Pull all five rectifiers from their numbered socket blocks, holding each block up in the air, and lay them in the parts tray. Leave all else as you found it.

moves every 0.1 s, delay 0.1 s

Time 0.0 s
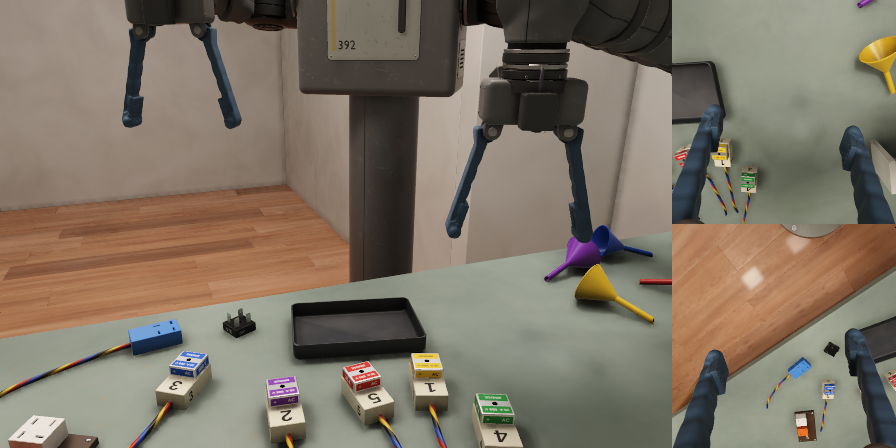C520 R448526427500600500599500487124e394466490 L550553390500600500599500488124e620502432

hold
R502501498500499500500 L498501498498506500500
R505501495500496500460 L495503496495515500460
R511503488499491500460 L490506492490529498460
R518505481498485500460 L486509488485542496460
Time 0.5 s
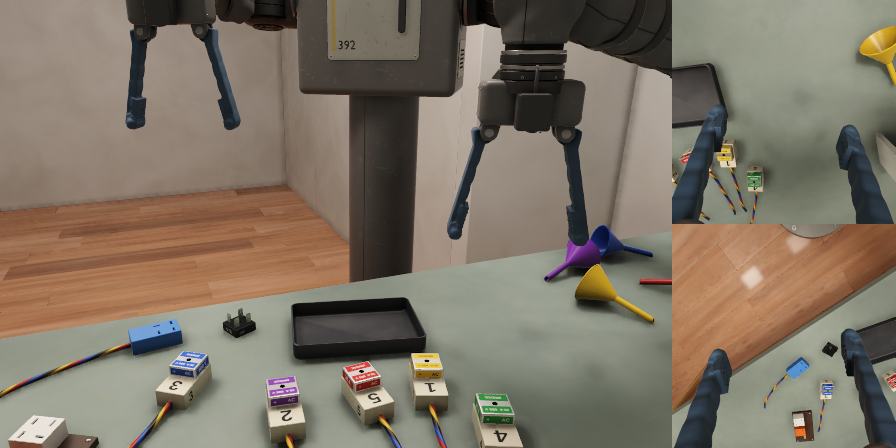C520 R449527426500600500599500490105e394466490 L549553389500600497598499478106e620503432

R526508474497479500460 L483511486482552493460e490530506
R532510468497475500460 L482511484481556491462
R535510465496473500460 L481511484480556487500
R536510464496472500467 L481511483480556484500
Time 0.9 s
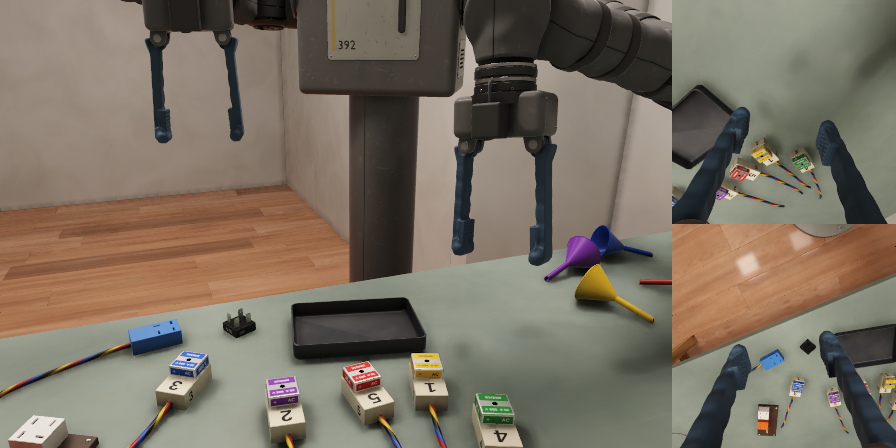C520 R457529417500600498599500514063e401470483 L543557385500597477569484430060e617511434

R536511464496472499500 L481511484479555481500
R537511464496472499500 L482511484479554478500
R537511463496472499500 L481511485479552474500
R537511463496471500500 L481511484479551471500
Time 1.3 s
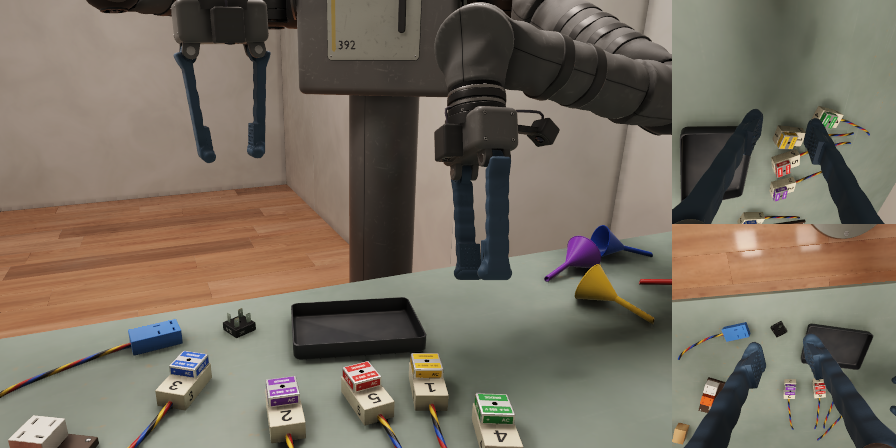C520 R469533405503600495590500544042e412476473 L537560379499590456510456411046e614519436

R536510463495471500500 L481510484479549468500
R536510463495471500500 L481510484480547466500
R536510464495472500500 L481510485480545463500
R536510463495472499500 L481510485479543461500
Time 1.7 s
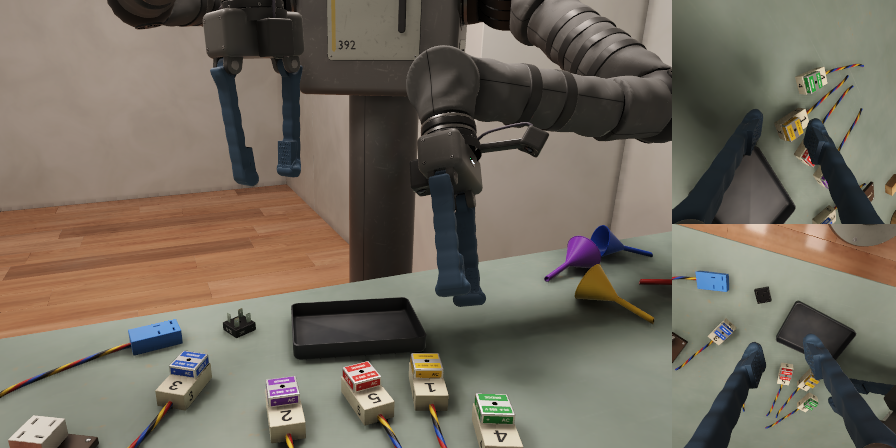C520 R481536393505600492570502571042e426482465 L531564374500577436446446436046e612522437

R535511465495473499500 L482510485479541458500
R532510467496475500500 L481510485479538456500
R526508474496480500500 L483509487481532459500
R519505480497485500500 L486507489485525465500
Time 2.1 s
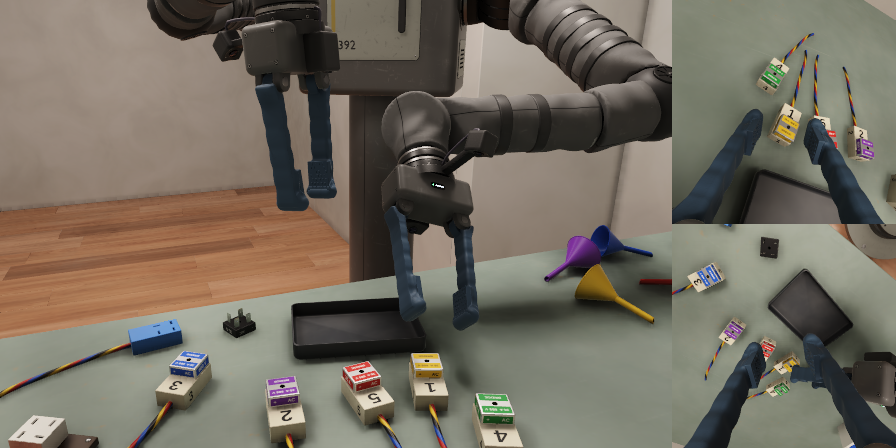C520 R493540382509599491545504589042e443486459 L525567369499560420405474482046e608521435

R511502488497491500500 L491504493490517476500
hold
R502500497
hold
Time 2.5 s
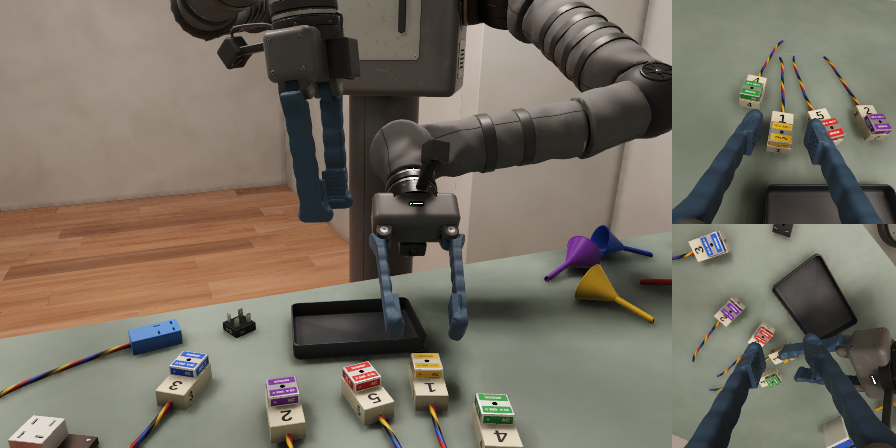C520 R497541378510599490535506593042e452486458 L521569366498550414400500502046e604520432

L500501500499500500500
R500500500
hold
L500500500
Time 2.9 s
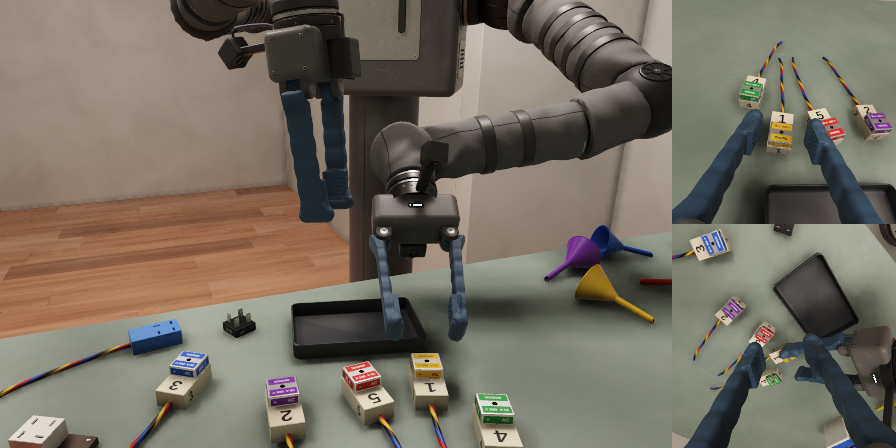C520 R497541378510599489535507593042e452486458 L521569366498550413400500502046e604520433

L500501499
L500506498
L500512496
L500520495501500500500
L500523493e495502500
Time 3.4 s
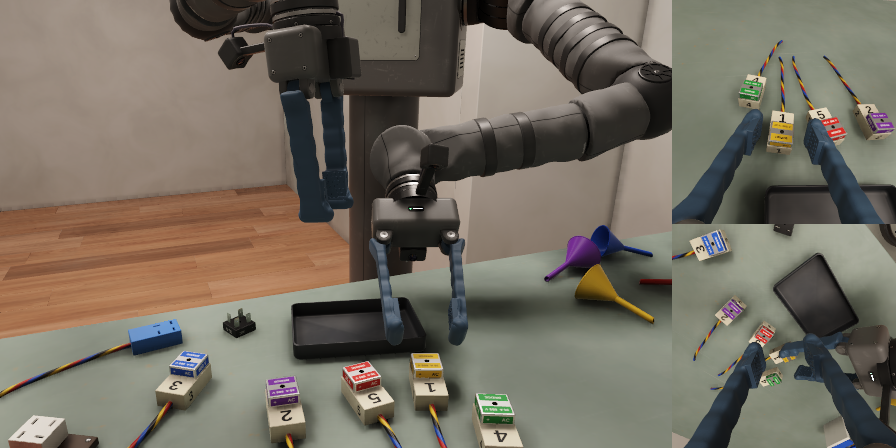C520 R497541378510599489535507593042e451486458 L521570366498550413400500502046e604520433

L500523494
L501519494500501500460
L501512496500500500460
L501506498500500500460
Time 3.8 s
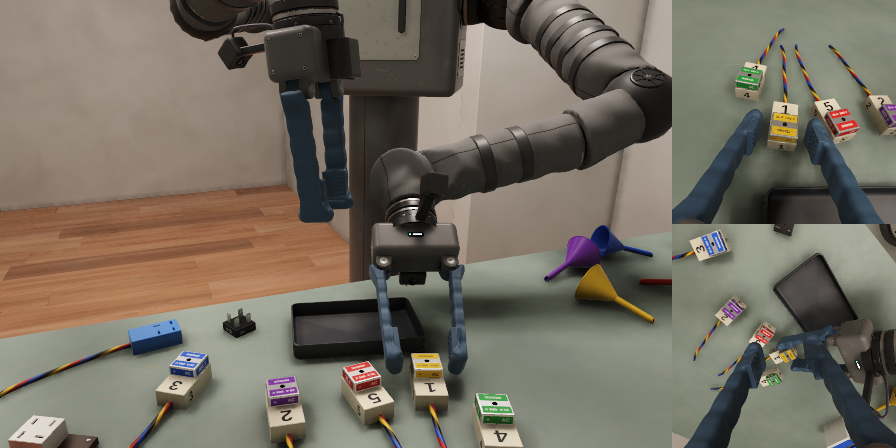C520 R497541378510599489535507593042e451486458 L521578364498550414400500502046e602522433

L500502500500500500460
L500501500500500500469
hold
L500499500
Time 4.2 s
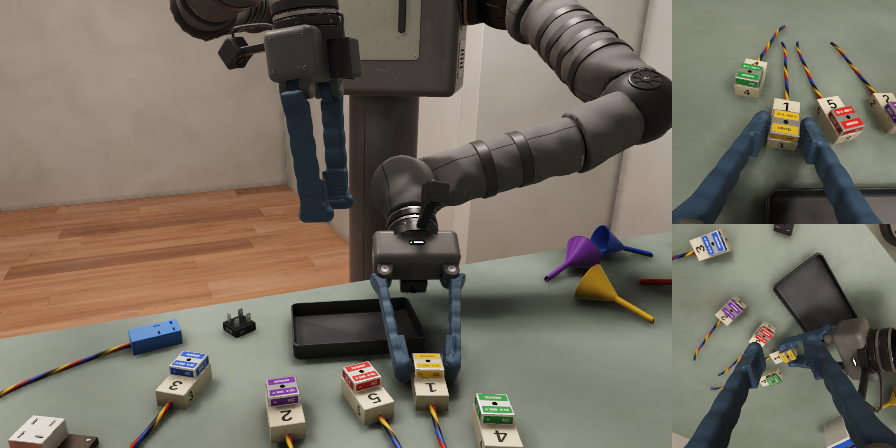C520 R497541378510599489535507593042e451486458 L522579363498550413400500502030e602522433

L500493500
L500483500
L499467501
R501500501500499500500 L497456505499500499500
R506502503499495500500 L491453517497500497500
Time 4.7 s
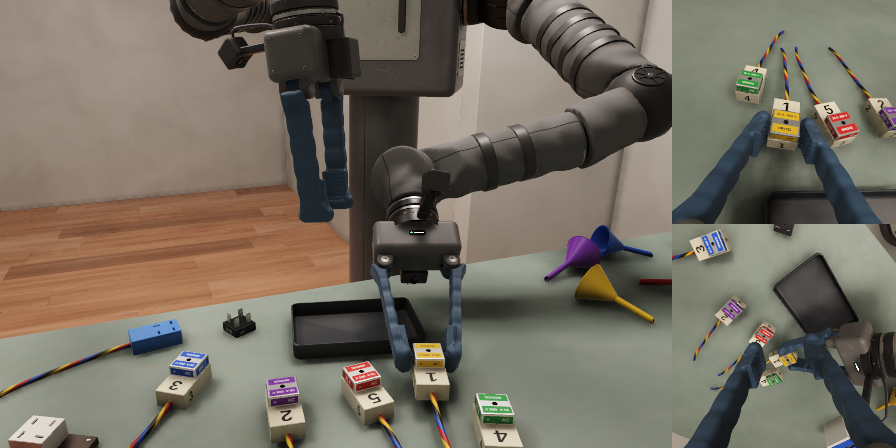C520 R497541378510599489535507593042e451486458 L522575363498550414400500502030e603520432

R514504507499490500500 L484458530495500494500e487501497
R525507513498482500500 L478468541493500491500
R533509517497477500500 L476478545492500490500
R532509517497477499500 L479487539493499491500
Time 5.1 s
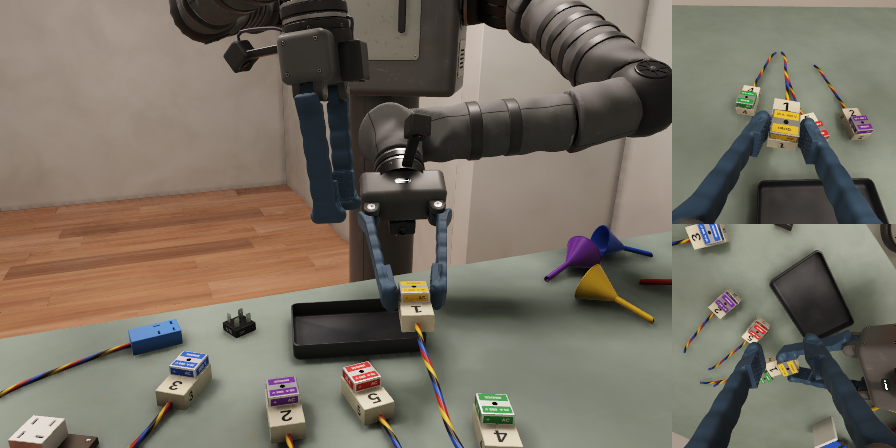C520 R500542379511599489526508596042e451488458 L518560371500547412400505503030e600520431

R525507513498482499500 L485492528495499494500
R514504507 L492496515
R507502503500495500500
R502500501
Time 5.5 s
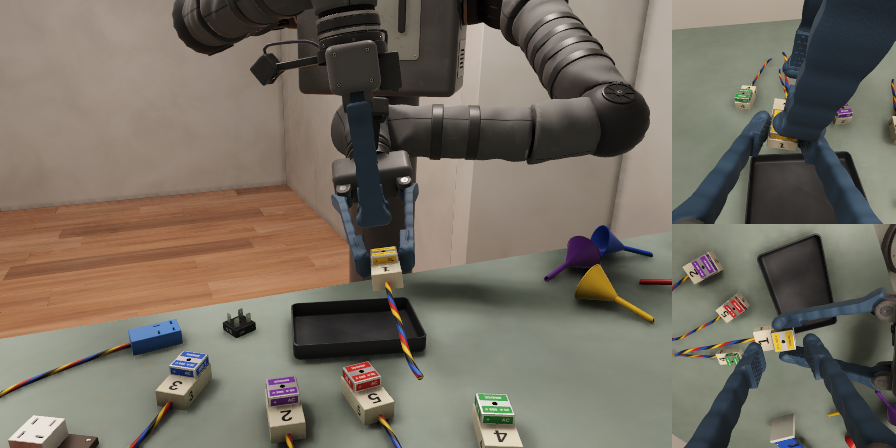C520 R510544384514598489504510599042e452492458 L512557382504541409401514502030e592527433

L499500501
hold
hold
R500504499
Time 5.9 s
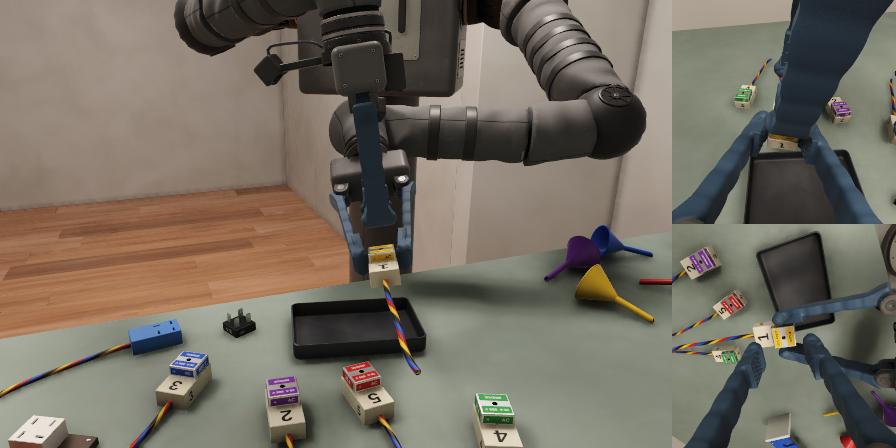C520 R510544384514598489503510599042e452492458 L512557383504541409401514501030e592527434

R501511498501501500500
R502518498
R502523498
R503524498501501500500
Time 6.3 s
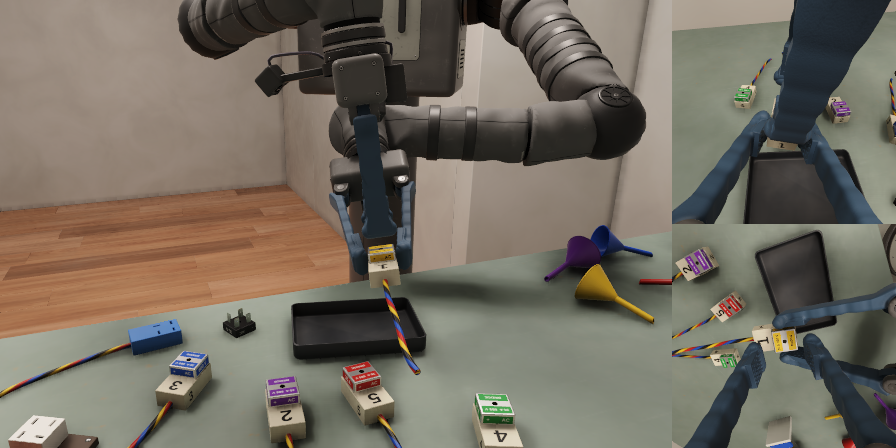C520 R510548384514599490504509600042e454493458 L512557383504541409401514501030e592527434

R503522498
R503516498
R501509499
hold
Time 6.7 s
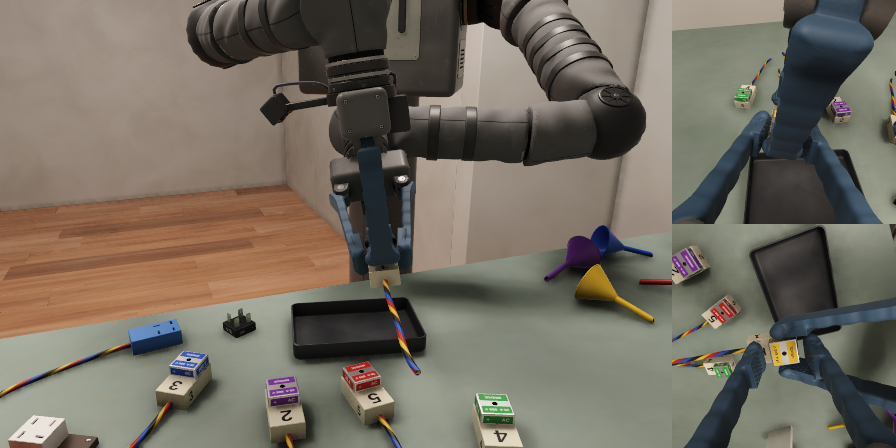C520 R511555383514599491504508600042e456496459 L512557383504541409401514501030e592527434

R500500500500500500460
R500500500500500500460
R500500500500500500460
hold
hold
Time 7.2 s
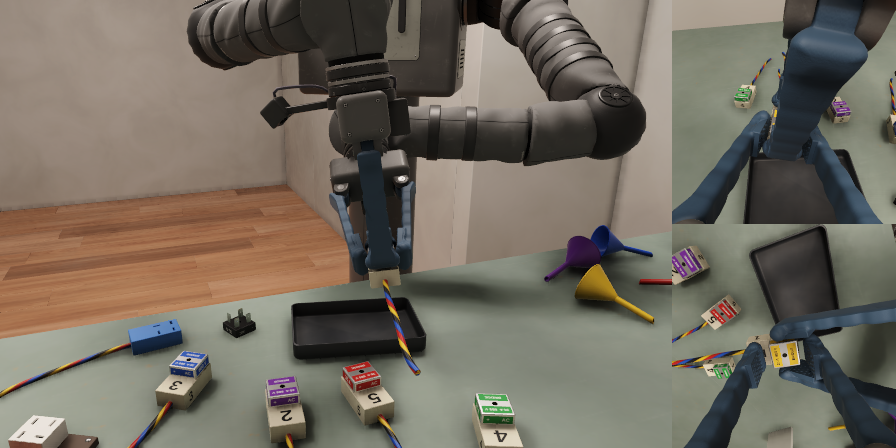C520 R511555383514599491504509600038e457497459 L512557383504541409401514501030e592527434

R500500500500500500471
L500500500
R498499500500500498500 L501500500500500502500
R496498500499499494500 L502500500500501506500
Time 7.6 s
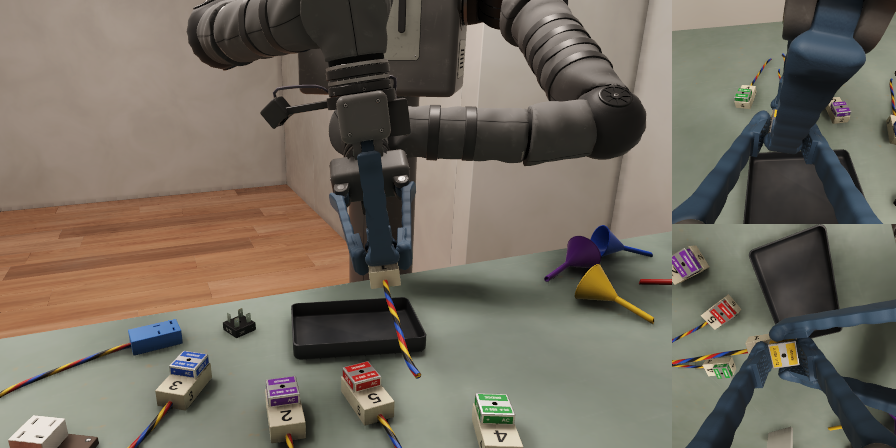C520 R511555383514599491504509600027e456497459 L512557383504541409401514501030e592527434

R498496500500500498500 L501500500500500503500
R502496500500500507500 L498501500500499493500
R501497500500501507500 L499501500500499493500
R498498500500500498500 L503501500500500502500
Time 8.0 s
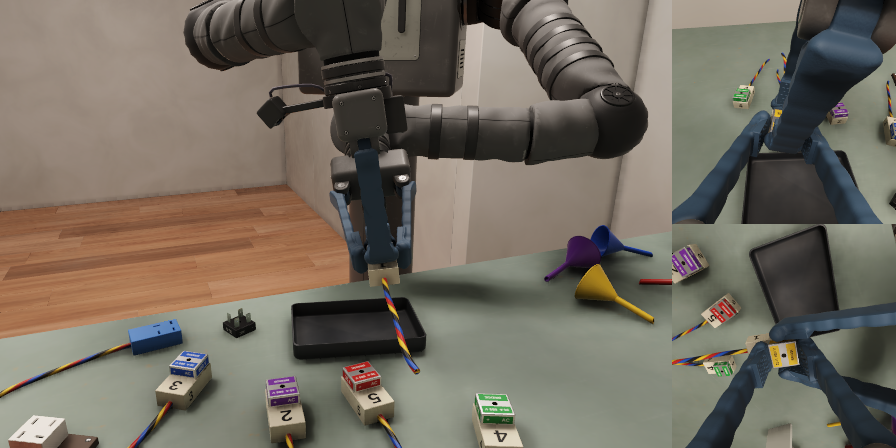C520 R511554383513599491504509600027e455497459 L511556383505540409401514501030e592527434

R498497500500500495500 L502501500500501505500
R502496500500500503500 L499502500500500497500
R501497500500500506500 L499502500500499495500
R497497500500499497500 L502502500501500503500
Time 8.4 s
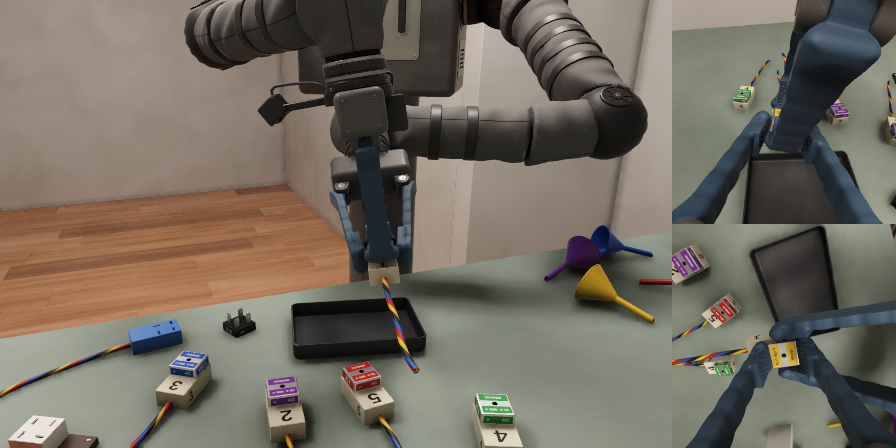C520 R511554383513599491504509600027e456497459 L511556383505540408401514501030e592527434

R498497500500500494500 L501502500501501505500e507495498
R501496500500501503500 L498502500500500496500e495498498
R501496500500500506500 L499502500500499495500
R498496500500499498500 L503502500500500503500
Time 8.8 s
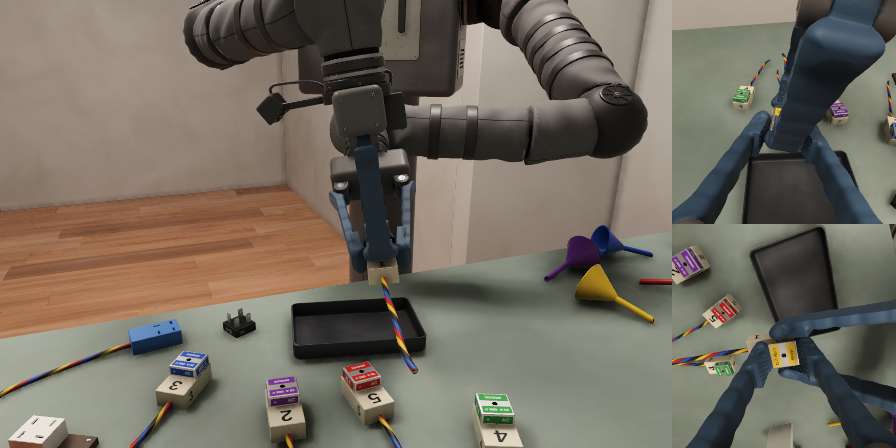C520 R511554383513599491504509600027e455497459 L511556383505540408401515501030e592527434

R498496501500500494500 L502502500501501505500
R501496500500501502500 L499503500501500496500
R501496500500500505500 L499503500500499495500
R498496500500499498500 L503503500501500503500
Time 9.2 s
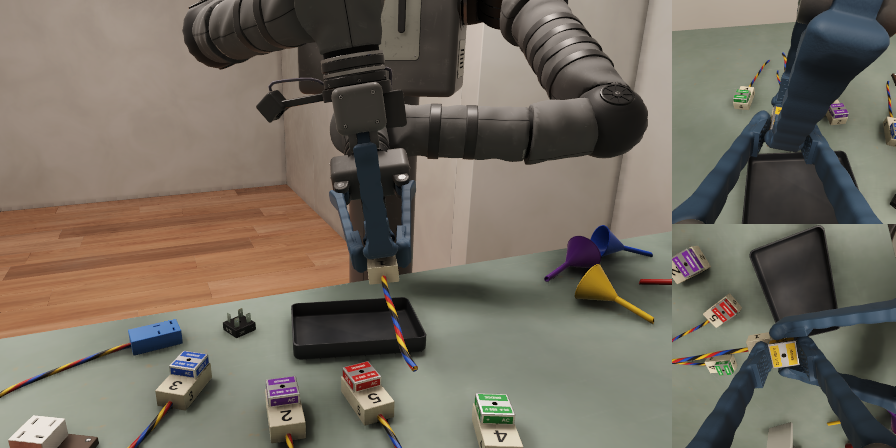C520 R511553383513599491504509600027e455496459 L511556383505540408401515501030e592527433

R498496501500500495500 L502503500501501505500
R501495500500501503500 L498503500501500496500
R501496500500500506500 L499503500500499494500
R498496500500499497500 L503503500501500503500
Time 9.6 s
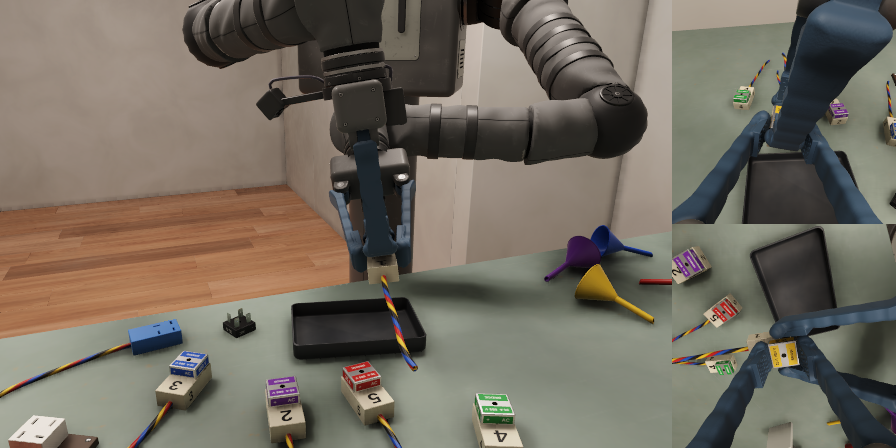C520 R511552383512599491504509600027e455496459 L511556383505540408401515501030e592527434

R498496501500499494500 L502503500501501506500
R501495500500500502500 L498504500501500497500
R502494500500501508500 L498504500500499492500
R500493500500500504500 L500503500500500496500
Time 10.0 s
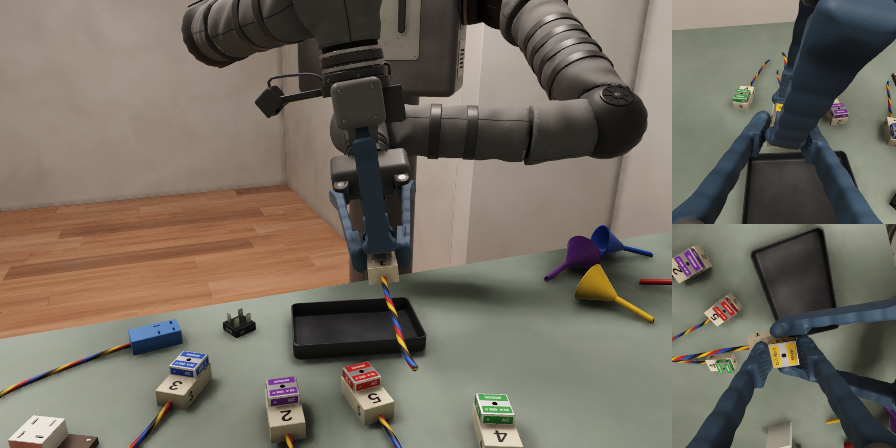C520 R511551384513599491504509600027e455496459 L511557383505541409401515501030e592527434

R498493501500500497500 L501500500500501503500e504495498
R498493501
R499495501 L501499500500500502500
hold
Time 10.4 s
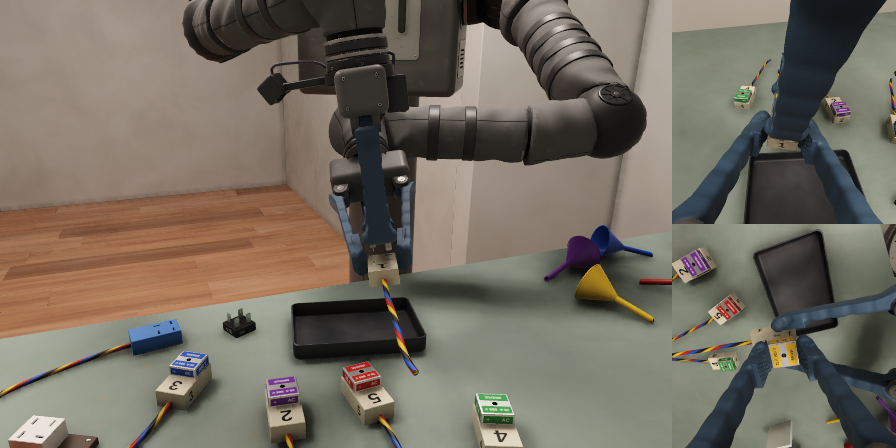C520 R511549384513599491504509600027e455494458 L512557382504540409401514502030e592527433

hold
R499500500
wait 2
R498492501
R495487501499500501500 L500501499
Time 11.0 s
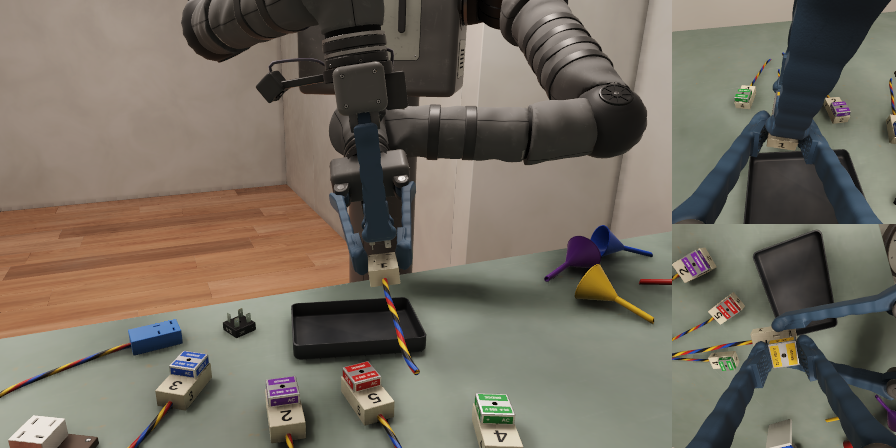C520 R510549384513599491504509600027e455494458 L512557383504541409401514502030e592527433

R485497501496498504500 L501507498
R474517500492495507500 L504513493500500501500
R464539498489493510500 L511517479501500504500
R462551497488492511500 L517518464502500507500
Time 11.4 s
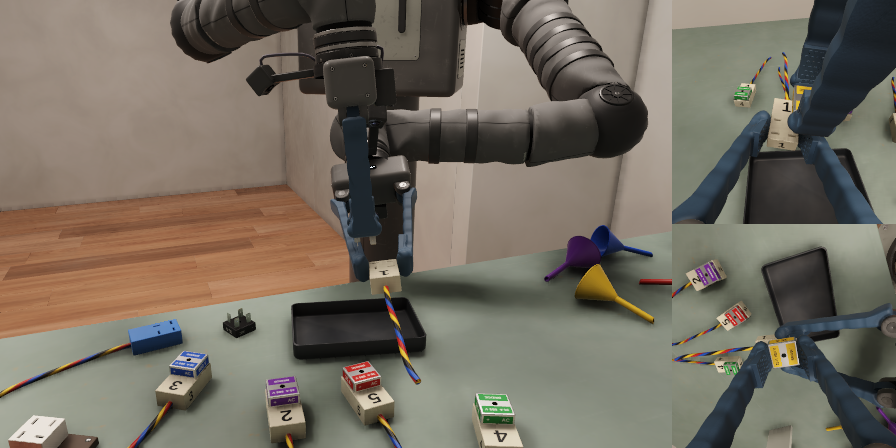C520 R505549384509599486500514599027e451494459 L512559381504541409401514502030e592527433

R467554497489493510500 L521519454503500509500
R473556499492494509500 L523518451504500511500
R484545498494496505500 L517525464504500508500
R492537499497498503500 L512528477502501505500
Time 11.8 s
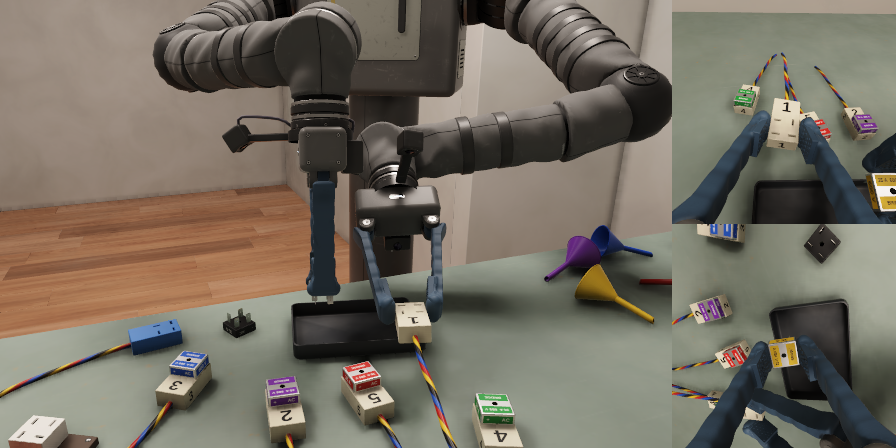C520 R494567383499597475490525596027e442505463 L519566367501544410400504501030e599521432

R497529499 L505529489501501503500
R499523500 L502527495e497505502
R500514500 L501523499e495505501
R500507500499500500510 L500519500500500500516
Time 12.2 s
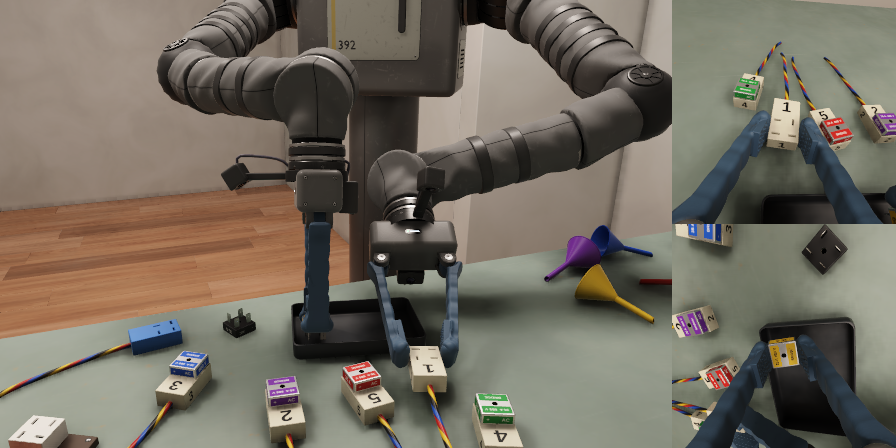C520 R493577383498596473489527596027e442511465 L521575363499545410400500502030e601521432

R500501500499500500506 L500513501
hold
hold
hold
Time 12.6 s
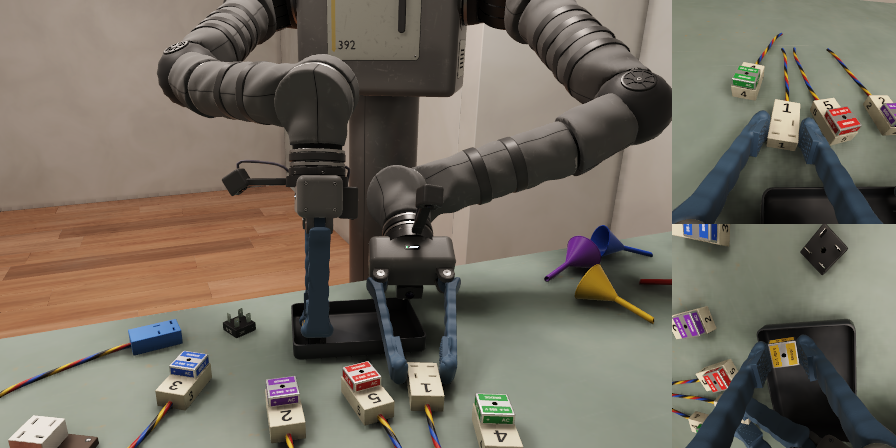C520 R493577383498596472489527596033e442512466 L521579363499544410400500502038e599522432

hold
hold
hold
R500494502 L499496500
R500485504 L499490499
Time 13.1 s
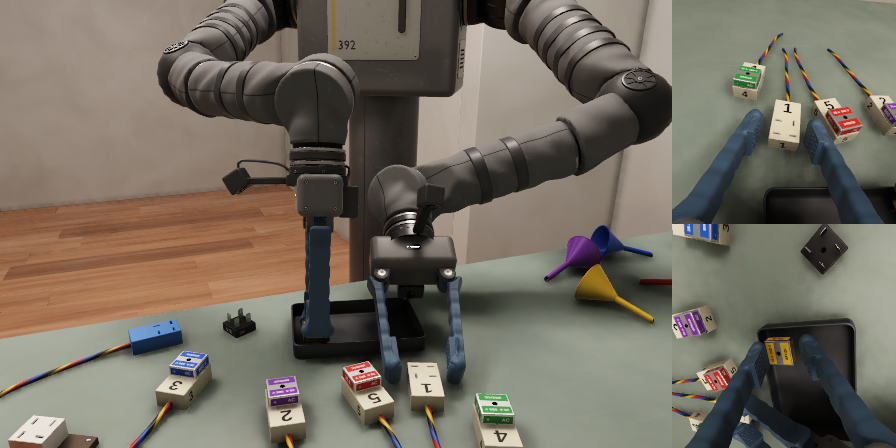C520 R493577383498596472489528595034e441512466 L521579363499544410400500502046e600522432

R501469505 L500478498
R503456502500501499508e493476493 L504469496501500500492
R506448490500502498500 L513471487502501500500
R509445476500502498500 L523478477503502500500
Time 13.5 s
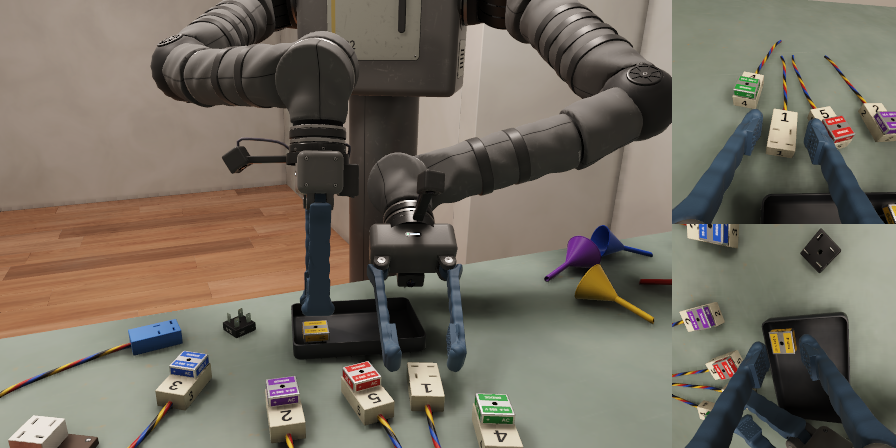C520 R493569384498596472489528595033e439508465 L521574363498545411400500502046e601520432

R512446465500503497500 L530491470504503500500
R513449462500503497500 L531497469504504500500
R510459468499502497500 L525501475
R508470477 L518501482502502500500
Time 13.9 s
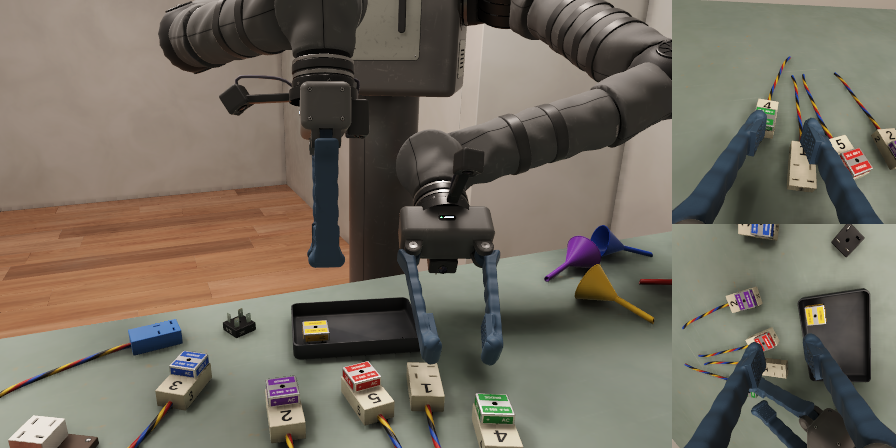C520 R497551375500596472493528596041e447497460 L529569354496548412400500505038e609512431

R504484487499501499500 L509501491
hold
R500498498
hold
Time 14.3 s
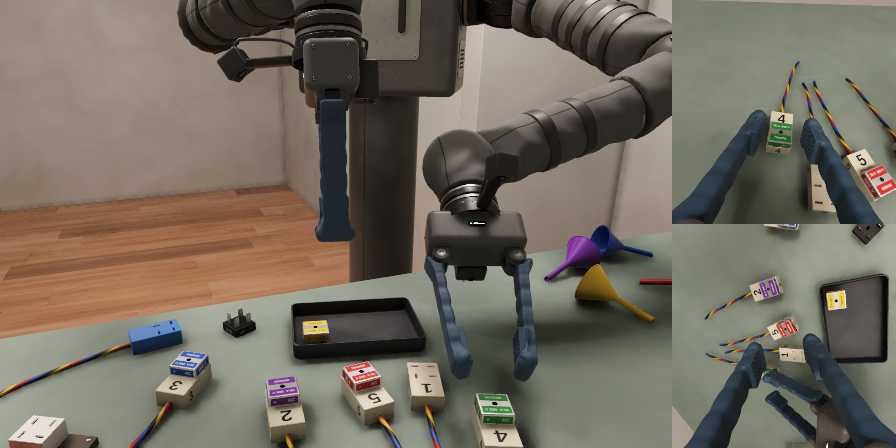C520 R498544369502596472495528596041e454491458 L534569350495550413400500506038e613510431

hold
L500506498
L500512497
L499520495501500500500
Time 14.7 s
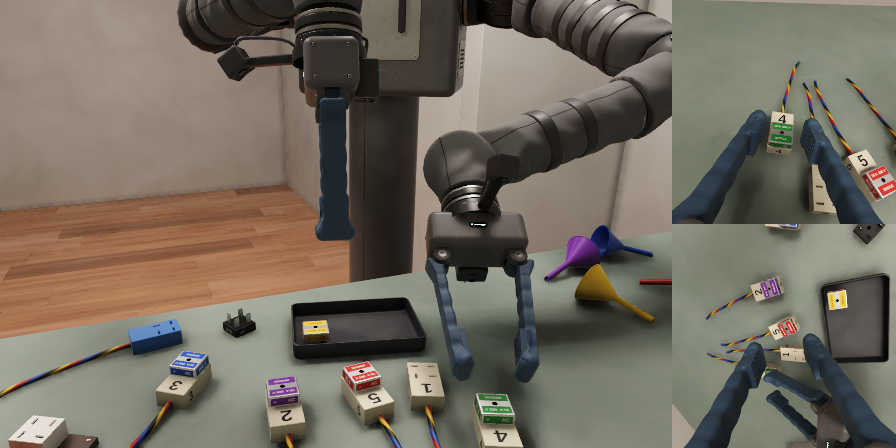C520 R498543369502596471495529596041e454491458 L534570349495550413400500506038e613510431

L499523494e490506498
L500523493
L500520494500499500500
L500513496
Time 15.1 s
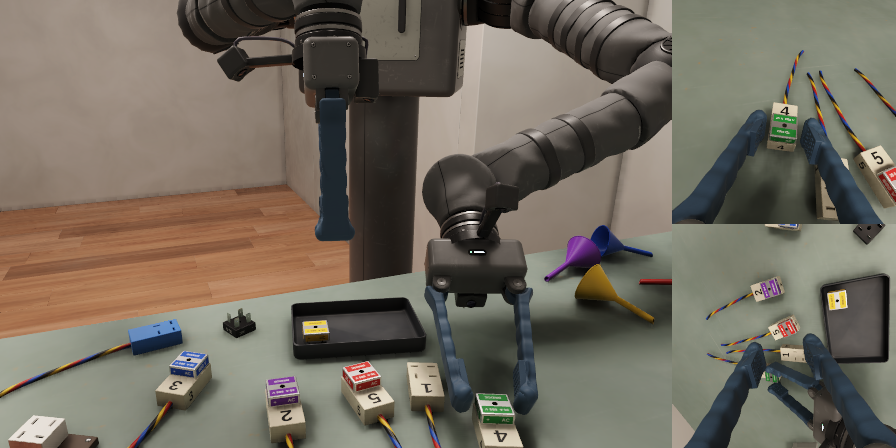C520 R498544369502596471495529596041e454491458 L534577347495550414400500506038e610512431

hold
L500502500
L500500500500500500462
hold
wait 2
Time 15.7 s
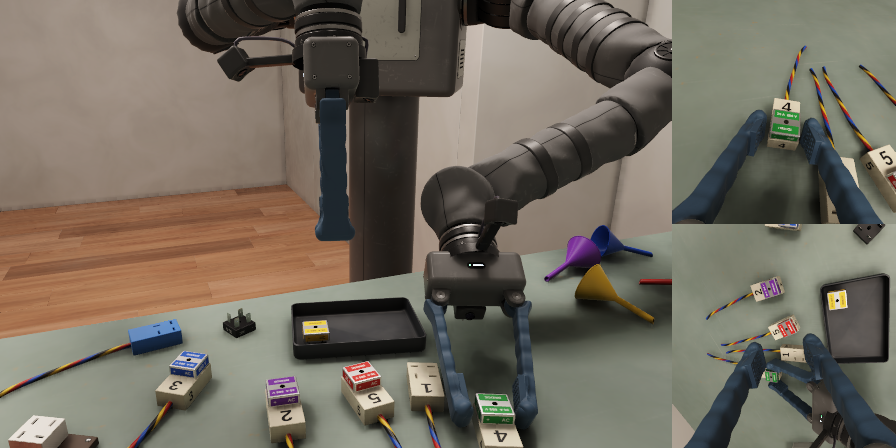C520 R498544369502596471495529596041e454491458 L534579347496550414400500505038e608513431

hold
hold
L500499500
L499491500
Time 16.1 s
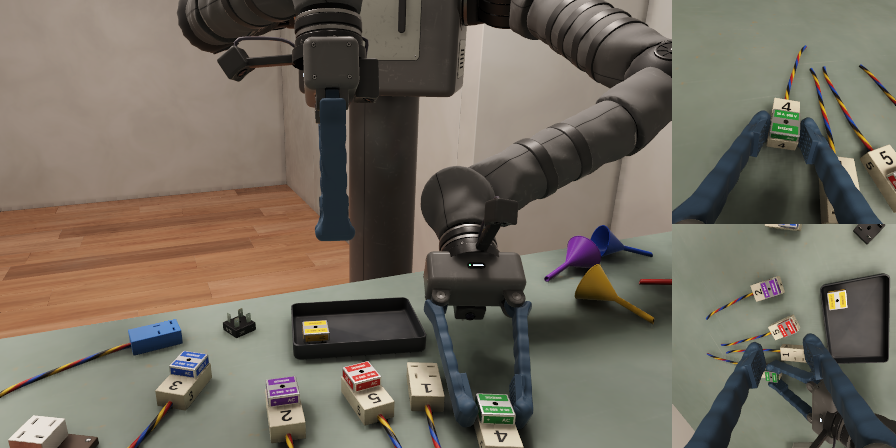C520 R498544369502596471495529596041e454491458 L534579347496550414400500505030e608513431

L499481501
L498463503499500500500
R502500500 L495452507497500499500
R508500502499501499500 L484452520491500497500
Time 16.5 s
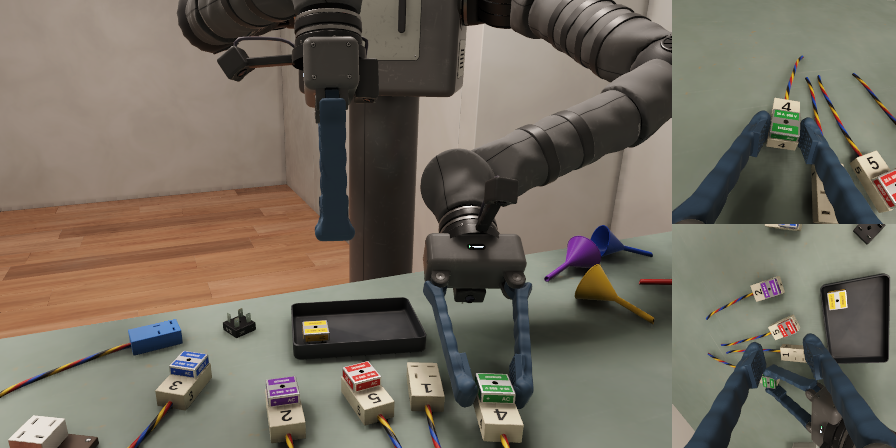C520 R498544369502596471495529596041e454491458 L533572347495550413400500505030e609512431

R517501505499503497500 L472461535485500495500
R531503510498505494500 L464474547480500494500e474527502
R542504513497507492500 L461482551477500494500e466536505
R542504513497506492500 L467489544480500495500e468534506
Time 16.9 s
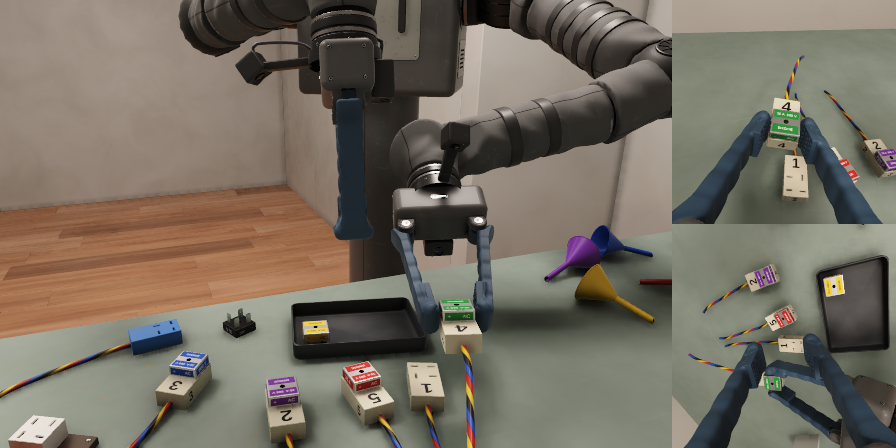C520 R505544370505595470500530595041e454492458 L525559358497536407400506506030e608513430

R534503510498505493500 L475493533485500496500e474528506
R519502506 L485496519491499498500e484517505
hold
R502500501
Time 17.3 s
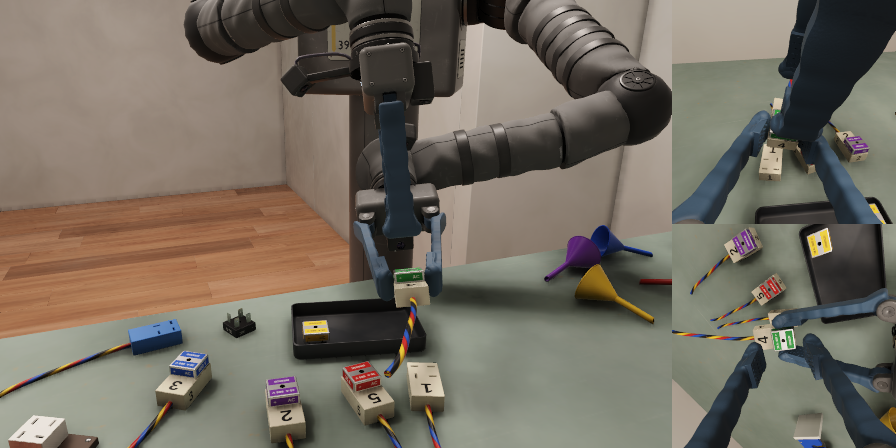C520 R515545374509594467507532594041e456495458 L517557369499520402401511504030e599522432

hold
hold
R500506497
R500513495499501500500
R501520493
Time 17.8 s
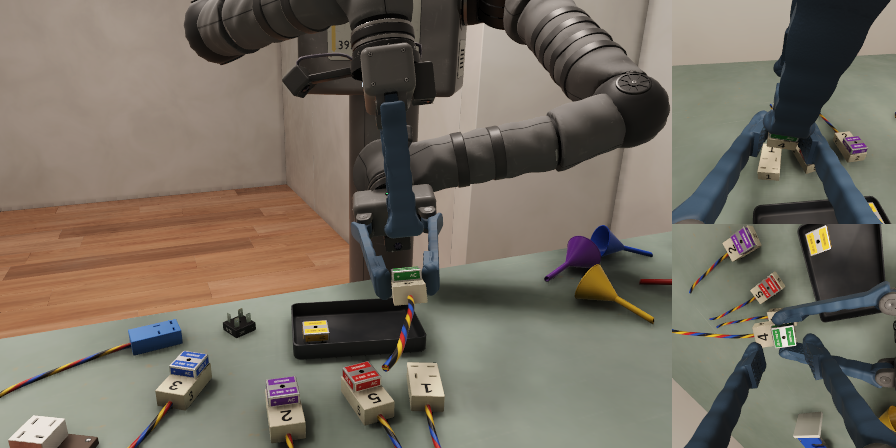C520 R516545374510594467507532594041e456495458 L517557369499520402401511503030e598523433

R502523492
R502522492
R502519493
R501513496
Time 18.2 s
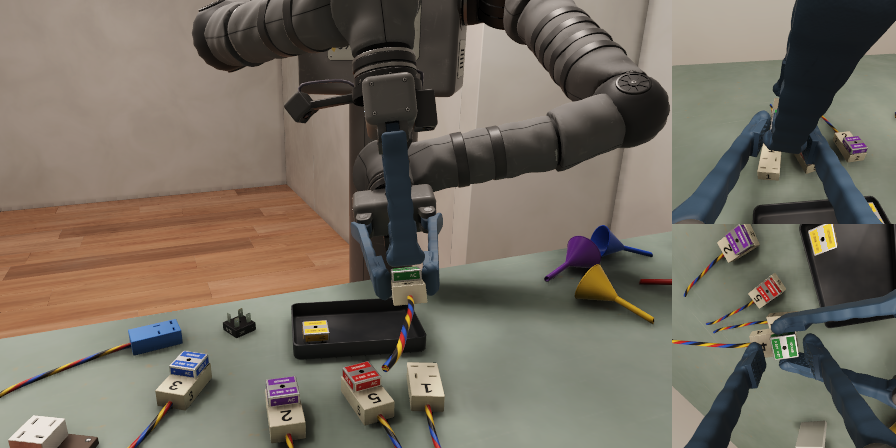C520 R516552371509594467508533594041e459498459 L516557369499520402401511503030e598523433

hold
hold
R500500500500500500460
hold
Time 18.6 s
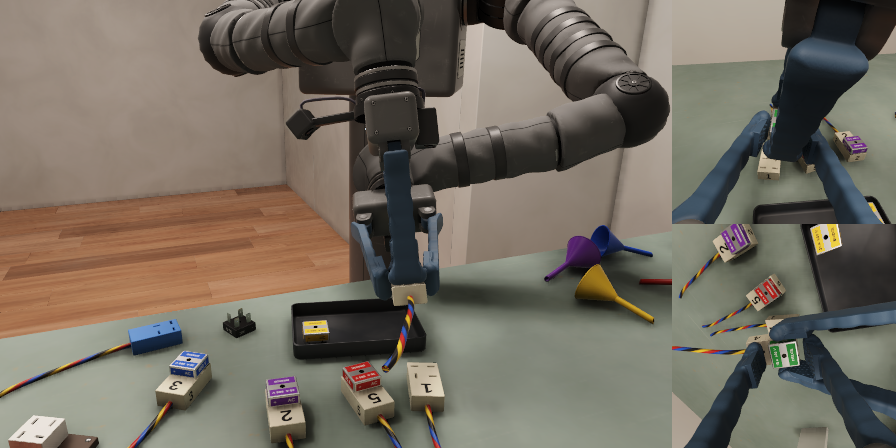C520 R516555370509594466508533594041e460499459 L516557369499520402401511503030e598523433

hold
hold
hold
hold
hold
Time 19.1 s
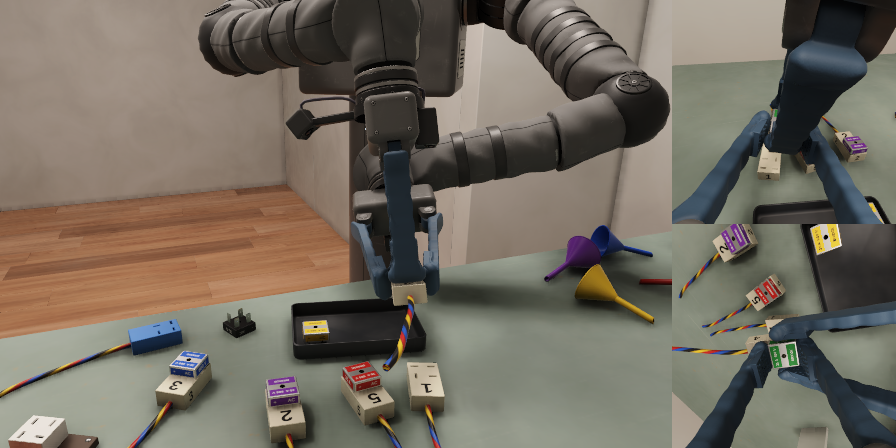C520 R516555370509594466508533594027e460499459 L517557369499520402401511503030e598523432

R498498500500499496500 L502500500500502504500
R497497501499498494500 L503500500500502506500
R500497501500500501500 L500500501500500499500
R502497500501503508500 L498501500499497492500
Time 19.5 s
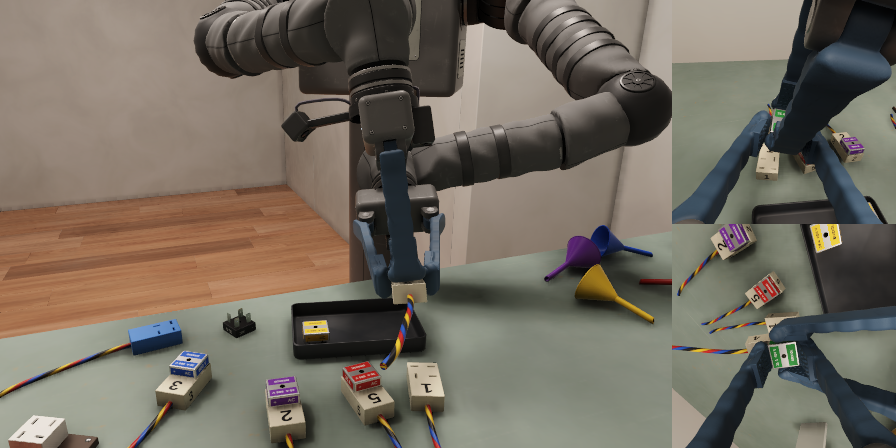C520 R516555370513593466508533594027e459500459 L517557369497520402400508505030e599522433

R500497500501502504500 L500501500500498496500
R497497500499499496500 L503501500501502504500
R499497501499499498500 L500501501501501502500
R502497500500501505500 L498502500500499495500
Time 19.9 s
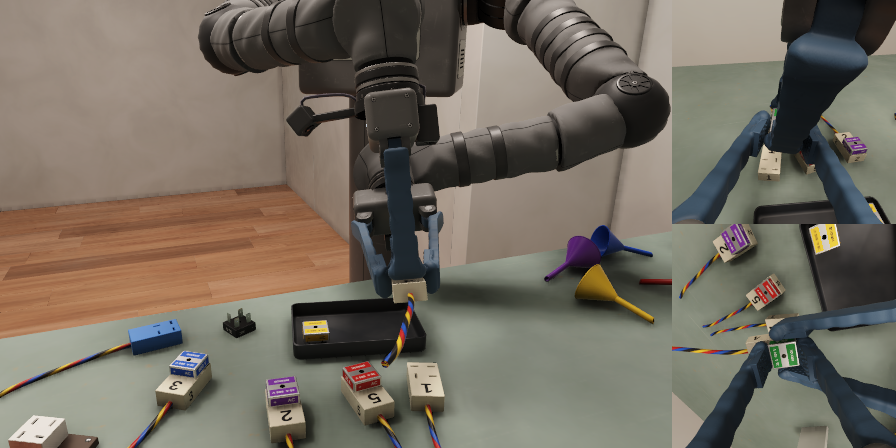C520 R516555370511594466508533594027e460499459 L517556369498520402401510504030e598523433

R500497500500501503500 L500502499500499498500
R497497501500498495500 L502501500501502505500
R499497502500499497500 L500502501501501502500
R502496501500502505500 L498502500500498495500e491500498
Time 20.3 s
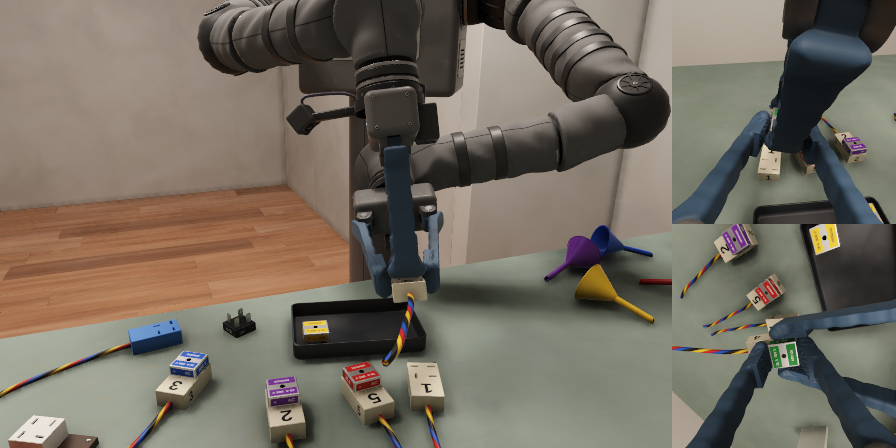C520 R516554371511594467508533594027e460499459 L516556369498519402401510504030e598523433

R501496500500501503500 L501502499500499497500
R498497501499498495500e485501501 L503502500501502505500
R499496501500499497500 L500502500501501502500
R502496501500502505500 L498503500500498495500
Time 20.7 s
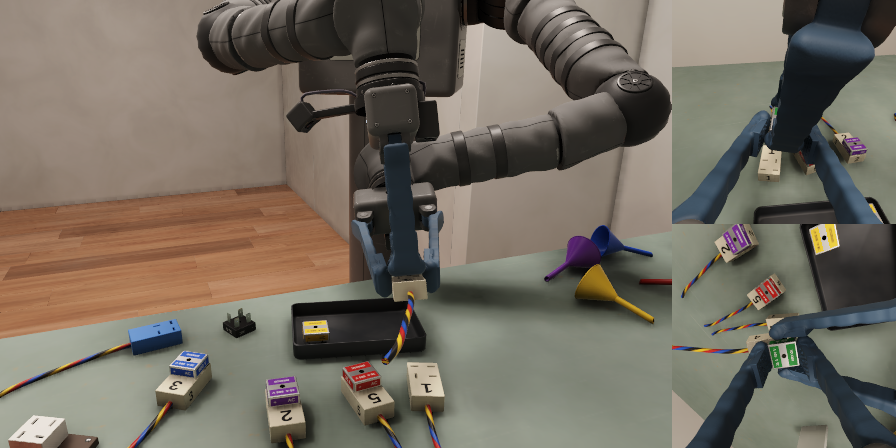C520 R516554371511593466508533594027e460498459 L517556369498519402401510504030e598523432

R501496501500501503500 L501503500500499497500
R498497501500498495500 L503503500501502505500
R499496501500499496500 L500502500501501502500
R502495501500502504500 L497503500500498495500
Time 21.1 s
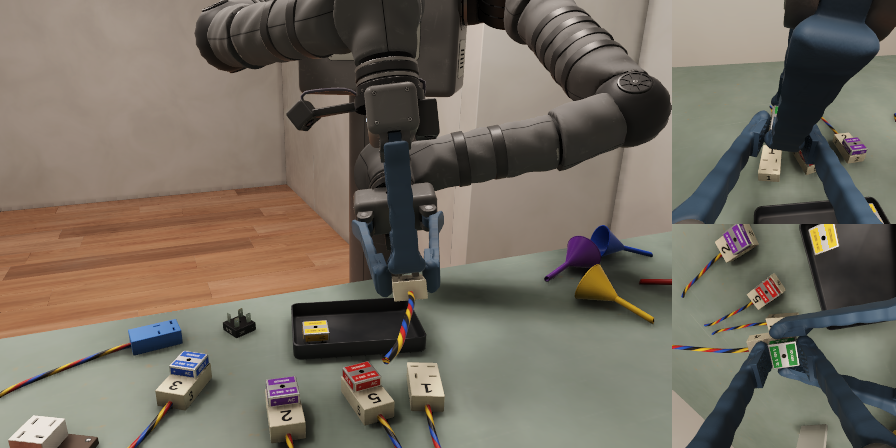C520 R516553371511594467508533594027e459498459 L517556369498519402401510504030e598523432

R501496501500501503500 L501503500500499497500
R498496502499498495500 L503503500501502505500
R499495501500499496500 L500503500501502503500
R502494501500502505500 L497503500500498494500
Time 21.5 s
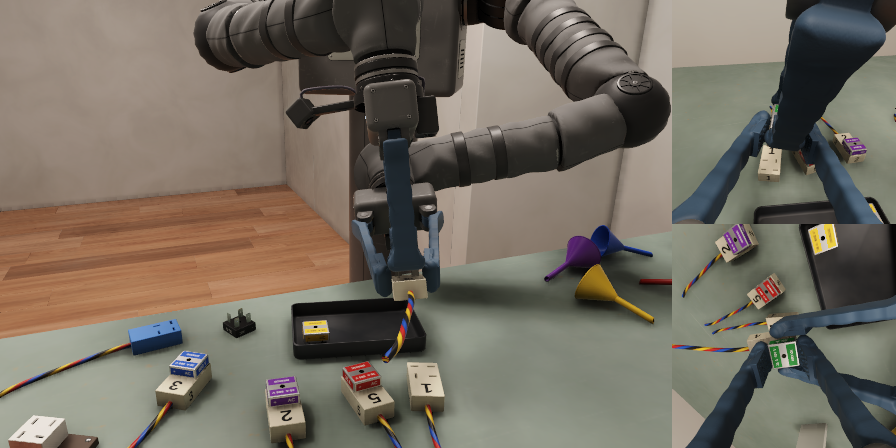C520 R516553371512593466508533594027e459498459 L517556369498519402401510504030e598523433

R502493501501502507500 L499503499500497493500
R500494502500500502500 L500501500500500499500
R498494503500499496500 L500500501501501504500
R498494503 L501500500
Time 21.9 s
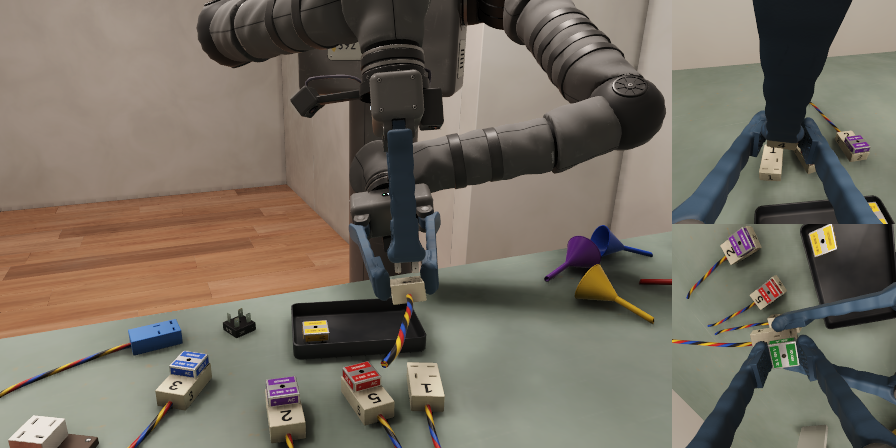C520 R516551372507594466508533594027e460496458 L516557369500519402401514503030e597524433

hold
hold
hold
hold
R500494502 L502506496501501500500e501496498
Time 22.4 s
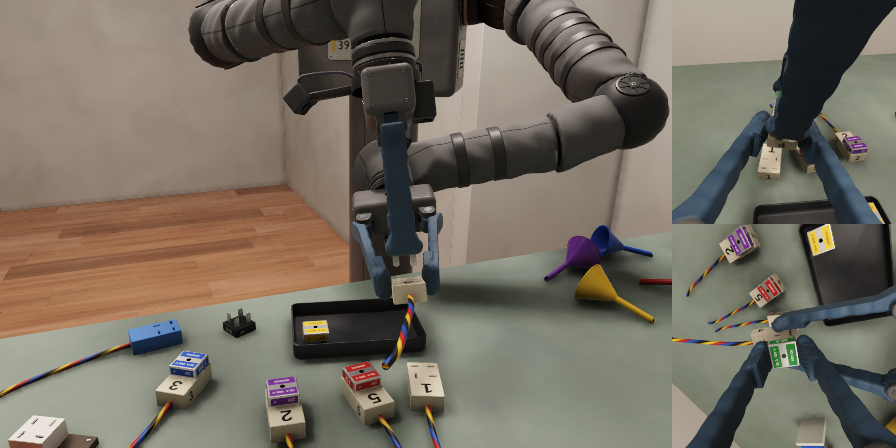C520 R516549372509594467508533594027e457496459 L517557369499520402401512503030e598524433

R497489505 L506513490502500501500e504493497
R486489511501500500500 L517517475508500503500
R474496516503501499500 L528517462514500504500
R467514520506502498500 L538515451520500506500
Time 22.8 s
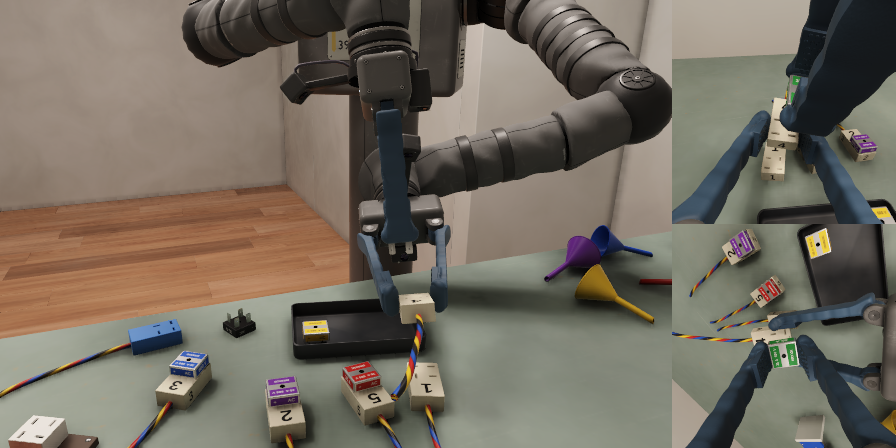C520 R513546374509594466508533594027e455496459 L519561364499524403401510504030e599522432

R469532521508503498500 L539516450521501506500
R482546521510503498500 L532521459518501506500
R495552520510503498500 L523528472513501504500
R504550516508503498500 L513531485
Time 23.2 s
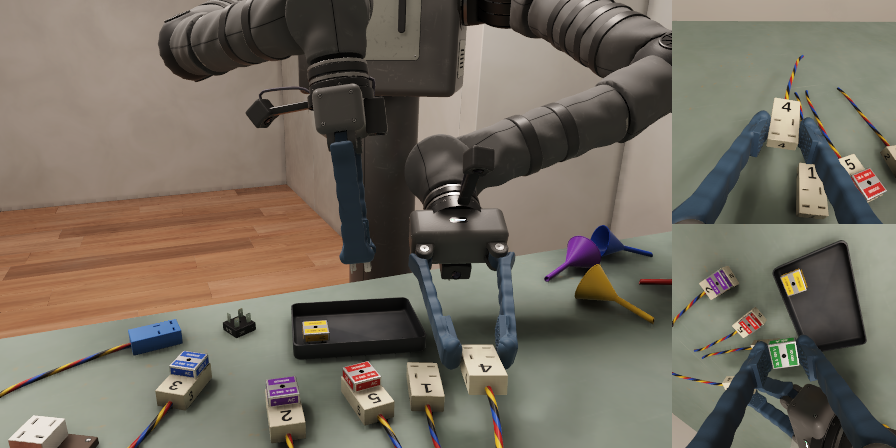C520 R505556381511596474512524596027e445501461 L531567349496544410400503505030e609511430

R506545511506502499500 L506529494503500501500
R504537506503502499500 L502526499
R502530503 L500522501e493507500
R501524501 L500514500
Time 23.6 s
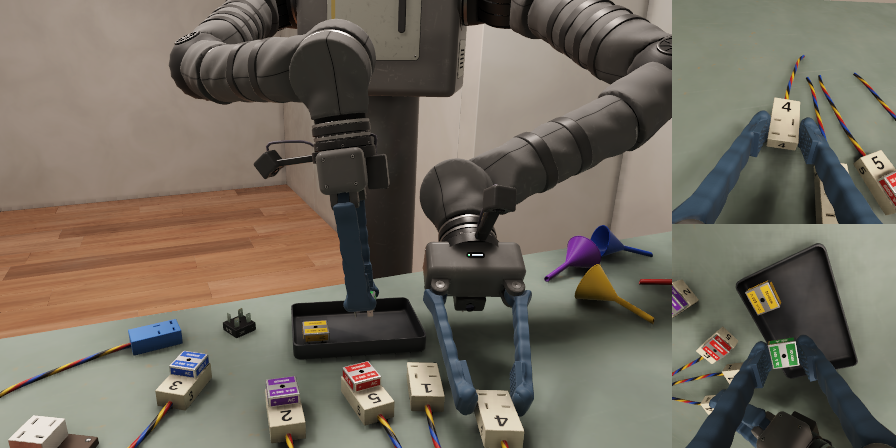C520 R506571385512597481515517597027e447508463 L534577346496548412400501506030e609512430

R500519500499500500510 L500507500500500500510
R500512500500500500506 L500502500500500500508
hold
R500502500500500500500
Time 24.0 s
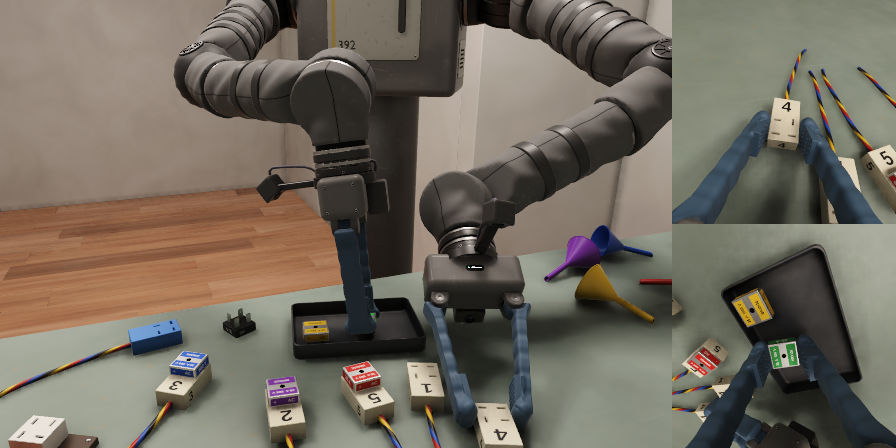C520 R506577385512597481515517597027e448512464 L534579346496548412400501506030e607513430

hold
hold
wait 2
R499492501
R498483503
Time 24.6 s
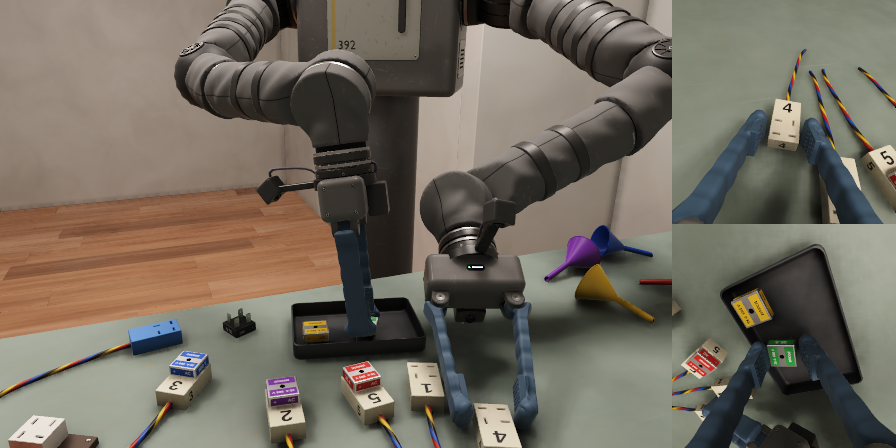C520 R506578385512597481515517597033e449512464 L534579346496548412400501506038e608513430

R496470506e485484497
R494461508500499501512
R490457507499496503500
R485460504497492507500
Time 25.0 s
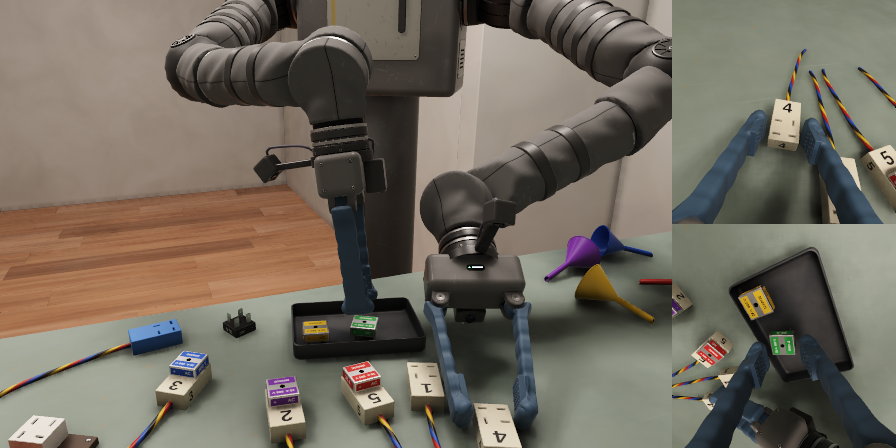C520 R505570386512597480515518597033e444508464 L534579346496548412400501506038e608513430

R479474498494487513500
R474491492492482518500 L499499500
R471503488490478522500 L499494500
R470507486489477523500 L499485500
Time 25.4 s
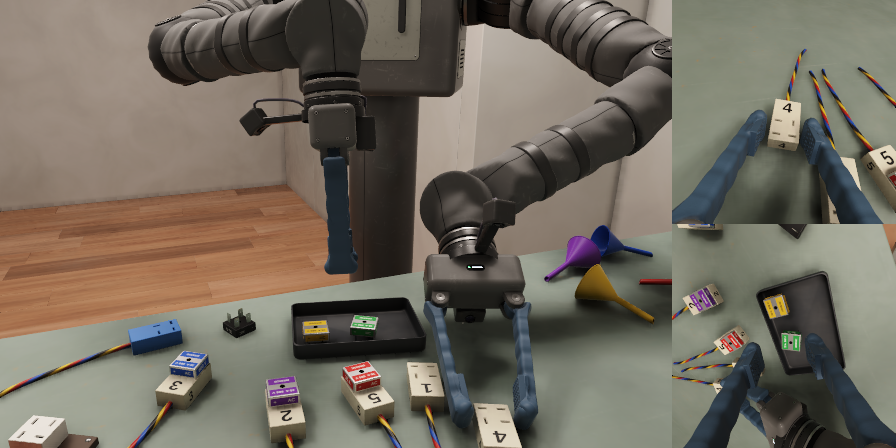C520 R499559387503597475500525597045e440502463 L534579346496548412400501505038e607513430

R470508486489477523500 L498471500501498501500
R471508485489477523500 L494461502503496503504
R471508485489476523500 L484462505508491507500
R471507485488476523500 L476470509512486510500
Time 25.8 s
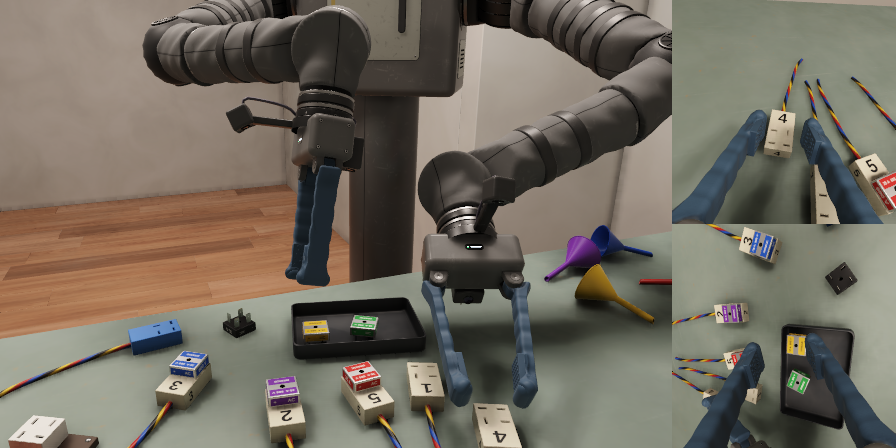C520 R489562382486591462468532589045e437503464 L533572347496549413400500504038e609510430

R471507486488477523500 L468478512516482513500
R471507486488477523500 L465482514517480514500
R471507486488477523500 L464483515518479514500e456495488
R471507485489476523500 L463484515518479514500e455492489
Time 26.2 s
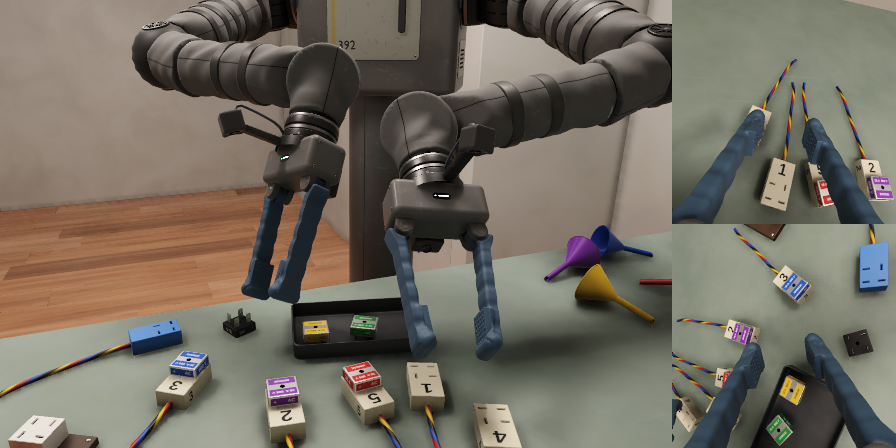C520 R480564377476580445437530571045e432505466 L524563350504562421402487485042e600508426

R472507485489476523500 L463484515517480514500
R473507485489476522500 L464484515517480515500
R474507486488477522500 L465484515517481514500
R475506487489478521500 L467485514516482513500
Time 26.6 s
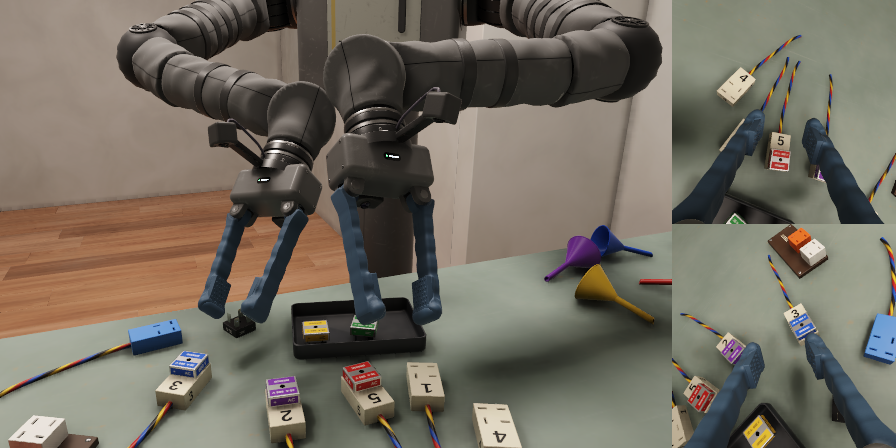C520 R470567372474565429414517548045e424505470 L512558355509577437412476460042e585506423

R480505490491482517500 L473488511513485511500
R485503493494487512500 L481491508509489508500
R492502496 L490495505
R496501498498497503500
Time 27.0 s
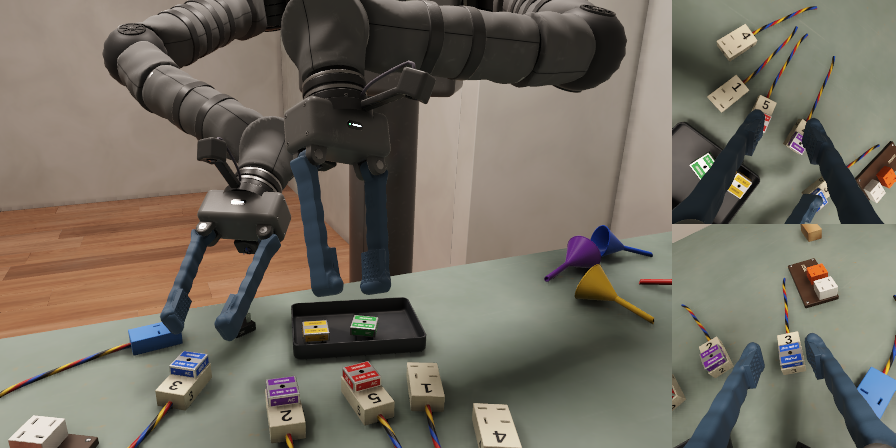C520 R463569368479552417404502526045e418505473 L502553359508587451424473440042e574503422

hold
hold
hold
R500506499
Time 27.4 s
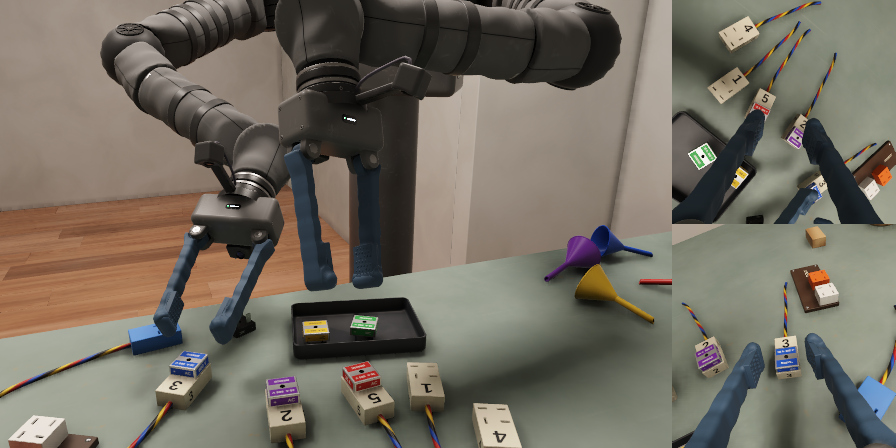C520 R462569368479550416403500523045e417505474 L501553360507588453426473438042e573502422

R500512497
R499519495500501499500
R499523494
R498523493
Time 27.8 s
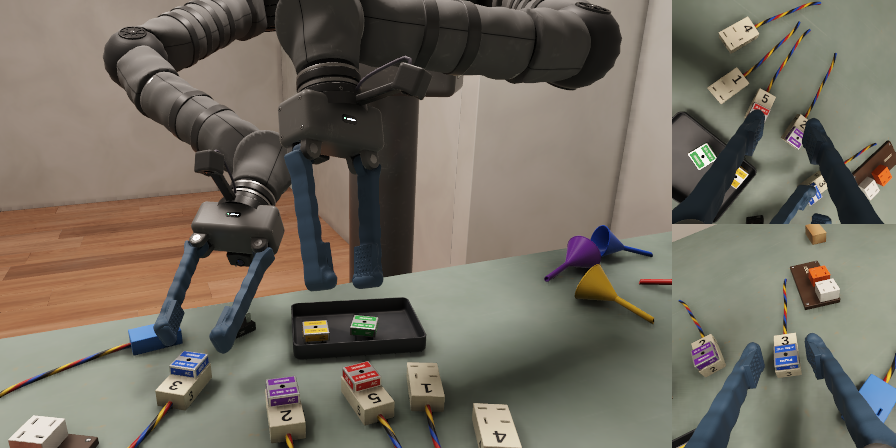C520 R462572367479550416403500524045e419507474 L501553360507588453426473438042e573502422

R499520495500501500460
R500513497500500500460
R499506499500500500460
hold
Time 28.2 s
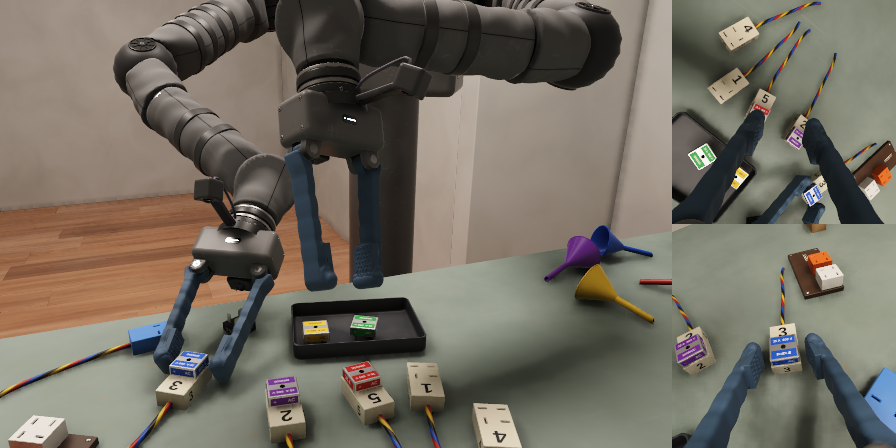C520 R462579365479550416403500525045e422511473 L501553360507588453426473438042e573502422

R500500500500500500469
hold
L499500500
R500497500 L496499501502498502500
R500492500e499492498 L491498503504495504500
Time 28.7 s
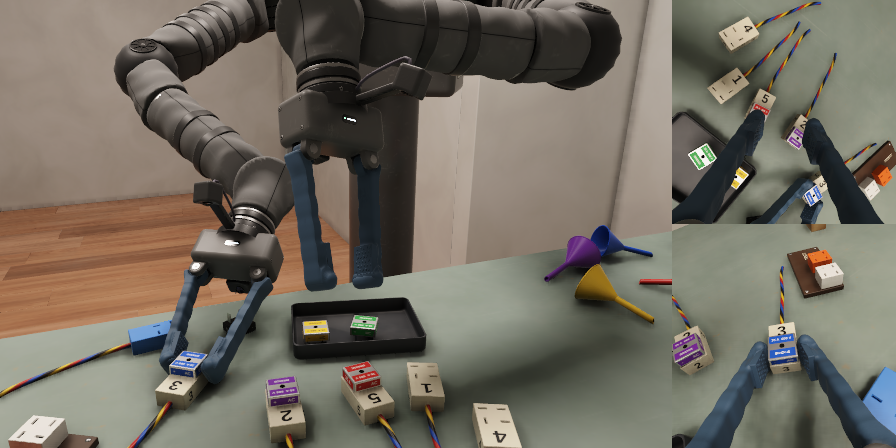C520 R461579365479550416403500525030e422511473 L501553360507588453426473438042e573502422

R500484500 L482495507508490507500
R500475500 L474493511512486510500
R500468500 L467490514515483513500
R503463501500500502500 L464490515517482514500
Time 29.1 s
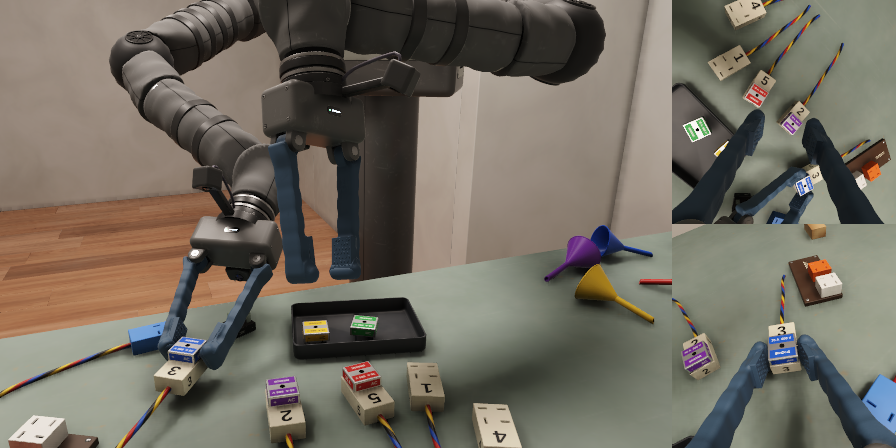C520 R461574365479550416403500525030e421508473 L495551362505593462436474428042e568500422

R510462504499500505500 L463488515517481515500
R517464508498500508500 L463489515517481515500
R522471511496501510500 L464489515517481514500
R523479511496501511500 L466489514516482514500
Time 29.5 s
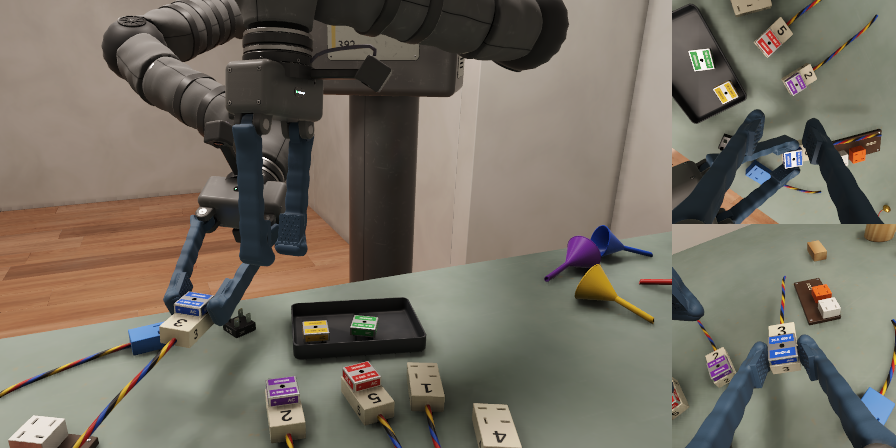C520 R465561366476547415403495524030e419502472 L483547367495598481458481411042e557496423

R519487509496501509500 L472491511512486511500
R514492506498500507500 L480494507508490508500
R508496504 L489496504
R503498502499500502500 L495498502502497502500
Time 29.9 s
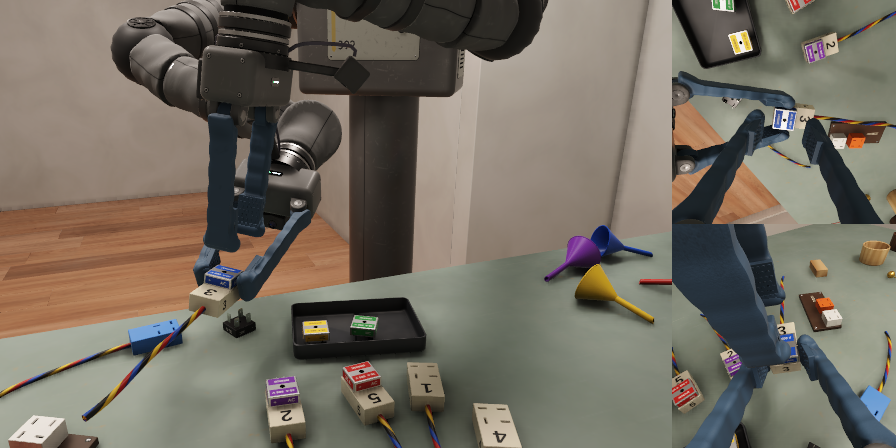C520 R471557369471542414404487525030e423503470 L474545370485599494474490404042e550493425

hold
R500500500
hold
hold
L500507500498500501500
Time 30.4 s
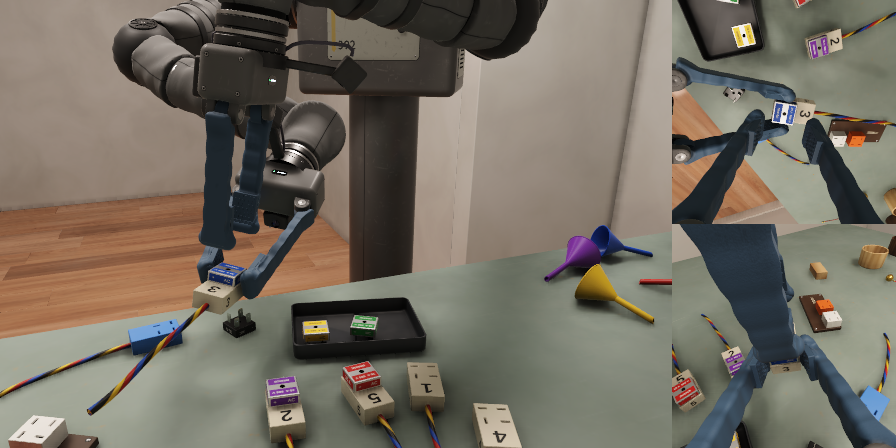C520 R471557370471541413404486525030e424503470 L473544371484599494476491403042e549493425

L499513499496500501500
L498520499496499501500
L497523498
L496523498
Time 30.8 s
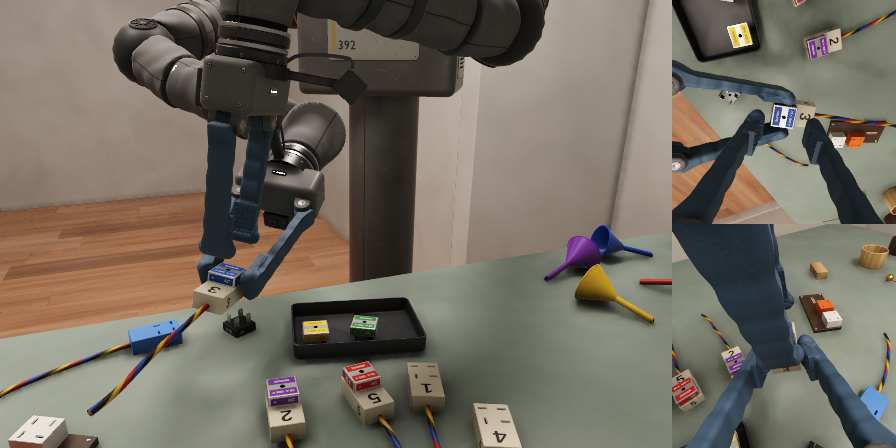C520 R471557370471541413404486525030e424503470 L473547371483598491476487404042e551496425

L497520498
L498513499
hold
L499502500
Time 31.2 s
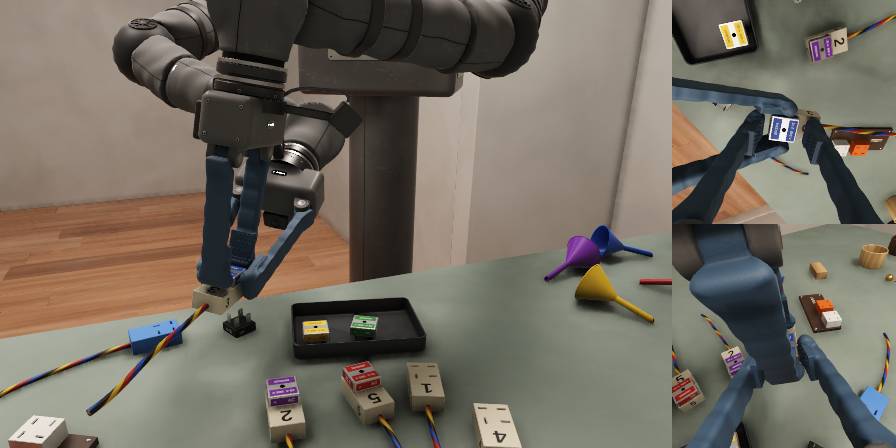C520 R471557370471541413404486526030e424503470 L472554370483598491477487404042e550499426

L499501500499500500460
L500500500499500500460
L500500500500500500460
hold
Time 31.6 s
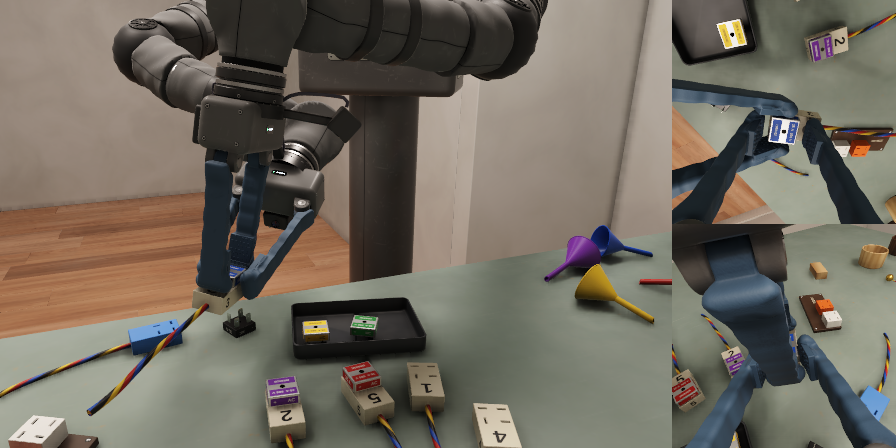C520 R471557370471541413404486525030e424503470 L472555370483598490477486404042e550499426

L500500500500500500460
hold
R500500500500500499500 L500499500500500501500
R499500501500499496500 L502498500501501504500
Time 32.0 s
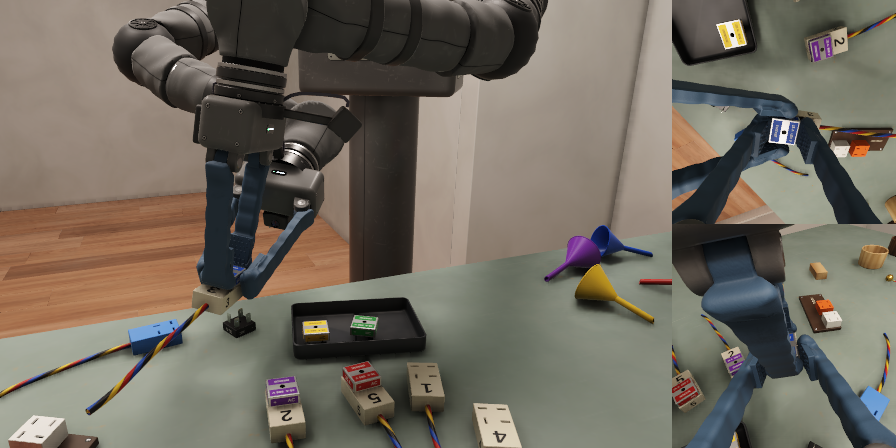C520 R471557370471541413404486526030e424503470 L472555370483598490477486404028e550499426

R498500501499499494500 L503497500502501506500
R500500500500500500500e501497498 L500496500500500500500
R502502499502502508500 L497497501498499492500
R499502499501501504500 L499497500499499496500
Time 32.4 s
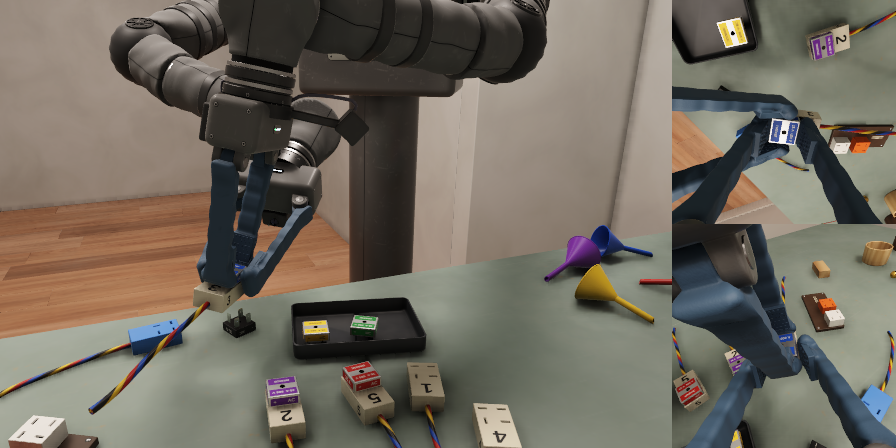C520 R471556370473541413404489524030e423503470 L472555370479597491477486404028e552500425

R498501501499499495500 L503497500501500504500
R501501500500499498500 L501497500501500503500
R503501499501501505500 L498496501499500495500
R500502500501501502500 L500497500499500497500
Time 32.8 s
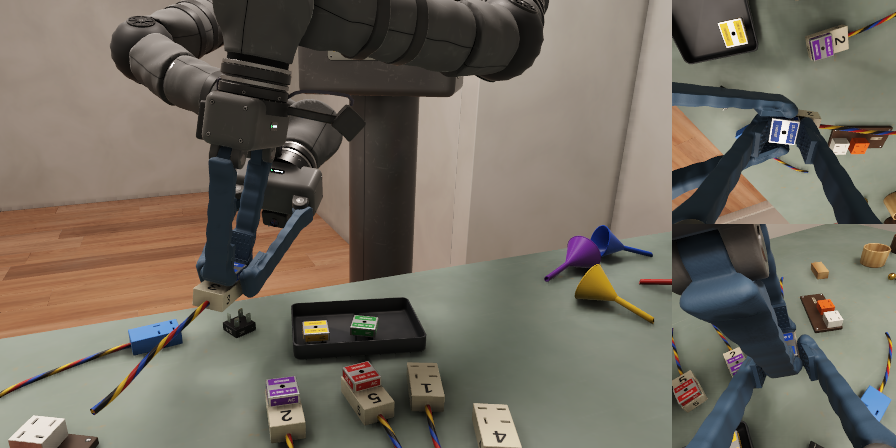C520 R471556370473541413404488525030e423502470 L472554370480598491477486404027e552500426

R498501501499499495500 L502497500501501505500
R500502500500499497500 L501497500501500503500
R502502499502501505500 L498496500499499496500
R500502500501501502500 L500496500499500497500
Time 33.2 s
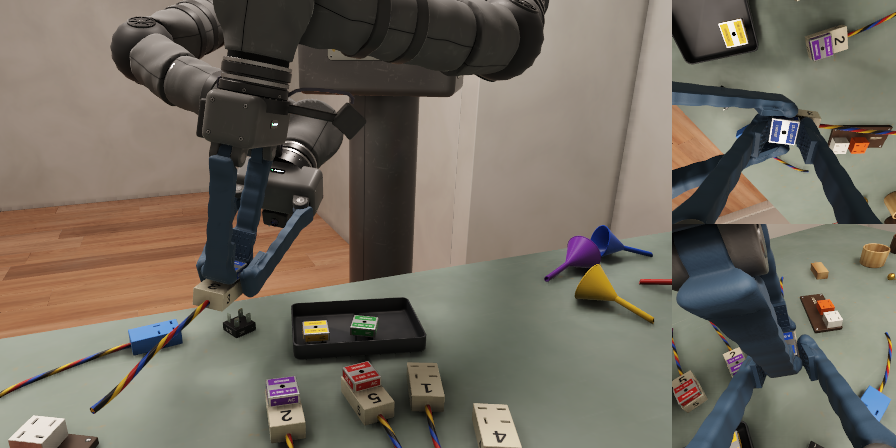C520 R471556370472541413404488525030e423503470 L472554370480598491477486404027e552500425

R498502501499499495500 L503496500501501505500
R501502501500499498500 L502496501501500503500
R502503499502500505500e508498495 L498496501499499495500
R499503500501501502500e504497497 L499496500499500497500
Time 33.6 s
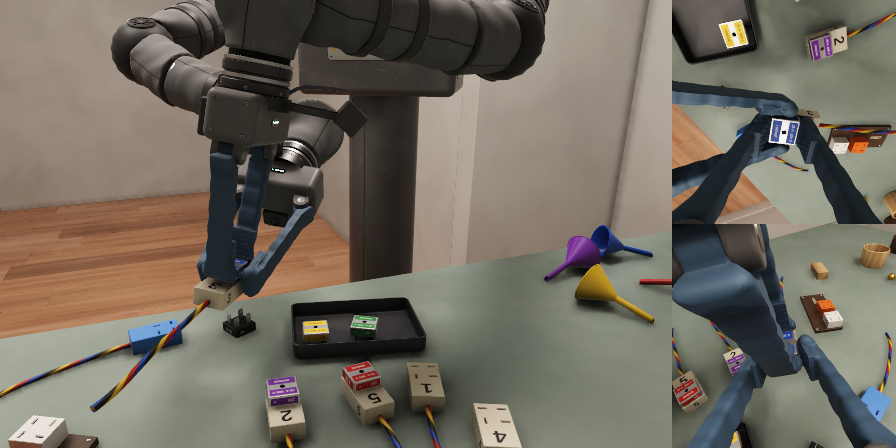C520 R472556370472541413404488525030e423503470 L472553370480598491477486404027e552500425

R497502500499499495500 L502496500501501505500
R500503500500499497500 L501495501501500503500
R502503499502501505500 L499495501499499495500
R499503500501501502500 L499495500499500497500e495491499
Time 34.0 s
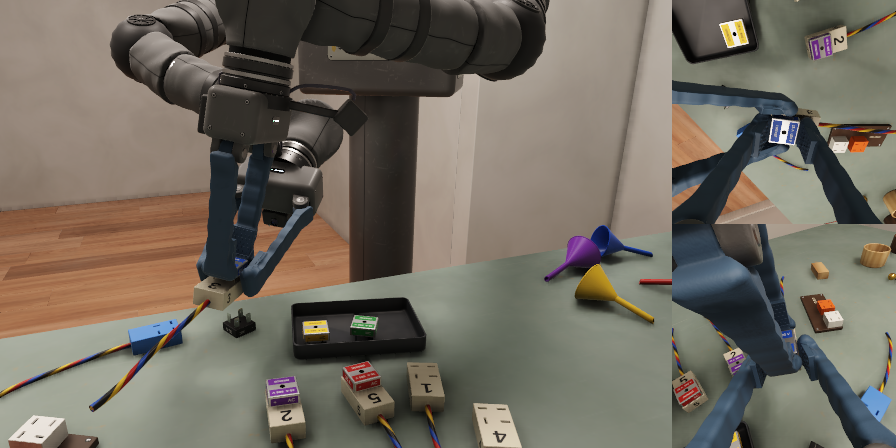C520 R472556370473541413404488525030e423502470 L473553370480598491477486404027e552500425

R497502500499499495500 L502495500501501505500
R500503500500499497500 L501495500501500504500
R502503499502501506500 L498494501499499494500
R501503500502502507500 L498493501498499493500
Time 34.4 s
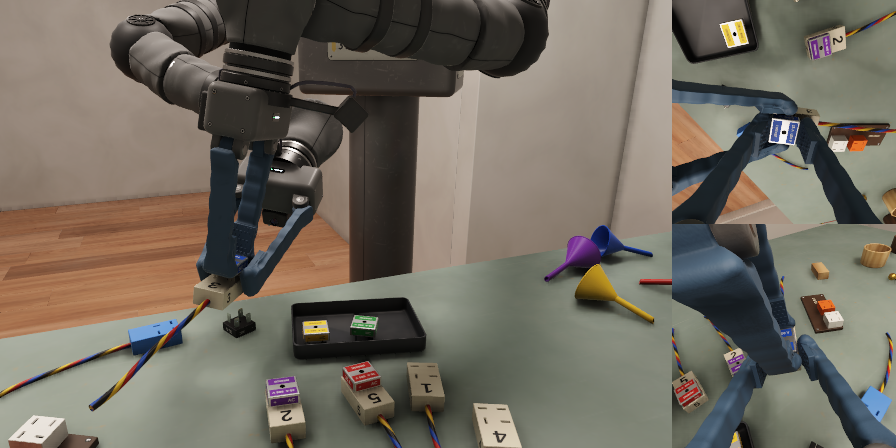C520 R472556370473541413404489525030e423502470 L473552370480597491477486404027e553499425

R500500500500500500500 L501494501499500499500
L504494501
L504494501
L501496501501500501500
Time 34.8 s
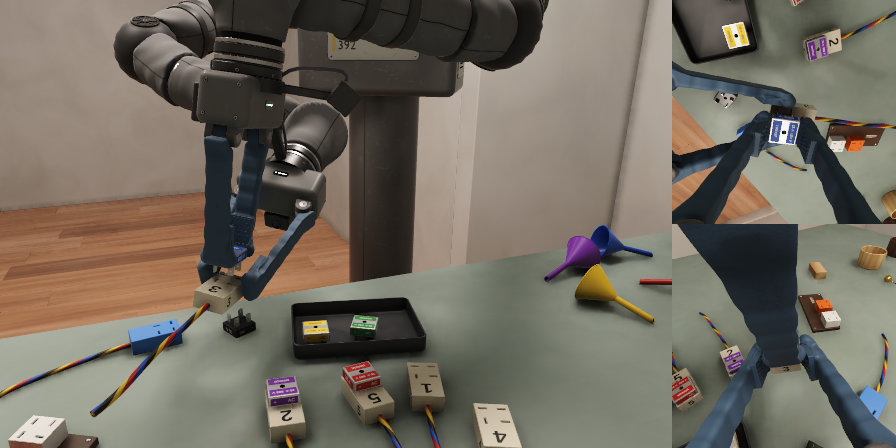C520 R471557370470541414405485525030e424503469 L473550370484598489477485404027e551497425

hold
hold
hold
R497506499500500499500 L501492501
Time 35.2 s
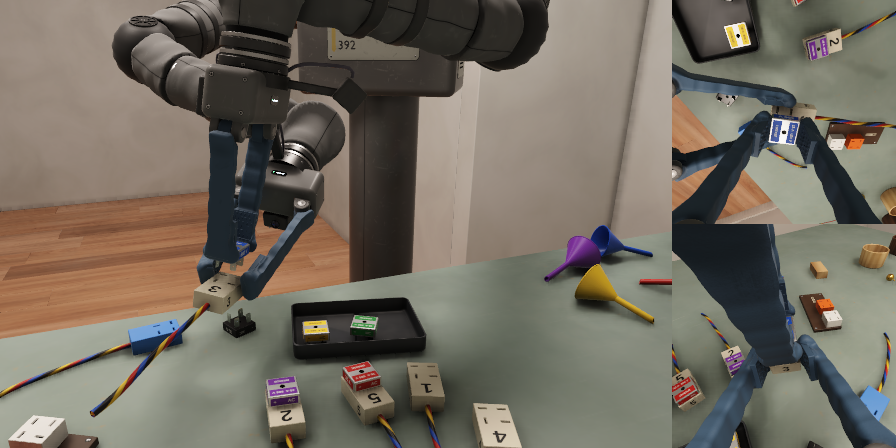C520 R471557370471541414404486525030e424502469 L473549371483598490477486404027e552496425

R493514496500500497500 L505487502501499500500
R481524491502500492500 L518487506503491501500
R472530486504500487500 L533495511506482502500
R472533486504500487500 L544510516510471503500
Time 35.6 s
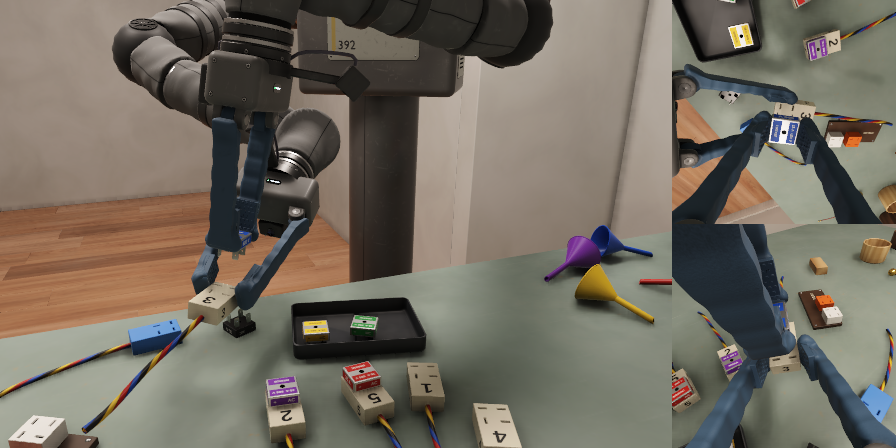C520 R469561368472542414404489525030e424504470 L474545371483598490479487403027e554495424

R481534490503499490500 L547522521513464504500
R490533496502499495500 L540532527515459504500
R496529499 L531535531515457504500
R499525500 L521537534516456504500
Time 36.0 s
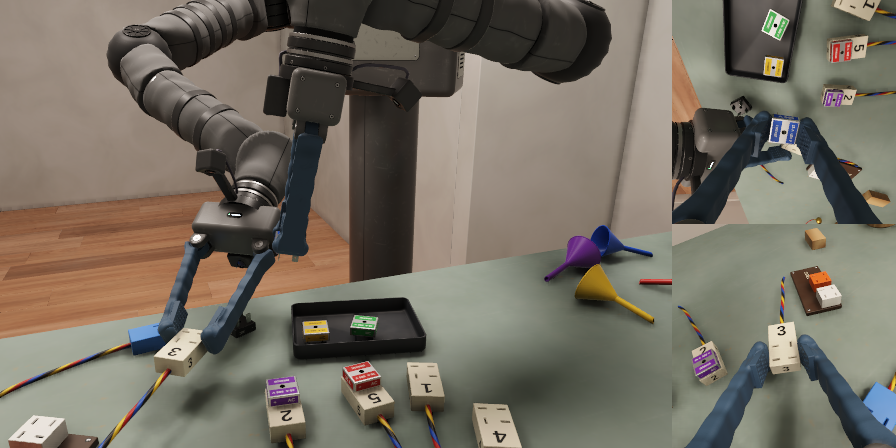C520 R462572365478549416403499525030e420506472 L489550377481598494517498401027e572501422

R500520500e508508499 L514537534515457505500
R500513500 L510539530513462504500
L506540524510470503500
L504537516507481502500
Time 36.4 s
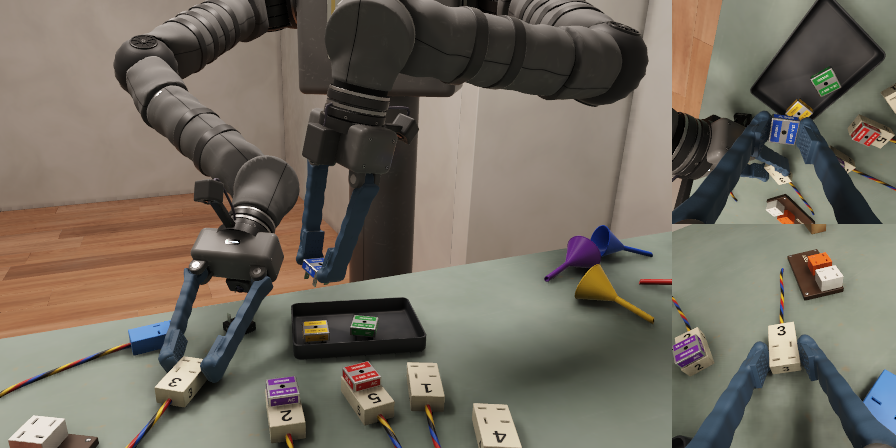C520 R461579365478549416403500525030e423509472 L494562388477597500561514422027e584508424

L502533509504490501500
L501526503
R500500500500500500516 L500521501500499501510
L500513500500500501506
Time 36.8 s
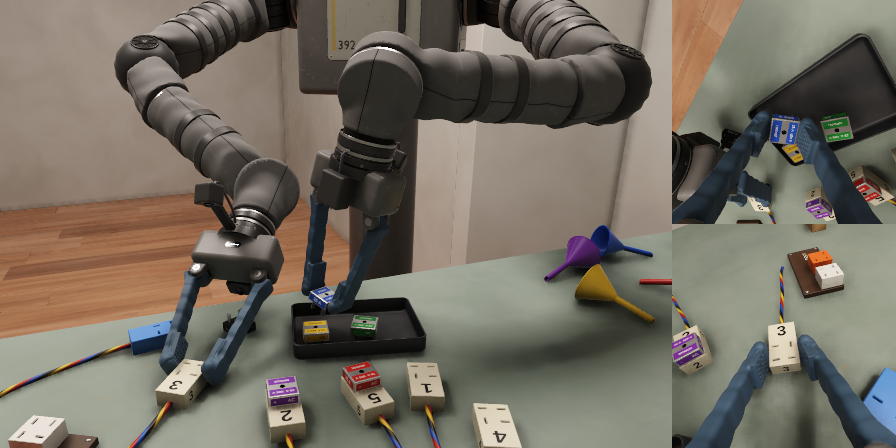C520 R461579365478549416403500525030e423509472 L495574392476597503573520435027e587514426

hold
hold
hold
hold
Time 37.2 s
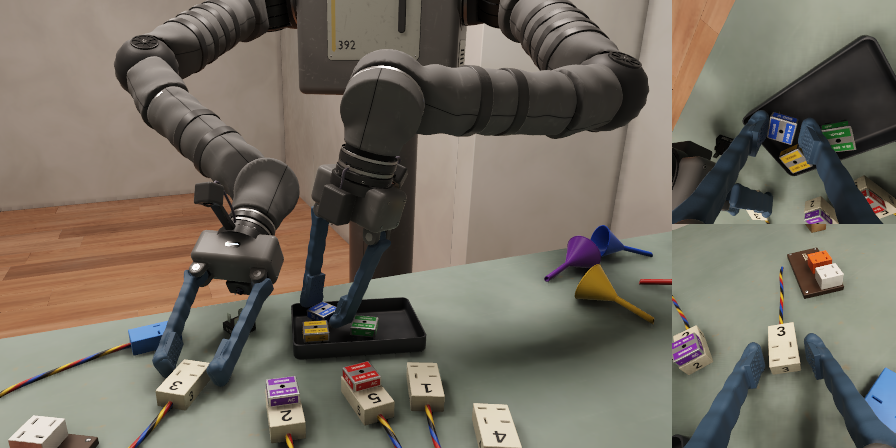C520 R461579365478549416403500525046e423509472 L495577392475597503573521435034e587516427

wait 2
R500492500 L502493500
R501482499 L504483499
R508470497500496500500 L508468495499502499500
R517465494500491500500 L510457490498506499508
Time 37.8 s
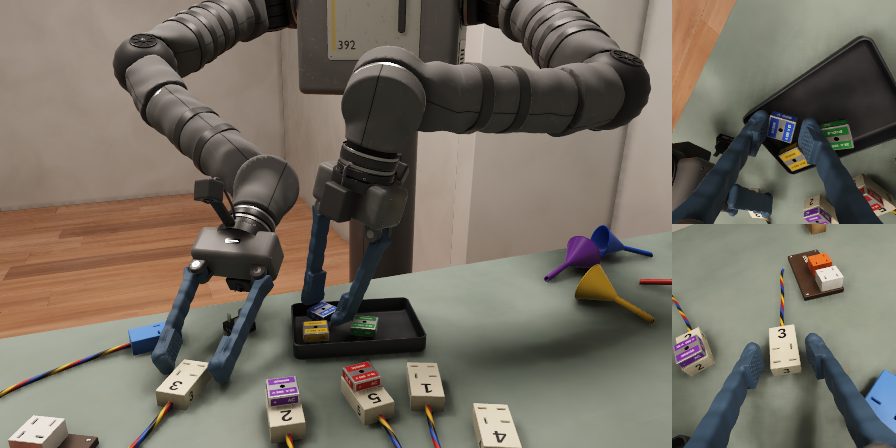C520 R461577365479549416403500525046e422508472 L496575392475597502573521435034e588515427

R530473489500484500500 L511453476495515498500
R541486486501478500500 L511453462493524497500
R549498484501474499500 L511456452491531496500
R548501484500474499500 L510458450491533495500
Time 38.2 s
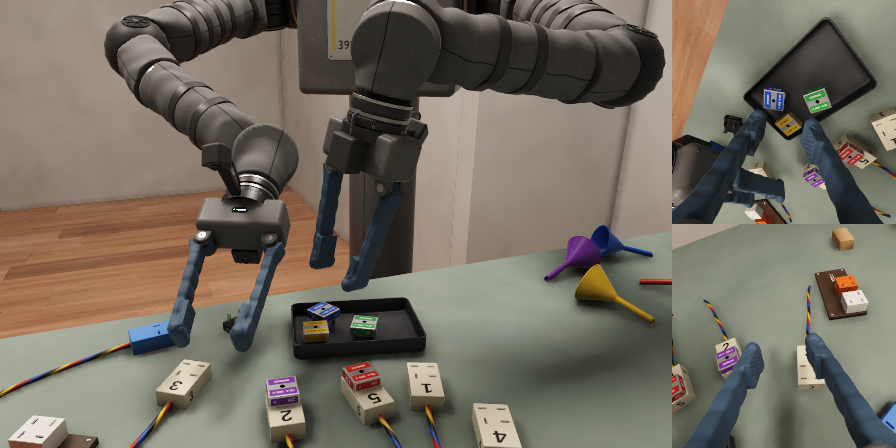C520 R470568362491550414401500510046e421502471 L499561386477597501564516425042e588507424

R540502487500478499500 L507466458492527496500
R530502491500483500500 L505476469494520497500
R517501495 L503487483496511498500
hold
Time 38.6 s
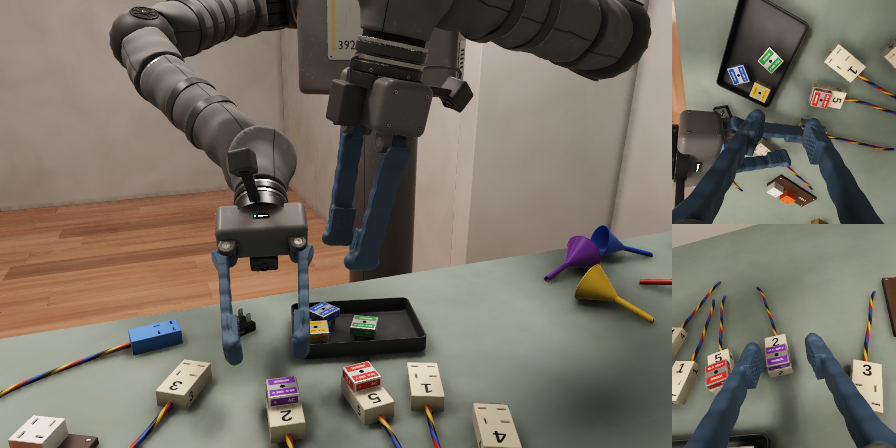C520 R484569357514550414401500484046e424499468 L502549371481598500536507407042e580499421

hold
L500500499499500500500
hold
hold
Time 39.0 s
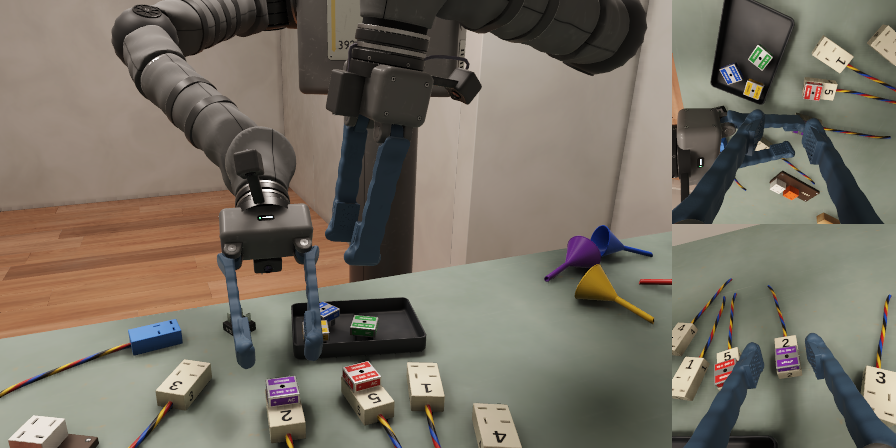C520 R486569356517550415402500480046e425499468 L503547369482598498532504405042e579498421

R500506498
R501512496
R502519494
R502523493
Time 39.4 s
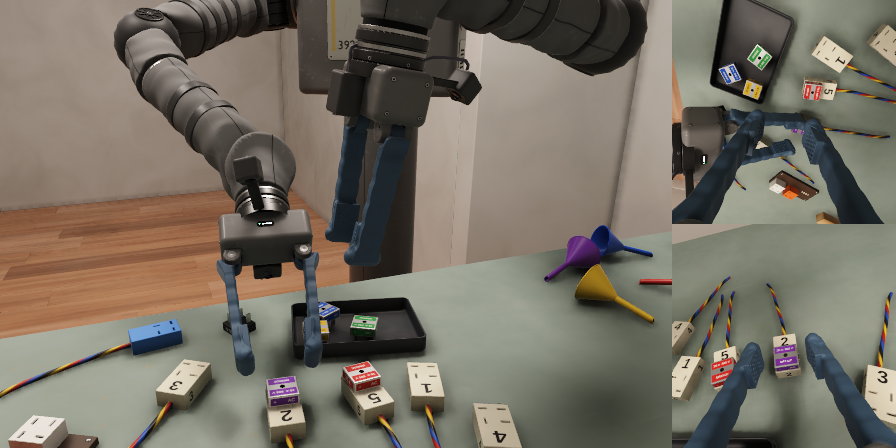C520 R486571356517550415402500480046e426500468 L503547369482598498532504405042e580498421

R502523494500499500500
R501520495
R500513497
hold
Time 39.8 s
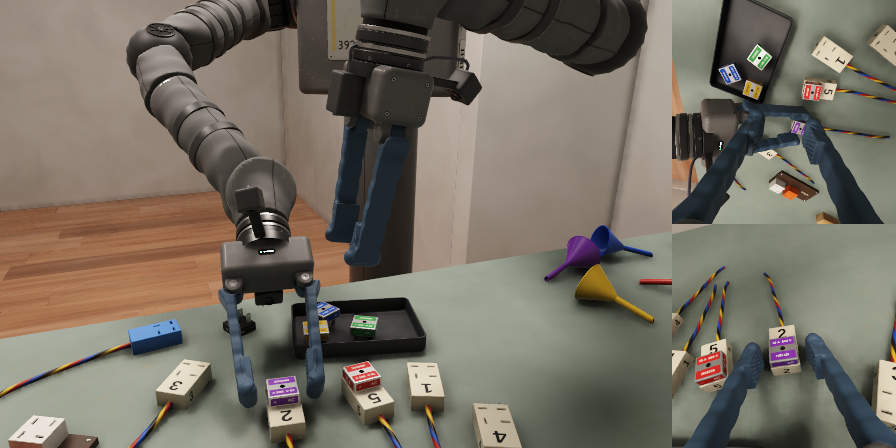C520 R486578354518550415402500480046e430505467 L503548369482598498532504405042e580498421

hold
R500500500500500500460
R500500500500500500460
R500500500500500500460
hold
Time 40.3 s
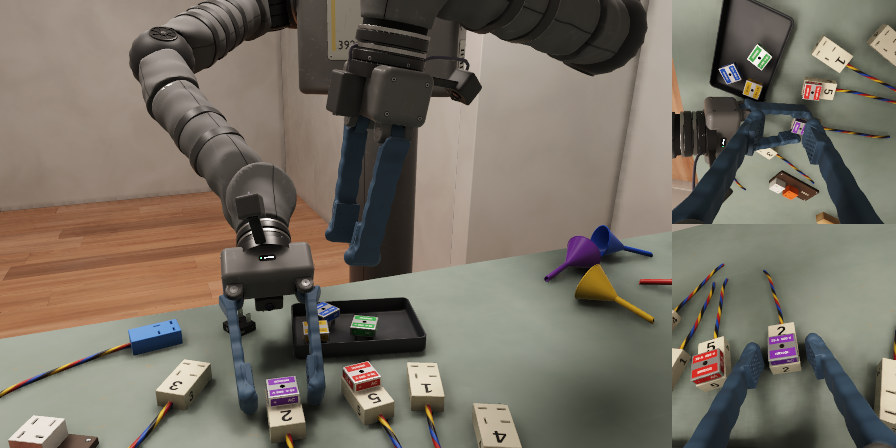C520 R486579353518550415402500480046e431507467 L503548369482598498532504405042e580498421

R500500500500500500467
hold
R500499500
R500491500
R500481500
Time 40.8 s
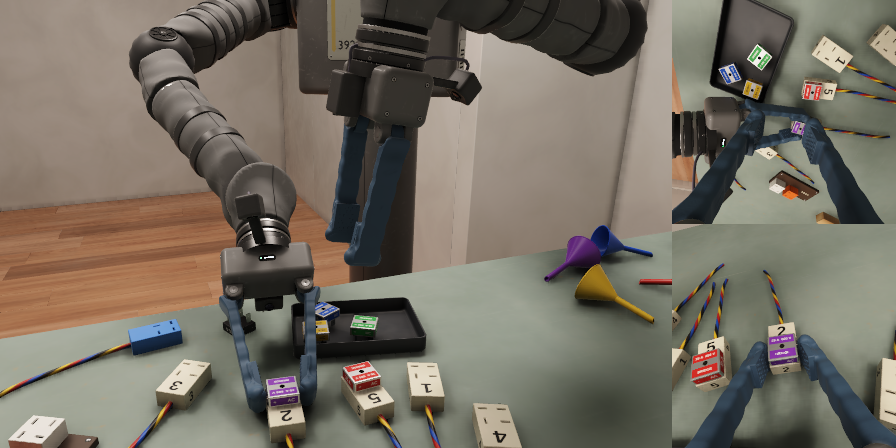C520 R486579353518550415402500480030e431507467 L503548369482598498532504405042e580498421

R500464502
R502451507 L499499500
R507449522e477458501 L495498499500502498500
R511456535 L488497499500504495500
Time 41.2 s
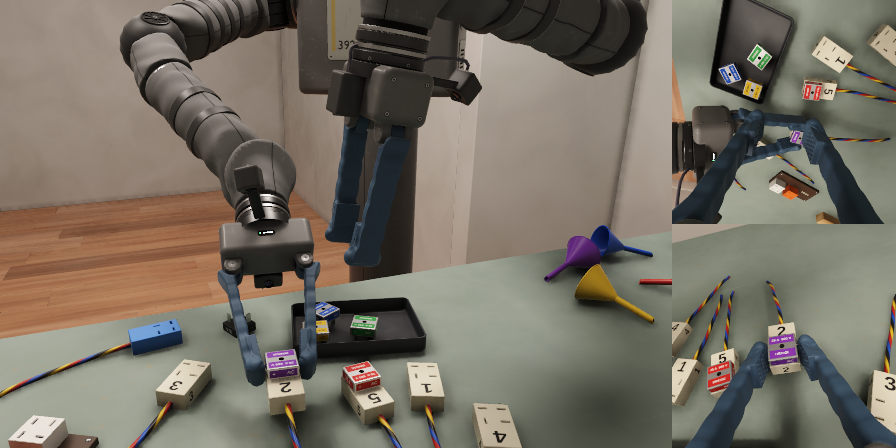C520 R486570354518550415402500480030e427499467 L503548369482598498532504405042e580498421

R513470539 L477494498500507490500
R511481533 L469492497500509487500
R507491520 L470491496500509487500
R503496509 L477493497500507489500
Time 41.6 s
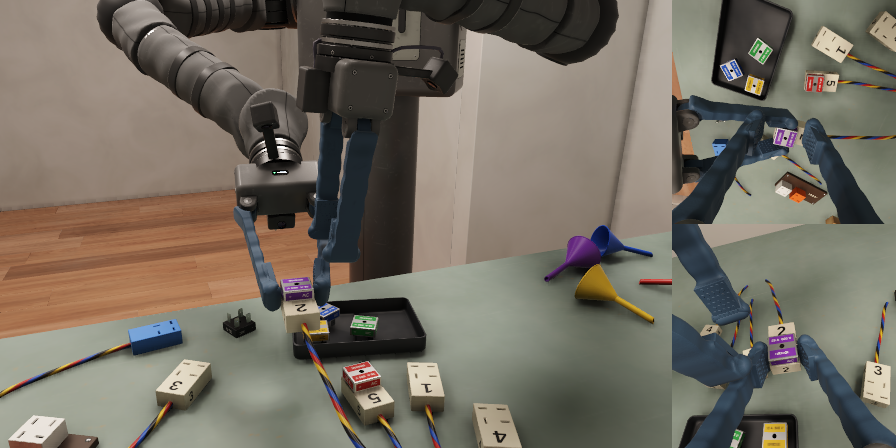C520 R490558365518550415402500480030e420490469 L497546369490599500526502403042e567493421

L487495499
hold
hold
L500500499
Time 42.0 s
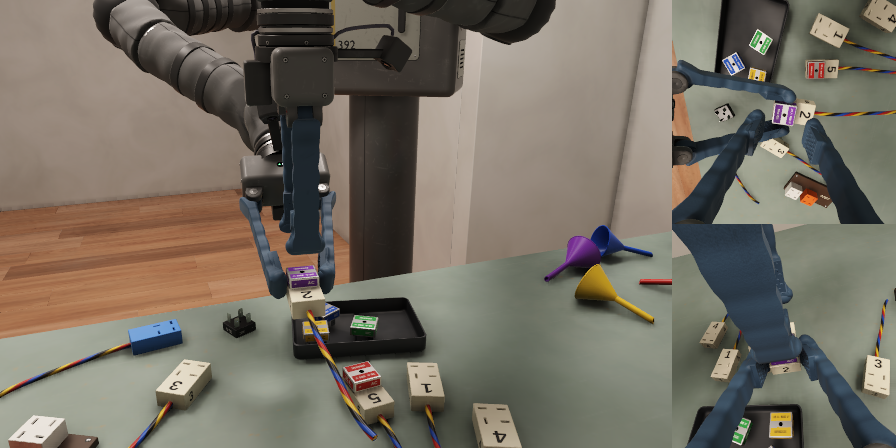C520 R491557368518550415402500480030e419489469 L491544368499600501520501402042e553488423

hold
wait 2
L500507501499500499500
L501514501498499499500
L501521501
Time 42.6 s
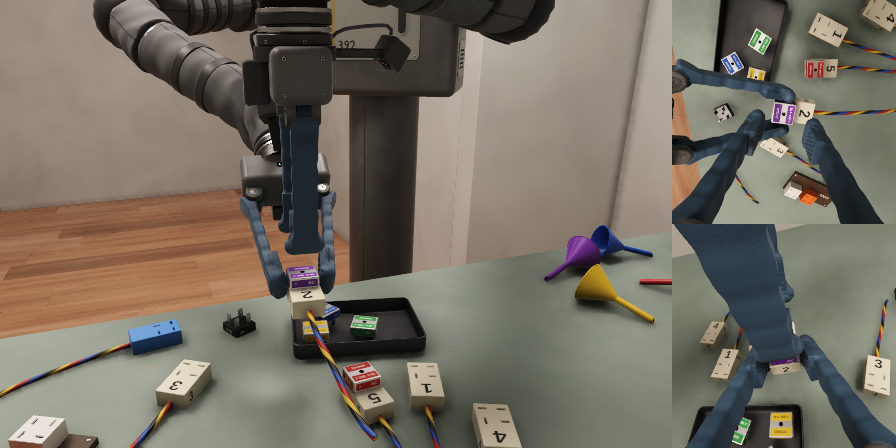C520 R491557368518550415402500480030e419489469 L490544368500600500520500402042e553488423

L501523500
L500522500
L500519499
L500513500
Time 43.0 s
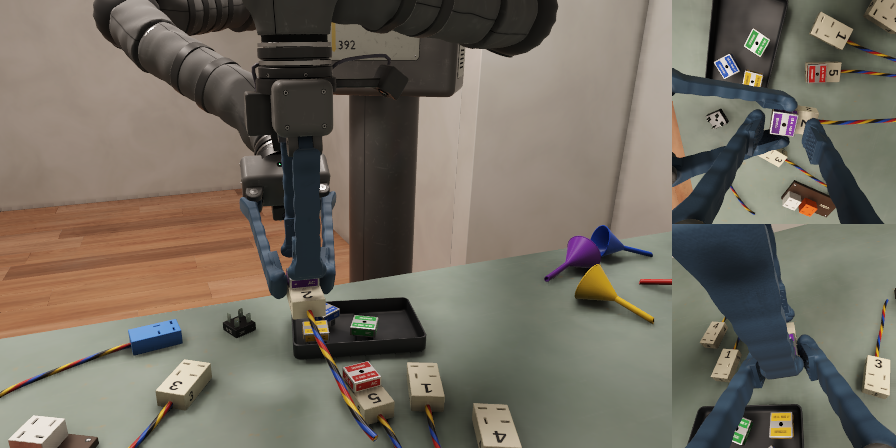C520 R491557368518550415402500480030e419489469 L491551368501600498521498402042e554492423

hold
L500502500
L500500500499500500460
L500500500500500500460
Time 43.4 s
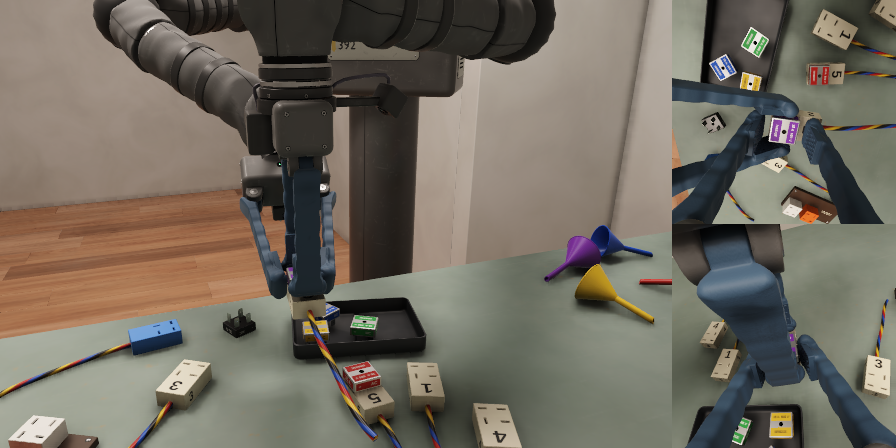C520 R491557368518550415402500480030e419489469 L491555368501600498521498402042e553494424

L500500500500500500460
hold
L500500500500500500462
hold
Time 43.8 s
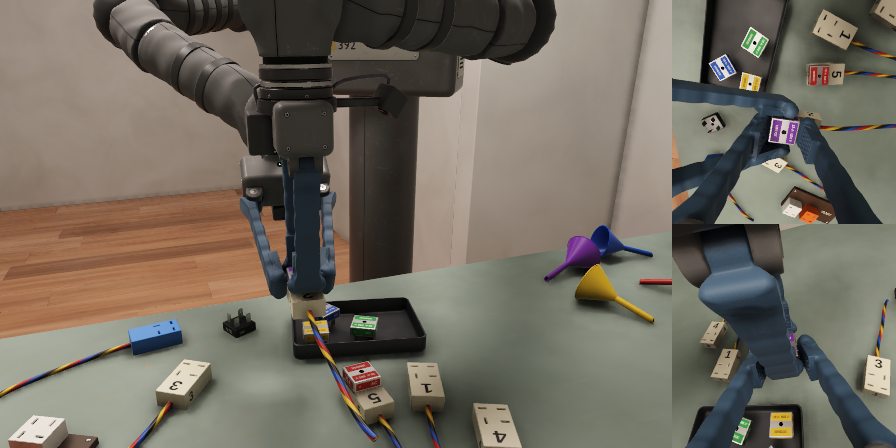C520 R491557368518550415402500480030e419489469 L491555368501600498521498402028e554494424

R500500500500500499500
R499500500501500496500 L502498500499500504500
R498500500501500493500 L503497500499500506500
R500500500500500500500 L499496500500500500500
R502501501498501508500 L496497499502500492500
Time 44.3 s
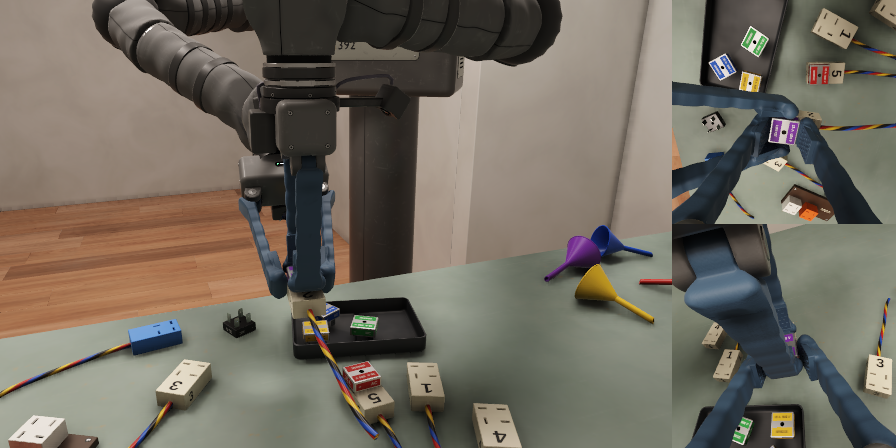C520 R491556368520550416402503479030e418490470 L491554368498600497521498402028e556495423

R499502500499501505500 L497497499501500495500
R498502500501500495500 L502497501498500504500
R501502501501499496500 L502497500498500504500
R503502501500500505500 L498497499501500496500
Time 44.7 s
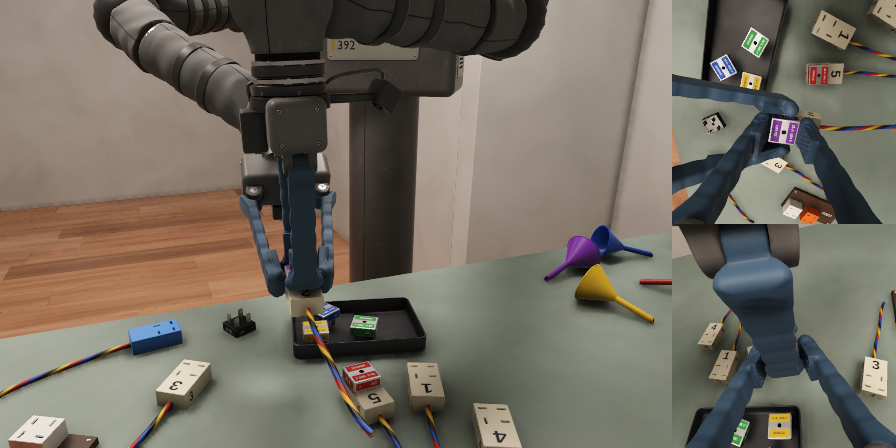C520 R491556367517549415402500480030e419490469 L491554368501600498521498402027e553494424

R500502501500500505500 L497497499502500495500
R498502501501500496500 L502496501499500503500
R500502501501499495500 L503496501498500506500
R504502501500500503500 L499496499500500497500
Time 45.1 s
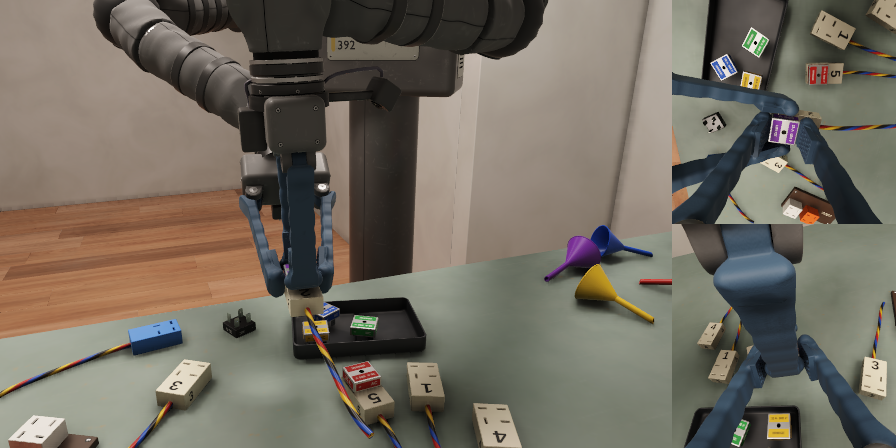C520 R490556367517550415402500480030e419489469 L490554368502600499521498402027e552493424

R501502501500500505500 L497496499502500495500
R498502501501500497500 L501496500500500502500
R500502502502499495500 L502496501498500506500
R503503501500500503500 L500496499500500498500
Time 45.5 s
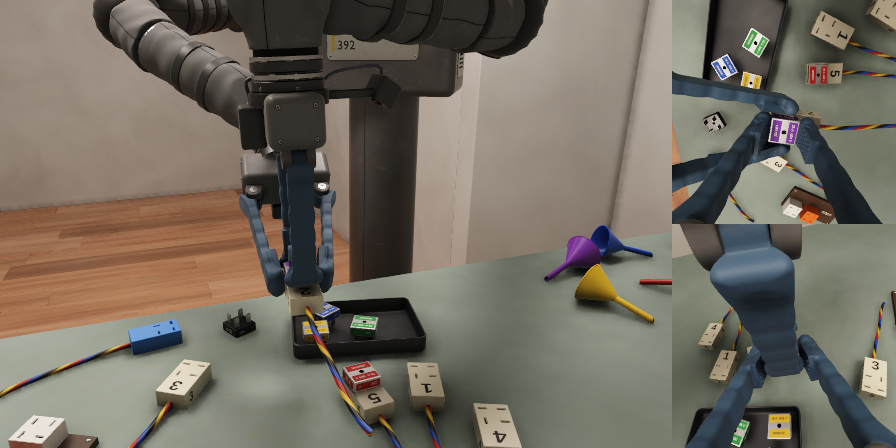C520 R490556367517550415402500480030e419489469 L490553368502600499521498402027e551493424

L497496499
R498503501501500498500 L500496500500500501500
L502496501498500506500
R503503501500500501500 L500496499500500500500
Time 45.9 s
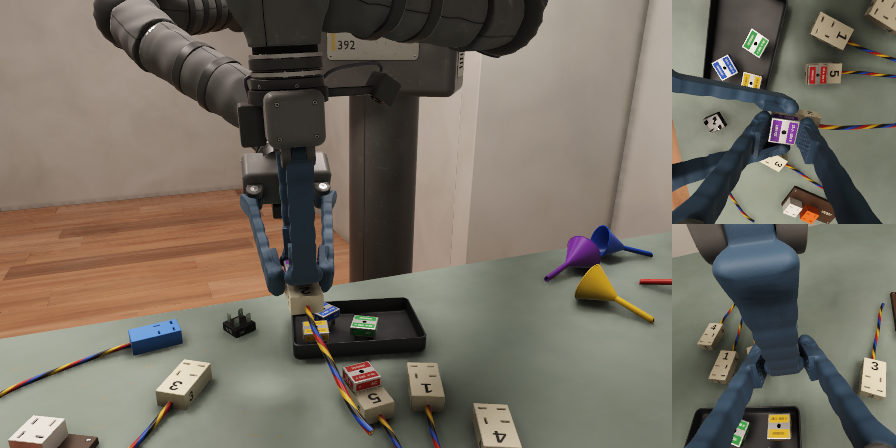C520 R490556367517549415402499480030e419489469 L490553368503600499521498402027e551492424

R502504501499500506500 L498496499501500494500
R498503501501500499500 L500495500500500501500
R499503501502499494500 L502495501
R503503501501500501500 L500495500500500500500
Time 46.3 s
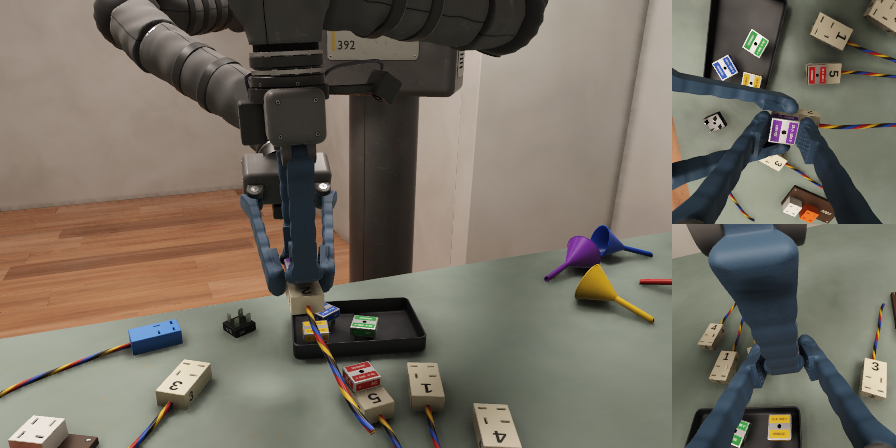C520 R490556367517549414402499480030e419490469 L490552368503600499521498402027e551492424

R503504502499500508500 L497495499502500492500
R500504501500500505500 L497493500501500495500
R501502501501499498500 L500491501499500502500
L502492501
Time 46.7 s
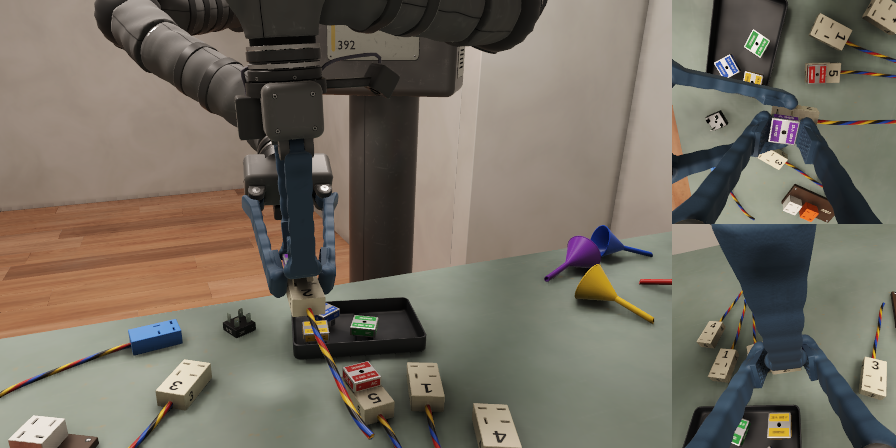C520 R491556368516550415402496480030e420489469 L490551368505600500521499402027e548491425

R499500500 L502494501
hold
hold
hold
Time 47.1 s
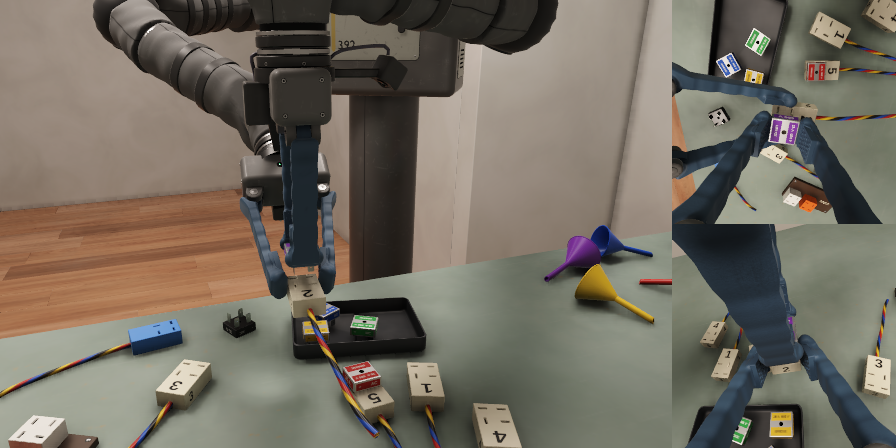C520 R491557368518550415402500479030e419490469 L491548368501600498521498402027e554491423

hold
R500503500 L500493500
R500506499 L502487501500499500500
R499511496 L513484507500495502500
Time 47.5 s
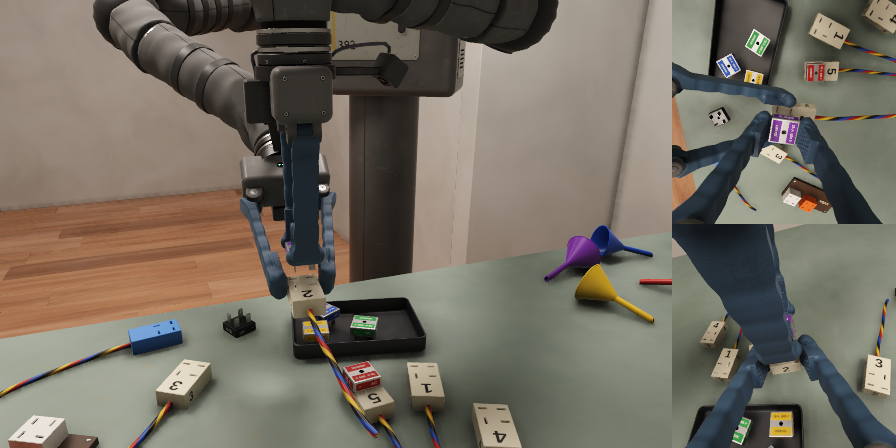C520 R491557368518550415402500479030e419490469 L491547368501600498521498402027e554491423

R497514490 L526488515500489504500e553502489
R494516481 L541500522500484506500
R492515474 L548511528501480508500
R490516471 L547522533502474510500
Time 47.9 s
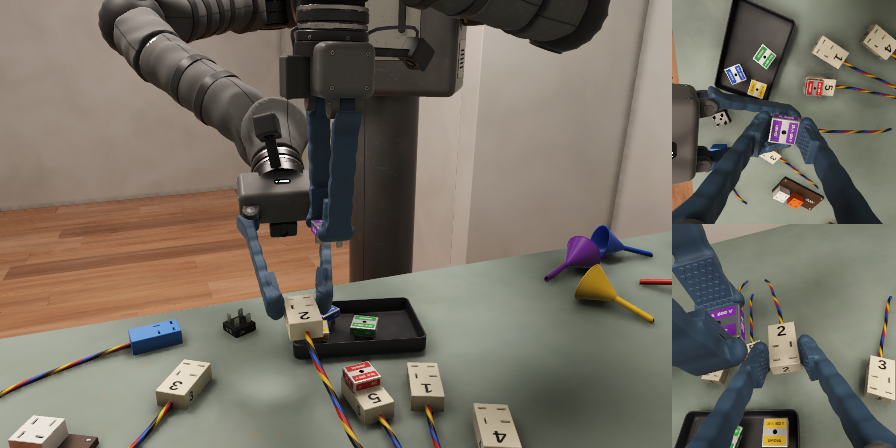C520 R490562364518550415402500479030e421493469 L499544373496600496533497406027e567491420

R491517473 L540528535503469512500
R493519479500501501500 L525531535503466513500
R495520485 L510533533503464514500
R497520491 L496534531502463514500
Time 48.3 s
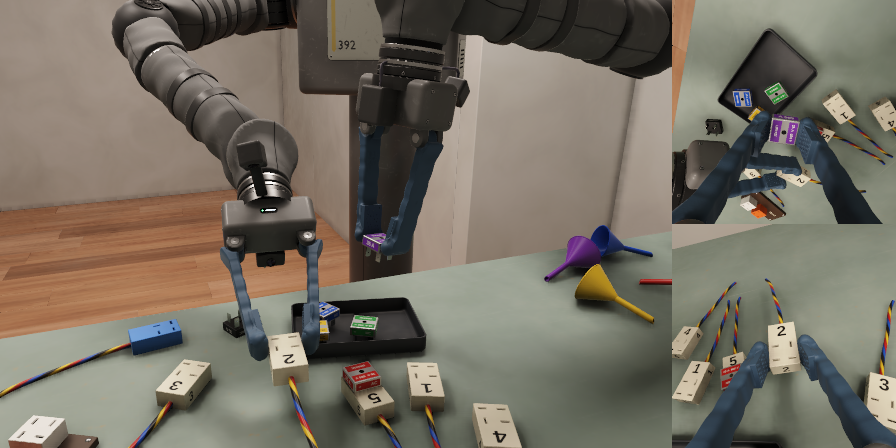C520 R487567355518550415402500480030e426496467 L511553384484599494563505423027e594499422

R498519495 L488535528501463514500
R499517498 L486536523501468512500
R500516500 L488538518501475510500
R500514500 L492535511500485507500
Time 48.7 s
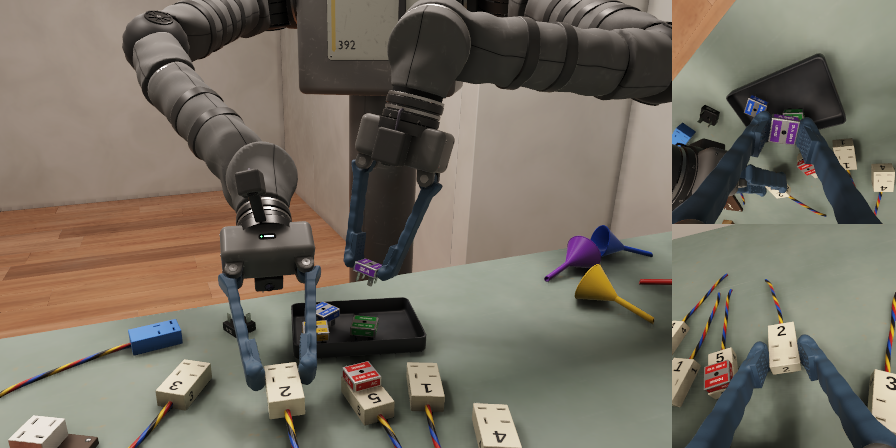C520 R486574353517550415402500480030e429501466 L508565392474596487587517454027e604508427

R500514500 L496531506500492504500
R500512500 L498525503
R500510500500500500516 L500520501500499500510
R500507500 L500513500500500500506
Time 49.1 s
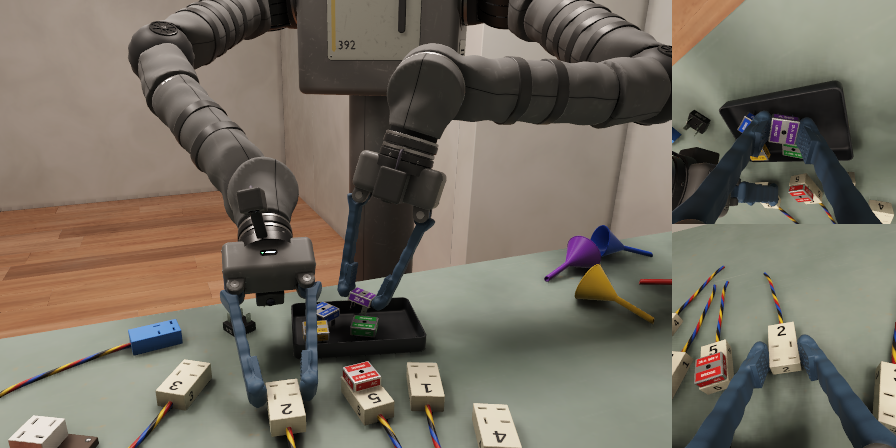C520 R486578353517550415402500480030e431505467 L507575395471594484590521463027e605515430

hold
hold
hold
L500500500
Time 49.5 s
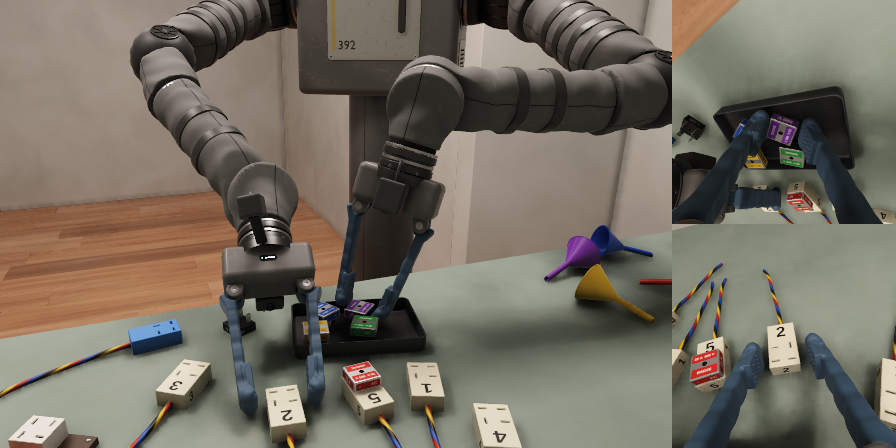C520 R486579353517550415402500480046e431506467 L507577395471594484590521463034e605516431

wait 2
R501497500 L502494501
R500493500 L504486502
R500483500 L508473502500502499500
R500476500 L511464501500505498508
R507472504500498500500 L513459491500513494500
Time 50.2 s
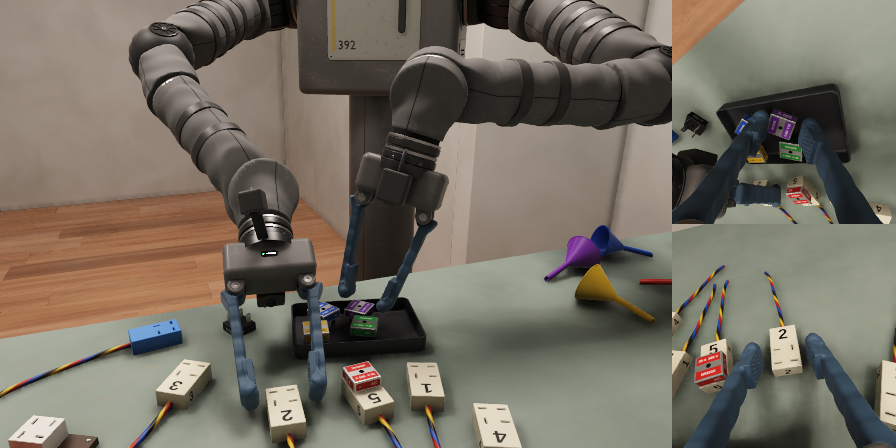C520 R487577353517550415402499480046e431504467 L508573395471594484590521463034e606514431

R516473508500495499500 L515459480501521491500
R527482513500492499500 L514461470502529488500
R534492516500489499500 L513464466502532486500
R537500517500489500500 L512467465502533486500
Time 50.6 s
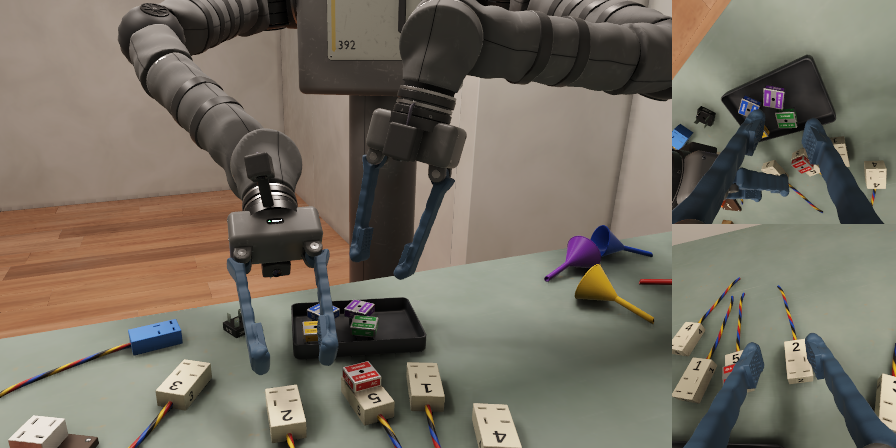C520 R490569355521550416403500476046e428498466 L512560390477597490582514445042e605505427

R533502516500490500500 L511469466501531486500
R525502512500492500500 L509475473501525489500
R517501509 L507482481500518492500
R509500505500497499500 L504491490
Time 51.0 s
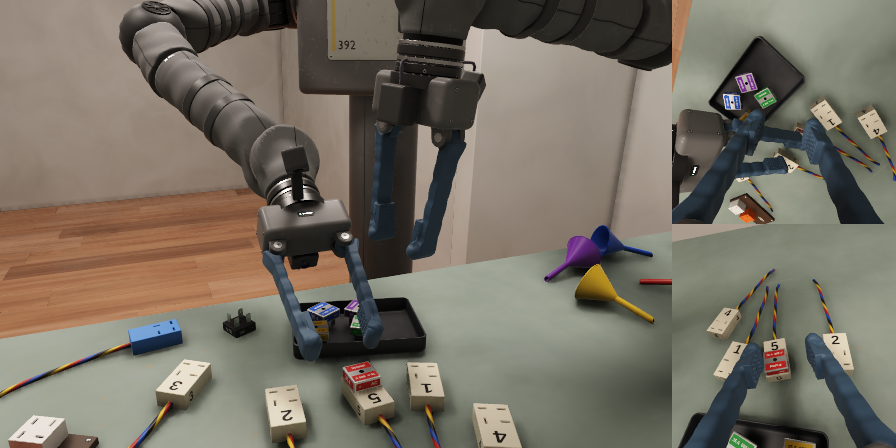C520 R502569361530550419406500465046e429498466 L516550379489599498559505419042e595496422

L502496495500504498500
R501500500
hold
hold
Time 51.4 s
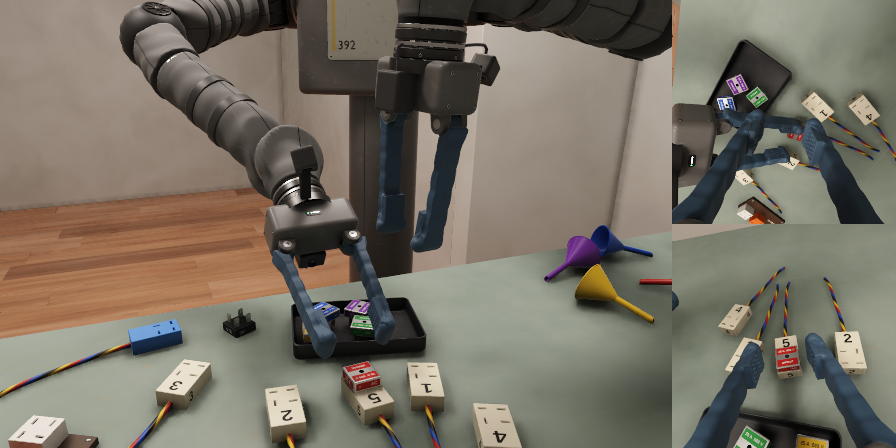C520 R504569362533550420407501463046e429498466 L517547376493600499552503415042e592493421

hold
R501506499
R501512497
R502520495500499501500
R502523494
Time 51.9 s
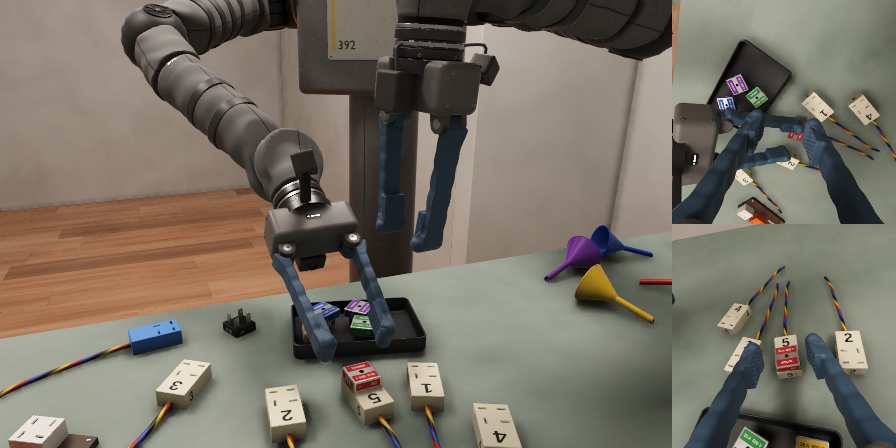C520 R504570362533550420407501463046e430499466 L517547376493600499552503415042e592493421

R502523494
R502520495
R502513497
hold
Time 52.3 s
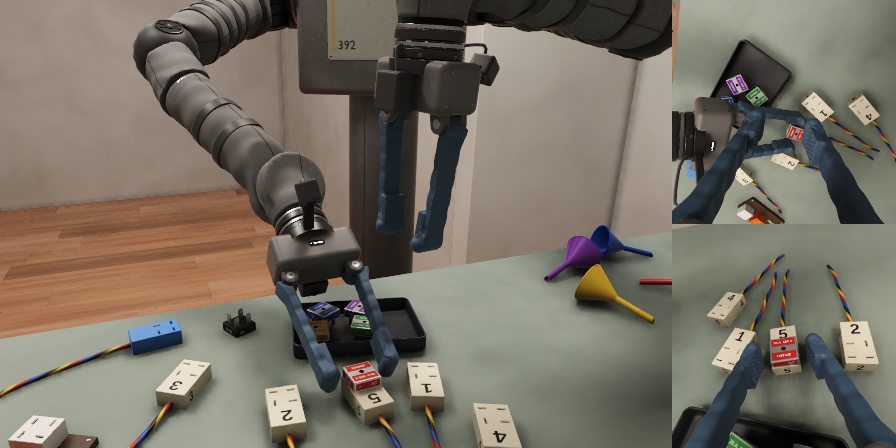C520 R505578360533550420408500462046e434505466 L517547376493600499552503415042e592493421

hold
R500500500500500500460
R500500500500500500460
R500500500500500500460
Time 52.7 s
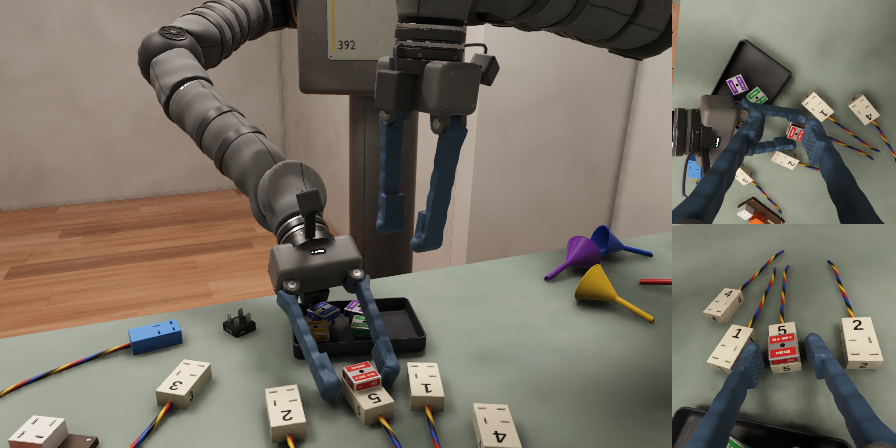C520 R505579359533550420408500462046e435506466 L517547376493600499552503415042e592493421

hold
R500500500500500500470
hold
R500499500
R500493500 L497499497500501499500
R500485500 L494498494500503499500
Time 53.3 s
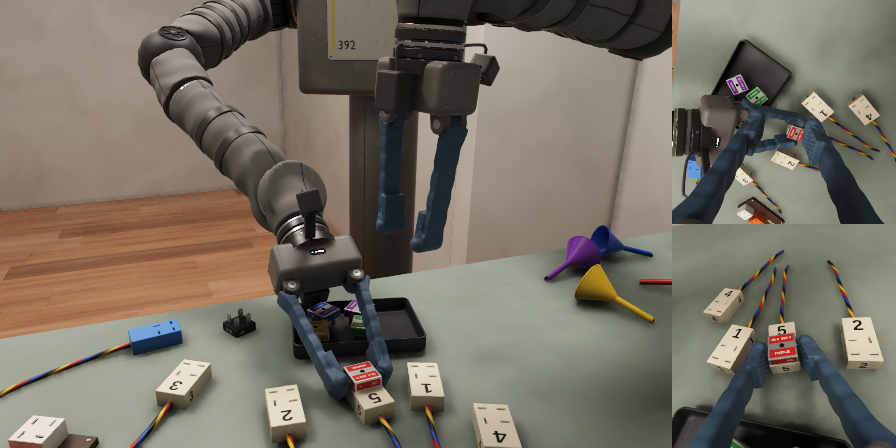C520 R505579359533550420408500462030e435506466 L517547376493600499552503415042e592493421

R500470500 L488496488500506497500
R500458502 L483495483500508497500
R503451509 L479493479499509496500
R505452516 L478493479499509496500
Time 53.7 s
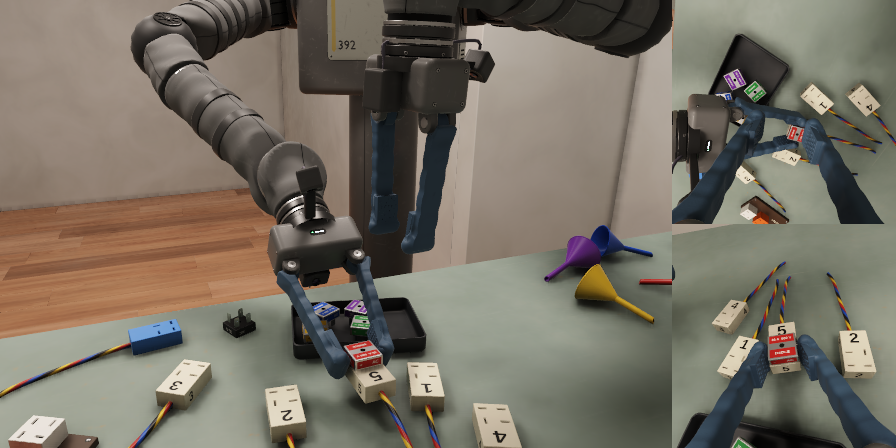C520 R505571359533550420408500462030e432500465 L514546373495600500548502412042e585492420

R507463519e487465500 L482494483499508496500
R505476517 L487495488499506497500
R504489512 L493498494
R502495506
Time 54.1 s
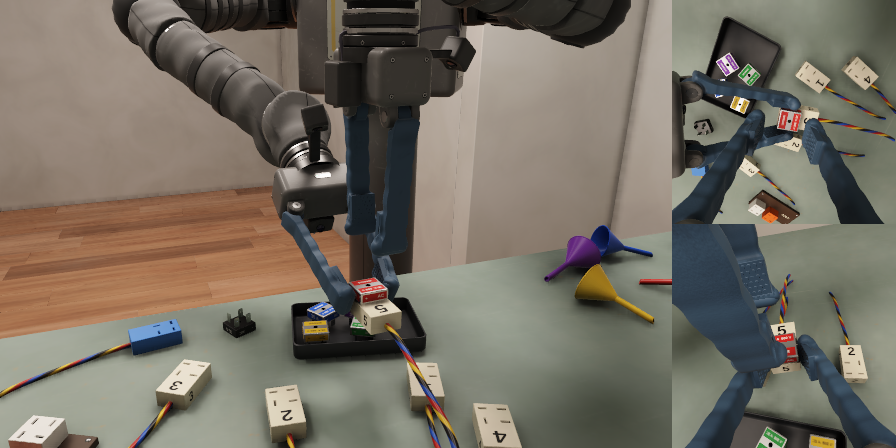C520 R507558365533550420408500462030e428488464 L508544367500600500539500408042e572489420

hold
L500500500500500500500
hold
hold
hold
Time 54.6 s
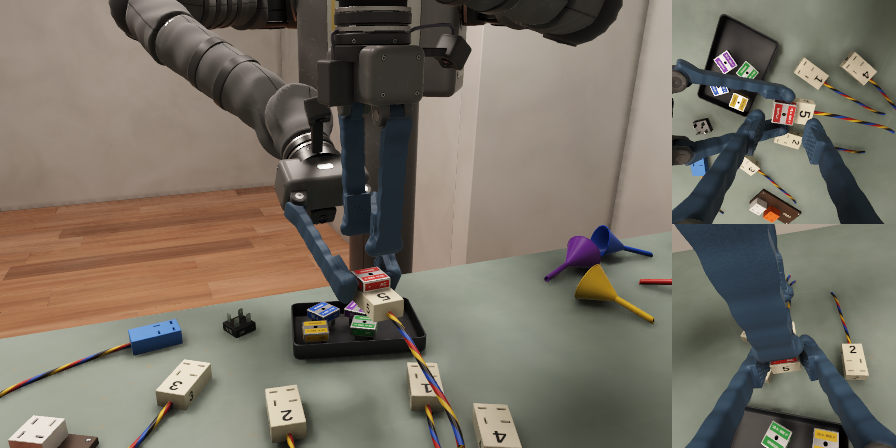C520 R507557366533550420408500462030e427486465 L507544366500600500538500408042e571489420

L500506500499500500500
L500513500497500499500
L501521500
L500524500
L500523499
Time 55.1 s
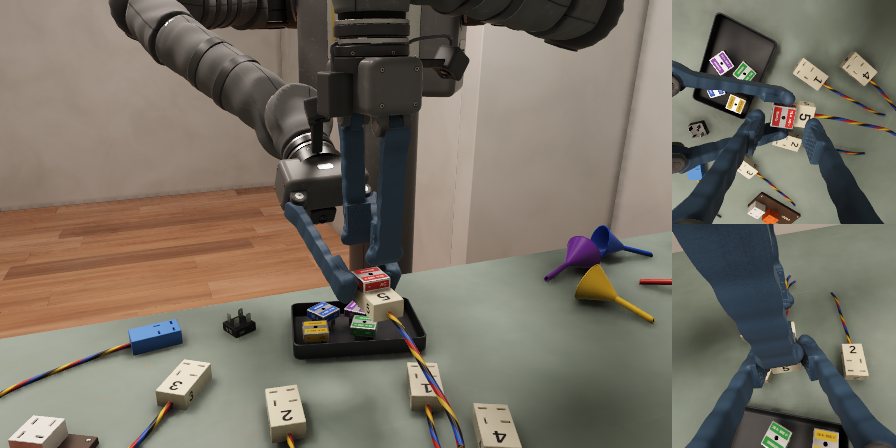C520 R507557366533550420408500462030e427486465 L507547367501600498538497408042e571491420

L500520500
L500513500
hold
hold
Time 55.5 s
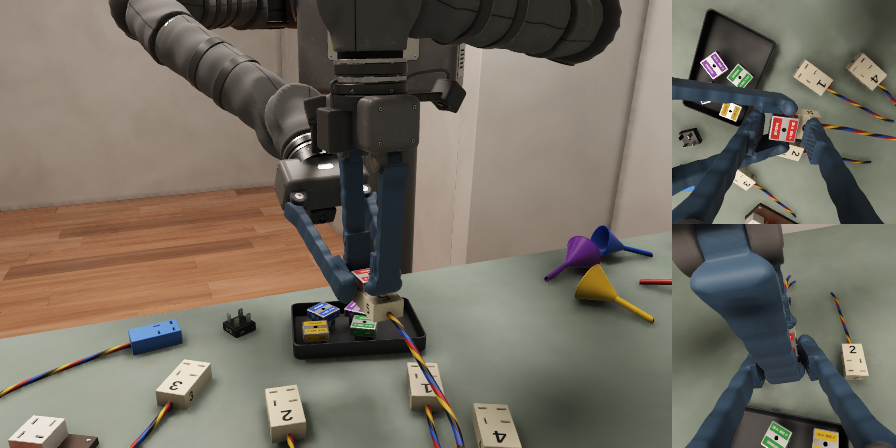C520 R507557366533550420408500462030e427486465 L507554366501600497538497408042e571495421

L500501500500500500460
L500500500500500500460
L500500500500500500460
hold
L500500500
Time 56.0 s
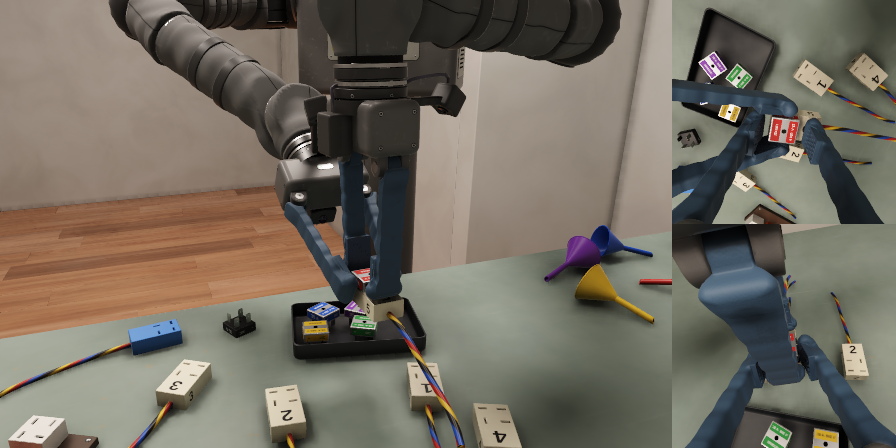C520 R507557366533550420408500462030e427486465 L507555366501600497538497408036e571495421

L500500500500500500472
R500500500500500499500 L501500500500500501500
R499500499502500496500 L502498501498500504500
R498500499502500494500 L503497501498500506500
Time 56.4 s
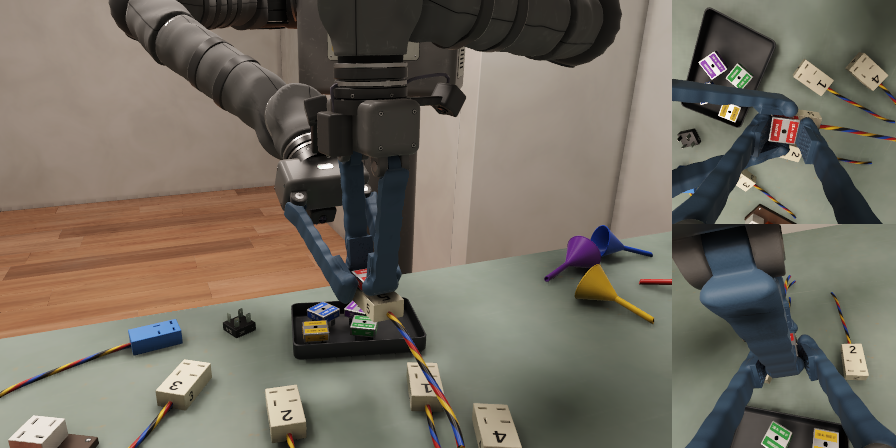C520 R507557366533550420408500462030e427486465 L507555366501600497538497408027e571495421

R500500500500500500500 L499497500500500499500
R501501500497501507500 L496497498504500492500
R499501499499501504500 L498497499502500496500
R498501500502500496500 L502497501498500504500
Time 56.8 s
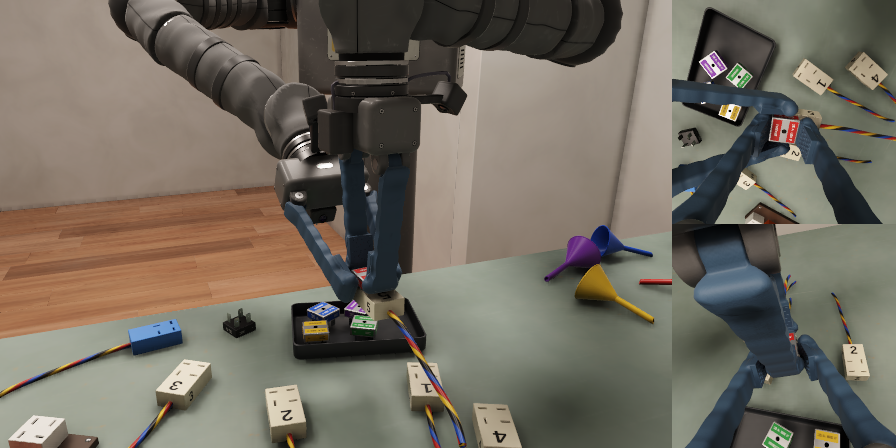C520 R507557366532550420407499462030e427487465 L507554366503600498538497407028e572495421

R501501501501499498500 L501496501498500503500
R502501501498500505500 L498496499502500496500
R499502500499500502500 L499497499501500498500
R498502500502499495500 L502497501498500505500
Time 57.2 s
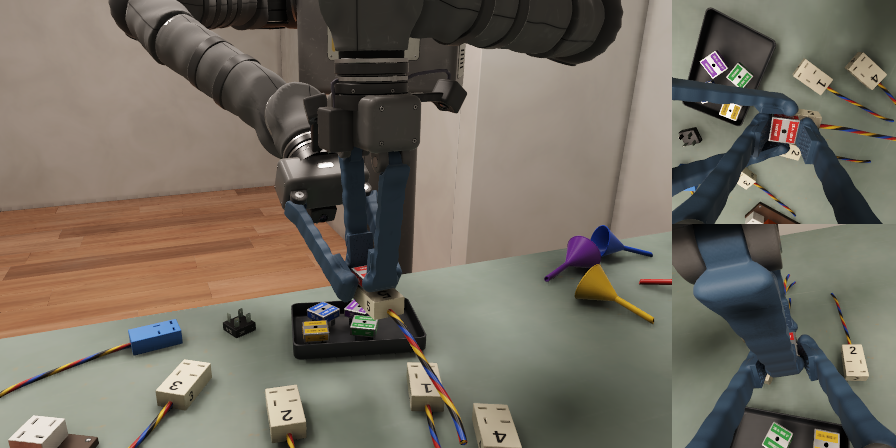C520 R507556366532550419407498462030e427486465 L507554366502600498538497407027e572495420

R501501501501499498500 L501496501499500502500
R502502501498500505500 L498496499502500495500
R499502500499501503500 L499496499501500497500
R498502500502500495500 L502496501498500505500
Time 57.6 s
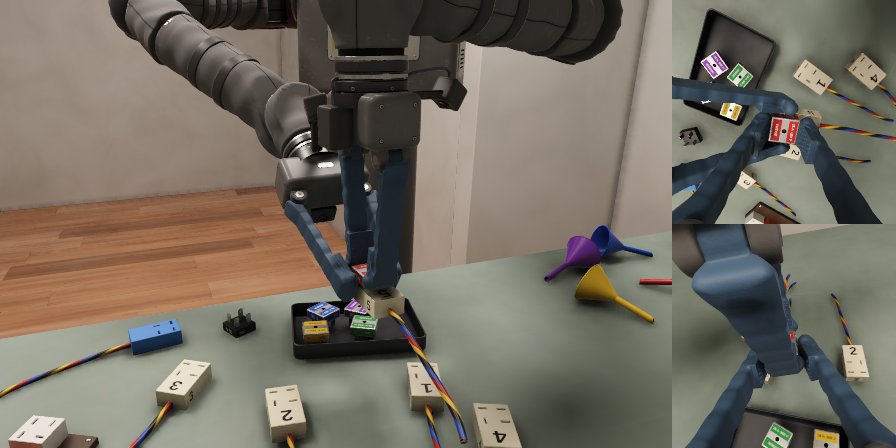C520 R507556366532550419408498462030e427486465 L507553366503600498538497407027e571494420

R501502501502500498500 L502496500499500503500
R502502501499500505500 L498496499502500496500
R499503500500500503500 L499496499501500497500
R497502500502499495500 L502496501498500504500
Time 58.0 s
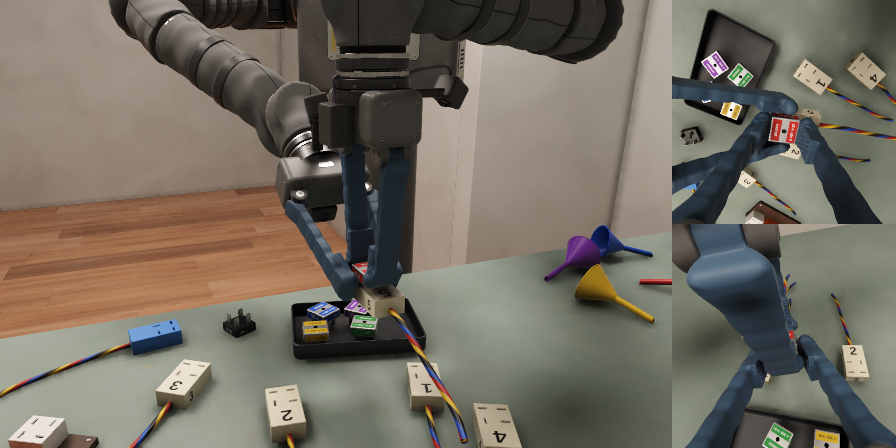C520 R507556366532550419407498462030e427486465 L507553366502600498538498407027e572494420

R501503501501500497500 L501495501498500503500
R502503501498501505500 L498496499502500495500
R499503500499501503500 L499496500501500497500
R497503500503499495500 L502495501498500505500
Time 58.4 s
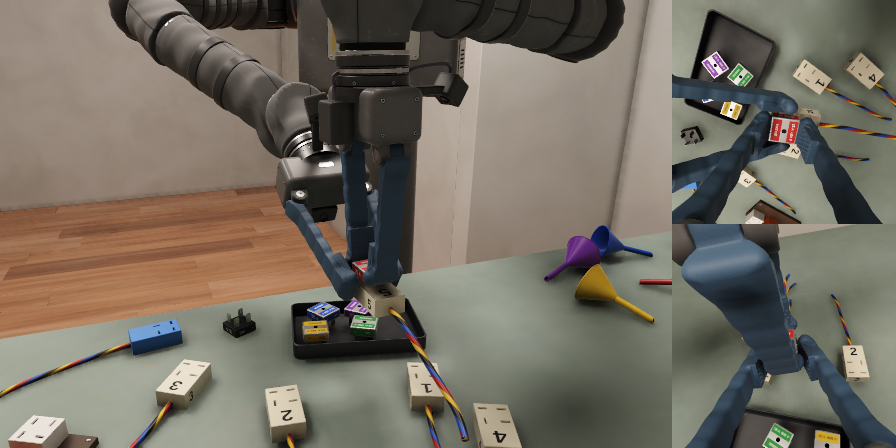C520 R507556366532549419407498462030e427487465 L507552366503600498538497407027e572494420

R501503501502499497500 L501495501499499503500
R503503501498500506500 L498495499503500494500
R500504501498501507500 L497494499503500493500
R499502500500500501500 L499492500500500499500
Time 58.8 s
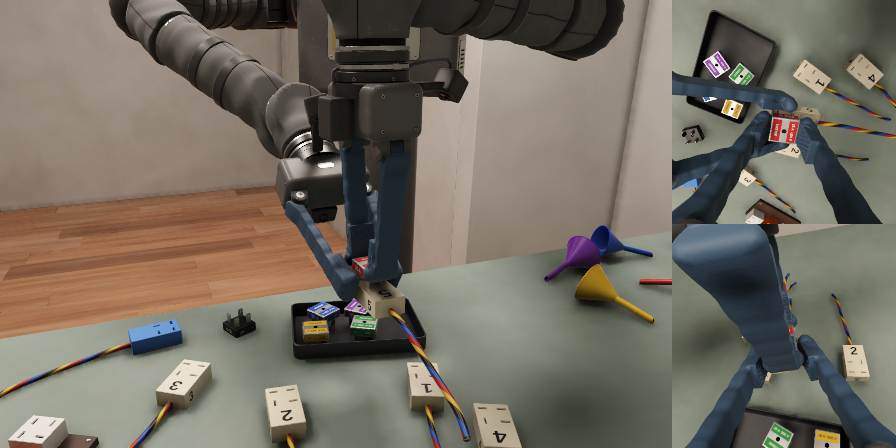C520 R507557366532550419408498462030e427487465 L507551366503600499538498408027e572493420

R501500500502499496500 L502493501498500504500
L502493501
hold
R499500500500500500500 L500497500
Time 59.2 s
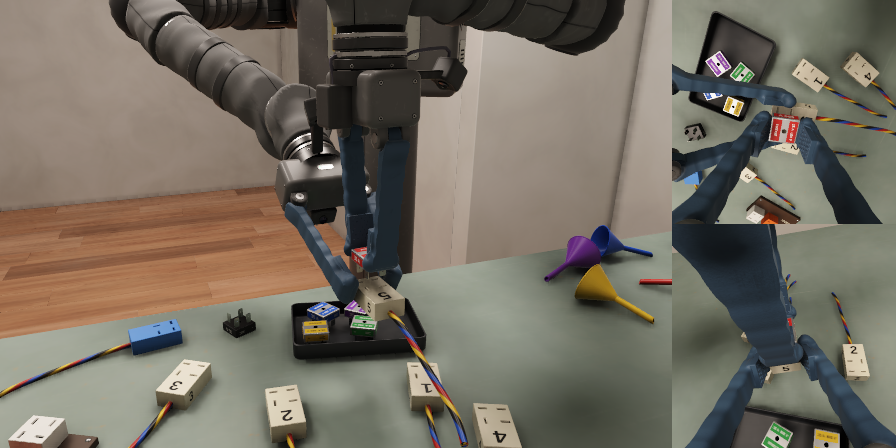C520 R507557366534550420408500461030e427487465 L507549367501600497538497408027e572492420

hold
hold
hold
hold
R501503500 L500492501
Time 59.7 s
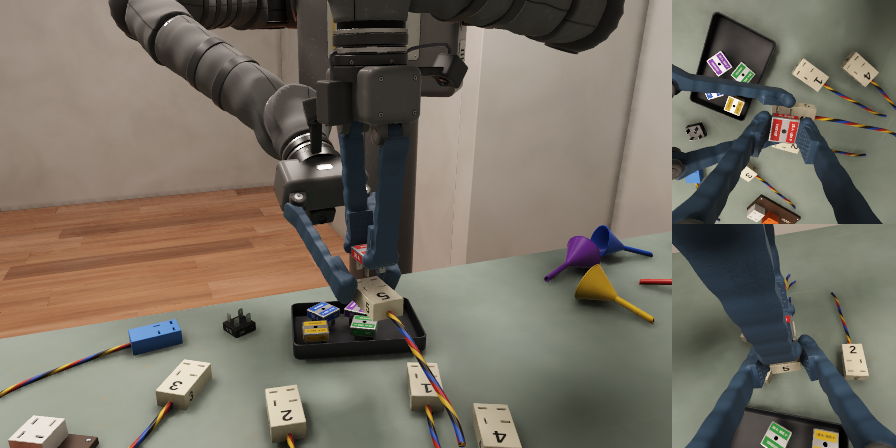C520 R507557366533550420408500462030e427487465 L507548366501600497538497407027e571491420

R500507499 L502486503
R499514494 L512487513499502501500
R496520488499501499500 L524498526499504502500
R495526483 L531516538498506504500
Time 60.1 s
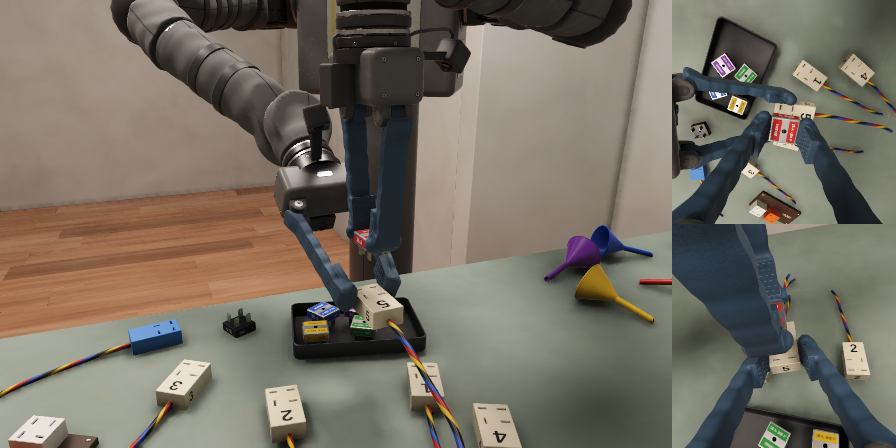C520 R507559365533550420408500462030e428488465 L509545369501600496537496407027e573490420

R495528482498501499500 L529531545498508504500
R496528486 L518543547498510505500e550538514
R497526491 L507550545498511505500
R498523496499500500500 L499552538499510505500
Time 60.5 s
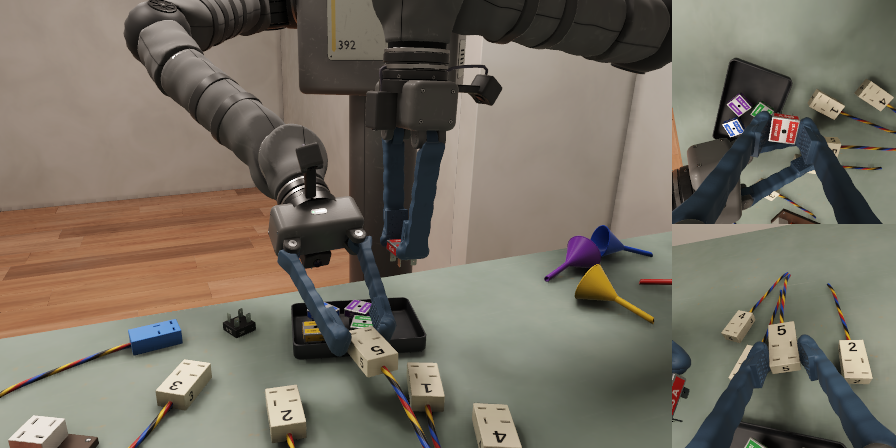C520 R505569360533549419407501462030e431497465 L517554383495600493528494404027e594497422

R500520499 L496549529499507504500
R500518500 L496543518499505503500
R500517500 L497536510
R500515500 L499529504
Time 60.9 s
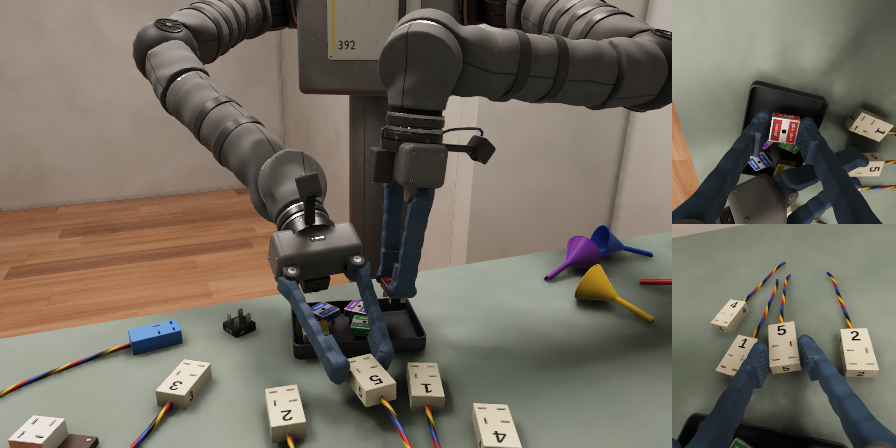C520 R505575359533548419407500462030e433504466 L516570392490599492520494402027e600510427

R500513500500500500516 L499522501499500500510
L500514500500500500506
L500507500
hold
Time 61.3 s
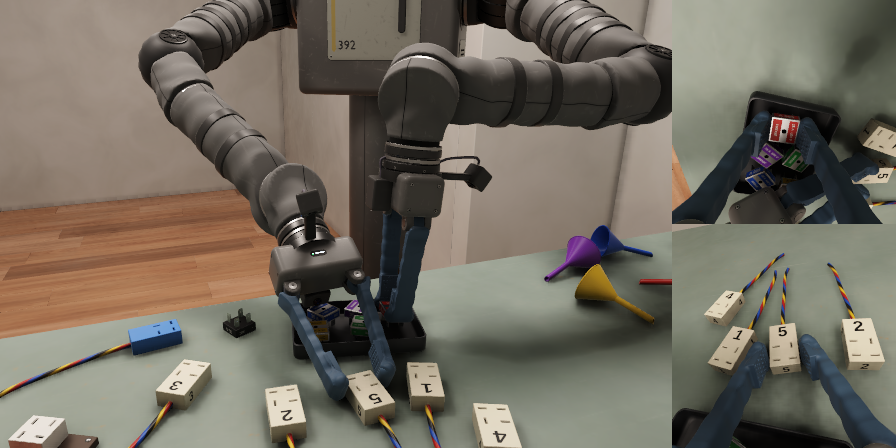C520 R505579359533548419407500462043e435507466 L516578392490599492520494402028e600514429

hold
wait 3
R500492500 L501493501
R499482501 L502484501
R498466503 L503470502
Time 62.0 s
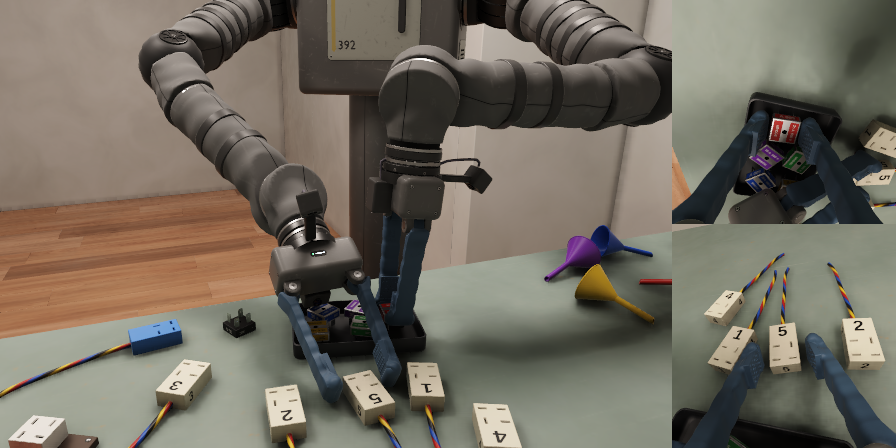C520 R505579359533548419407500462046e435507466 L516578393490599492520494402034e600515429

R496455508500500500524 L506460504500500500536
R493447517 L508451506
R490448526 L511449507
R489458526 L510457506
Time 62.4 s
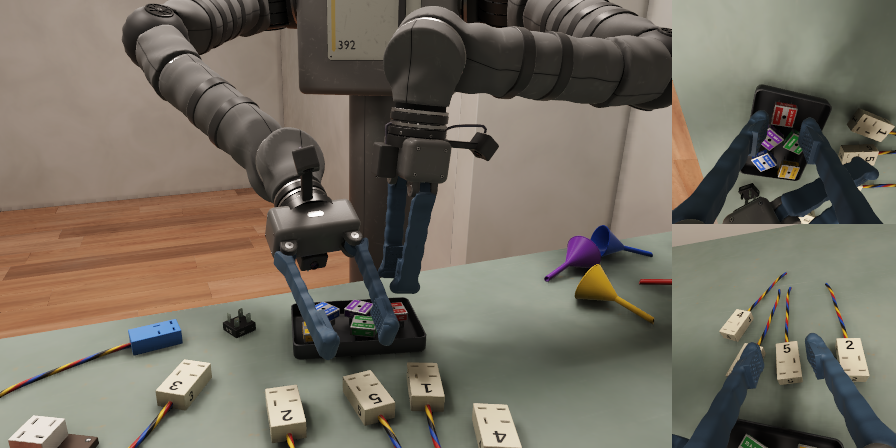C520 R504566361533548419407500462046e429497466 L518566394490599491520493402035e603508427

R491470521 L509468505
R495483512 L505483503
L503492501
hold
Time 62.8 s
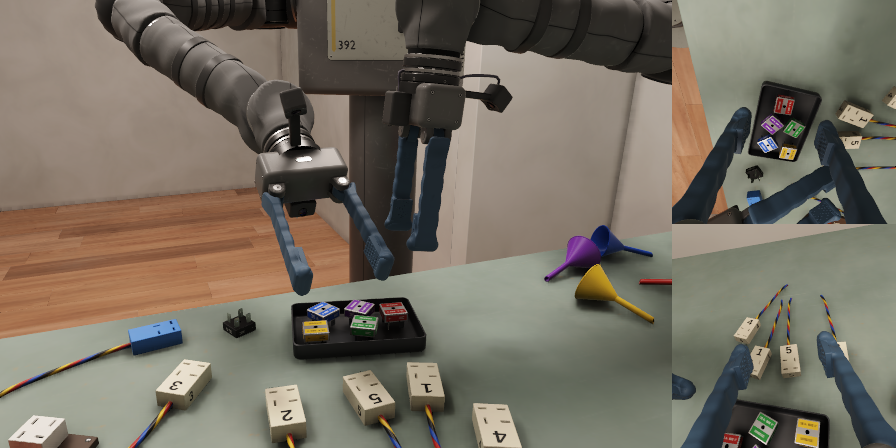C520 R501554369533548419407500462070e420486468 L521554396490599491520493402070e606501426

R500500500
hold
hold
hold
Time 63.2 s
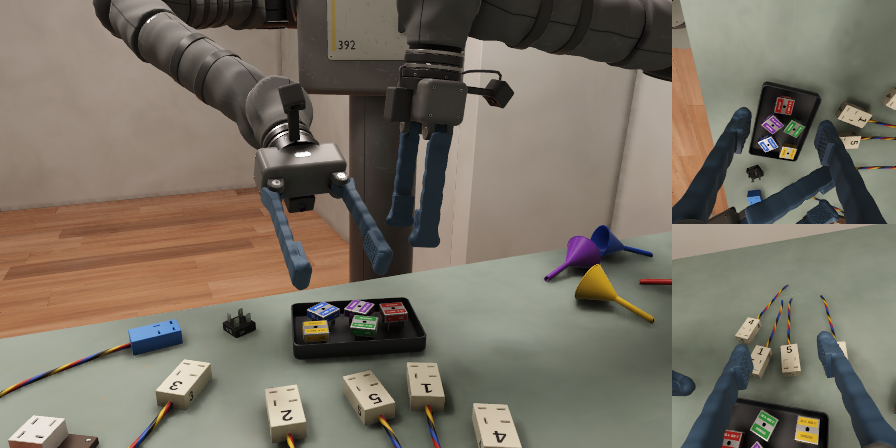C520 R501553369533548419407500462070e420486468 L521553396490599492520494402070e606500426

hold
hold
hold
hold
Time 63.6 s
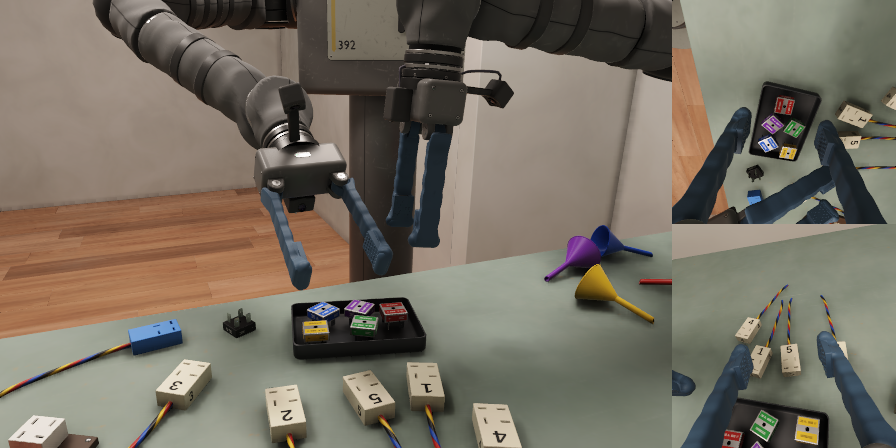C520 R501553369533548419407500462070e420486468 L521553396490599492520494402070e606500426

done
